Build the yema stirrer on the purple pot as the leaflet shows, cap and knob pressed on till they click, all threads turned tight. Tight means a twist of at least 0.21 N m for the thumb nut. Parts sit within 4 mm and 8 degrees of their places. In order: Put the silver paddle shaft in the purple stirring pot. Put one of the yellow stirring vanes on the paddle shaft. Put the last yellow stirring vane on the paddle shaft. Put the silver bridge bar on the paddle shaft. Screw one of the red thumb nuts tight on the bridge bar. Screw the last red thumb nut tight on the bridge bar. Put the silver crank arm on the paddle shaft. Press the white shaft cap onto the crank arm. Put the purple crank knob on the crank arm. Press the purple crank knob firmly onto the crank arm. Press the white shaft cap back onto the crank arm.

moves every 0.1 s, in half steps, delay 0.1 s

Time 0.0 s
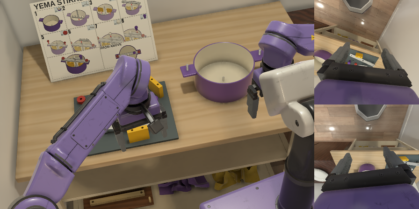C548 R549713433500600500406500465094e632665426 L469712412500600500406500465094e426675343

hold
R500494500 L500494500
R500482500e500482500 L500482500e500482500
R500464500e500464500 L500464500e500464500
R500446500e500448500 L500446500e500448500
R502436499e499442498 L502436499e503442501
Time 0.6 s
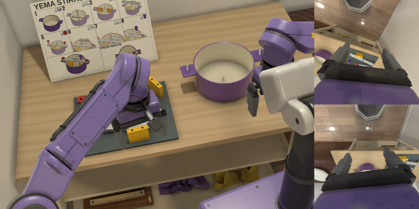C548 R549708434500600500406500465094e632661426 L469706412500600500406500465094e426670343

R500436500e499442498 L500436500e503442501
R500440500e499444498 L500440500e502444499
R500446500e500446500 L500446500e500446500
R500448500e500446500 L500448500e500446500
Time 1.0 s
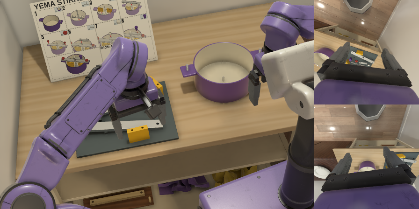C548 R549699433500600500406500465094e632651426 L469697412500600500406500465094e426661343

R500454500e501448502 L500454500e497448499
R500468500e502458503 L500468500e497460499
hold
hold
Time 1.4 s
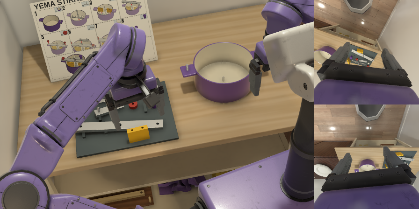C548 R549691433500600500406500465094e632644426 L469690412500600500406500465094e426653343

hold
L500498500
hold
hold
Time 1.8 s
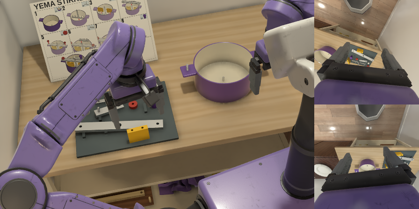C548 R549691434500600500406500465094e632644426 L469690412500600500406500465094e426653343

B501500497
B504500489
B508500475
R502500503 B513500461
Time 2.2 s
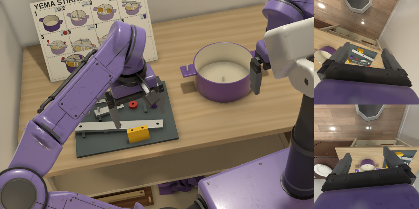C548 R550691434500600500406500466094e634644425 L470690414500600500406500467094e425653348

B517499449
L504500507 B520499439
B523499430
L504500502 B525498424
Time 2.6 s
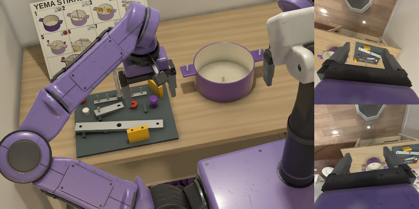C548 R562691440500600500402500481094e644644418 L479690432500600500402500481094e425653375

R502500499 B527498419
B528498418
B528498419
B527498420
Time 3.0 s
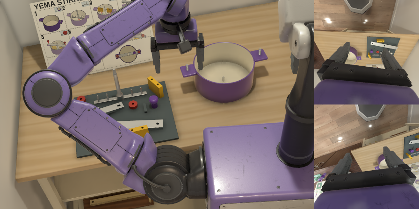C548 R580691446500600500400500503094e656644405 L499690456500600500400500503094e433653414

B525498425
B522498434
B519499443
B516499454
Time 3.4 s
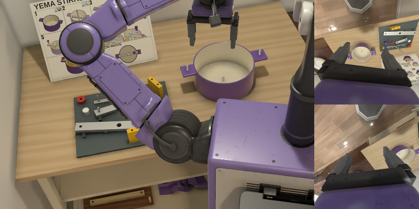C548 R598691447500600500403500524094e664644393 L521690474500600500403500524094e447653444

B512499466
L496500498 B507499479
R496498498 L496498498
L495498496
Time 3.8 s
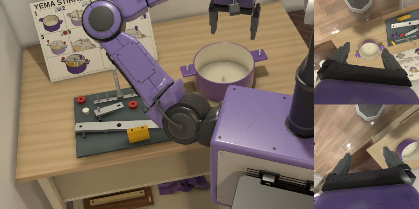C548 R606691447500600500405500532094e666644388 L531690481500600500405500532094e453653454

L495498496
hold
hold
R502502503
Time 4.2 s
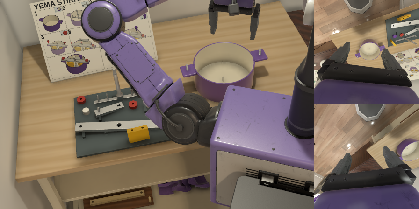C548 R605691446500600500405500532094e666644388 L530690480500600500405500532094e452653454

hold
hold
hold
B500500500
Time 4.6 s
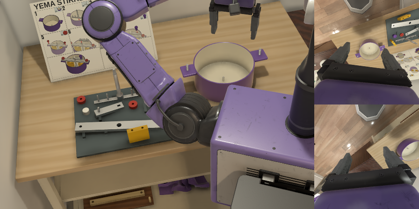C548 R605691446500600500405500532094e665644388 L530690480500600500405500532094e452653454

L500500504502500499500
L503502512505500497500
L505506523510498496500
L507508533515496493500
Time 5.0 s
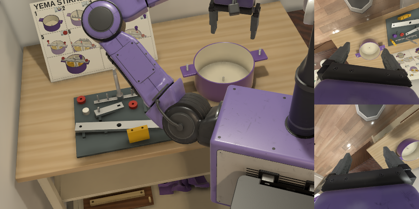C548 R605691447500600500405500532094e665644388 L530690481501600502405500532094e452654454

L510508546520496490500
L513508558527496486500
L516506570533496484500
L518504581538494478500
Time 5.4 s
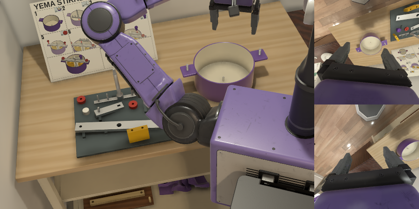C548 R605691446500600500405500532094e665644388 L532691489507599513405503530094e451656455

L521500591542494476500
L524494596546494471500
L528484598548496468500
L531474599552498463500
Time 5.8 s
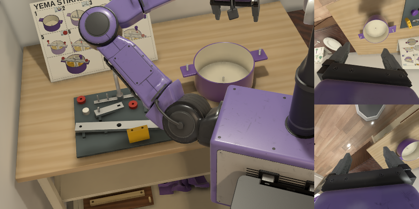C548 R605691447500600500405500532094e665644388 L536691506521589540405511528094e448661456

L534462596554500459500e475534494
L536452591557502455500
L536440581557506452500
L537430567558510450500
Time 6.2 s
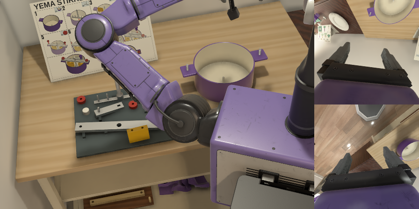C548 R605691447500600500405500532094e665644388 L542685520539569561408523532094e444667455

L537424548558516450500
L537420529557522448500
L535418507555530449500
L531418485555538452500
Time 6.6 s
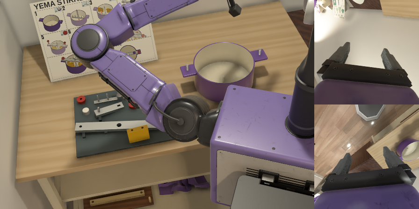C548 R605691447500600500405500532094e665644388 L548673529560532573421535550094e440674454

L521414473554540454500
L505412471553542460500
L490414473552542465500
L478432472549544476500
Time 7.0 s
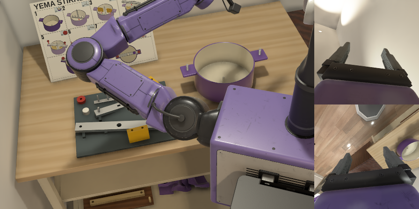C548 R605691446500600500405500532094e665644388 L551658525579493561444534576094e436682451

L472462463544546491500e486522481
L468498456539548506500e485524479
L464540454531548523500e486528481
L460578459522546536500e486526481
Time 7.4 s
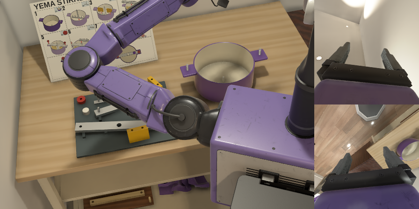C548 R605691447500600500405500532094e665644388 L547653519591477534468514594094e434686447

L453610466514540548500e487522480
L440636476505534561500e489520479
L421656490498524569500
L397668508492514578500
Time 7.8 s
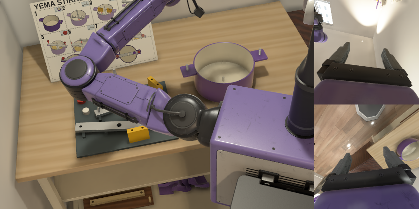C548 R605691447500600500405500532094e665644388 L538671513599501511489501599094e431690444

L370674527486502584500
L345674538481492587500
L322668540478484589500
L306656534474476587500
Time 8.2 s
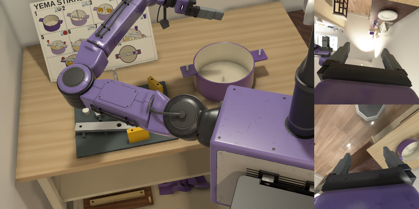C548 R605691446500600500405500532094e665644388 L517699518588546508489503599094e430692440

Re501500502 L297638526473472585500e493500485
L295616515473468581500e494498487
L297598504473466578500e496496490
L304578495475466572500e495500489
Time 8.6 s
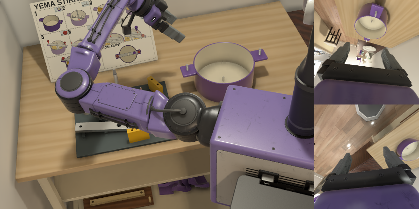C548 R605691447500600500405500532094e666644389 L479724522551586510468508594094e429693438

L320558487476468564500e496500490
L338542483479470558500e495500492
L360530479483472548500e495500492
L383518479486476542500e496500493
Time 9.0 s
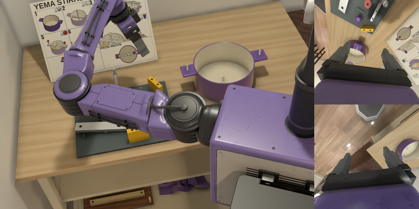C548 R605691447500600500405500532094e666644389 L451733520518598505450505586094e428693436

L407512480490482532500e497500495
L434506485492488524500e496500498
L459502490493492516500e497500499
L480500494496496509500e498500501
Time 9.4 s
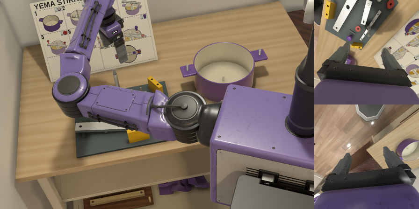C548 R605691446500600500405500532094e666644389 L438734518502600500442501581094e428693435

Le498500501
L500500500
hold
hold
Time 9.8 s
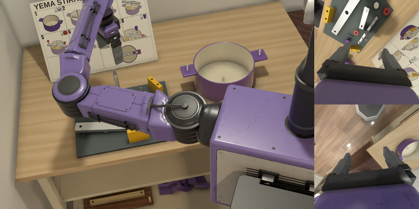C548 R605691447500600500405500532094e666644389 L437734517500600500441500581094e428693435

L498518497500500500492
L496538493501500502500
L494562494
L496576498
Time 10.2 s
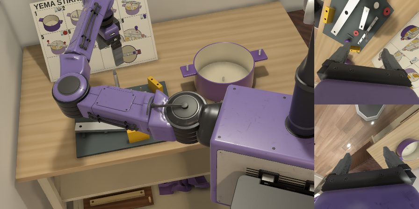C548 R605691447500600500405500532094e666644389 L436739517499600500441500581087e428693434

L497582499500500500492
L500584500
L500584500500500500492
L503582501
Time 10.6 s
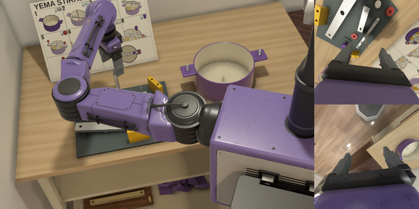C548 R605691447500600500405500532094e666644389 L436752517499600500441500581070e428694434

L502570499502500499492
L500554500
L499532498502500499492
hold
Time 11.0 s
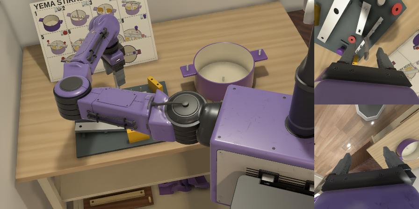C548 R605691447500600500405500532094e666644389 L436763517500600500441500581054e428695435

L500502500501500502492
hold
L500498500500500500492
hold
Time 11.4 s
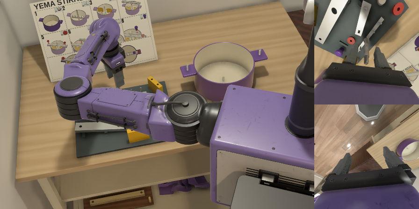C548 R605691447500600500405500532094e666644389 L436764517499600500441499581038e428695434

L500500500500500500492
hold
L500500500500500500492
hold
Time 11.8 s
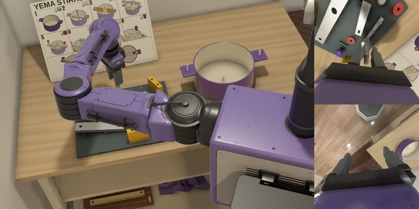C548 R605691447500600500405500532094e666644389 L436765517499600500441499581023e428695435

L502500499500500500492
hold
L500500500500500500494
hold
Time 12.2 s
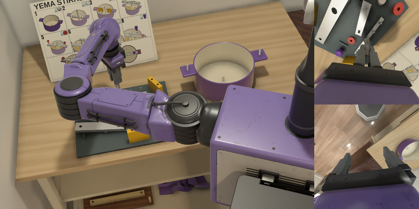C548 R605691447500600500405500532094e666644389 L436765517499600500441500581014e428695434

hold
hold
L500500500501500502495
hold
hold
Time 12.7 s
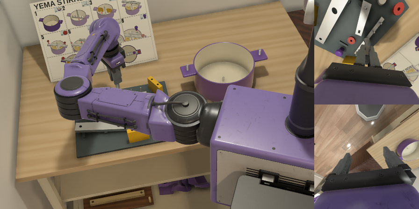C548 R605691446500600500405500532094e666644389 L436765517499600500441500581014e428695435

hold
L500478500500500500500
L500454500
L500418500
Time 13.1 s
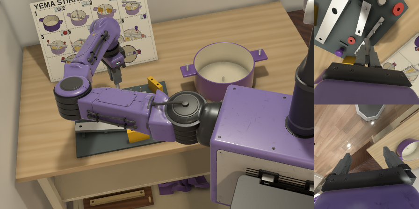C548 R605691447500600500405500532094e666644389 L436762517499600500441500581014e428695434

L502392499
L508372502
L521368503
L551386510
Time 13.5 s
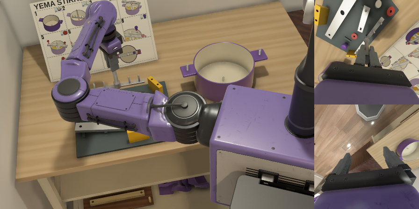C548 R605691447500600500405500532094e666644389 L437743517499600500441500581014e428694434

L586410517
L615444522500498500500
L631466524
L636482526
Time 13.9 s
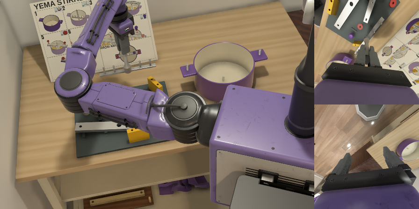C548 R605691447500600500405500532094e666644389 L456731520499600500440500580014e430691441

L636488526500498500500
L635490524e535488568
L635490524e542492571
L635490524502498499500
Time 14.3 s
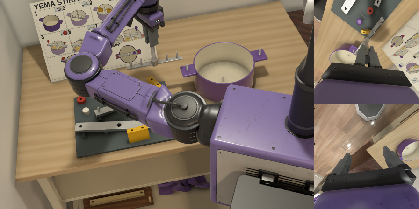C548 R605691447500600500405500532094e666644389 L479730524499600500439499580014e436689452

L635490524
L635490524
L635490524500498500500
L635490524
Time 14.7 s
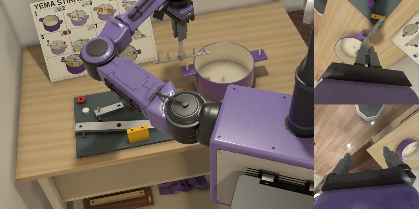C548 R605691447500600500405500532094e666644389 L499729528499600500439499579014e446687464

L634492525e586486569
L631504524502498499500
L623526523
L593558517
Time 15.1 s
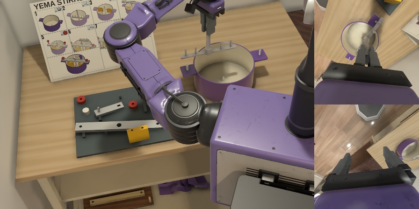C548 R605691447500600500405500532094e666644389 L522730532499600500438499578014e461685475

L560588512e542532526
L528606506e516544511
L508610502e506548506
L497592499e500538500
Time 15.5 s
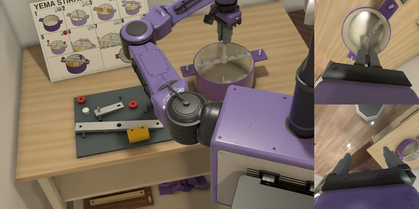C548 R605691447500600500405500532094e666644388 L530746533499600500437499578014e467691478

L496572498e500530500
L497548499e499524498
L499536498e499516498
hold
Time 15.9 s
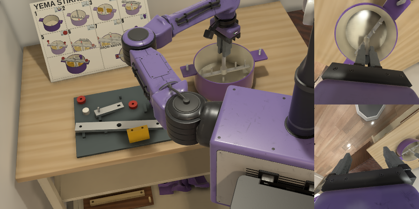C548 R605691447500600500405500532094e666644389 L530758533500600500438499578014e467696478

L499510498
hold
hold
hold
L499502498
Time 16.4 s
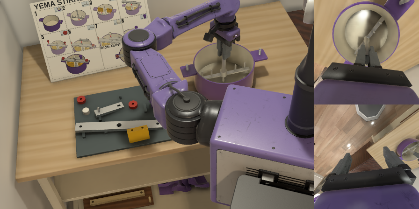C548 R605691447500600500405500532094e666644389 L530759533499600500438499578014e467696478

L498506497499498498500
L498512497
L500516496
L499520498
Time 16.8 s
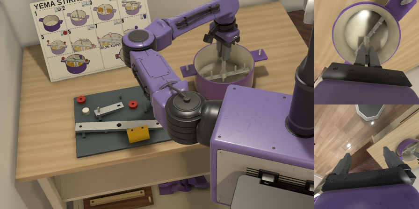C548 R605691447500600500405500532094e666644389 L529761533500600500437500578014e466697478

L501522497
L500522500
L499520498
L500512500
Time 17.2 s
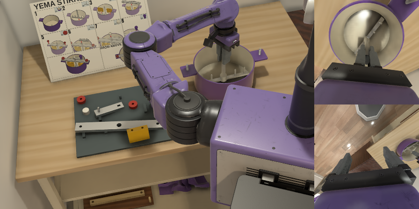C548 R605691447500600500405500532094e666644389 L529765533500600500437500578014e467698478

hold
hold
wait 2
L500500500500500500513
hold
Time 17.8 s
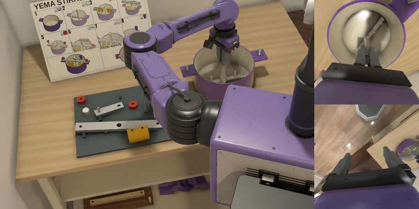C548 R605691447500600500405500532094e666644389 L529766533500600500437500578014e467698478

hold
hold
L499490498
L499470498
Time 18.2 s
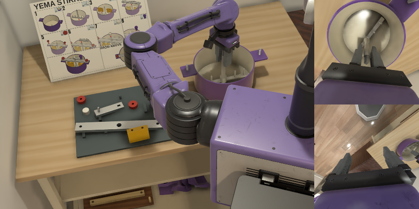C548 R605691447500600500405500532094e666644389 L529765533500600500437500578027e467698478

L500446500e494482499
L500428500e494478499
L500416500e498474501
L499406498500502500500
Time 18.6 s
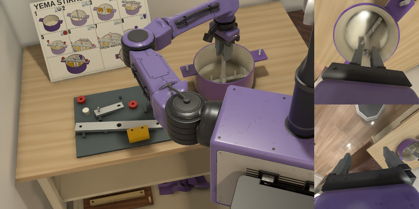C548 R605691446500600500405500532094e666644388 L529755533500600500437500578027e466695478

L475420494498520501507
L433454487498550501500
L391494481498578501500
Re500500500 L366522475500596500500e407524438
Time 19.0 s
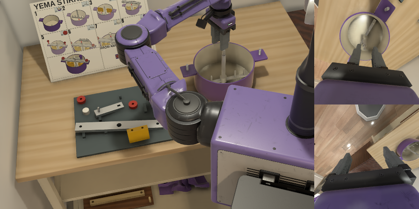C548 R606691447500600500405500532094e666644389 L521745531500600500456500590034e459691474

L358536473500604500500e407526426
L357540471500606500500e414522422
L358542473500606500500e424516420
L360542472498606501500
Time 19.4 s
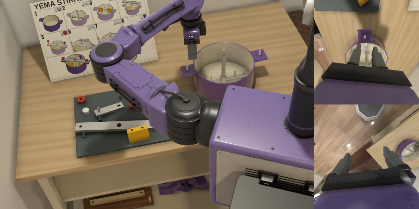C548 R605691447500600500405500532094e666644389 L497751527500600500515500599034e444695462

L360542472498606501500
L363544473501604502500
L384554476500588500500
L421570483500560500500
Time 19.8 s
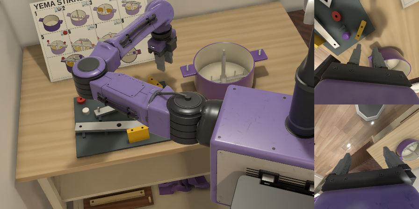C548 R605691447500600500405500532094e666644389 L474759523500600500568500573034e435695449

L460576492500532500500
L486568500
L498546501501504502500
hold
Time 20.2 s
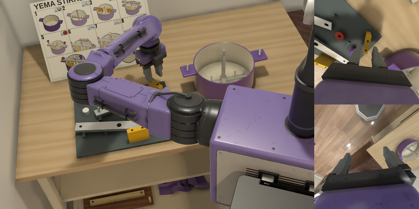C548 R605691447500600500405500532094e666644389 L468771522500600499578500563034e434696448

hold
L499500498
hold
hold
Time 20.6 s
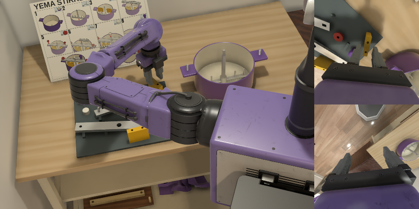C548 R605691446500600500405500532094e666644389 L468772522500600500578501563034e434696448

hold
L500516500
L500530500
L500540500
L500538500
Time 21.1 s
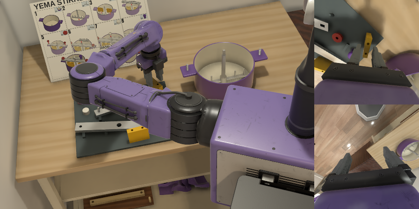C548 R605691446500600500405500532094e666644389 L468776522500600500578501563034e435697449

L500526500
hold
hold
L500500500502500499492
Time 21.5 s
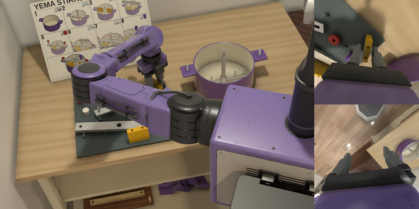C548 R605691447500600500405500532094e666644389 L468779522500600500578501563034e435698450

hold
hold
hold
hold
hold
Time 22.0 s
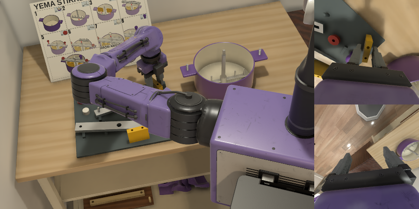C548 R605691447500600500405500532094e666644389 L468779522500600500578500563034e435698449

L499498498500500500492
hold
L500498500500500500493
hold
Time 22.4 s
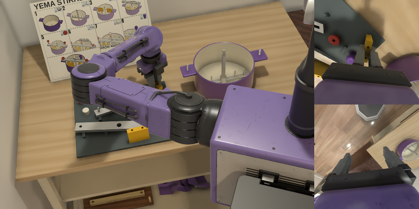C548 R605691447500600500405500532094e666644389 L468779522500600500578500563015e435698449

hold
hold
L500478500500500500494
L500454500
L500420500
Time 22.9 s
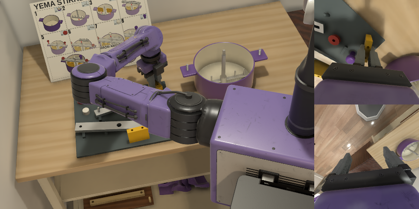C548 R605691447500600500405500532094e666644389 L468777522500600500578500563016e434697449

L502394499
L510374501498496501500
L526368505497490499500
L561382511497474499500
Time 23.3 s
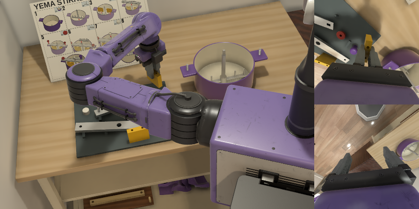C548 R605691446500600500405500532094e666644389 L470757522500600500577500564016e433694447

L600404520497458499500e534498554
L633430528498444501500e552502576
L649450532500438500500e564502587
L657460532500434500500e575496590
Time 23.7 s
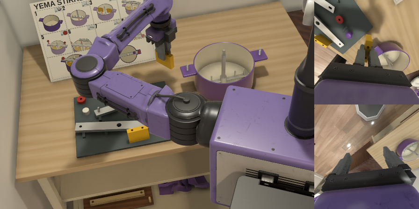C548 R605691446500600500405500532094e665644388 L485744525500600500560500580016e440694458

L658464531500432500500e584492589
L657464529500432500500
L656466530500432500500
L658470531502432499500
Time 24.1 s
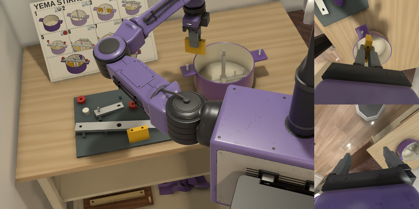C548 R605691447500600500405500532094e666644389 L512738530500600499524501597016e456691472

L654480531502434499500e620474564
L636512526502442499500e609496550
L608548522502454499500
L570586513502470499500
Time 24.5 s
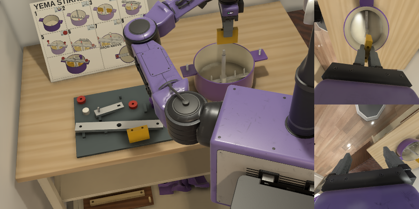C548 R605691447500600500405500532094e666644389 L537736535500600499488501599016e475689481

L536608508502482499500
L511618503e511552503
L501616502e503556498
L497596499
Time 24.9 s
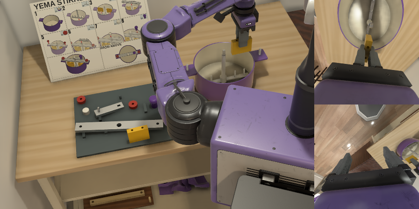C548 R605691447500600500405500532094e666644389 L544753536500600499477501597016e480697483

L497574499
L497552499
L497540499
L497524499
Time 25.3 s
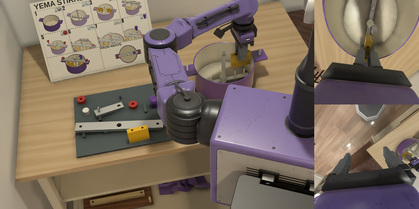C548 R605691447500600500405500532094e666644389 L544766536500600500477500597016e481701482

hold
hold
hold
hold
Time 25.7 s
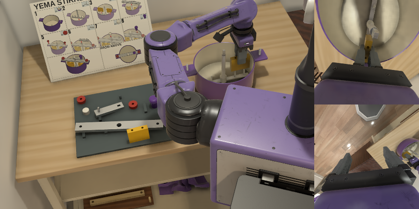C548 R605691447500600500405500532094e666644389 L544768536500600500477500597016e480702482

L500504500
L501510502500502500500
L501514502
L501516502
L500518500
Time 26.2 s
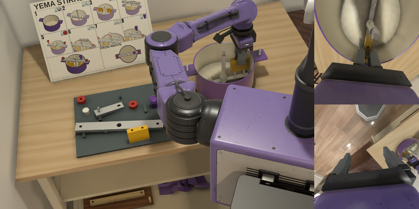C548 R605691447500600500405500532094e666644389 L544770536500600500478500598016e481702482

L500522500
L500526500
L500530500
L499528498
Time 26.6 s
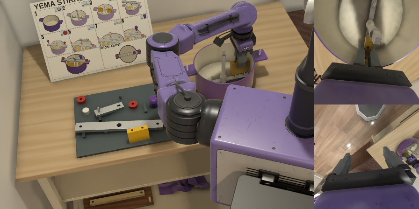C548 R605691447500600500405500532094e666644389 L544775536500600500478500598016e482704482

L501524497e501516497
L500514500
hold
L500500500
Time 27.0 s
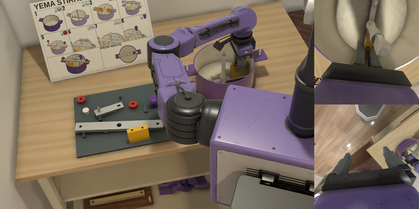C548 R605691447500600500405500532094e666644389 L544778536500600500478500598016e482706482

hold
hold
L500500500500500500513
hold
hold
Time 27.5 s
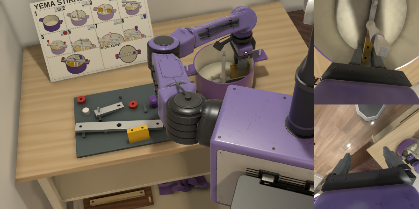C548 R605691447500600500405500532094e666644389 L544778536500600500478500598029e482706482

hold
L500488500
L500468500
L500440500
L500412500e487466501
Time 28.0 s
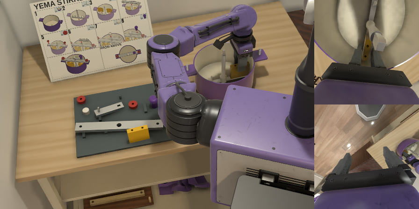C548 R605691447500600500405500532094e666644389 L544774536500600500478500598029e481704482

L499390498
L495376496
L478382483498500501505
L454398465e442456482
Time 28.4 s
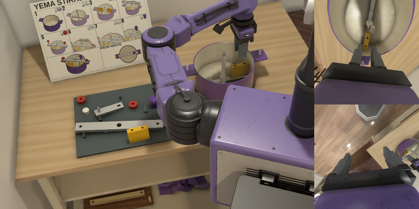C548 R605691447500600500405500532094e666644389 L543754536500600500478500598029e478695482

L427430444e412474468
L407466431
L396494424
L393510419
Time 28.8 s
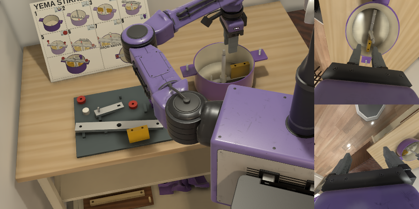C548 R605691447500600500405500532094e666644389 L527746524500600500478500598034e462692476

L391516417498498501500
L393518416
L393518416
L393518416
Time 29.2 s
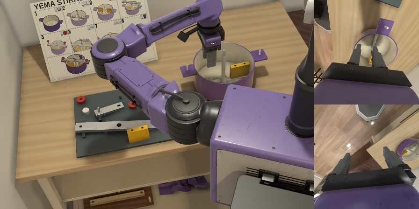C548 R605691447500600500405500532094e666644389 L511748512500600501477499597034e444692462

L391516417
L391518417
L393516419
L394518418
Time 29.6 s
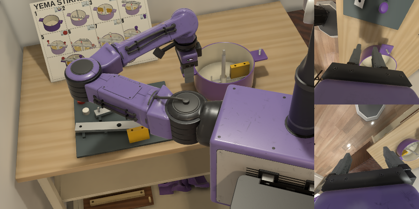C548 R605691447500600500405500532094e666644389 L493751499500600501477499597034e431693442

L394516418
Re500502500 L393518416e471494355
L391516417
L391518417
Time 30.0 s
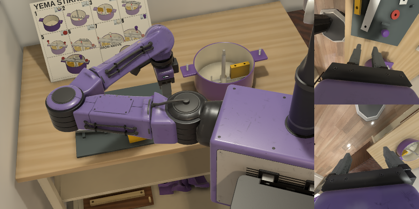C548 R605691447500600500405500532094e666644389 L473754484500600500477500597034e425692418

L394522420
L400532423
L419550438
L448572459
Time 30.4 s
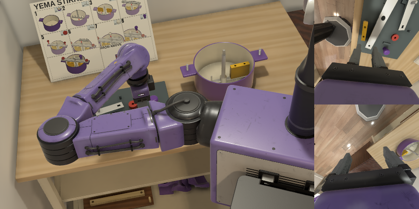C548 R605691446500600500405500532094e666644389 L458758473500600500477500597034e426693396

L476580480
L491572494
L497550499
hold
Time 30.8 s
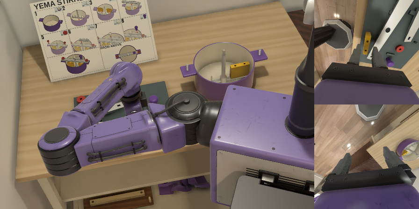C548 R605691447500600500405500532094e666644389 L455771470500600499477501597034e426694394

L502508499
hold
hold
hold
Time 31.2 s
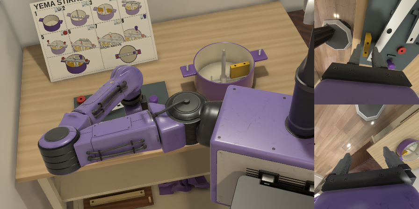C548 R605691446500600500405500532094e666644389 L455772470500600500477500597034e426694395

L503516501502498499500
L503530501
L504540500
L502536499
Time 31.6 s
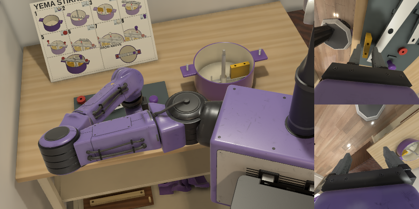C548 R605691446500600500405500532094e666644389 L455777470500600500476500597034e426695396

L500524500
L500512500
hold
L500500500500500500492
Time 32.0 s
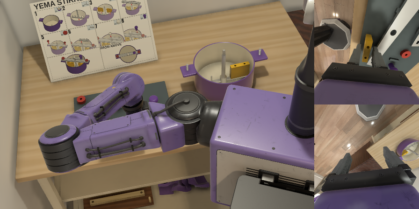C548 R605691447500600500405500532094e666644389 L455779470500600500476500597034e426695397

hold
L500500500500500500492
L500500500500500500492
L500500500500500500492
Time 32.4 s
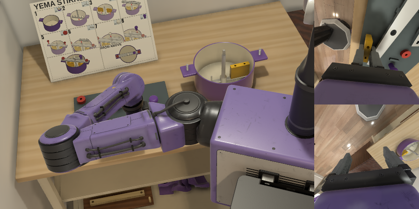C548 R605691447500600500405500532094e666644389 L455779470500600500476500597018e426695397

L502500499500500500493
hold
hold
L500500500500500500494
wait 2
L500478500
L500454500
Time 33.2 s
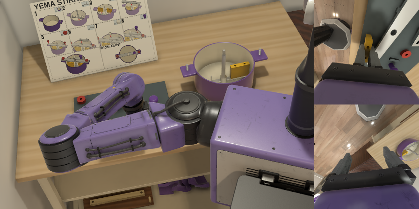C548 R605691447500600500405500532094e666644389 L455779470500600500476500597015e426695397

L503422505e503494479
L512404511
L537410536
L561428561
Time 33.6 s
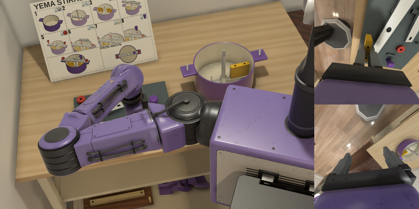C548 R605691446500600500405500532094e666644389 L456766471500600501476499597015e426694395

L581450584
L590460595
L593466595
L594464594
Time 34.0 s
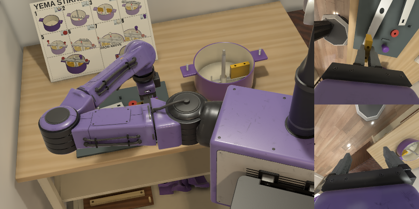C548 R605691447500600500405500532094e666644389 L471757487500600500476500597015e424693418

L593464593
L593464593
L592466594
L593464595
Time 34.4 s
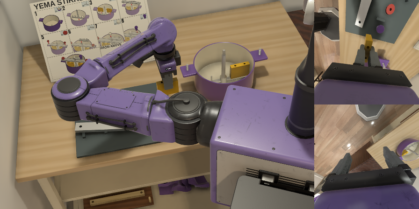C548 R605691446500600500405500532094e666644389 L485751500500600500476500597015e430693441

L593464595
L593464595
L592470594
L589482590e583494592
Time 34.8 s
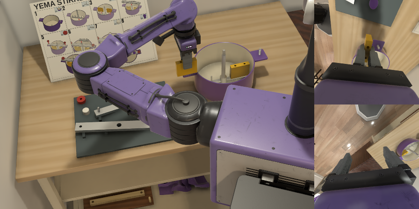C548 R605691447500600500405500532094e666644389 L501746516500600499476501597015e443691460

L574520577e574510574
L556560559
L529594536
L511604517
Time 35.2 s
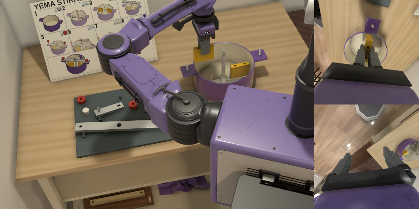C548 R605691447500600500405500532094e666644389 L514750529500600499476501597015e454693471

L498592504
L497574499
L497552499
L497538499
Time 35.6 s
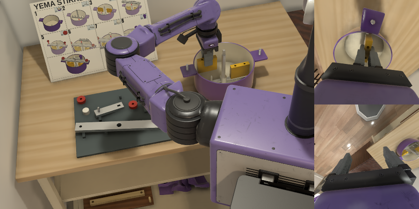C548 R605691447500600500405500532094e666644389 L515764530500600500476500597015e456697472

L497524499
hold
hold
hold
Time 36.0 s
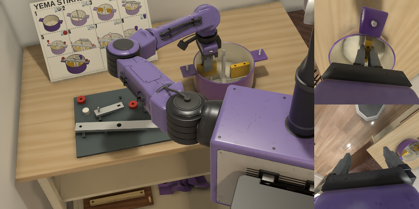C548 R605691447500600500405500532094e666644389 L515769530500600500476500597015e456698472

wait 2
L501504497500502500500
L501508497e499510498
L501514497498504501500
L501516497
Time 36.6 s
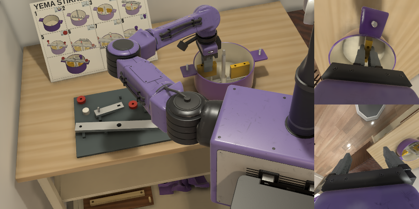C548 R605691447500600500405500532094e666644389 L515770529500600500477500597015e456699472

L500518500
L500522500
L500528500
L500530500
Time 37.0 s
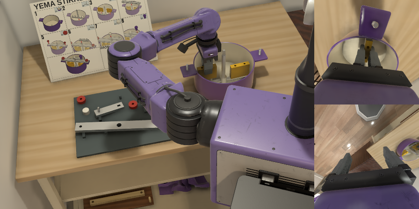C548 R605691447500600500405500532094e666644389 L515773529500600500478500598015e456701472

L500528500
L500524500
hold
hold
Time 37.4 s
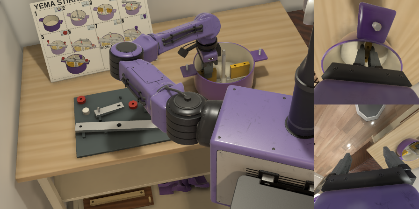C548 R605691447500600500405500532094e666644389 L515778529500600499478500598015e457702472

hold
hold
hold
L500500500500500500513
hold
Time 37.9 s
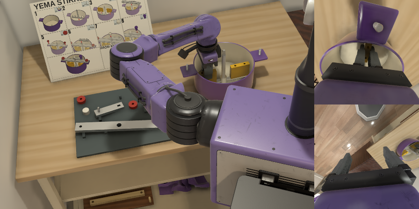C548 R605691447500600500405500532094e666644389 L515778529500600500478500598020e457702472

hold
hold
L500490500
L500470500
L500440500
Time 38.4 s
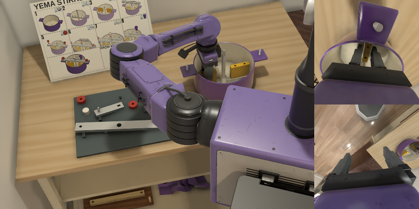C548 R605691447500600500405500532094e666644389 L515777530500600500478500598028e457701472

L502414499e486474492
L497394495e482468490
L487382491e481468488
L466396479498502501523
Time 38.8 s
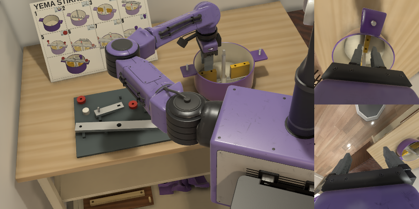C548 R605691447500600500405500532094e666644389 L514758529500600500478500598028e454696471

L435428460498504501500
L409470441499506503500
L394500432499508503500
L389516428499508503500
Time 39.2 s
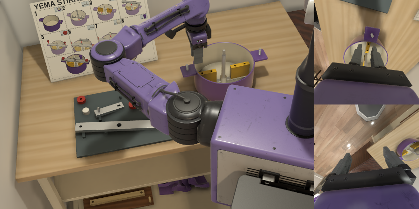C548 R605691447500600500405500532094e666644389 L501752521499600501481499598051e443693461

L387524429497510502500
L387526429497508502500
L390526430497508502500
L389528428498508504500
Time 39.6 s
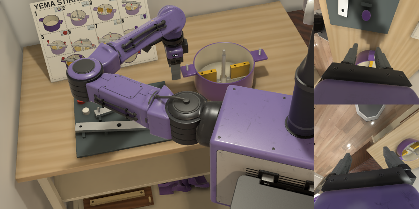C548 R605691447500600500405500532094e666644389 L482756510498600500486500599051e432693444

L389528428498510504500
L387526429499510503500
L390526430499508503500e475492393
L390524430499508503500e487490393
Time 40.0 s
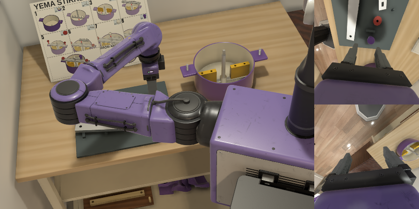C548 R605691447500600500405500532094e666644389 L461761497497600500492500600051e425693425

L390524430498508504500e491490399
L391528431499508503500e498494402
L396536435499508503500
L415554447
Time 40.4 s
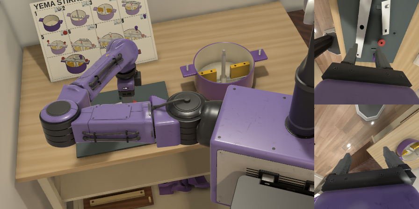C548 R605691446500600500405500532094e666644389 L445765487495600500496500600051e424692408

L446574466
L476580484498502501500
L492570495
L500546500
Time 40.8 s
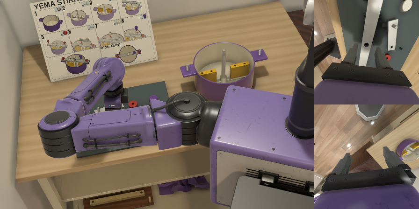C548 R605691447500600500405500532094e666644389 L438778483495600499498501600051e425693406

L500524500
hold
hold
hold
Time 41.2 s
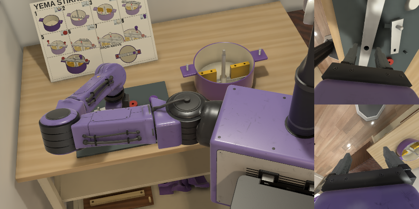C548 R605691446500600500405500532094e666644389 L438780482495600499498501600051e424693407

hold
L503510501
L502520499502498499500
L502528499
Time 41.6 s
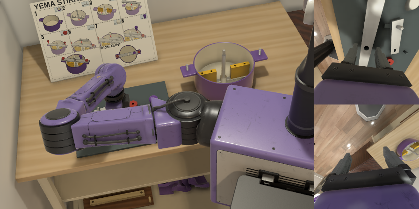C548 R605691447500600500405500532094e666644389 L438782482495600499498501600051e424693408

L500524500
L500516500
L500508500
hold
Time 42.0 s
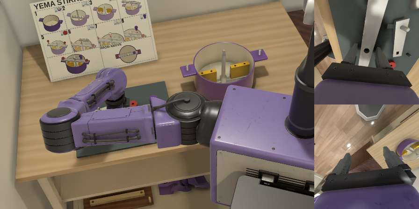C548 R605691447500600500405500532094e666644389 L438785482495600500497500600051e424694409

L502500499500500500492
hold
hold
L500500500500500500492
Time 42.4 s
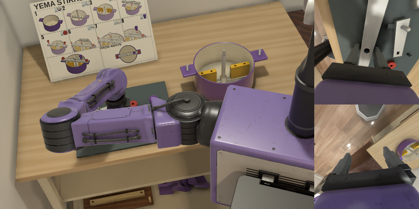C548 R605691447500600500405500532094e666644389 L438785482495600500497500600035e424694409

hold
L500500500500500500492
hold
hold
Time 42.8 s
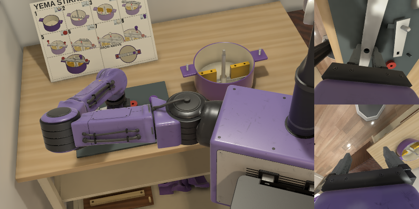C548 R605691447500600500405500532094e666644389 L438785482495600499497500600034e424694409

hold
L500500500500500500492
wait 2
L500478500
L501456502
L509424506
L524408511
L553412528500498500500
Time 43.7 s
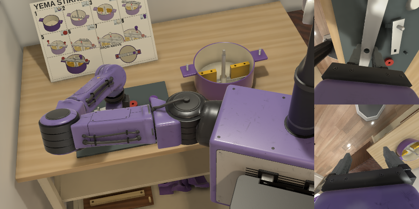C548 R605691447500600500405500532094e666644389 L439778483495600500497500600034e425692406

L581430543500496500500
L603446559499494498500
L610454563499494498500
L611456565501494497500
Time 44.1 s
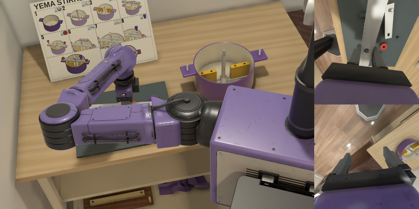C548 R605691446500600500405500532094e666644389 L452766490495600499494500600034e424692416

L612454562501494497500
L612454562501494497500
L611454560501494497500
L612454562502494499500
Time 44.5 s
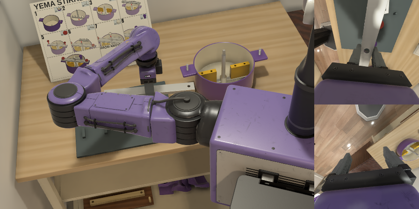C548 R605691446500600500405500532094e666644389 L471759500497600499490501600034e428693434

L610454563502492499500
L612454562501492497500
L612454562501494497500
L612454562502494496500
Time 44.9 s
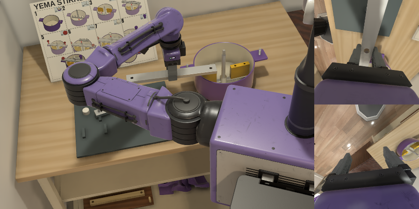C548 R605691447500600500405500532094e666644389 L489751511497600499486501599034e436693451

L611454560503494498500
L609454562503494498500
L609454562502494499500
L610454563501494497500e590484576
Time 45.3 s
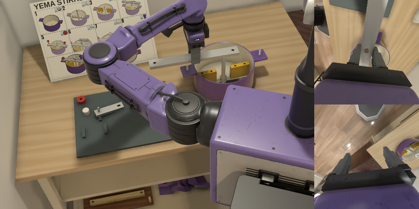C548 R605691447500600500405500532094e666644389 L508744521499600500482500598034e449690467

L608460560501494497500e596490570
L593486550501494497500e583500554
L571520538502496499500
L540542522
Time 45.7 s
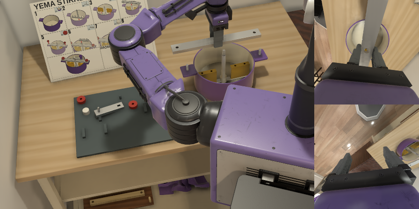C548 R605691447500600500405500532094e666644389 L526739531499600499479501598034e464689477

L516548511
L499542503
L497536499
L497522499
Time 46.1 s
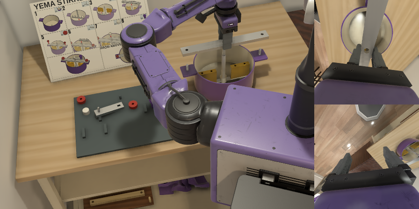C548 R605691447500600500405500532094e666644389 L530747533500600500478500598034e466692478

hold
hold
hold
hold
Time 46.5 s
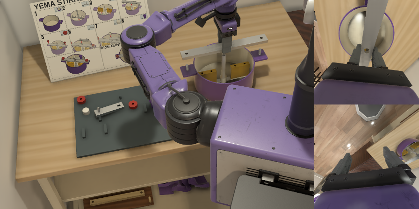C548 R605691447500600500405500532094e666644389 L530749533500600500478500598034e466693478

hold
hold
L501502497
L501508497
L501512497
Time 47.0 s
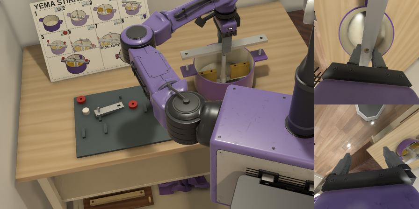C548 R605691447500600500405500532094e666644389 L530749533500600500478500598034e466693478

L499514498
L499518498
L499522498
L500526500
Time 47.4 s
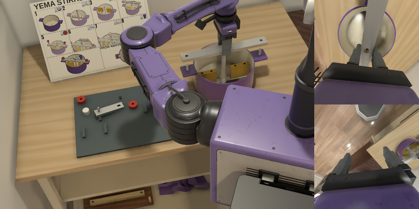C548 R605691447500600500405500532094e666644389 L529752533500600500478500598034e466694478

L502530499500498500500
L500532500e503518501
L500532500
L499532498
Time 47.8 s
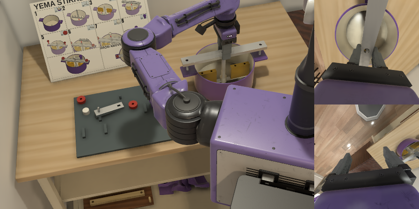C548 R605691447500600500405500532094e666644389 L530758533500600500477500597034e466697478

L499532498
L501528497
L502522499
hold
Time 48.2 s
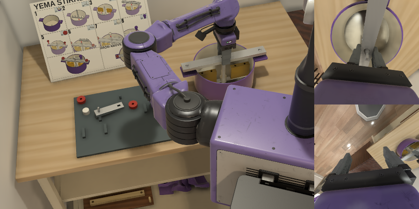C548 R605691447500600500405500532094e666644389 L529764533500600500478500597034e467698478

L500504500
hold
L499498498
hold
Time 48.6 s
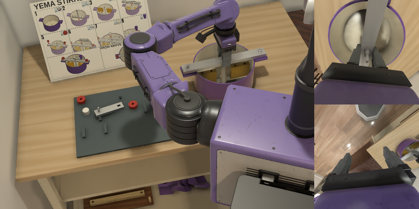C548 R605691447500600500405500532094e666644389 L530765533500600500477500597034e467699478

hold
hold
L500500500500500500513
hold
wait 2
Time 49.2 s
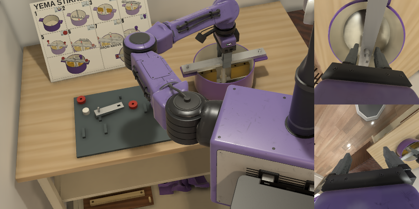C548 R605691446500600500405500532094e666644389 L530765533500600500477500597047e467699478

L499496498
L499478498
L499454498
L497422499e496472500
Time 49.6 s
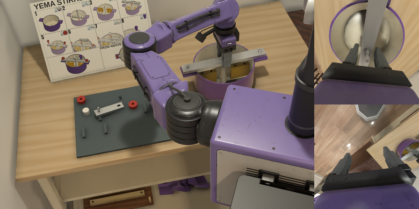C548 R605691447500600500405500532094e666644389 L529760533500600500477500597047e466697478

L490402495500500500503e484468493
L458414486500502500500
L422446473
L392486464
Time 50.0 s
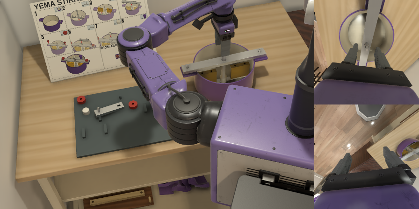C548 R606691447500600500405500532094e666644389 L522747530500600501478499598050e461693475

L379510458498504501500
L374526456
L375530455498504501500
L375532455
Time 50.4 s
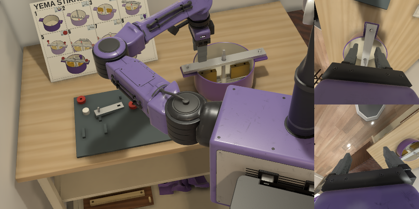C548 R605691447500600500405500532094e666644389 L503750524500600500480500598050e445693463

L375530455500502500500
L375530455500504500500
L375530455
L375530455498504501500
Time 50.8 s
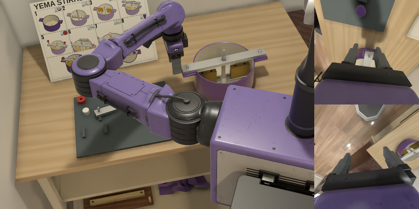C548 R605691446500600500405500532094e666644389 L480756516501600501482499598050e434693448

L376530457
L376528457498502501500
L379532458498502501500e473494423
L388546461500502500500e480492437
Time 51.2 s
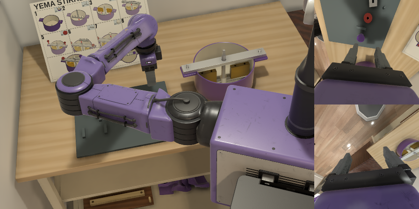C548 R605691447500600500405500532094e666644389 L459761509500600500483500599050e428693434

L407564468e488494454
L440584479500502500500e496500482
L468592490e501504506
L492582498
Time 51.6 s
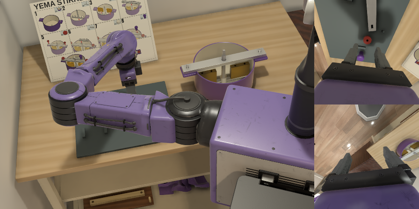C548 R605691446500600500405500532094e666644389 L449773506501600500484500599050e426693429

L498562501
L500536500501500502500
hold
hold
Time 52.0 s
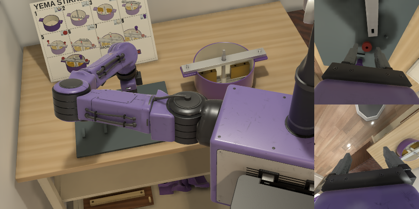C548 R605691447500600500405500532094e666644389 L448782506500600500484500599050e427693432

hold
hold
hold
L501510502
L501522502
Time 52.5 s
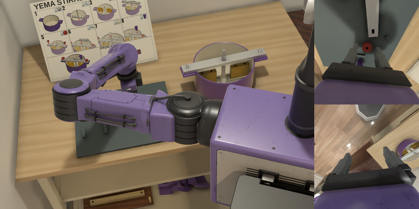C548 R605691447500600500405500532094e666644389 L449782506500600500484500599050e427693432

L503530501
L501528502
L501518502
L500508500
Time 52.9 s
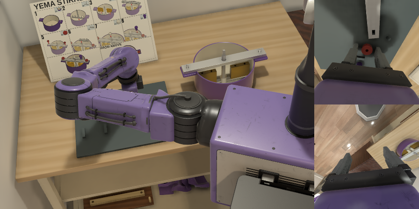C548 R605691447500600500405500532094e666644389 L449787506500600500484500599050e428694434

hold
L502500499500500500492
hold
L500500500
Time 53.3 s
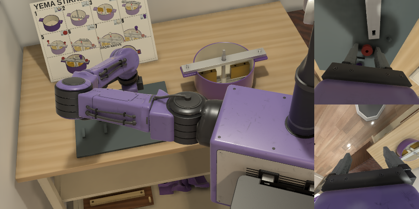C548 R605691446500600500405500532094e666644389 L449787506500600500484500599042e428694434

L500500500500500500492
hold
L500498500500500500492
hold
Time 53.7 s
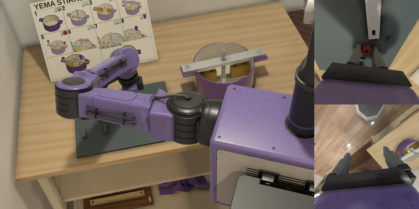C548 R605691447500600500405500532094e666644389 L449787506500600500484500599030e428694434

L500498500500500500492
hold
L500500500
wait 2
L500478500
L500452500
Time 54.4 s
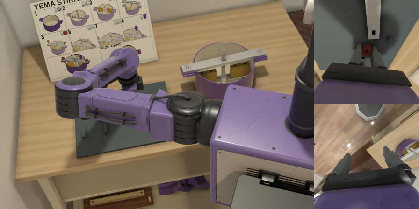C548 R605691447500600500405500532094e666644389 L449786506500600500485500599030e428694434

L503414501
L507392500500496500500
L538384512500478500500
L573392523498458501500
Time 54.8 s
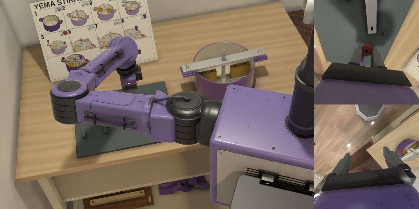C548 R605691446500600500405500532094e666644389 L450770507500600501481499598030e426693429

L612414536497436499500
L639434545497422499500
L653450548499412498500
L658456550500410500500
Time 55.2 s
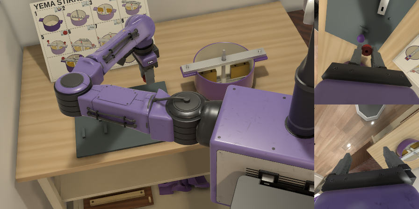C548 R605691447500600500405500532094e666644389 L471757513500600500443500582030e430693440

L657456548500408500500
L657456548500408500500e571500609
L656454549502408499500e579496608
L657454551502410499500e592492603
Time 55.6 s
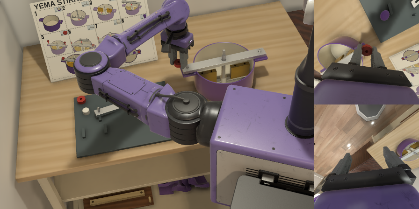C548 R605691446500600500405500532094e666644389 L498750521499600500409500542030e442693459

L656454549502410499500e604482598
L657456548502410499500e613476590
L657456548502408499500e624468581
L657456548502408499500e633462570
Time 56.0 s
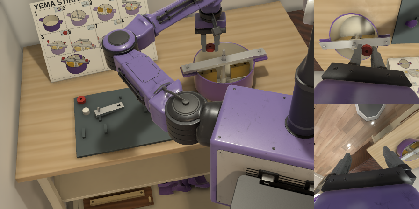C548 R605691447500600500405500532094e666644389 L524742529499600499400499490030e461689475

L656456549502408499500e646460560
L654458550502410499500e650464543
L642482546502416499500e648474530
L624512540502426499500e635494517
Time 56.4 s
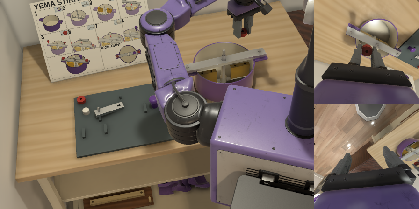C548 R605691447500600500405500532094e666644389 L553736538499600499422499437030e486683483

L584556528503450498500e592522511
L543586516503472498500e546538506
L511592507e512540504
L498578504e502534503
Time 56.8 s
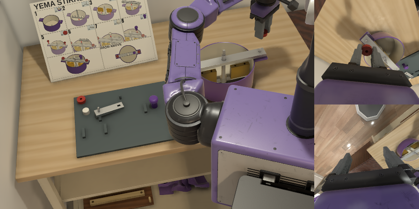C548 R606691447500600500405500532094e666644389 L562747540500600500434499425030e499687485

L497558502e498526501
L498542501e498522501
L499526498
hold
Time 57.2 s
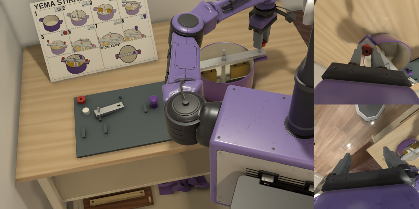C548 R605691447500600500405500532094e666644389 L561755540500600500434500425030e499691485

hold
hold
hold
hold
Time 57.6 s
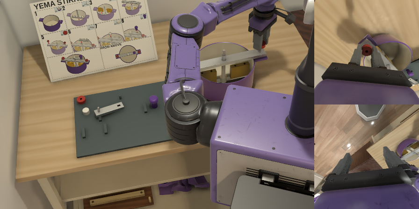C548 R605691447500600500405500532094e666644389 L561756540500600500434500425030e498691485

hold
L500504500
L497510499499500503500
L497516499
L498518501
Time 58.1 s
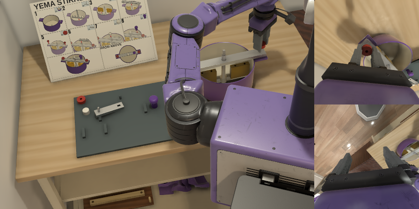C548 R605691447500600500405500532094e666644389 L561757540500600500434500425030e499692485

L500520500
L500518500
hold
L500506500
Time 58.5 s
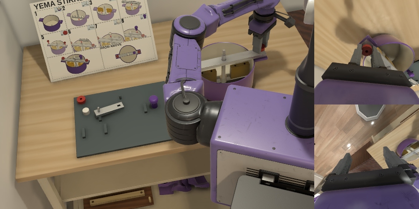C548 R605691447500600500405500532094e666644389 L561760540499600500434499425030e499693485

hold
hold
hold
L500502500500546500500
L500502500500592500500e494516499
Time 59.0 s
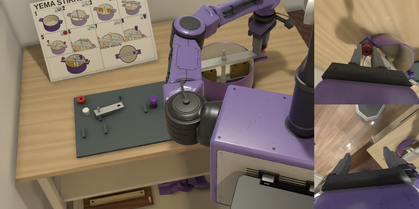C548 R605691446500600500405500532094e666644389 L561760540499600500434499425030e500693485

L500502500500630500500
L500502500497640499500e499524498
L500502500497642499500
L500502500498642501500e498520497
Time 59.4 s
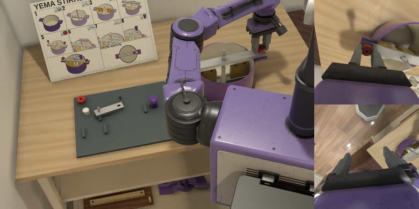C548 R605691447500600500405500532094e666644389 L561760540499600500400499497030e499696485

L499500498500642500500
L497500499500642500500e498522501
L497500499498642501500
L497500499498642501500e503522498
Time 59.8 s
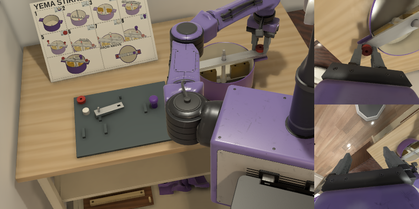C548 R606691447500600500405500532094e666644389 L561760540499600500431500572030e499699484

L497500499498642501500
L497500499500642500500e502522499
L498500501500642500500
L497500502500642500500
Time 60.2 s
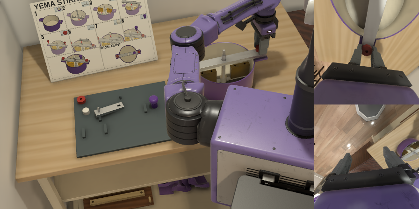C548 R605691446500600500405500532094e666644389 L561760540499600500507500600030e499703484

L497500502498642501500e502514496
L497500502498642501500
L497500502498642501500e502518496
L497500502498642501500
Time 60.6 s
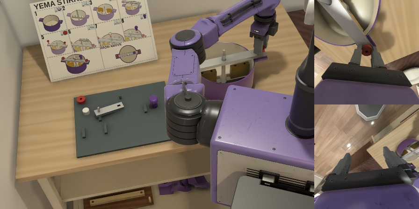C548 R605691446500600500405500532094e666644389 L561760540499600500571501570030e499705484

L498500504500642500500e503516498
L498500501500642500500
L498500501500642500500e503516498
L498500501498642501500
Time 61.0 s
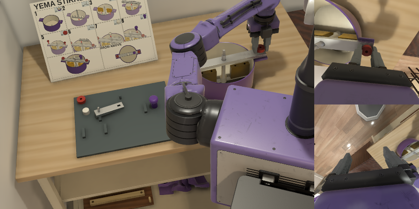C548 R605691446500600500405500532094e666644389 L561760540499600500600501494029e499707483

L498500501498642501500e507516496
L498500501498634501500
L498500501498596501500
hold
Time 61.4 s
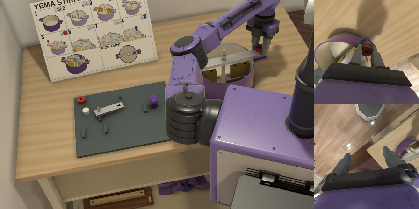C548 R605691446500600500405500532094e666644389 L561760540499600500565501424029e500709483

hold
hold
hold
L498500501500500500511
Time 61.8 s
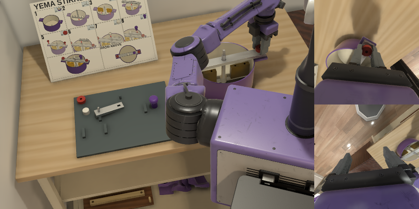C548 R605691446500600500405500532094e666644389 L561760540499600500554500416029e500709483

hold
hold
hold
L502500499500492500500
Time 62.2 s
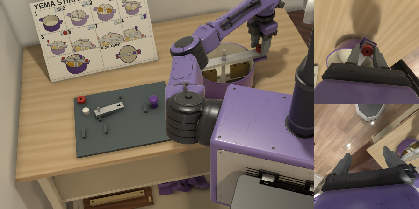C548 R605691447500600500405500532094e666644389 L561761540499600500554500416040e500709483

L502498499500454500500e503500501
L500498500500412500500
L500500500500378500500e499492503
L498500501500366500500
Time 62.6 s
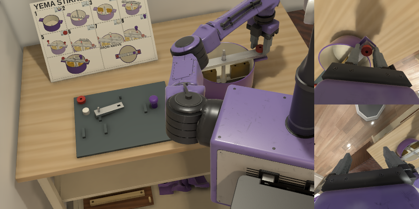C548 R605691447500600500405500532094e666644389 L561760540499600500582501443040e500708483

L500500500500364500500e497488502
L500498500501362502500
L501500497501362502500e498490501
L500500500501362502500
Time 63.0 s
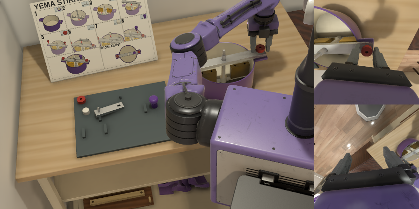C548 R605691447500600500405500532094e666644389 L561760540499600500598501520040e500706484

L500500500502364499500e497492502
L500500500502364499500
L500500500502362499500e497490502
L500498500500362500500
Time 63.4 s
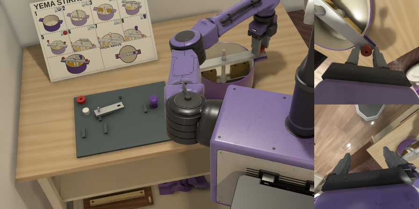C548 R605691447500600500405500532094e666644389 L561760540499600500554500584040e499704484

L500500500500362500500e501488502
L500498500500364500500
L500500500500364500500e498486501
L499500498500362500500
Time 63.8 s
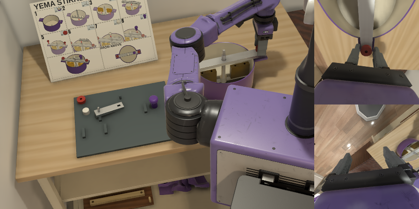C548 R605691447500600500405500532094e666644389 L561760540499600500476500597040e499701484

L497500499500362500500e499484503
L500498500500362500500
L500498500500364500500e500490500
L500498500500364500500
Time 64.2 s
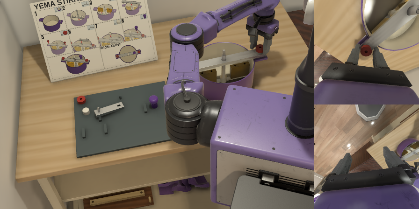C548 R605691447500600500405500532094e666644389 L561760540499600500413500550040e499698485

L500500500501362502500
L500500500501362502500e503484501
L500500500503362501500
L500500500502364499500
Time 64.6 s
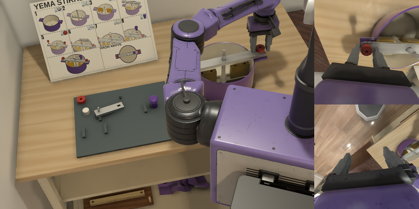C548 R605691446500600500405500532094e666644389 L561761540499600500404499472040e499696485

L500498500502364499500e499482498
L500498500500370500500
L499500498500406500500
hold
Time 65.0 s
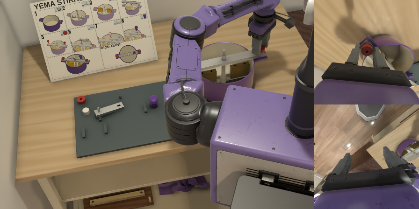C548 R605691447500600500405500532094e666644389 L561760540499600500452499412040e500693485

hold
L500498500500498500492
hold
L500500500500500500492
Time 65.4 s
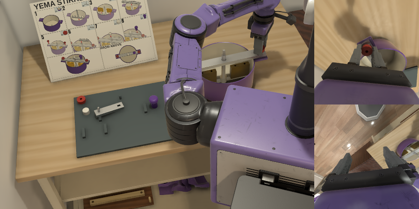C548 R605691446500600500405500532094e666644389 L561760540499600500455499411031e500692485

hold
L500500500500508500500
Re500500500 L500500500500546500500e497512499
L500500500500590500492
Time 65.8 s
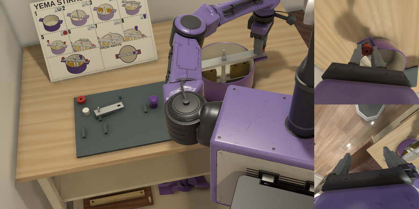C548 R605691447500600500405500532094e666644389 L561760540499600500449499414031e500692485

L500500500499624498500e496524500
L500500500499636498500
L500500500497638499500
L500500500498640501500e501522497
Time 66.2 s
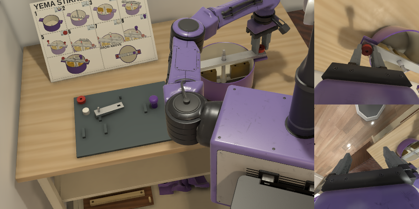C548 R605691447500600500405500532094e666644389 L561760540499600500402499482030e499696485

L499500498498640501500
L499500498500640500500
L499500498498640501500e498520497
L497500499498640501500
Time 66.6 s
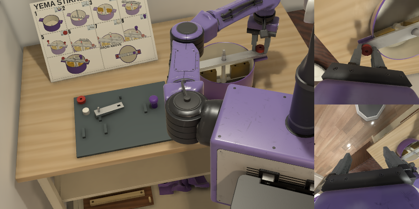C548 R605691447500600500405500532094e666644389 L561760540499600500414499551030e499699485

L497500499498640501500
L497500499498640501500e501516497
L497500499498640501500
L496500500498640501500e504518500
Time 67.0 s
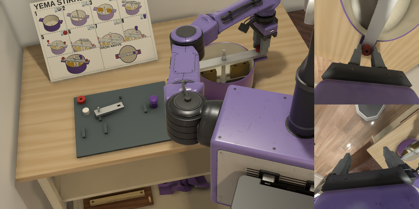C548 R605691446500600500405500532094e666644389 L561760540499600500489500599030e499702484

L496500500498638501500
L496500500498638501500e503518498
L497500502498638501500
L497500502498640501500e505518497
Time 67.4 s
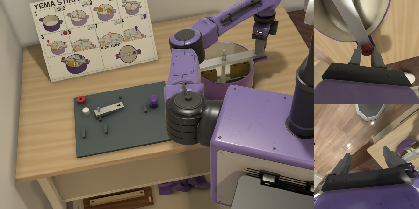C548 R605691446500600500405500532094e666644389 L561761540500600500556500583030e499704484

L497500502498640501500
L497500502498640501500
L498500504498640501500e504512495
L498500504498640501500
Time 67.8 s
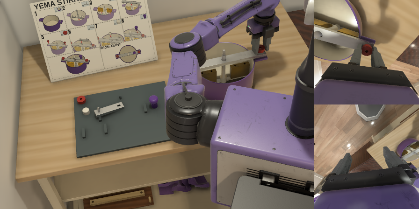C548 R605691446500600500405500532094e666644389 L561761540500600499600500505030e499706483

L498500504500640500500e505516497
L498500504500640500500
L498500504500640500500e505516497
L499500503500632500500
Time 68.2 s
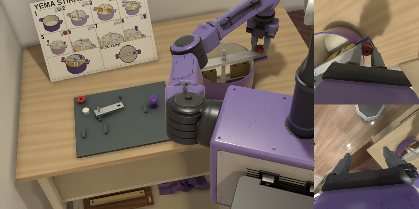C548 R605691446500600500405500532094e666644389 L561761540499600500572500430030e500709483

L499500503500594500500
hold
L499500503500516500500
hold
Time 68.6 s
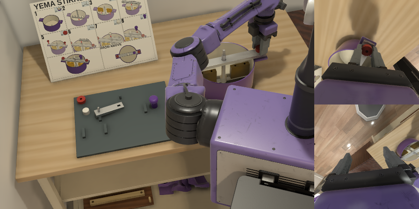C548 R605691446500600500405500532094e666644389 L561761540499600500547500412030e500710483

hold
L501500502500498500510
hold
hold
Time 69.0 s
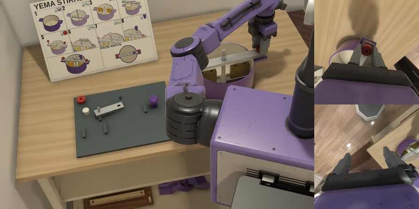C548 R605691446500600500405500532094e666644389 L561761540499600500546500411040e500710483

hold
L500500500500492500500
L500500500500456500500e499500498
L500500500500412500500
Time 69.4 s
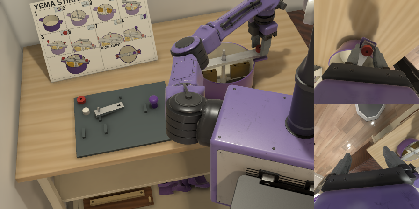C548 R605691446500600500405500532094e666644389 L561761540499600500552500415040e500709483

L500500500500378500500e498494501
L500500500501366502500
L500500500503364501500
L500498500503362501500e495486503
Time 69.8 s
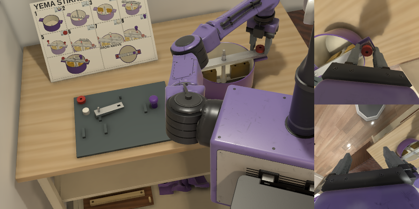C548 R605691447500600500405500532094e666644389 L561761540499600500598501481040e500708483

L500498500502362499500
L499500498500362500500e498492501
L500500500500364500500
L500500500500364500500e498490501
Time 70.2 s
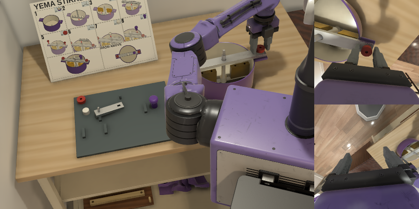C548 R605691447500600500405500532094e666644389 L561761540499600500581501558040e499706484

L500500500500364500500
L500500500500362500500e498490501
L500498500500362500500
L500500500501362502500e500488500
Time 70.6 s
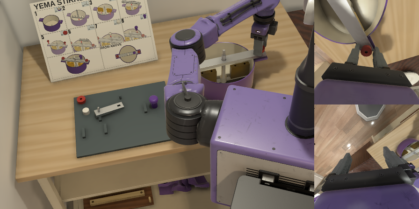C548 R605691447500600500405500532094e666644389 L561761540500600500524500597040e499703484

L498500501501362502500
L500500500500362500500e497490499
L500498500500364500500
L499498498500364500500
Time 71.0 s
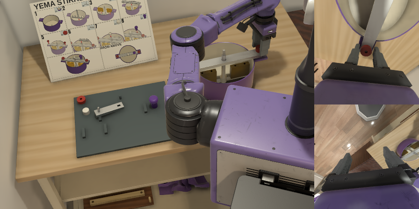C548 R605691447500600500405500532094e666644389 L561761540499600500447500585040e499701484

L500498500501364502500e500480500
L499500498501362502500
L500500500502362499500e496488500
L500500500502362499500
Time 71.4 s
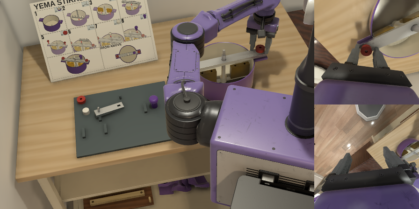C548 R605691447500600500405500532094e666644389 L561761540499600500402499520040e499697485

L500500500502362499500e498486501
L500500500500364500500
L500498500500364500500e502482499
L500498500500370500500
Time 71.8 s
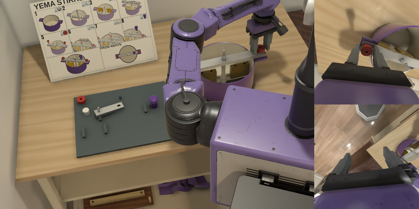C548 R605691447500600500405500532094e666644389 L561761540499600500417499444040e499695485

L500498500500406500500
hold
hold
L500500500500498500492
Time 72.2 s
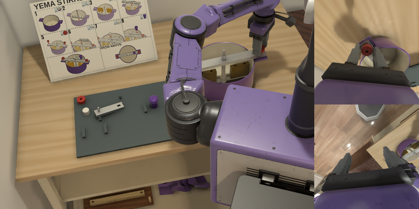C548 R605691447500600500405500532094e666644389 L561761540499600499447499415040e500693485

hold
L500500500500500500492
hold
L500500500500508500500e497506499
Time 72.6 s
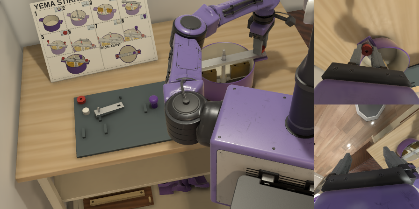C548 R605691446500600500405500532094e666644389 L561761540499600499447499415031e500693485

L500500500500546500500e497512499
L500500500500590500492
L500500500500624500500e497518499
L500500500500636500500
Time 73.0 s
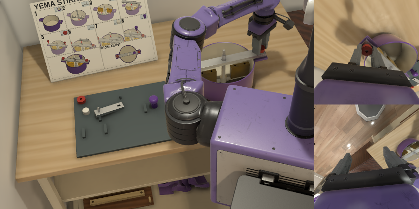C548 R605691447500600500405500532094e666644389 L561761540499600500418499443031e499695485

L500500500500638500500e497522499
L499500498500640500500
L499500498497640499500e499524498
L499500498497640499500
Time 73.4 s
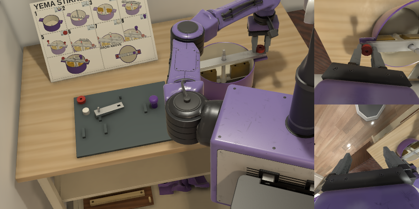C548 R605691447500600500405500532094e666644389 L561761540499600500402499521031e499698485

L499500498497640499500
L497500499500640500500e500516500
L497500499500640500500
L497500499498638501500e500524496
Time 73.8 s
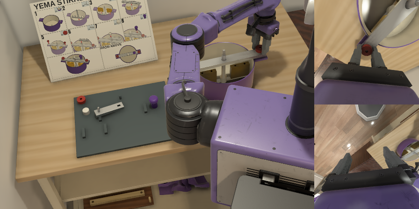C548 R606691446500600500405500532094e666644389 L561761540499600500449499586031e499701484

L497500499498638501500
L496500500498640501500
L496500500497640499500e501514497
L496500500498640501500
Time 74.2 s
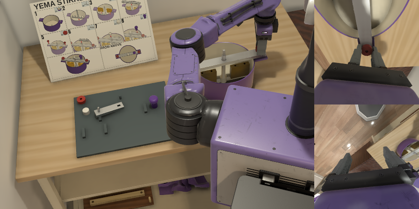C548 R605691446500600500405500532094e666644389 L561761540499600500528500596031e499703484

L497500502498640501500e505518497
L497500502498640501500
L497500502498640501500e505516497
L497500502498638501500
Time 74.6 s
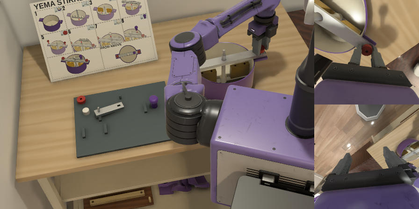C548 R605691446500600500405500532094e666644389 L561761540500600500589500545031e499706483

L498500504498638501500e504514495
L498500504498640501500
L498500504500640500500e505514497
L498500504500640500500
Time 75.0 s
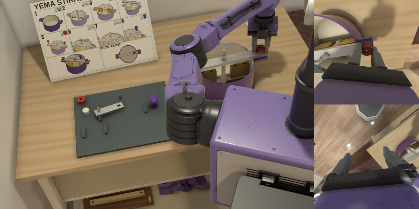C548 R605691446500600500405500532094e666644389 L561761540500600499594500466031e500708483

L499500503500640500500e505514497
L499500503500632500500
L499500503500594500500
L499500503500550500500
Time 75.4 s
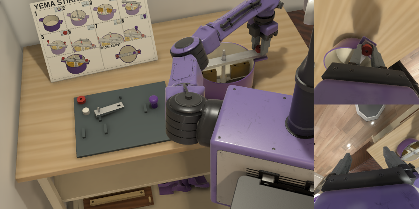C548 R605691446500600500405500532094e666644389 L561761540499600500545500411031e500710483

hold
hold
hold
L501500502500500500510
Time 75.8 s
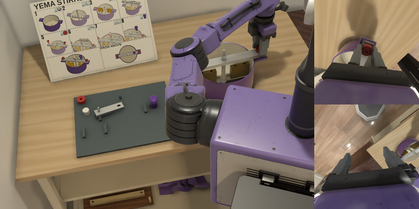C548 R605691446500600500405500532094e666644389 L561761540499600500539500408031e500710483

L501500502500500500509
hold
hold
L500500500500492500500
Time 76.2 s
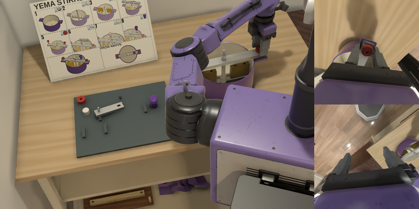C548 R605691447500600500405500532094e666644389 L561761540499600500538500408040e500710483

L500500500500454500500e500500500
L500500500500410500500
L500500500500378500500e498494501
L500500500501366502500
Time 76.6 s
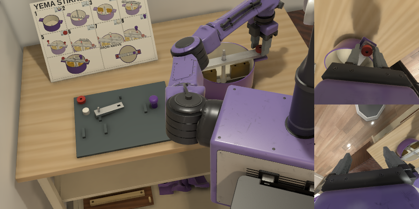C548 R605691447500600500405500532094e666644389 L561761540499600500572500430040e500709483

L500500500501364502500e497490499
L500500500501362502500
L500498500502362499500e495492503
L500500500502362499500
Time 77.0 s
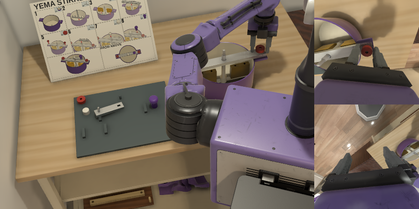C548 R605691446500600500405500532094e666644389 L561761540499600500600501503040e500707483

L499500498502364499500e495492503
L500498500500364500500
L501500497500364500500e499488503
L500500500500362500500
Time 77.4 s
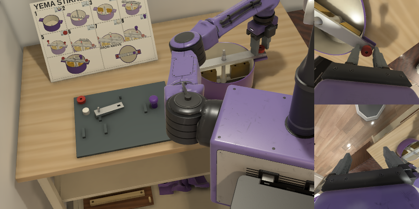C548 R605691447500600500405500532094e666644389 L561761540500600500567500574040e499705484

L500500500501362502500e501488502
L500498500500362500500
L499500498500362500500e499486503
L500498500500362500500
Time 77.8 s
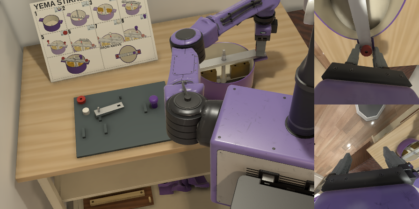C548 R605691447500600500405500532094e666644389 L561761540499600500493500600040e499702484

L500500500500364500500e501488502
L500500500501364502500
L500500500500364500500e497488499
L500500500500362500500
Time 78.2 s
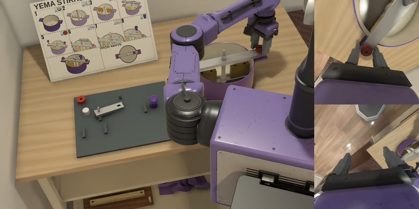C548 R605691447500600500405500532094e666644389 L561761540499600500423499564040e499700484

L500498500502362499500e498488501
L497500499501362502500
L499500498500362500500
L500500500500362500500e503486501
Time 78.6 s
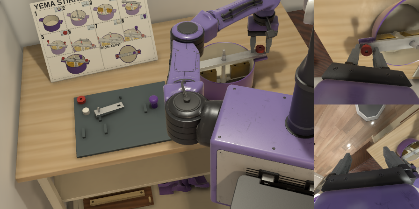C548 R605691447500600500405500532094e666644389 L561761540499600500401499489040e499697485

L500498500502364499500
L500498500503370501500
L500498500501408502500
L500500500500450500500
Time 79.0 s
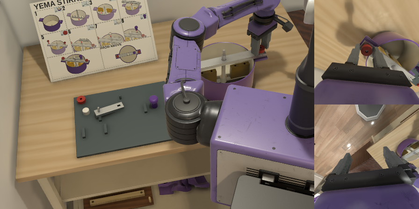C548 R605691447500600500405500532094e666644389 L561761540499600500437499422040e499694485

hold
L500500500500498500492
hold
hold
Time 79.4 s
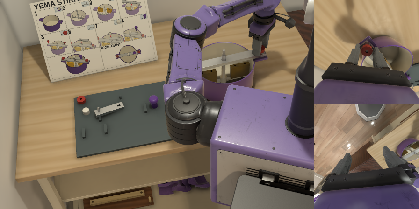C548 R605691447500600500405500532094e666644389 L561761540499600500440499420032e500693485

L500500500500500500492
hold
hold
L500500500500508500500e497510499
L500500500499546498492e494512499
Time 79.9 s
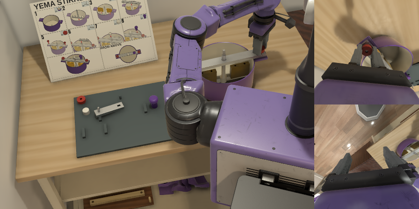C548 R605691446500600500405500532094e666644389 L561761540499600500439499420029e500693485

L500500500499588498500
L500500500499622498500e498518501
L500500500499634498500
L499500498499636498500e496520500
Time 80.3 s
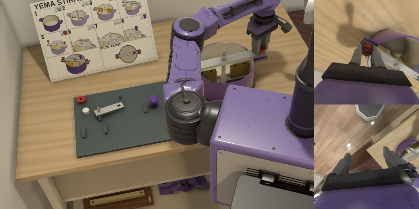C548 R605691447500600500405500532094e666644389 L561761540499600500409499459029e499696485

L499500498498636501500
L499500498498636501500e498520497
L499500498498638501500
L499500498498638501500e500524496
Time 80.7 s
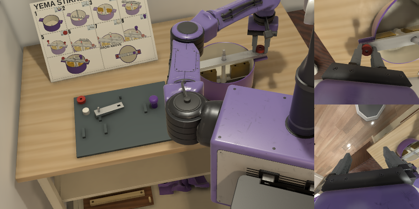C548 R605691447500600500405500532094e666644389 L561761540499600500407499536029e499699485

L497500499498638501500
L497500499498638501500
L497500499498638501500e503516498
L497500499498638501500
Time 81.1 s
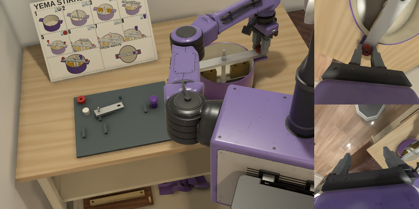C548 R606691446500600500405500532094e666644389 L561761540500600500472500596029e499702484

L496500500498636501500
L496500500498636501500e503516498
L496500500498638501500
L497500502498638501500
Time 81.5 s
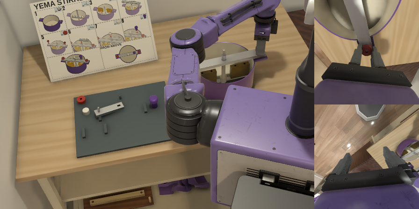C548 R605691446500600500405500532094e666644389 L561761540500600500540500592029e499705484

L497500502498638501500e505514497
L497500502498636501500
L497500502498636501500e505516497
L498500504498638501500
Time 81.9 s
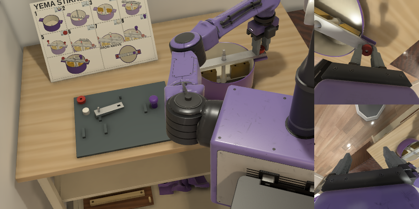C548 R605691446500600500405500532094e666644389 L561761540500600500594500534029e499707483

L498500504498638501500e507514496
L498500504498638501500
L498500504498638501500e507514496
L499500503500638500500
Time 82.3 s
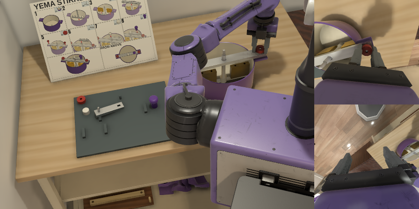C548 R605691446500600500405500532094e666644389 L561761540500600500590500456029e500709483

L499500503500630500500
L499500503500592500500e506508499
hold
L501500502500516500500
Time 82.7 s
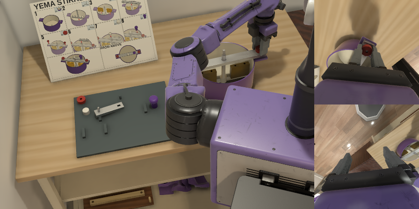C548 R605691446500600500405500532094e666644389 L561761540499600500540500408029e500710482

hold
hold
L501500502500498500511
hold
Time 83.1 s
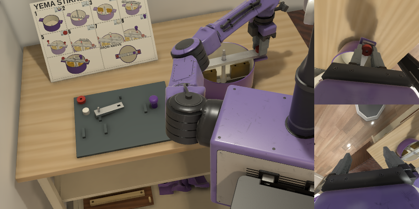C548 R605691446500600500405500532094e666644389 L561761540499600499538500408029e500711482

hold
hold
L500500500500494500500
L500500500501456502500
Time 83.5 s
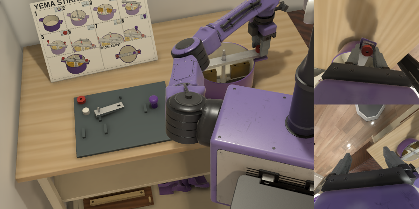C548 R605691447500600500405500532094e666644389 L561761540499600499539500408040e501710482

L500500500501412502500e498492501
L500500500503378501500
L500500500502366499500e492490503
L500500500502364499500
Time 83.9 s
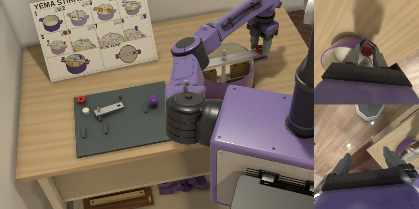C548 R605691447500600500405500532094e666644389 L561761540499600500578501437040e500709483

L499500498500362500500e498494501
L500498500500362500500
L500498500500362500500
L500498500500364500500e497486502
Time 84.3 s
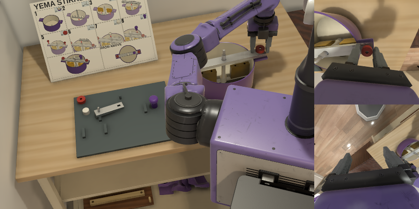C548 R605691447500600500405500532094e666644389 L561761540499600500599501513040e500707483

L499500498501364502500
L499500498500362500500e497490502
L500500500501362502500
L500500500500362500500e498490501
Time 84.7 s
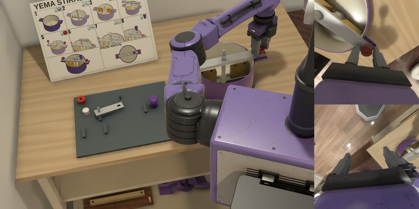C548 R605691447500600500405500532094e666644389 L561761540499600500559501581040e499705484

L500498500500364500500
L500500500500364500500e497490499
L500498500501362502500
L500500500501362502500e500486500
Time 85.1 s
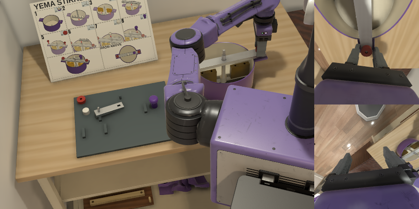C548 R605691447500600500405500532094e666644389 L561761540499600500473500596040e499702484

L500500500501362502500
L500500500502364499500e499490503
L500498500502364499500
L499500498502362499500
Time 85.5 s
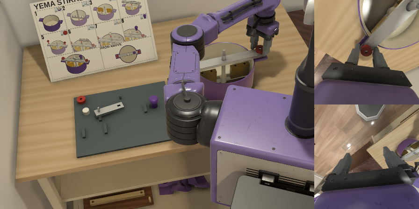C548 R605691447500600500405500532094e666644389 L561761540499600500417499556040e499700484

L498500501500362500500e500484500
L500500500500362500500
L500498500500364500500e503488501
L500498500500364500500
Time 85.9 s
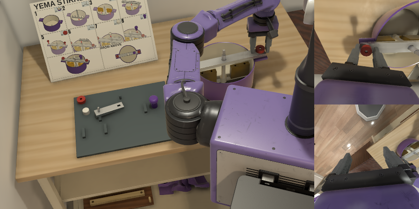C548 R605691447500600500405500532094e666644389 L561761540499600500402499479040e499696485

L499500498502370499500
L500500500502406499500e501486502
hold
L500498500500484500500
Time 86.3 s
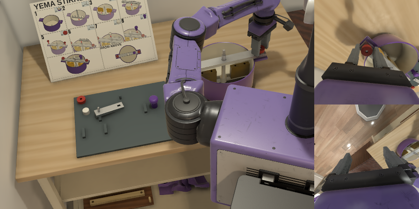C548 R605691447500600500405500532094e666644389 L561761540499600500437500422040e499694485

L500500500500498500492
hold
hold
L500500500500500500492
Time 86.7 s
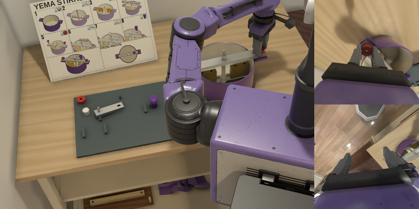C548 R605691447500600500405500532094e666644389 L561761540499600500440500420032e499694485

hold
hold
L500500500500508500500
L500500500500546500492e497510499
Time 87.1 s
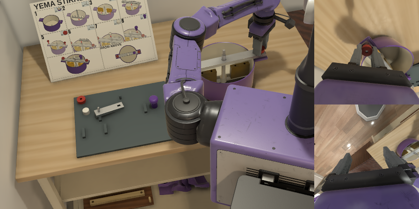C548 R605691447500600500405500532094e666644389 L561761540499600500438500421030e499694485

L500500500500592500500
L500500500498626501500e498520497
L500500500498638501500
L499500498498640501500e499520498
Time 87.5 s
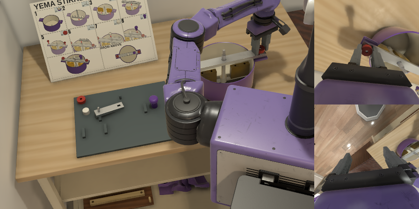C548 R605691447500600500405500532094e666643389 L561761540499600500405499470030e499697485

L499500498498642501500
L499500498498642501500e499520498
L499500498498642501500
L497500499498642501500e503520498
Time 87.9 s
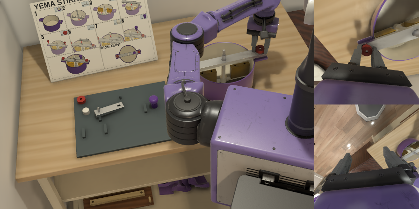C548 R605691447500600500405500532094e666644389 L561762540499600500419499559030e499700484

L497500499498642501500
L497500499498642501500e500522496
L497500499498642501500
L497500499498642501500
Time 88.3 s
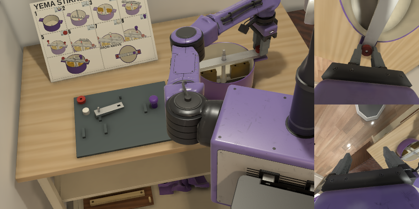C548 R606691446500600500405500532094e666644389 L561762540499600500479500598030e499703484

L497500499498642501500e503514498
L496500500498642501500
L497500502498642501500e505518497
L497500502498642501500
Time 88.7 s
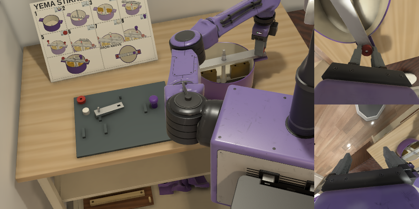C548 R605691446500600500405500532094e666644389 L561762540500600500558500582030e499705484

L497500502498642501500e508518497
L497500502498642501500
L497500502498642501500
L497500502500642500500e504510500
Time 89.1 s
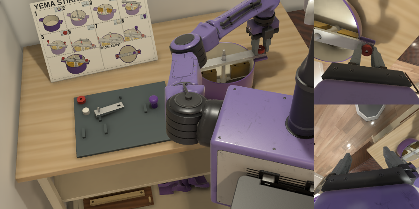C548 R605691446500600500405500532094e666644389 L561762540500600500599500512030e499707483

L498500504500642500500
L499500503500642500500e504516495
L499500503500634500500
L499500503500596500500
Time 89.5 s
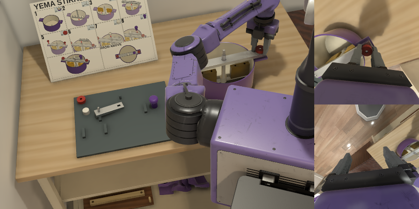C548 R605691446500600500405500532094e666644389 L561762540499600500571500430031e500709483

L499500503500552500500
L498500501500520500500
hold
hold
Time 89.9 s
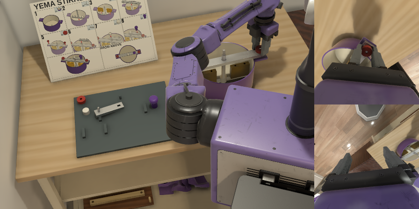C548 R605691446500600500405500532094e666644389 L561762540500600500561500420031e500710483

hold
L497500499500500500513
hold
hold
hold
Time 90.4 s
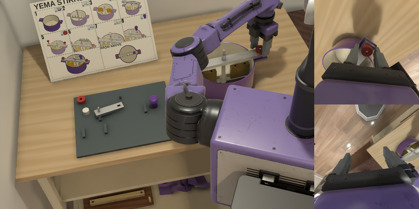C548 R605691447500600500405500532094e666644389 L561762540500600500560500420044e500710483

hold
hold
hold
L500476500
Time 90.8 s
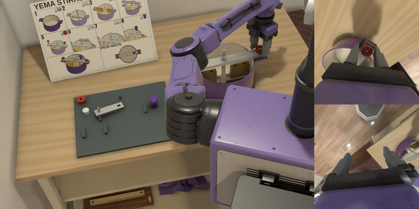C548 R605691447500600500405500532094e666644389 L561762540500600500560500420044e500710483

L500450500e503484505
L500412500e500466507
L492392498500496500505e494456509
L460394492500472500500e458452508
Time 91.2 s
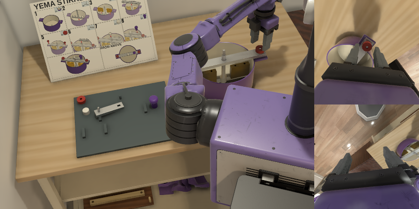C548 R605691447500600500405500532094e666644389 L560748540500600500561500421049e499705484

L418418485500444500500e417462503
L376460479498414501500e379476491
L350498476498398501500e355490472
L338522474498390501500e351494458
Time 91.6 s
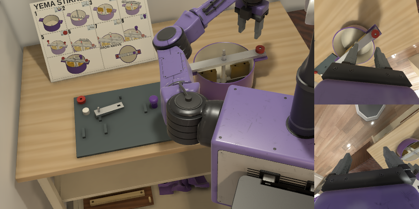C548 R605691447500600500405500532094e666644389 L541741537500600501591500458049e482700483

L337530472498388501500e359496449
L338532471497386499500e366492437
L340532470497386499500e378494430
L338532471497386499500e389490423
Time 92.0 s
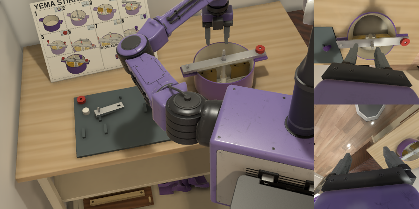C548 R605691447500600500405500532094e666644389 L517745534500600501599500514049e459699473

L335532471498388501500e400490419
L334530472498388501500
L337530472498388501500
L339530473500388500500
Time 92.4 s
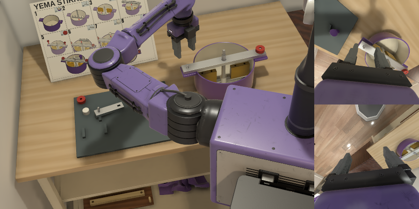C548 R605691447500600500405500532094e666644389 L486751529500600500563500578049e442697460

L341530472500388500500
L339530473500388500500
L339528473498388501500
L338528471498388501500
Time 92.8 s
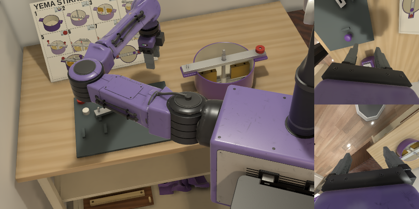C548 R605691446500600500405500532094e666644389 L462755525500600500510500599049e433694446

L339528473498388501500
L339528473501390502500
L339528473501390502500
L339528473501390502500
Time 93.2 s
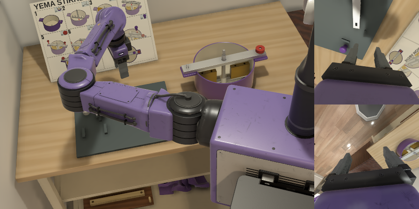C548 R605691447500600500405500532094e666644389 L435760521500600500447500585049e429693438

L339530473500390500500
L347536473500392500500
L358544476501402502500
L398564484499430503500
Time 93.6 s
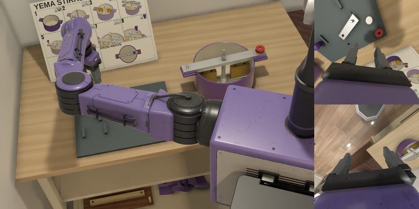C548 R605691446500600500405500532094e666644389 L408766517500600500407500537049e429693437

L443580491501460502500
L479580497501484502500
L496564500
L501538502
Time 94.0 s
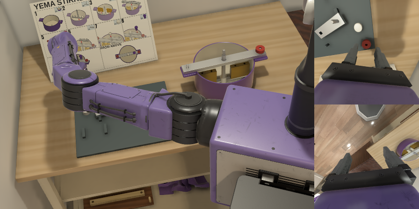C548 R605691447500600500405500532094e666644389 L401779516500600500402500519049e431696442

hold
hold
hold
hold
L502514499
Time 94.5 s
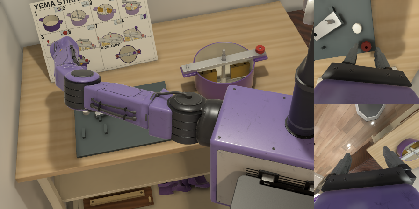C548 R605691447500600500405500532094e666644389 L401781516499600500402499519049e431696443

L503526498
L502534496499500498500
L502530499
L499520498
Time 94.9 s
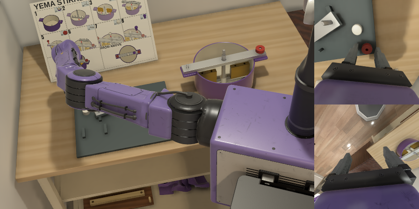C548 R605691447500600500405500532094e666644389 L401785515500600500402500519049e432698445

hold
hold
L502498499500500500492
hold
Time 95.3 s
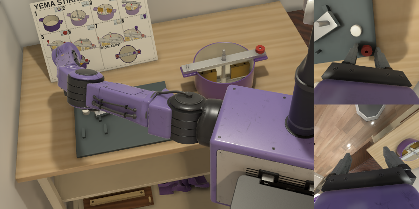C548 R605691446500600500405500532094e666644389 L401787515500600500402500519041e433698445

L500500500500500500492
hold
L500500500500500500492
hold
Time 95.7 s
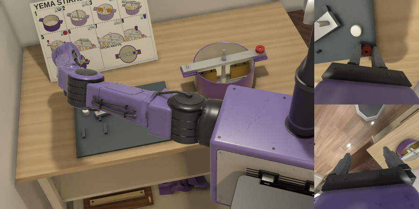C548 R605691447500600500405500532094e666644389 L401787515500600500402500519030e433698445

hold
hold
L500478500500500500492
L503456501
L513428501500496500500
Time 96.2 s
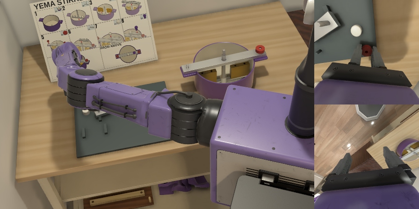C548 R605691447500600500405500532094e666644389 L401785515500600500402500519030e432697444

L531416504500488500500
L565422506500476500500
L597440512500466500500
L620454515498458501500
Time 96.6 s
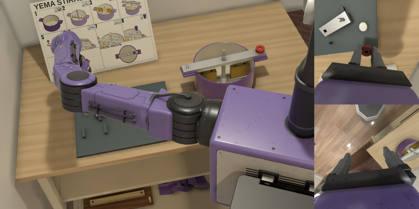C548 R605691446500600500405500532094e666644389 L407772516500600500401500511029e429694437

L628462517497454499500
L630462516499452498500
L632462514499452498500
L632462514499454498500
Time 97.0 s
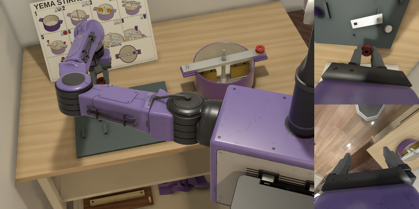C548 R605691447500600500405500532094e666644389 L428765519499600500401499485029e428693436

L632462514499454498500
L630462516499454498500
L630462516500454500500
L629462514500454500500
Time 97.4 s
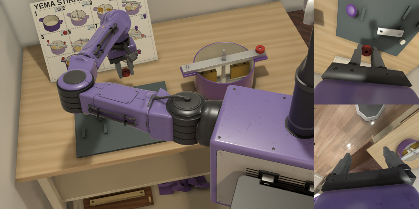C548 R605691447500600500405500532094e666644389 L450759521499600500409499459029e430693441

L629462514500454500500
L629462514499452498500
L629462514499452498500e535504560
L630462516500454500500e538504561
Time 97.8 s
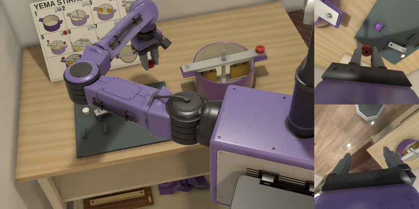C548 R605691446500600500405500532094e666644389 L472752523499600499423499436029e435693450

L625466516500456500500e544504562
L612484513500460500500e546504559
L592506511502466499500
L558530506502478499500
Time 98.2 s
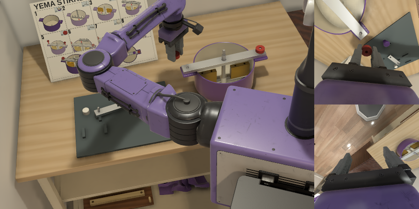C548 R605691447500600500405500532094e666644389 L493748525499600499442499419029e442694460

L528540504502488499500
L507542500
L499534498
L499522498
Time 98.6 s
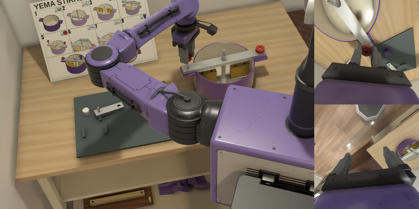C548 R605691447500600500405500532094e666644389 L498754526500600500448500414029e444696462

hold
hold
hold
hold
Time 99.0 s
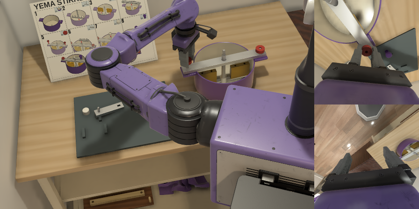C548 R605691447500600500405500532094e666644389 L498756525500600500448500414029e444696462

L498504501
L498510501
L500516500499502498500
L500516500
L500516500
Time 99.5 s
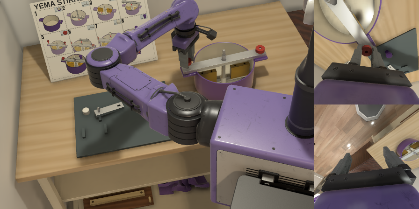C548 R605691447500600500405500532094e666644389 L498758526500600499448500415029e444696462

L500514500
hold
L502506499
L500502500
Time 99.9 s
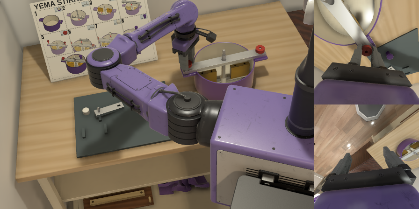C548 R605691446500600500405500532094e666644389 L498760526500600499448500415029e444697462

hold
hold
L500502500500542500500
L500502500500586500500e499508498
L500502500502620499500
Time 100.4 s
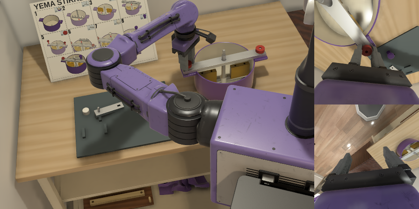C548 R605691446500600500405500532094e666644389 L498760525500600499426500433029e444697462

L500502500502630499500
L500502500502632499500
L500502500500634500500e503512501
L500502500500632500500
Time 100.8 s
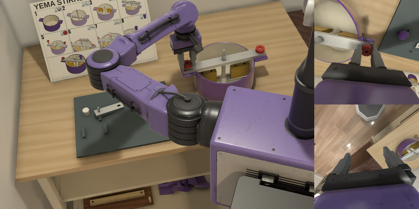C548 R605691446500600500405500532094e665644389 L498760526500600499400500504029e444698462

L500502500500632500500
L500502500502632499500
L500502500502632499500
L500502500500632500500e498508497
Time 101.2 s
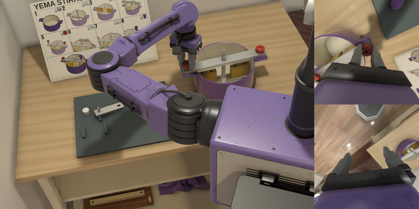C548 R605691446500600500405500532094e666644389 L498760526500600500431500572029e444699461

L500502500500632500500
L500502500500634500500
L500500500500634500500e503512501
L500500500500632500500
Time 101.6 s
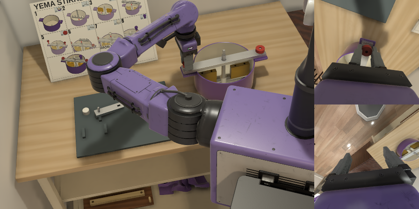C548 R605691446500600500405500532094e666644389 L498760526500600500492500600029e444700461

L500500500499632498500
L500500500499632498500
L500500500499632498500
L500500500499632498500e503512501
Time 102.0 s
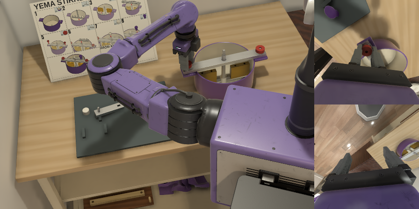C548 R605691446500600500405500532094e666644389 L498760526500600500564500577029e444701461

L500500500499632498500
L500500500499632498500
L500500500499632498500
L500500500502632499500e503510501
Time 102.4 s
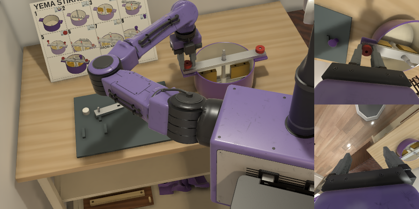C548 R605691446500600500405500532094e666644389 L498760526500600499599500510029e444703461

L500500500501632497500
L500500500501632497500
L500500500501626497500
L500500500501590497500
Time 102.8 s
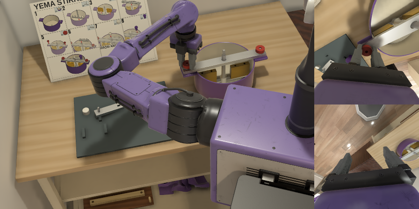C548 R605691447500600500405500532094e666644389 L498760526500600499579500438029e445704461

hold
hold
hold
hold
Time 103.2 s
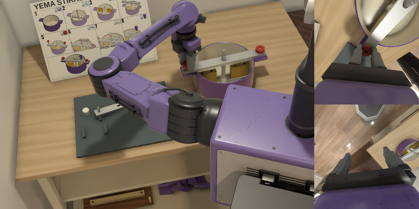C548 R605691446500600500405500532094e666644389 L498760526500600500564500423029e445704461

L500500500500502500511
hold
hold
hold
L502500499499492498500
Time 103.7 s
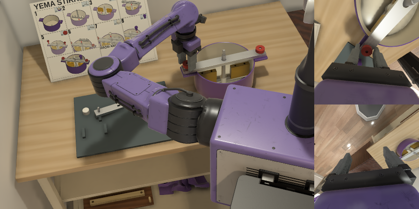C548 R605691447500600500405500532094e666644389 L498760526500600500564500423040e445704461

L502500499500454500500e500504500
L500500500500412500500
L500500500500378500500
L500498500500366500500
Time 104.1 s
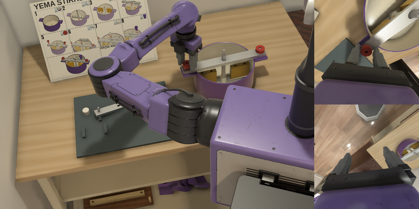C548 R605691447500600500405500532094e666644389 L498760526500600499589500454040e445704461

L500500500500364500500e501496502
L500500500500364500500
L500500500500362500500
L500500500498362501500
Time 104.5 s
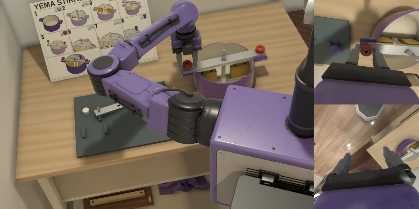C548 R605691447500600500405500532094e666644389 L498760526500600500595500531040e444703461

L500498500498362501500e502496503
L500500500498364501500
L502500499500362500500
L500500500500362500500
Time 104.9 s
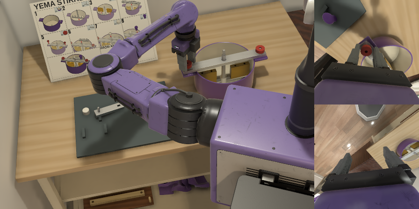C548 R605691447500600500405500532094e666644389 L498760526500600499543500590040e444701461

L500498500500362500500e501496502
L500500500498364501500
L502500499498364501500
L502500499498364501500
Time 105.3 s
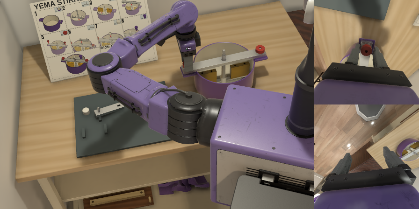C548 R605691447500600500405500532094e666644389 L498760526500600500456501590040e444700461

L500500500500362500500e501496502
L499500498500362500500
L499500498500362500500
L500498500500362500500
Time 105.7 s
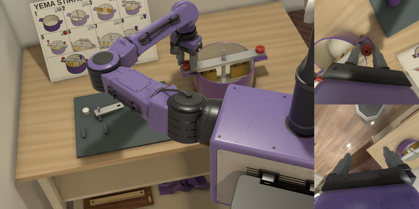C548 R605691447500600500405500532094e666643389 L498760526500600500408500539040e444699461

L500498500498362501500e502496503
L500500500498364501500
L500500500498364501500
L500500500500364500500
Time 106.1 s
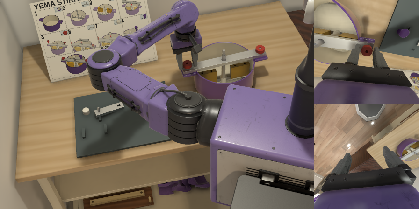C548 R605691447500600500405500532094e666644389 L498760526500600499412499452040e444698462

L500500500500362500500e500496500
L500500500500370500500
L500500500500406500500
hold
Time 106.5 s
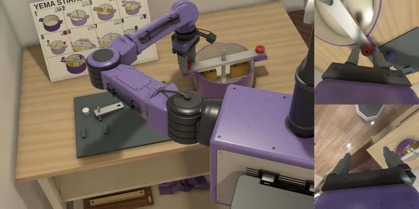C548 R605691447500600500405500532094e666644389 L498760526500600499462500407040e444697462

hold
L499500498500498500492
hold
L500500500500500500492
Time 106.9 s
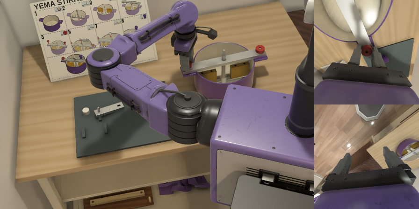C548 R605691446500600500405500532094e666644389 L498760526500600499465500406031e444697462

hold
L500500500500508500500
L500500500500546500500
L500500500500590500492
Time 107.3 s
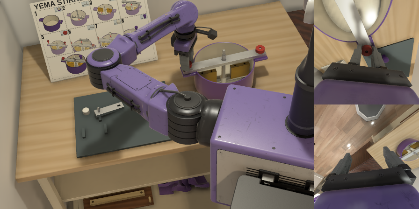C548 R605691446500600500405500532094e666644389 L498760526500600499454500411031e444697462

L500500500500624500500e499506498
L501500502502636499500
L501500502502638499500
L501500502502640499500e499508498
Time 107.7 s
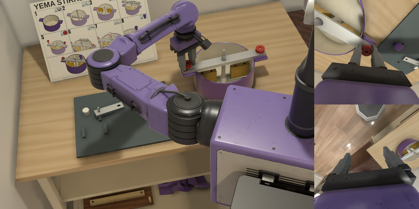C548 R605691446500600500405500532094e666644389 L498760526500600499405500470030e444698462

L501500502502640499500
L501500502502640499500
L501500502501640497500e502510499
L501500502499640498500
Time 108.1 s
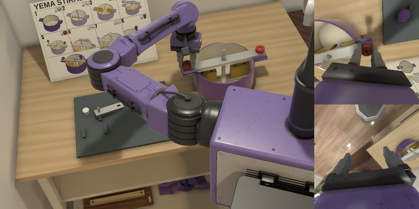C548 R605691446500600500405500532094e666644389 L498760526500600500408500540030e444699462

L501500502499640498500
L501500502499638498500
L501500502499638498500e499510498
L501500502499640498500
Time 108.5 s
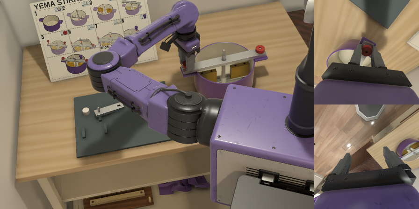C548 R605691446500600500405500532094e666643389 L498760526500600500466500594030e444700462

L503500501499640498500
L503500501499640498500e498508497
L503500501499640498500
L503500501499640498500
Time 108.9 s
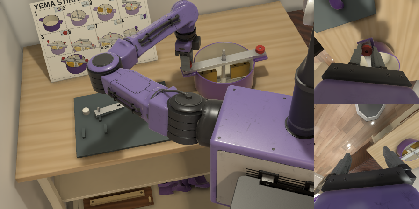C548 R605691446500600500405500532094e666644389 L498760526500600500546500589030e444701461

L503500501500640500500e501512497
L502500499502640499500
L502500499502640499500
L502500499499640498500
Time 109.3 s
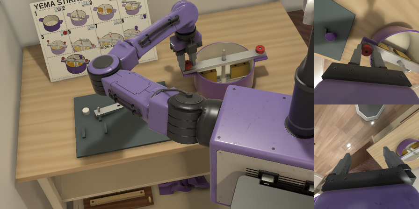C548 R605691447500600500405500532094e666644389 L498761526500600500596500527030e444703461

L502500499499640498500e503512501
L503500501499640498500
L503500501501640497500
L503500501501632497500
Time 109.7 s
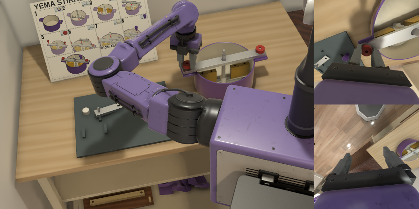C548 R605691446500600500405500532094e666644389 L498761526499600500585500448030e445704461

L500500500499594498500
L500500500499550498500
hold
hold
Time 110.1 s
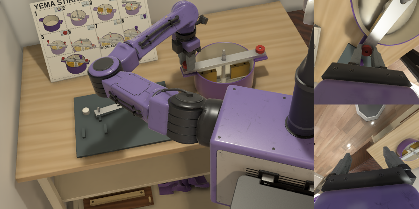C548 R605691446500600500405500532094e666644389 L498761526500600500557500418030e444704461

hold
L500500500499500498510
hold
hold
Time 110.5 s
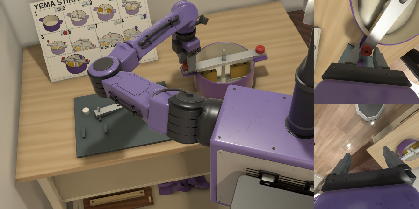C548 R605691447500600500405500532094e666644389 L498761526500600500557500418040e444704461

L500500500500500500500
L500500500500492500500
L500500500500456500500e500502500
L502500499500412500500
L500500500498378501500
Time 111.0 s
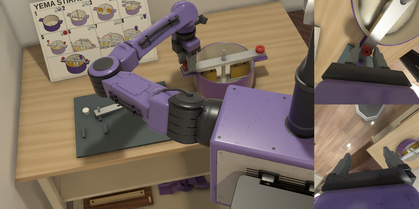C548 R605691446500600500405500532094e666644389 L498761526501600500567499426040e444704461

L500500500498366501500e501496502
L500500500498364501500
L502500499501362502500
L500500500501362502500
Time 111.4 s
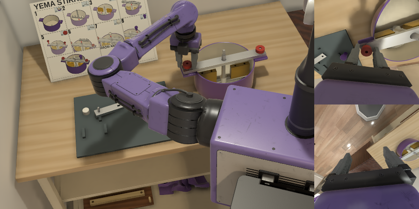C548 R605691447500600500405500532094e666644389 L498761526500600499600499493040e444703461

L500498500501362502500e501496502
L500500500500364500500
L500500500500364500500
L500500500500362500500
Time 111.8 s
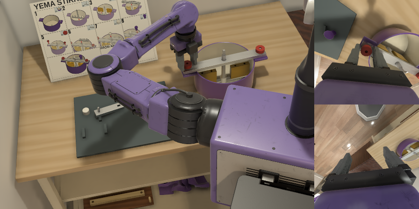C548 R605691447500600500405500532094e666644389 L498761526500600500574500567040e444702461

L500498500498362501500e502496503
L502498499498362501500
L502500499500364500500
L500500500500364500500
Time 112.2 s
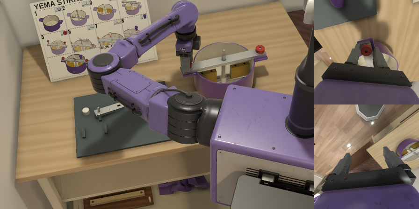C548 R605691447500600500405500532094e666644389 L498761526500600499503501600040e444701462

L499500498500362500500e500496500
L499500498500362500500
L500500500500362500500
L500500500500364500500
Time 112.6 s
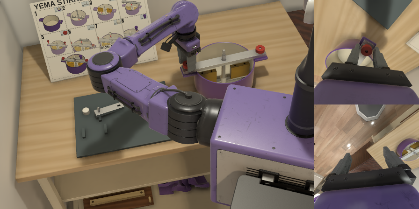C548 R605691447500600500405500532094e666643389 L498761526500600500430500571040e444700461

L500500500500362500500e502496503
L500500500500362500500
L500500500500362500500
L500498500500364500500
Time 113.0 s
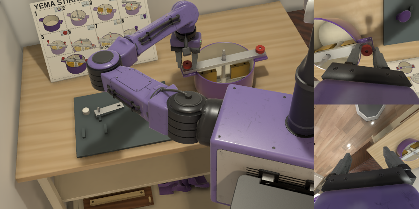C548 R605691447500600500405500532094e666644389 L498761526500600500400500498040e444698462

L500498500500364500500e501498502
L502500499500364500500
L502500499500370500500
L500500500500406500500
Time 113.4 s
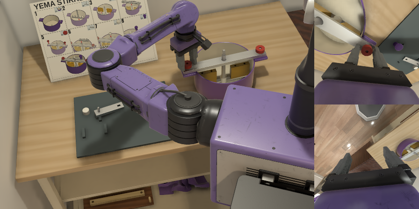C548 R605691447500600500405500532094e666644389 L498761526500600500431500427040e444698462

hold
hold
L500500500500498500492
hold
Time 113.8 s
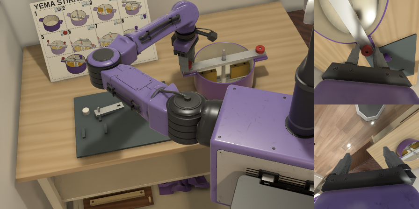C548 R605691447500600500405500532094e666644389 L498761526500600500457500410040e444697462

L500500500500500500492
hold
L500500500500508500500
L500500500500546500500
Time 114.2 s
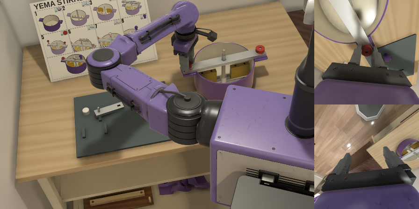C548 R605691446500600500405500532094e666644389 L498761526500600499457499410031e444697462

L500500500500588500492
L500500500499622498500e498506497
L500500500499634498500
L501500502499638498500
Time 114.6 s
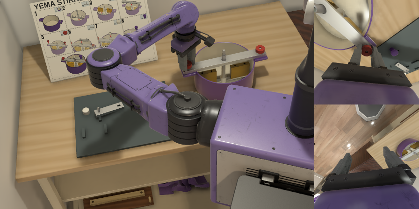C548 R605691446500600500405500532094e666644389 L498761526500600499419500441031e444698462

L501500502502638499500e498508497
L501500502502638499500
L501500502502638499500
L501500502499638498500e498508497
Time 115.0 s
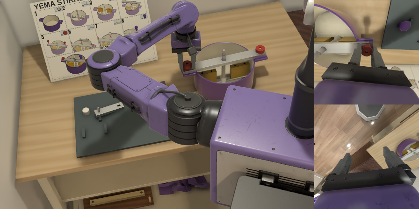C548 R605691446500600500405500532094e666644389 L498761526500600500402500517031e444699462

L501500502499638498500
L501500502499638498500
L503500501501638497500e502512499
L503500501501638497500
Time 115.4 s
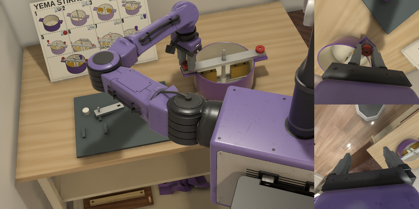C548 R605691446500600500405500532094e666644389 L498761526499600500445500583031e444700462

L503500501499638498500
L502500499499638498500
L502500499499638498500e499506498
L502500499499638498500
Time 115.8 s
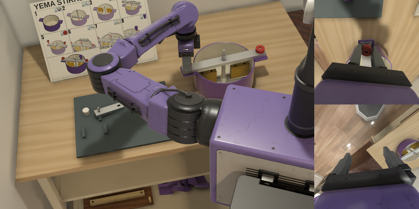C548 R605691447500600500405500532094e666644389 L498761526500600500532500595031e444701461

L502500499500638500500
L502500499500638500500e502512499
L502500499500638500500
L502500499499638498500
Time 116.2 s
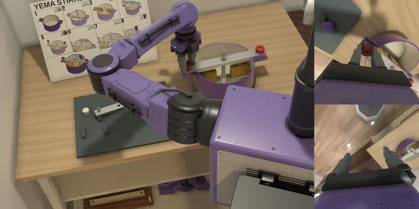C548 R605691447500600500405500532094e666644389 L498761526500600500586500551031e444703461

L502500499500638500500
L502500499500636500500e503512501
L502500499500638500500
L502500499499638498500
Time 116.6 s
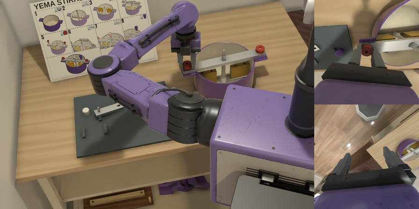C548 R605691447500600500405500532094e666644389 L498761526500600500593500464031e445704461

L502500499499630498500
L502500499499592498500
L500500500499550498500
hold
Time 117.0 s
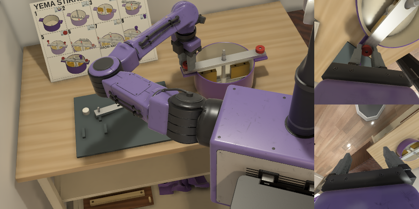C548 R605691447500600500405500532094e666644389 L498761526500600500559500419031e445704461

hold
hold
L500500500499500498510
L500500500499500498509
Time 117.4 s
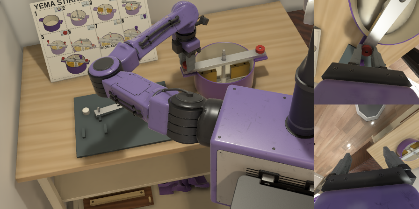C548 R605691446500600500405500532094e666644389 L498761526500600500555500417031e445704461

hold
hold
L500500500500492500500
L500500500500454500500e499502498
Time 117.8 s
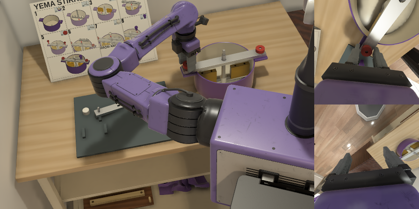C548 R605691447500600500405500532094e666644389 L498761526500600499555499417040e445704461

L500500500500412500500
L502500499500378500500
L500498500501366502500e501498502
L500500500498362501500
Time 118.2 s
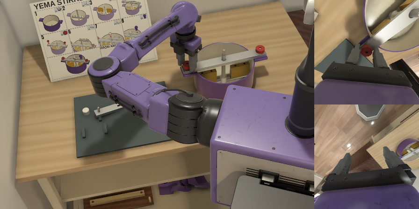C548 R605691447500600500405500532094e666644389 L498761526500600500588499453040e444703461

L500500500498362501500
L500500500500362500500
L500498500501364502500
L500498500500364500500e501498502
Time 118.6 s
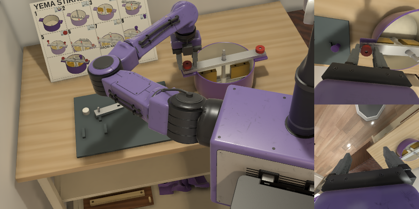C548 R605691447500600500405500532094e666644389 L498761526500600500595500532040e444702461

L502500499498364501500
L502500499498362501500
L500500500498362501500
L500500500500362500500
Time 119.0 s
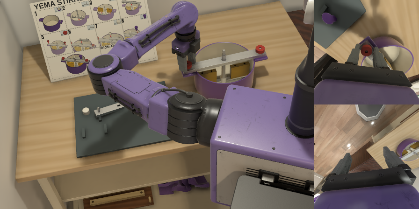C548 R605691447500600500405500532094e666644389 L498761526500600499543501590040e444701462

L500500500500362500500e496494498
L499500498500364500500
L500500500498364501500
L500498500498364501500e500494500
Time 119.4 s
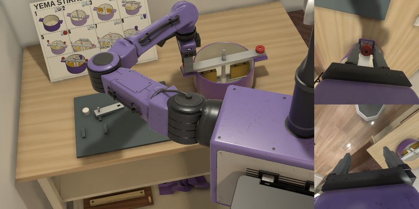C548 R605691446500600500405500532094e666644389 L498761526500600500465500594040e444700461

L502500499498362501500
L500500500500362500500
L500500500500362500500e501496502
L500500500500362500500
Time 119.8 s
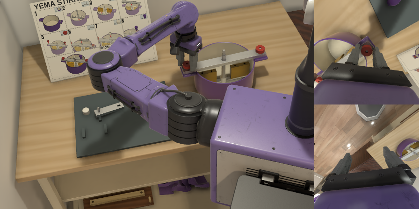C548 R605691447500600500405500532094e666644389 L498761526500600500408500539040e444699462

L500500500500362500500
L500500500500362500500
L500498500500364500500e501496502
L499498498498364501500
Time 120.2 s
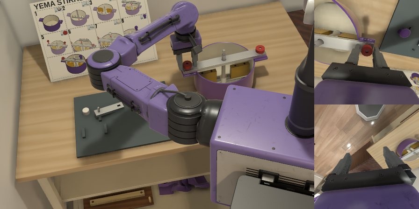C548 R605691447500600500405500532094e666644389 L498761526500600500408500461040e444697462

L499500498498370501500
L500500500500408500500
L500500500500450500500
hold
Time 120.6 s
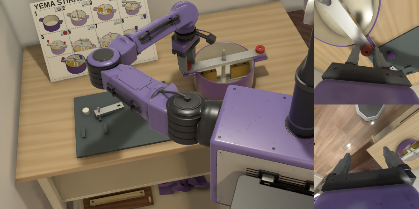C548 R605691447500600500405500532094e666644389 L498761526500600500453500412040e444697462

L500500500500498500492
hold
L500500500500500500492
L502500499500500500500
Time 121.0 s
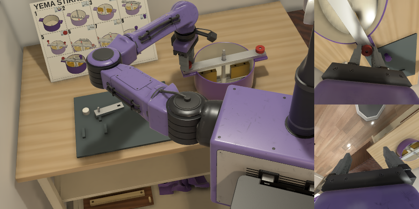C548 R605691446500600500405500532094e666644389 L498761526500600499456499410029e444697462

L500500500500508500500
L500500500500544500500e499506498
L500500500500588500492
L500500500500622500500
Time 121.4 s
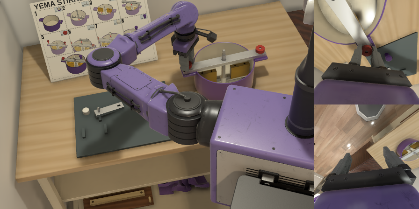C548 R605691447500600500405500532094e666644389 L498761526500600499445500416029e444697462

L500500500502634499500e503510501
L500500500502636499500
L500500500502636499500
L500500500502638499500
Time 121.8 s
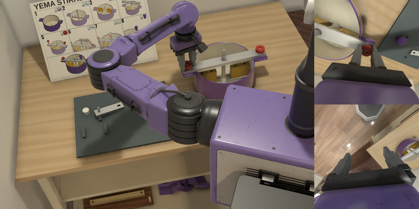C548 R605691447500600500405500532094e666643389 L498761526500600499402500478029e444698462

L503500501501638497500e499510498
L503500501501638497500
L503500501501638497500
L503500501499638498500
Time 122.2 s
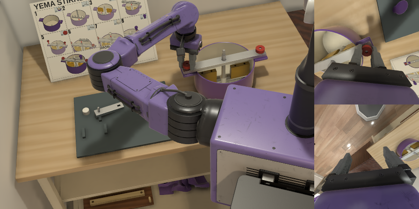C548 R605691446500600500405500532094e666644389 L498761526499600500417500556029e444700462

L502500499499638498500e498508497
L502500499499638498500
L502500499499636498500
L502500499499636498500e502512499
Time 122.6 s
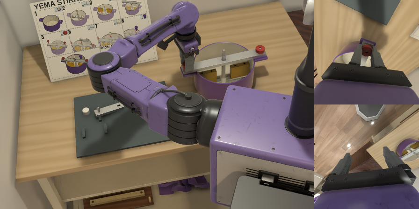C548 R605691447500600500405500532094e666644389 L498761526499600500483500598029e444701461

L502500499499638498500
L502500499499638498500
L502500499499638498500
L502500499499638498500e499506498
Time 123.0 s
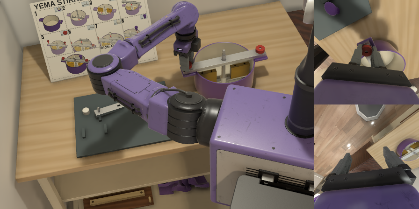C548 R605691447500600500405500532094e666644389 L498761526500600500559500581029e444702461

L502500499499638498500
L502500499497638499500
L502500499497638499500e503510501
L502500499499638498500
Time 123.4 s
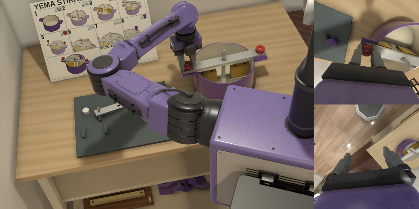C548 R605691447500600500405500532094e666644389 L498761526500600500599500513029e444703461

L502500499500638500500
L502500499500636500500e502512499
L502500499500630500500
L502500499500592500500
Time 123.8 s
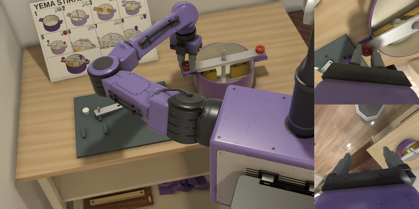C548 R605691447500600500405500532094e666644389 L498761526500600500578500438029e445705461

L502500499500550500500
hold
hold
hold
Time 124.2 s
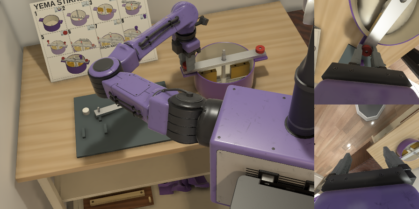C548 R605691447500600500405500532094e666644389 L498761526500600500555500417029e445705461

L502500499500500500511
hold
hold
hold
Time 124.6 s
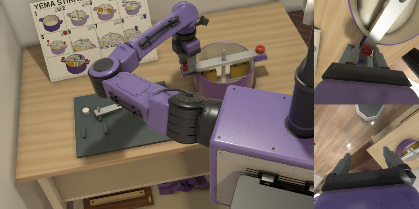C548 R605691447500600500405500532094e666644389 L498761526500600500555500417040e445705461

L498500501500492500500
L498500501500454500500
L498500501500412500500
L500498500500378500500e501498502
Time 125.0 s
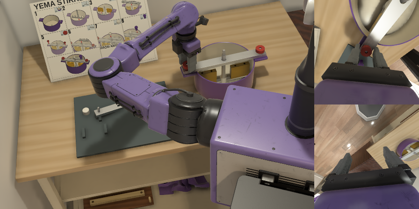C548 R605691447500600500405500532094e666644389 L498761526500600500571500430040e445704461

L500498500500366500500
L500498500500362500500
L500500500498362501500
L500500500500362500500
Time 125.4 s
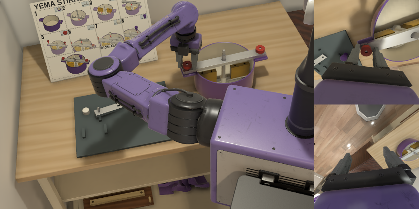C548 R605691447500600500405500532094e666644389 L498761526500600500600500492040e444703461

L500500500498364501500e500498500
L499500498500364500500
L500500500498364501500
L500500500500362500500
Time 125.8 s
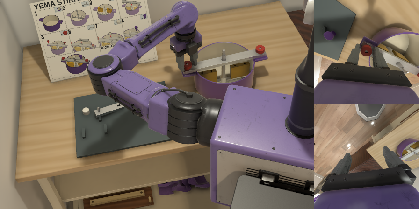C548 R605691447500600500405500532094e666644389 L498761526500600500575500566040e444702461

L500500500498362501500e502496503
L500500500500362500500
L500500500498362501500
L500498500500362500500
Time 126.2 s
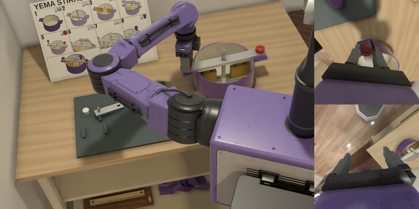C548 R605691447500600500405500532094e666644389 L498761526500600500504500600040e444701461

L502500499498362501500e501494502
L502500499500364500500
L502500499498364501500
L500500500500364500500e501498502
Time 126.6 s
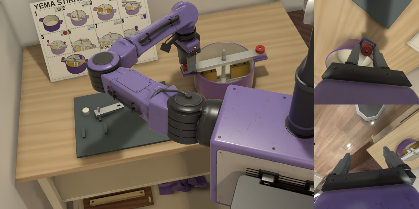C548 R605691447500600500405500532094e666644389 L498761526500600500431500572040e444699462

L499500498498362501500
L500500500500362500500
L500498500500362500500
L500498500500364500500
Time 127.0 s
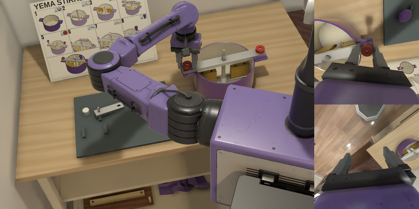C548 R605691447500600500405500532094e666644389 L498761526500600500400500500040e444698462

L500500500500364500500e501496502
L500500500498362501500
L500500500498370501500
L500500500500406500500
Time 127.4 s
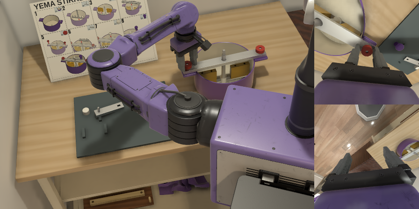C548 R605691446500600500405500532094e666644389 L498761526500600499431500428040e444697462

hold
L499500498
L500498500500498500492
hold
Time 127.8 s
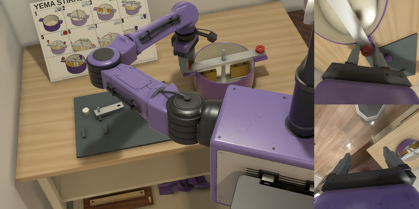C548 R605691447500600500405500532094e666644389 L498761526500600500456500410039e444697462

L500500500500500500492
hold
L500500500500508500500
L500500500500546500500e498506497
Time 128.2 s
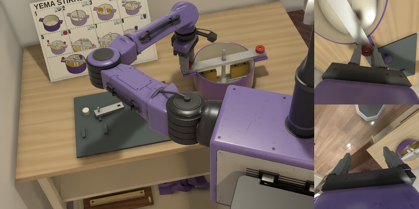C548 R605691447500600500405500532094e666644389 L498761526500600499456499410031e444697462

L500500500500592500492
L500500500502626499500
L500500500502640499500e498508497
L500500500502642499500
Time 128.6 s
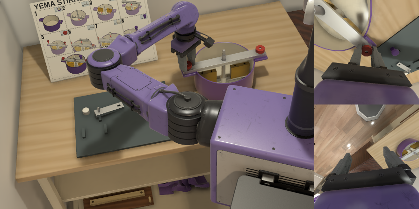C548 R605691447500600500405500532094e666644389 L498761526500600499417499444031e444698462

L500500500501642497500
L501500502499642498500e503510501
L501500502499642498500
L503500501499642498500
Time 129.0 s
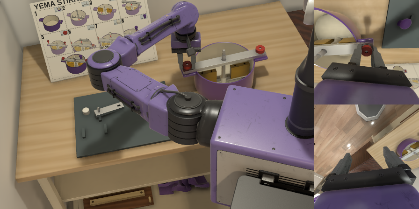C548 R605691446500600500405500532094e666643389 L498761526500600500403500523031e444699462

L503500501499642498500e498508497
L503500501499642498500
L502500499499642498500
L502500499499642498500e498508497
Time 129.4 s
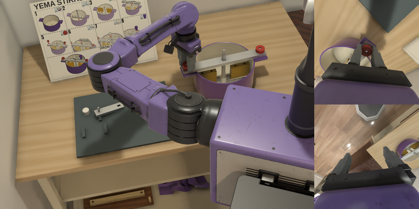C548 R605691446500600500405500532094e666644389 L498761526499600500452500588031e444700462

L502500499499644498500
L502500499499644498500
L502500499499644498500e502512499
L502500499499642498500
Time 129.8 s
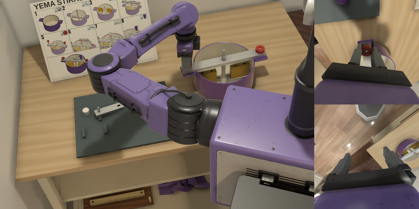C548 R605691447500600500405500532094e666644389 L498761526500600500533500594031e444701461

L502500499499642498500
L502500499500642500500
L502500499500642500500e503510501
L502500499500642500500
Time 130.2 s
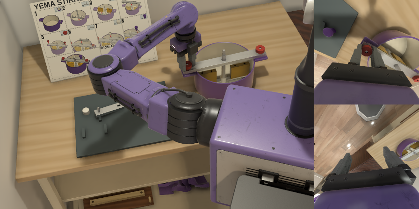C548 R605691447500600500405500532094e666644389 L498761526500600500592500539031e444703461

L502500499500642500500
L502500499499642498500
L502500499499636498500e502512499
L502500499499598498500
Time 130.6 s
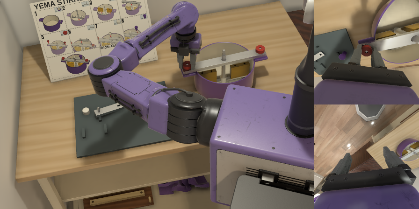C548 R605691447500600500405500532094e666644389 L498762526500600500591500459031e445704461

L502500499499554498500
hold
hold
hold
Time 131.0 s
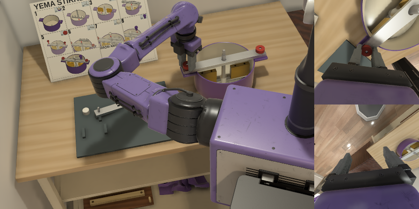C548 R605691447500600500405500532094e666644389 L498762526500600499574500432031e445705461

L502500499500502500513
hold
hold
hold
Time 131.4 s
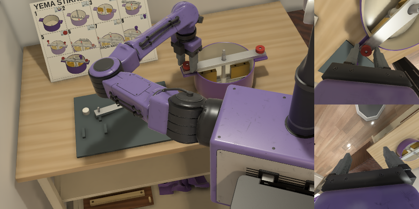C548 R605691447500600500405500532094e666644389 L498762526500600499573500432044e445705461

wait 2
L498478501
L497454499500498500500
L492430498500482500500
L484424493500462500500
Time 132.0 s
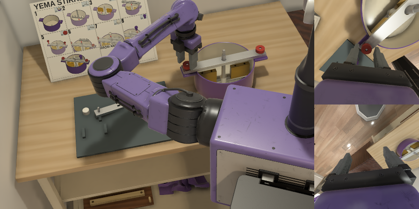C548 R605691447500600500405500532094e666644389 L498756526500600499574500433044e444703461

L472446489500432500500
L463476486498410501500
L457502484497394502500
L454510484496388500500e478492472
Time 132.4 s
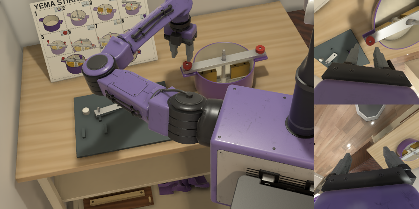C548 R605691446500600500405500532094e666644389 L492749524500600499596500474044e441699458

L454512484497388499500
L454512484497388499500
L456512483497388499500
L456510483496386500500
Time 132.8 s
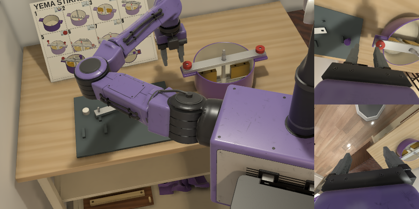C548 R605691447500600500405500532094e666644389 L484751521501600498592500538044e437697453

L456510483497386499500
L457510484497388499500
L455512485497388499500
L455510485496388498500
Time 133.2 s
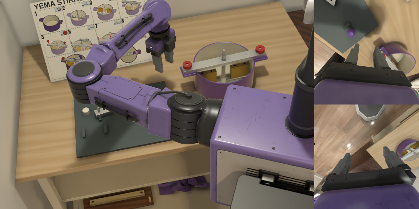C548 R605691447500600500405500532094e666644389 L477753518503600498549500587044e433695447

L455512485498388497500
L455510485498388497500
L454512484499388498500
L454510484499388498500
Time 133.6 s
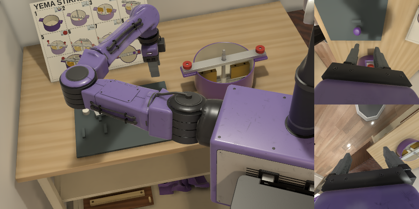C548 R605691447500600500405500532094e666644389 L468755516506600500477501597044e430693441

L455512485499388498500
L455510485501388497500e489484464
L455512485501388497500e490482466
L455510485501388497500e492480465
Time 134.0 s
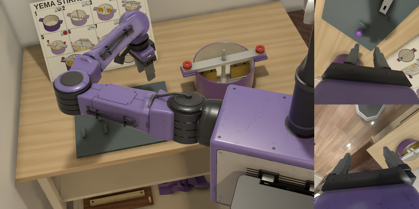C548 R605691447500600500405500532094e666643389 L462757514506600504427502569044e428690434

L454510486501388497500e493484469
L454510486501388497500e494484471
L453510485502388499500e496482474
L452512483502386499500
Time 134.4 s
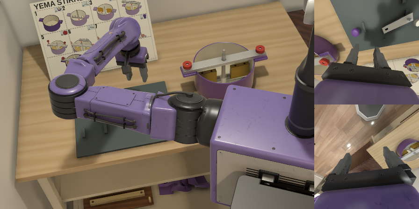C548 R605691447500600500405500532094e666644389 L454759511503600508400503510044e426687429

L452512483502386499500
L453510485502388499500
L453510485502388499500
L453510485501388502500
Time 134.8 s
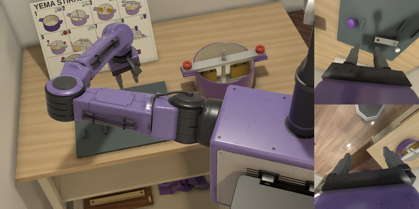C548 R605691446500600500405500532094e666644389 L446761509498600509416503446044e426685425

L452510483501388502500
L453512482501388502500
L452512480501388502500
L453512482501386502500
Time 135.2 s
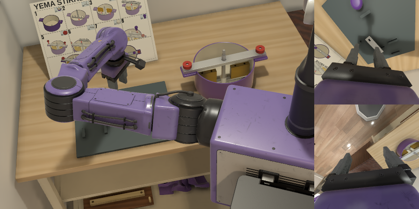C548 R605691447500600500405500532094e666644389 L437763506492599506467503406044e426683424

L453510482501386502500e502488503
L455514481501392502500
L463534486501412502500
L475556490501436502500
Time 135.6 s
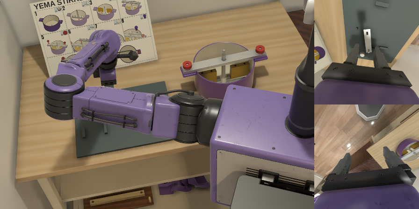C548 R605691447500600500405500532094e666644389 L430766503489599501529504404044e426682425

L487564494498464501500
L494556499
L497536499
hold
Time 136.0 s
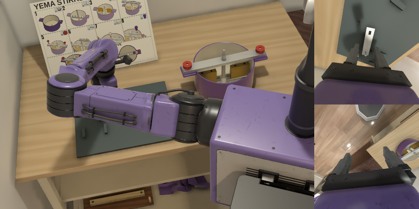C548 R605691447500600500405500532094e666644389 L428775503488599498544503410044e426685428

hold
hold
hold
hold
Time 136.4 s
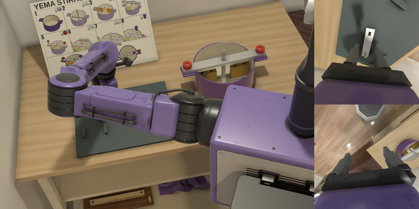C548 R605691446500600500405500532094e666644389 L428776502488599498543503410044e426685428

L502520499
L503540498503500501500
L503552498
L502550499
L500532500
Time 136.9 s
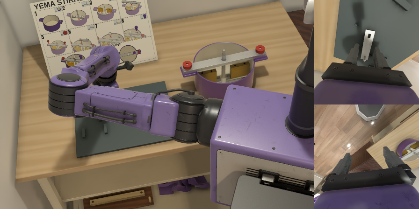C548 R605691446500600500405500532094e666644389 L428782502488599499543504410044e427687430

hold
L500504500
L500500500500500500492
hold
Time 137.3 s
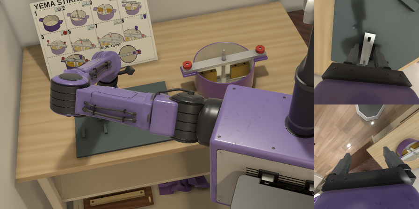C548 R605691447500600500405500532094e666644389 L428785502488599499543504410037e427688431

L500500500500500500492
hold
L500500500500500500492
hold
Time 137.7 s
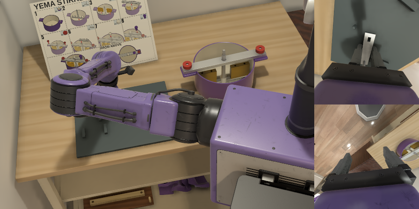C548 R605691447500600500405500532094e666644389 L428785502488599499543504410025e427688431

hold
hold
L502478499500500500492
L502452499500502500500
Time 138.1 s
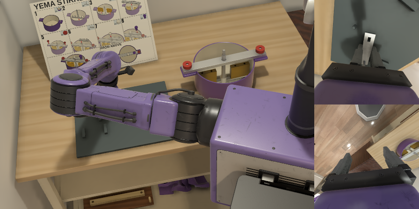C548 R605691447500600500405500532094e666644389 L428785502488599499543504410025e427688431

L506416501500506500500
L517398504500514500500
L552404515499542498500
L589424529499574498500
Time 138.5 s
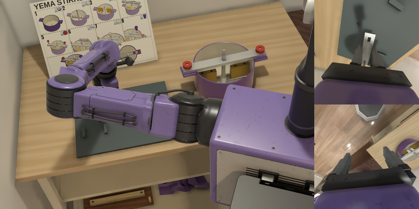C548 R605691446500600500405500532094e666644389 L431770503488599500536505407025e426684426

L617446540498598497500
L629456544498608497500
L631460543498610497500
L631462541498610497500
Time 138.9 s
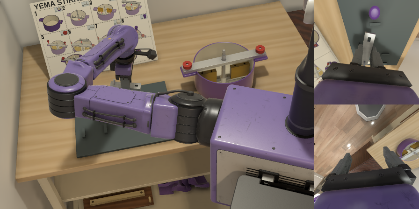C548 R605691447500600500405500532094e666644389 L451762510492600505477503403025e427687430

L631460541498610497500
L631462541496610498500
L632462542497610499500
L632462542497610499500e542542582
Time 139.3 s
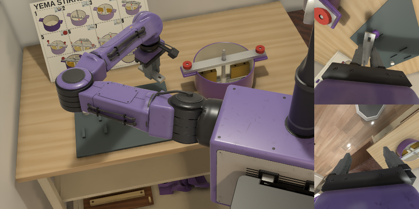C548 R605691446500600500405500532094e666644389 L474755516497600507423502437025e431693442

L631462541497610499500e550548587
L630462539496610500500e558546589
L629462537496610500500e573544594
L630460539497610502500
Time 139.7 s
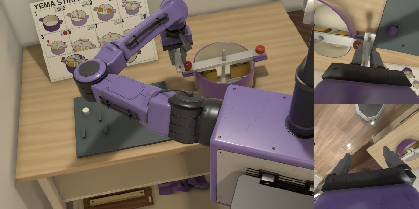C548 R605691447500600500405500532094e666644389 L499748524502600504400501505025e440700457

L630462539498610501500
L630462539499610503500
L630462539499610503500e608516579
L629462537499610503500e619512574
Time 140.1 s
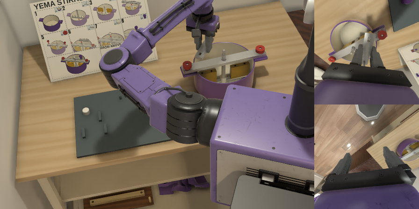C548 R605691447500600500405500532094e666644389 L518742529502600502419501558025e457704472

L628464538499610503500e626506565
L619472536500604504500e621490554
L593510529502580503500
L559548520502552503500
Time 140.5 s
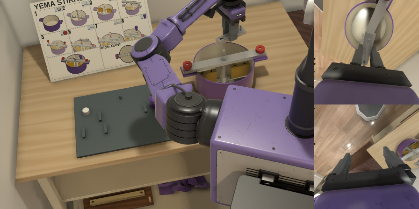C548 R605691447500600500405500532094e666644389 L539738535500600499467501594025e478704481

L527566509503524501500
L508558505
L498536501
hold
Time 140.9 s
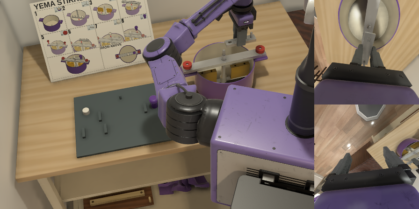C548 R605691447500600500405500532094e666644389 L542748536500600500477500597025e481709481

hold
hold
hold
hold
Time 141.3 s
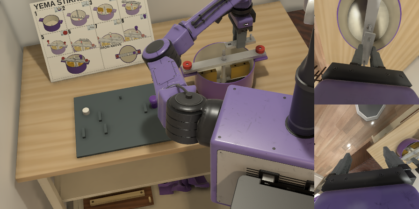C548 R605691447500600500405500532094e666644389 L542748536500600501477499597025e480709481

hold
L491502496
L481502493497500499500
L473504491
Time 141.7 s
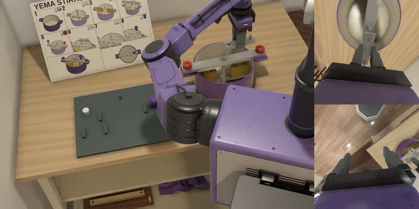C548 R605691447500600500405500532094e666644389 L540749536500600500477500597025e479709481

L473504491e479508492
L481504493
L491506496
L497508499
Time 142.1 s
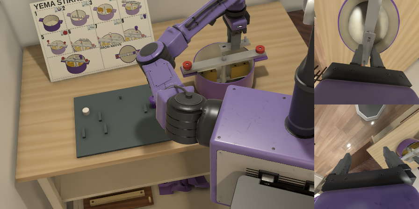C548 R605691447500600500405500532094e666644389 L537750535500600499477501597025e476710479

L500510500
L502512499
L502510499
L500508500
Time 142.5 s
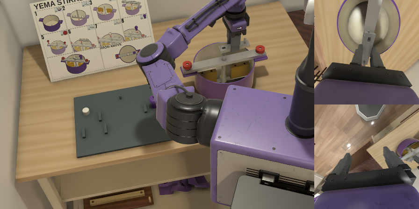C548 R605691447500600500405500532094e666644389 L537752535500600499477501597025e476711479

hold
hold
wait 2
L499504498
L499510498
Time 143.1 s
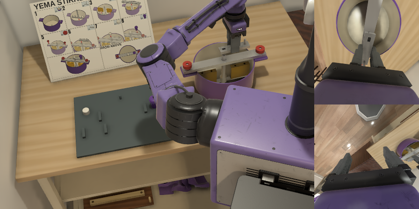C548 R605691447500600500405500532094e666644389 L537752535500600499477501597025e476711479

L499514498
L502516499500502500500
L502516499
L502514499
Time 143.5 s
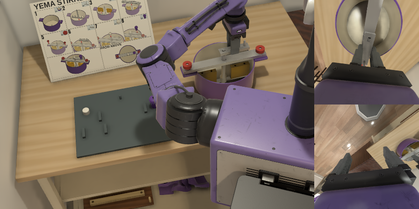C548 R605691447500600500405500532094e666644389 L537754535500600499477501597025e476712479

L500510500
hold
hold
hold
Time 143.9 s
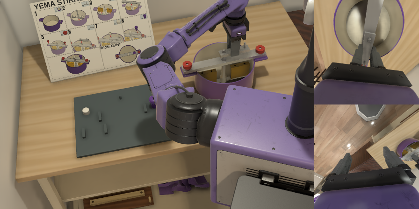C548 R605691446500600500405500532094e666644389 L537756535500600499477501597025e476713479

hold
L500502500500500500514
hold
hold
hold
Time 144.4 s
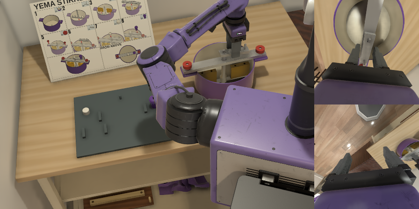C548 R605691447500600500405500532094e666644389 L537756535500600499477501597039e476713479

L499488498
L499466498e499490503
L488444496e489480502
L467432492e473472498
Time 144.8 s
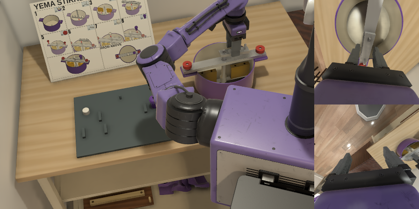C548 R605691447500600500405500532094e666644389 L537752534500600499478501597039e476711479

L437446485500500500503e446476485
L404476475e418486466
L381506468
L370522466
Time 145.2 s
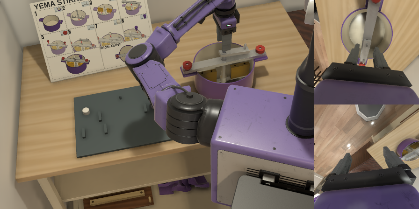C548 R605691447500600500405500532094e666644389 L521746531500600500478500597042e464708475

L367528465
L367528465
L369528464
L370526466
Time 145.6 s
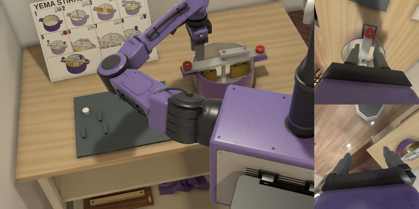C548 R605691447500600500405500532094e666644389 L499751525500600500478500597042e447706463

L369528464
L367528465
L367528465
L370526466
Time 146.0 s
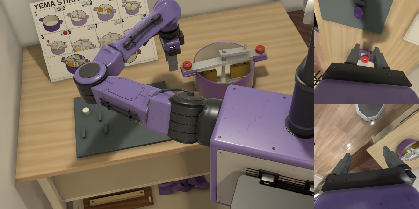C548 R605691447500600500405500532094e666644389 L479755520500600500478500597042e435698449

L370526466
L370526466
L370526466
L370526466
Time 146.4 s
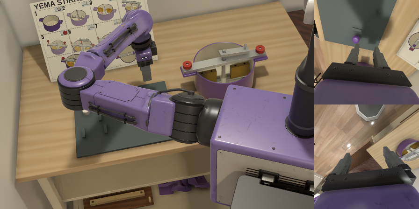C548 R605691447500600500405500532094e666644389 L457760515500600499478501597042e429690437

L370526466
L370526466
L370526466
L369526464
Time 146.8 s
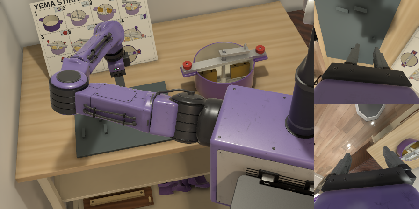C548 R605691447500600500405500532094e666644389 L432765509500600499478501597042e427685430

L369526464
L370526466
L387538469
L415558478
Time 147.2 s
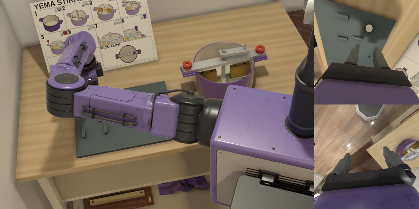C548 R605691446500600500405500532094e666644389 L411770503501600499478501597042e426684427

L451570486
L478566495
L494548499
L500526500
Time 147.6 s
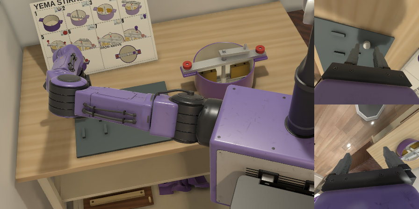C548 R605691447500600500405500532094e666644389 L406780502500600499478501597042e427688430

hold
hold
hold
hold
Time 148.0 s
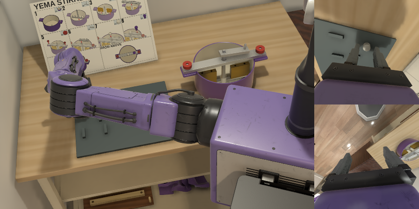C548 R605691446500600500405500532094e666644389 L407781502500600499478501597042e427688431

L502512499
L503524501
L503530501
L501528502
L500518500
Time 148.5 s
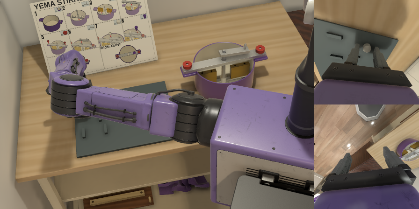C548 R605691446500600500405500532094e666644389 L407785502500600499477501597042e427690432

hold
hold
L501498497500500500492
hold
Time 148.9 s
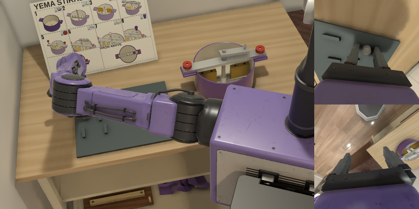C548 R605691447500600500405500532094e666644389 L407787502500600499478501597040e427690433

L500500500500500500492
hold
L501500502502500499492
hold
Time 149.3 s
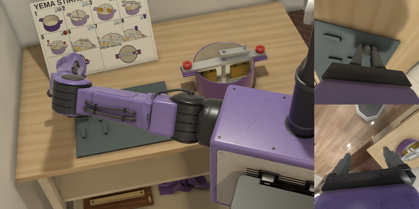C548 R605691447500600500405500532094e666644389 L407787502500600499478501597023e427690433

hold
hold
L500478500500500500492
L503454501
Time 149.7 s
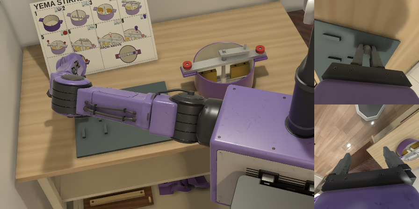C548 R605691447500600500405500532094e666644389 L407786502501600500478500597023e427690432

L517426504
L536414508
L570422518e498474482
L601440526
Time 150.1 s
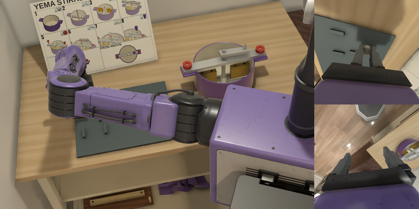C548 R605691446500600500405500532094e666644389 L412773503500600500477500597023e426685427

L623456531
L631462536
L631462536
L630462534
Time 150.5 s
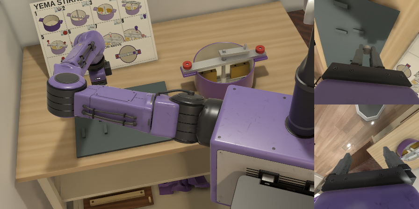C548 R605691447500600500405500532094e666644389 L433766509500600500477500597023e427685429

L630460534
L630460534
L630462534
L630462534
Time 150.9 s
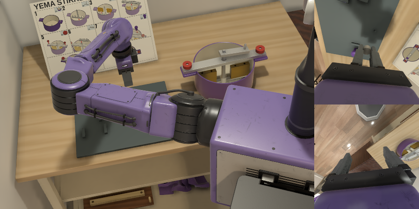C548 R605691446500600500405500532094e666644389 L452760513500600500477500597023e428690436

L630462534
L633460535
L632462533e545548580
L632462533
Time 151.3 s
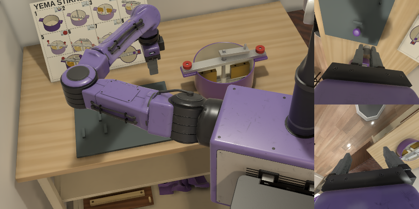C548 R605691447500600500405500532094e666644389 L477753520500600500478500597023e434696448

L630464534
L630462534500500500500
L630460534
L630460534
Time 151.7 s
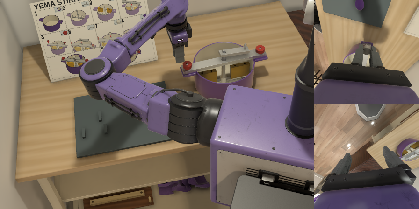C548 R605691447500600500405500532094e666644389 L497747525500600499477501597023e445702462

L630462534e594510578
L629464533
L618480530
L601498526
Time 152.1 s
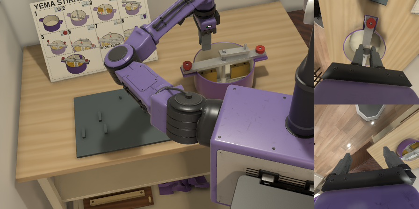C548 R605691447500600500405500532094e666644389 L519741530500600499478501597023e462703475

L567524517
L533540508e527524509
L507546503
L498540501
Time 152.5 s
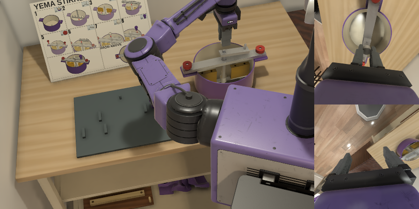C548 R606691447500600500405500532094e666644389 L530744533500600500478500597023e469706478

L497526499
hold
hold
hold
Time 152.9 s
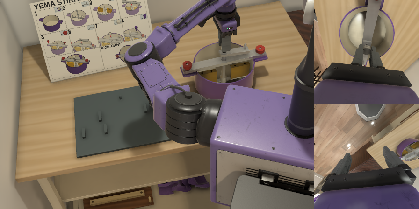C548 R605691447500600500405500532094e666644389 L530749533500600500478500597023e468707477

hold
hold
L498504501
L498508501
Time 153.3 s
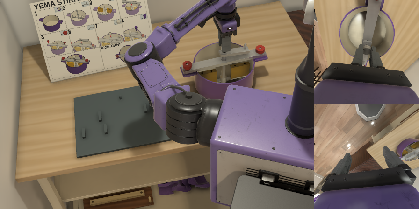C548 R605691447500600500405500532094e666644389 L530749533500600500478500597023e468707477

L498514501
L499516498
L499516498
L499514498
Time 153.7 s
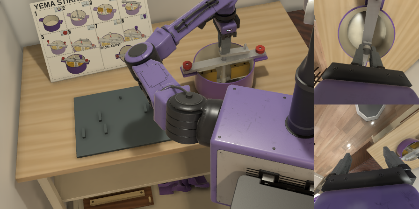C548 R605691447500600500405500532094e666644389 L529752533500600500477500597023e468708477

L500510500
hold
hold
hold
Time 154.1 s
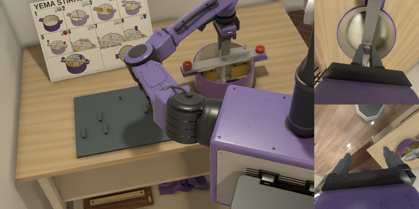C548 R605691447500600500405500532094e666644389 L529753533500600500478500597023e468708477

hold
L500504500500500500490
L500508500
L500510500
L500514500
L500518500
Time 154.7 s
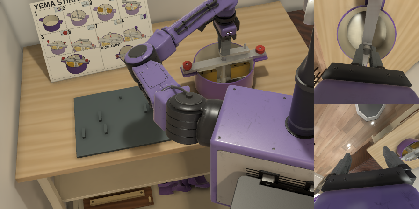C548 R605691446500600500405500532094e666644389 L529753533500600500477500597023e468709477

L500520500
hold
hold
L498512501
L498504501
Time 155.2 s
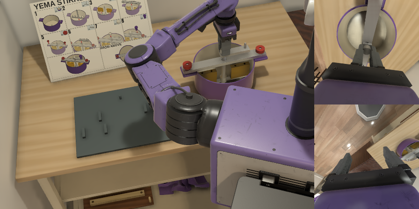C548 R605691446500600500405500532094e666644389 L529753533500600500477500597023e468709477

L498496501e499504498
L500490500
L500488500
hold
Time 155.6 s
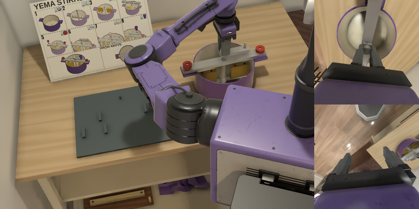C548 R605691447500600500405500532094e666644389 L529753533500600499478501597023e468709477

hold
hold
hold
hold
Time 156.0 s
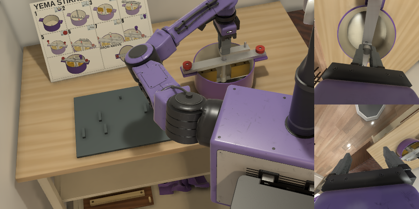C548 R605691447500600500405500532094e666644389 L529752533500600500478500597023e468709477

L499502498
L499506498
hold
L500502500500500500514
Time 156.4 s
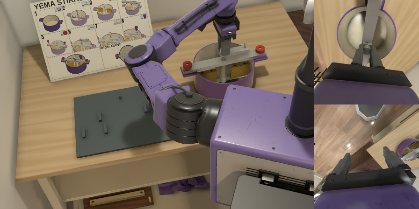C548 R605691447500600500405500532094e666644389 L529753533500600500478500597023e468709477

hold
hold
hold
L499496498
L499480498
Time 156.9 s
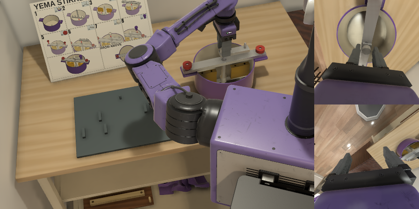C548 R605691447500600500405500532094e666644389 L529753533500600500478500597037e468709477

L498458497
L486436492
L469430484500502500513e471470492
L437458471e446484475
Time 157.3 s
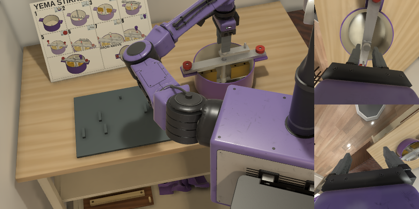C548 R605691447500600500405500532094e666644389 L527744532500600500478500597048e466704477

L411498459
L389528451
L383540448
L383540448
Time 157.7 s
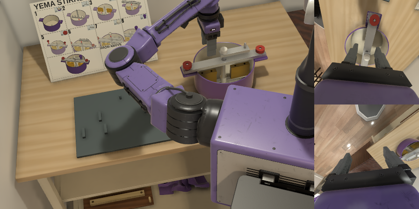C548 R605691447500600500405500532094e666644389 L511746525500600500478500598050e451704467

L386542446
L386540446
L386540446
L386540446
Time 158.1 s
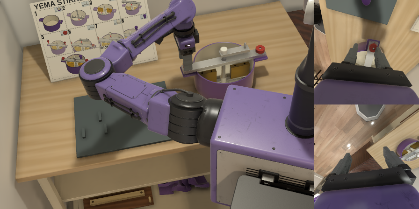C548 R605691447500600500405500532094e666644389 L492752516500600500478500598050e437699453

L387542448
L390544448
L398550453
L425566467
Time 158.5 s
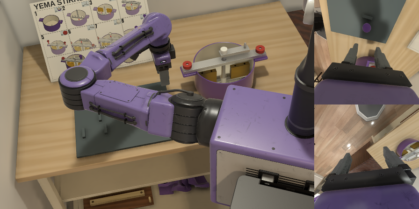C548 R605691446500600500405500532094e666644389 L471761507500600500478500598050e429691438

L457578480
L483576492
L494560499
L498534501
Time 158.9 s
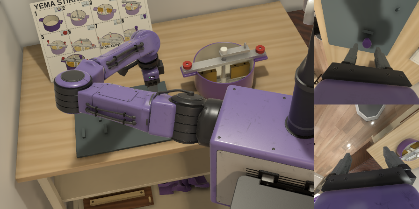C548 R605691447500600500405500532094e666644389 L467772506500600499478501598050e428691436

L502516499
L502502499
hold
hold
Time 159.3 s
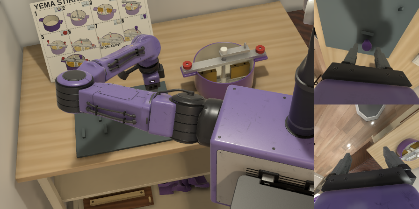C548 R605691446500600500405500532094e666644389 L467774505500600500478501598050e429691437

hold
L500520500
L500538500501500502500
L499552498
L500546500
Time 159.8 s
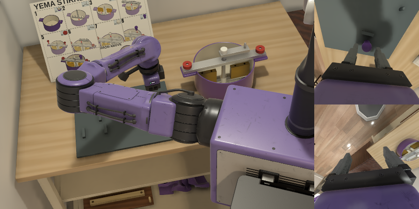C548 R605691446500600500405500532094e666644389 L467778505500600500478500598050e429692438

L500532500
hold
hold
L500500500500500500492
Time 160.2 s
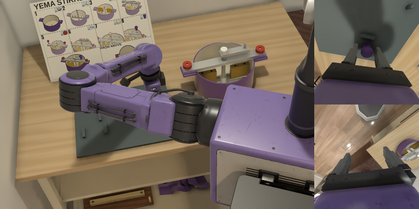C548 R605691447500600500405500532094e666644389 L467783506500600500478500598050e429694439

hold
L500500500
L500500500500500500492
hold
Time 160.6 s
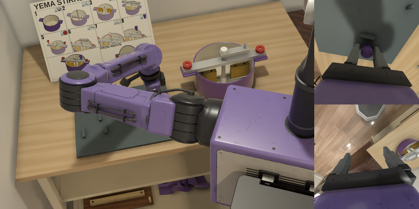C548 R605691447500600500405500532094e666644389 L467783506500600500478500598034e430694439

L500498500500500500492
hold
hold
hold
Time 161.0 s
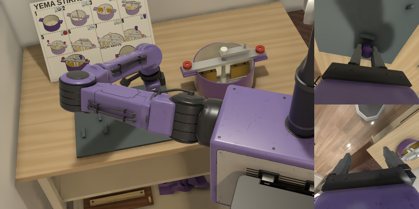C548 R605691447500600500405500532094e666644389 L467783506500600500478500598031e430694439

L500500500500500500492
hold
hold
L502478499
L502452499
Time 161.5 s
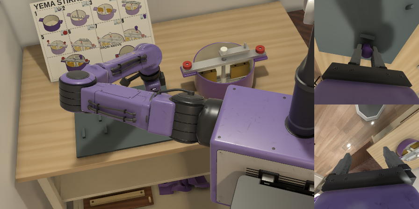C548 R605691447500600500405500532094e666644389 L467783506500600500478500598030e429694439

L500416500
Re500500500 L503392501e492468476
L520380506
L543382516
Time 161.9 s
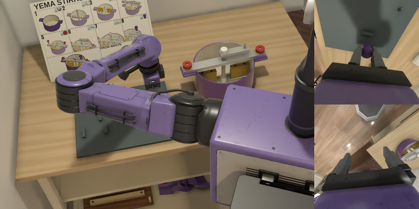C548 R605691447500600500405500532094e666644389 L467769506500600500478500598030e428689435

L575400529
L598422540
L615438548
L622446551
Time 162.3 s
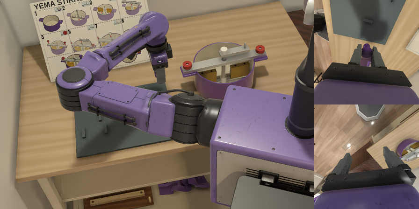C548 R605691446500600500405500532094e666644389 L480753510500600500478500598030e432694444

L623448550
L623448550e576542599
L622448549e586532597
L622448549e592518591
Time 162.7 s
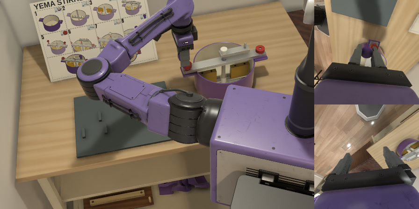C548 R605691447500600500405500532094e666644389 L500744519500600499478501598030e445702461

L622448549e602504587
L621448550
L622448549
L622450549
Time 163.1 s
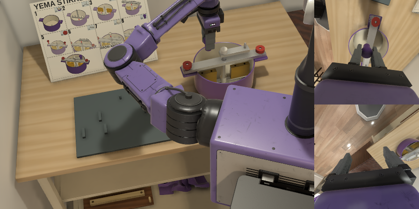C548 R605691447500600500405500532094e666644389 L521735527499600499478501598030e462701475

L622450549e621470554
L617462547e625476545
L594502538e599506526
L564548526
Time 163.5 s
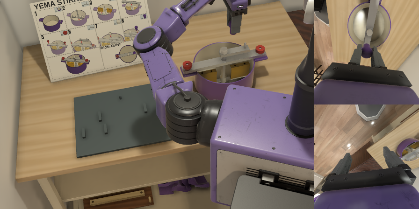C548 R605691447500600500405500532094e666644389 L541728535499600499478501598030e483697483

L530574514
L509572506
L499556503
L497540499
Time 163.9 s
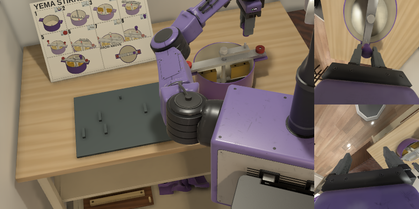C548 R605691447500600500405500532094e666644389 L548738537499600500478500598030e487703483

L500524500
L500512500
hold
hold
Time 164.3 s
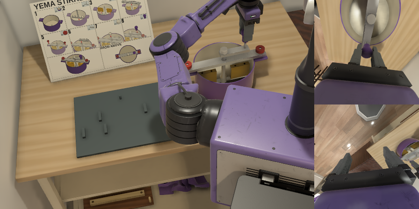C548 R605691447500600500405500532094e666644389 L548742537500600500478500598030e486705483

hold
hold
hold
L502504499
L502510499
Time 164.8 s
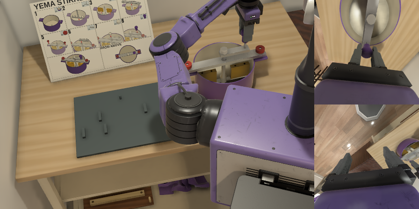C548 R605691447500600500405500532094e666644389 L547742537500600500478500598030e486705483

L501516497
L499518498502500499500e498518497
L499520498
L500522500
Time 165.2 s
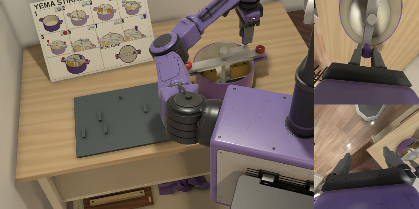C548 R605691447500600500405500532094e666644389 L547745537500600500478500598030e486707482

L500524500
L500522500
L500516500
hold
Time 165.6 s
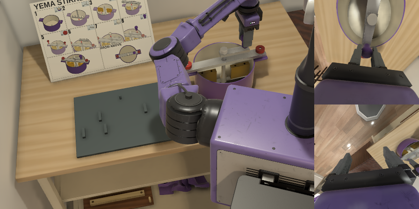C548 R605691447500600500405500532094e666644389 L547749537500600500478500598030e486709482

hold
hold
hold
L500498500500500500515
hold
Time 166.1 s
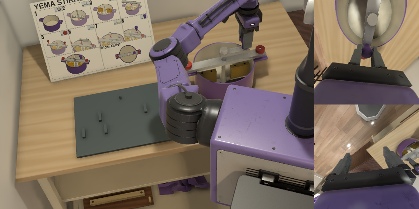C548 R605691447500600500405500532094e666644389 L547749537500600500478500598035e485709482

hold
hold
L502490499
L502470499
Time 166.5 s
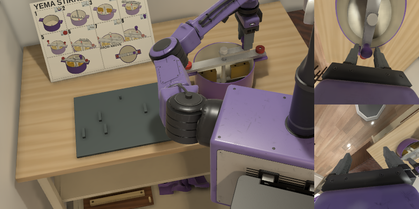C548 R605691447500600500405500532094e666644389 L547749537500600500478500598045e485709482

L502456499506500501521
L501456497514498503500e489484502
L500472496525498506500e482500497
L501486494536496508500e474510493
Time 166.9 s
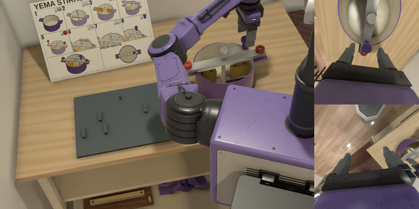C548 R605691447500600500405500532094e666644389 L548742537499600507478493597066e484706482

L501498494542496511500e473514491
L504502495545496512500
L501502494546496514500
L503500493548496513500
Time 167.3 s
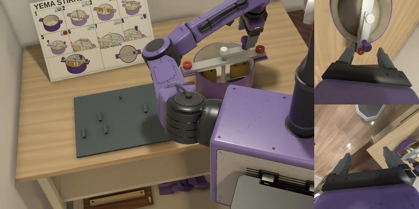C548 R605691447500600500405500532094e666644389 L548742536492594532477467591066e479708481

L503500493546496514500e486516492
L503498493546496514500
L503498493546494514500
L502498492546494514500
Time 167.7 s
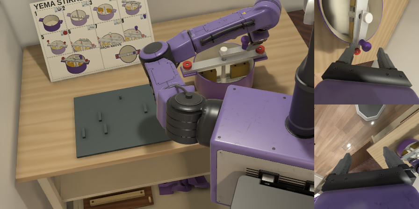C548 R605691446500600500405500532094e666644389 L548742535484581556478441578066e478710480

L502500492546496514500
L501500490547496515500e508518497
L503504489547496515500e512522497
L503508489546496516500e517526497
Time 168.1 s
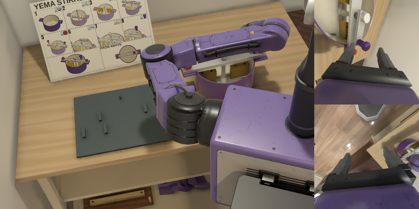C548 R605691446500600500405500532094e666644389 L549742533476558578482419555066e478713479

L504510491546498516500e516528495
L504516491546498516500
L504518491547500515500
L505522490547500515500
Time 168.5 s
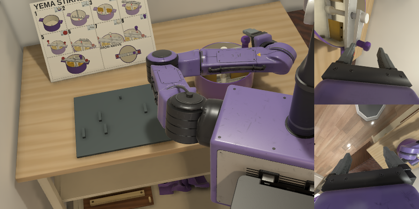C548 R605691447500600500405500532094e666644389 L549744532471536589489407534066e481717479

L503524489546500516500
L504524488545500515500
L503522489539500513500
L504518491531500511500
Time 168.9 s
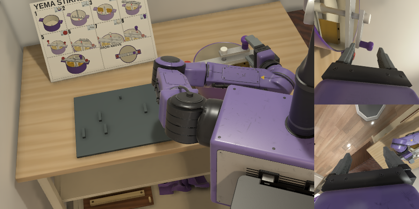C548 R605691447500600500405500532094e666644389 L550749530469507595498400506066e485722477

L501512494521500508500
hold
hold
hold
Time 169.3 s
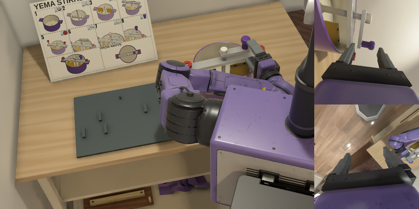C548 R605691447500600500405500532094e666644389 L550750529469499595500400499066e487725477

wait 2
L496502512498500501500
L492502524
L486502535
L486500537
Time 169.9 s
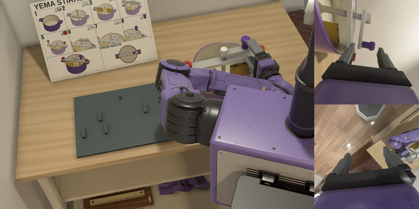C548 R605691446500600500405500532094e666644389 L549750532469500595501400500066e487722478

L486500537
L489500535
L493500523
L496500512497500499460
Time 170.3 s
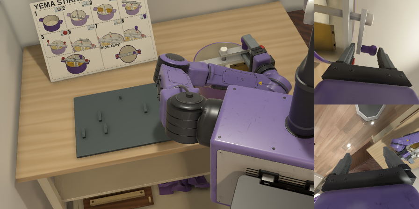C548 R605691447500600500405500532094e666644389 L547750538469499595501400500066e486719479

L499498503497502499460
L500498500499504498460
L500500500500504500460
L500500500500502500460
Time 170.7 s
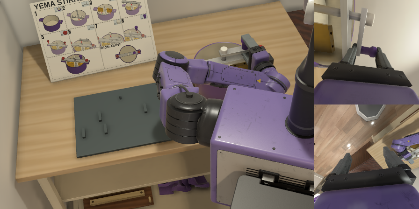C548 R605691447500600500405500532094e666644389 L547750539470501596500400501054e486718479

L500500500500500500460
hold
hold
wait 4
L500500500501502502512
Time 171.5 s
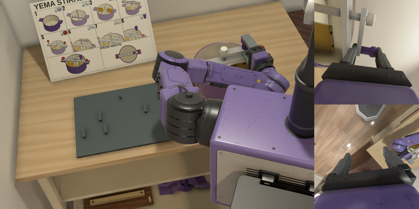C548 R605691447500600500405500532094e666644389 L547750539471501596500400501054e486718479

hold
hold
L500498500500500500500
L502498492
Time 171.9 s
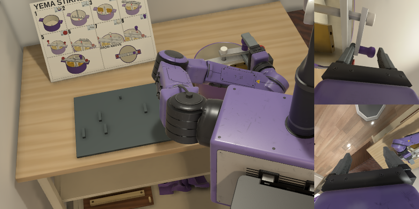C548 R605691447500600500405500532094e666644389 L547750539471500596501400500066e486718479

L507498477
L512500459
L517500447
L517490447
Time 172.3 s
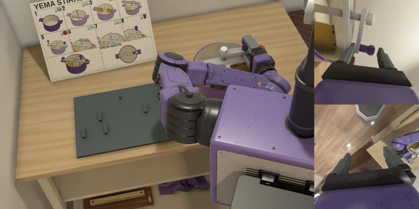C548 R605691447500600500405500532094e666644389 L548750533471501596500400501066e486720478

L514472454
L512446467
L508420479
L508402479500500500528
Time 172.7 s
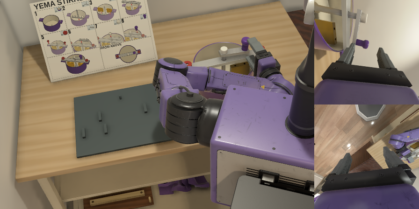C548 R605691447500600500405500532094e666644389 L551741526471501596500400501071e485722477

L510396468
L515402453
L521410440e520556476
L521424440e528574466
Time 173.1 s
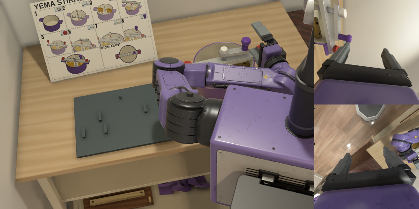C548 R605691447500600500405500532094e666644389 L553726520472501596500400501094e485724476

L515440448e532572464
L508460464e525550472
L504478481503498501500
hold
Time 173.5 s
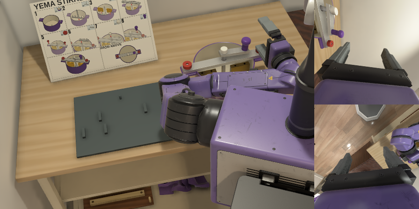C548 R605691446500600500405500532094e666644389 L555717513471501596500400501094e489734471

hold
hold
hold
hold
L496504505493502497460
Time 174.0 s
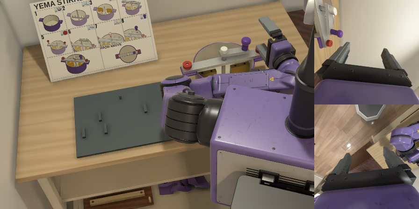C548 R605691447500600500405500532094e666644389 L555717513471500596500400500094e490734471

L490508511485504495460
L483514518474506493460
L479516520468508490481
L478518521462508488500
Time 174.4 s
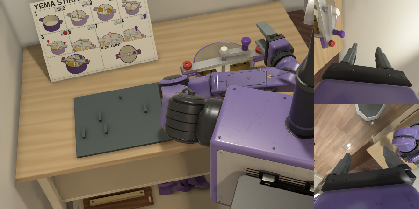C548 R605691447500600500405500532094e666644389 L553719515473510596498401510054e486733471

L476518522460510489500
L476520522459510490500
L478518521459510490500
L478518521459510490500
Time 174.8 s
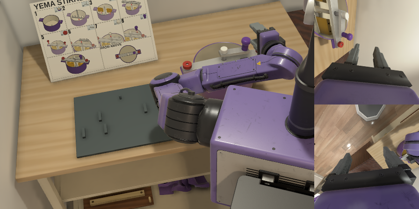C548 R605691446500600500405500532094e666644389 L549722518480533592493406533042e481731472

L478518521459510490500
L478518521460510492500e462464507
L477518519458508493500e460452511
L476518518458508493500e458444512
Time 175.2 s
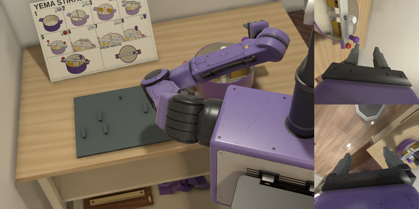C548 R605691447500600500405500532094e666644389 L546725522487555582492417555042e475726473

L476516518458508493500e460442511
L476516518458510493500e462448507
L476514518456510494500e465450505
L477516517456510494500e472454504
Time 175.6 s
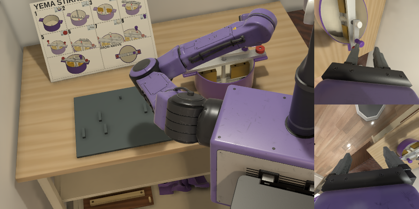C548 R605691447500600500405500532094e666644389 L542728525492574567493433574042e468717474

L475514516457510496500e476454503
L476514515457510496500e482454504
L476512515459510495500e486458504
L476512515457510496500e492462505
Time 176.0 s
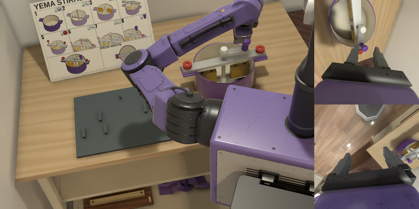C548 R605691447500600500405500532094e666644389 L538731528497589546496454589042e465709475

L476512515458510498500
L473510514460510499500
L473512514460508499500
L475516513460508499500
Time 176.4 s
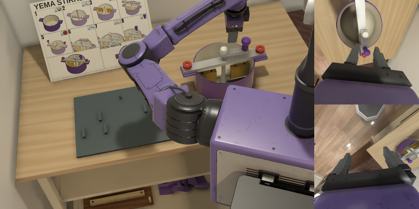C548 R605691447500600500405500532094e666644389 L533733531500597523501477597042e465705476

L478524514462508500500
L483542511472506501500
L488558507482504502500e514528500
L494566501491502501500e507534496
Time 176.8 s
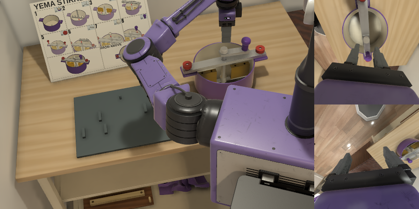C548 R605691447500600500405500532094e666644389 L530738533501600503505497600042e469705478

L497558499e504532495
L500538500
hold
hold
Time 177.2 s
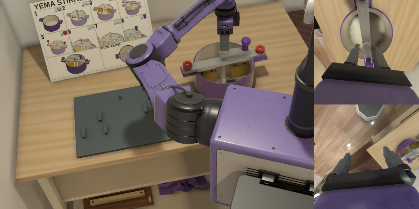C548 R605691447500600500405500532094e666644389 L529747533500600500506500600042e469709477

hold
hold
hold
L497510499
L499522498
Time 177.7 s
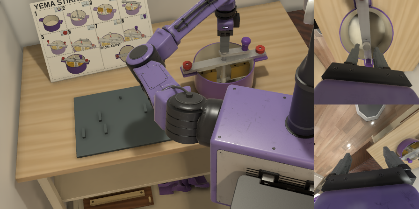C548 R605691447500600500405500532094e666644389 L530748533500600500506500600042e469709477

L499528498
L499526498
L499518498
hold
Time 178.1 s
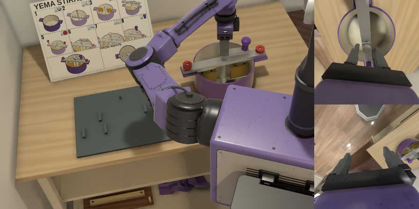C548 R605691447500600500405500532094e666644389 L529752533500600500506500600042e469711476

hold
L500500500500500500492
hold
hold
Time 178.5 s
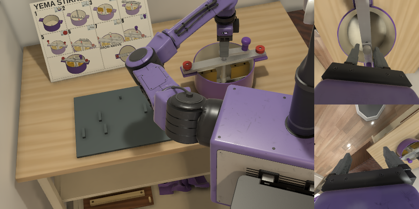C548 R605691447500600500405500532094e666644389 L529752533500600500506500600034e469711476

L500500500500500500492
hold
L500498500500500500492
hold
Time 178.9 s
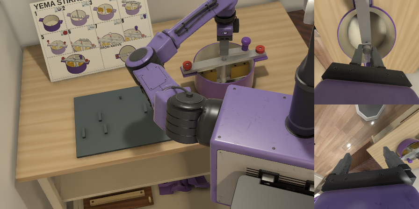C548 R605691447500600500405500532094e666644389 L529752533500600500506500600023e469711476

L500500500500500500492
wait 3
L500502500
L500506500
L500510500
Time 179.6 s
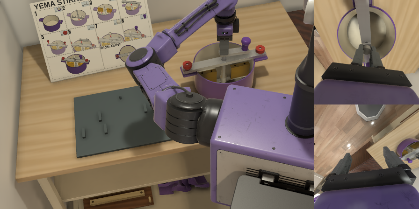C548 R605691446500600500405500532094e666644389 L529753533500600500506500600023e469711476

L500514500
L500518500
L500520500
hold
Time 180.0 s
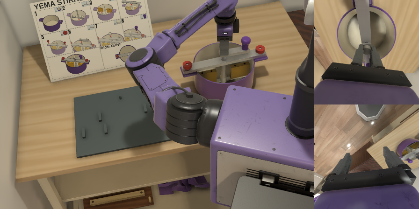C548 R605691446500600500405500532094e666644389 L529753533501600501506499600023e469711476

hold
L497512499e502510499
L498504501
L498496501
L500490500
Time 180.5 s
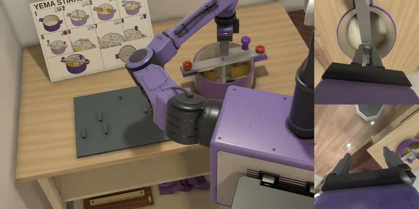C548 R605691446500600500405500532094e666644389 L529753533500600500506500600023e469712476

L499488498
hold
hold
hold
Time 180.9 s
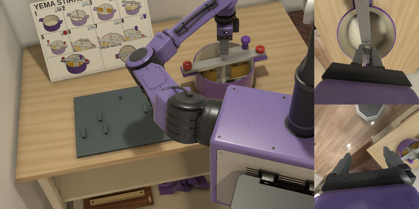C548 R605691447500600500405500532094e666644389 L529752533500600500506500600023e469711476

hold
hold
L500500500
L500504500
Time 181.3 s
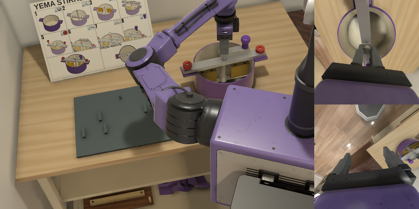C548 R605691447500600500405500532094e666644389 L529752533500600500506500600023e469711476

L501506497
L501502497501500502514
hold
hold
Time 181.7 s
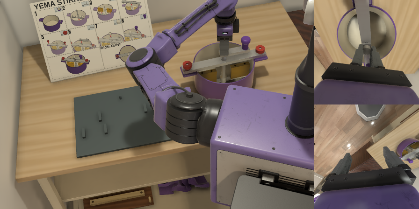C548 R605691447500600500405500532094e666644389 L529753533500600500506500600037e469711476

hold
L500498500
L500480500
L499460498
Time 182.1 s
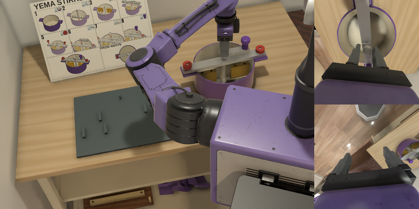C548 R605691447500600500405500532094e666644389 L529751533500600500506500600037e469711476

L500440493e499476506
L501428483500502500540e492470503
L504420462500500500540e483464499
L506414442500500500540e475450497
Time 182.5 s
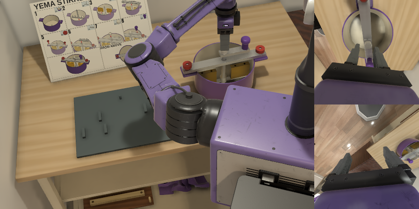C548 R605691447500600500405500532094e666644389 L530741530500600501506499600073e467706477

L507414427500500500521e470448493
L506416423e471448492
L505430433e480454494
L506446449e488466496
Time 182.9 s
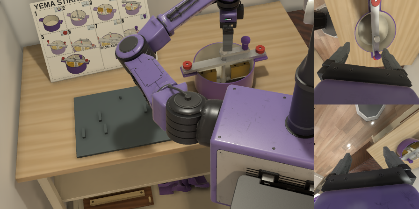C548 R605691446500600500405500532094e666644389 L531727518500600502506498600094e462698476

L504468472
L501486487
hold
hold
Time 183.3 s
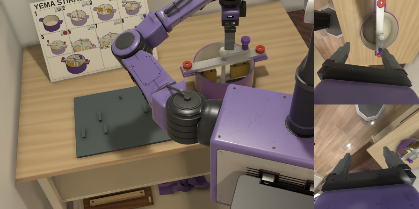C548 R605691447500600500405500532094e666643389 L531723515500600501507499600094e462695475

hold
hold
hold
hold
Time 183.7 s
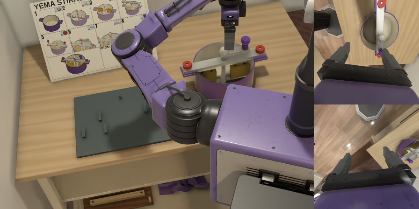C548 R605691446500600500405500532094e666643389 L531723515500600501506499600094e462695475

hold
hold
hold
hold
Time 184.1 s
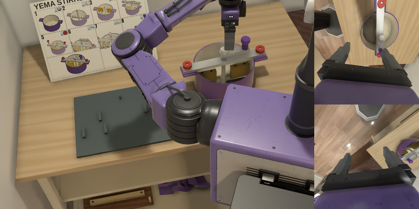C548 R605691447500600500405500532094e666643389 L531723515500600501506499600094e462695475

done
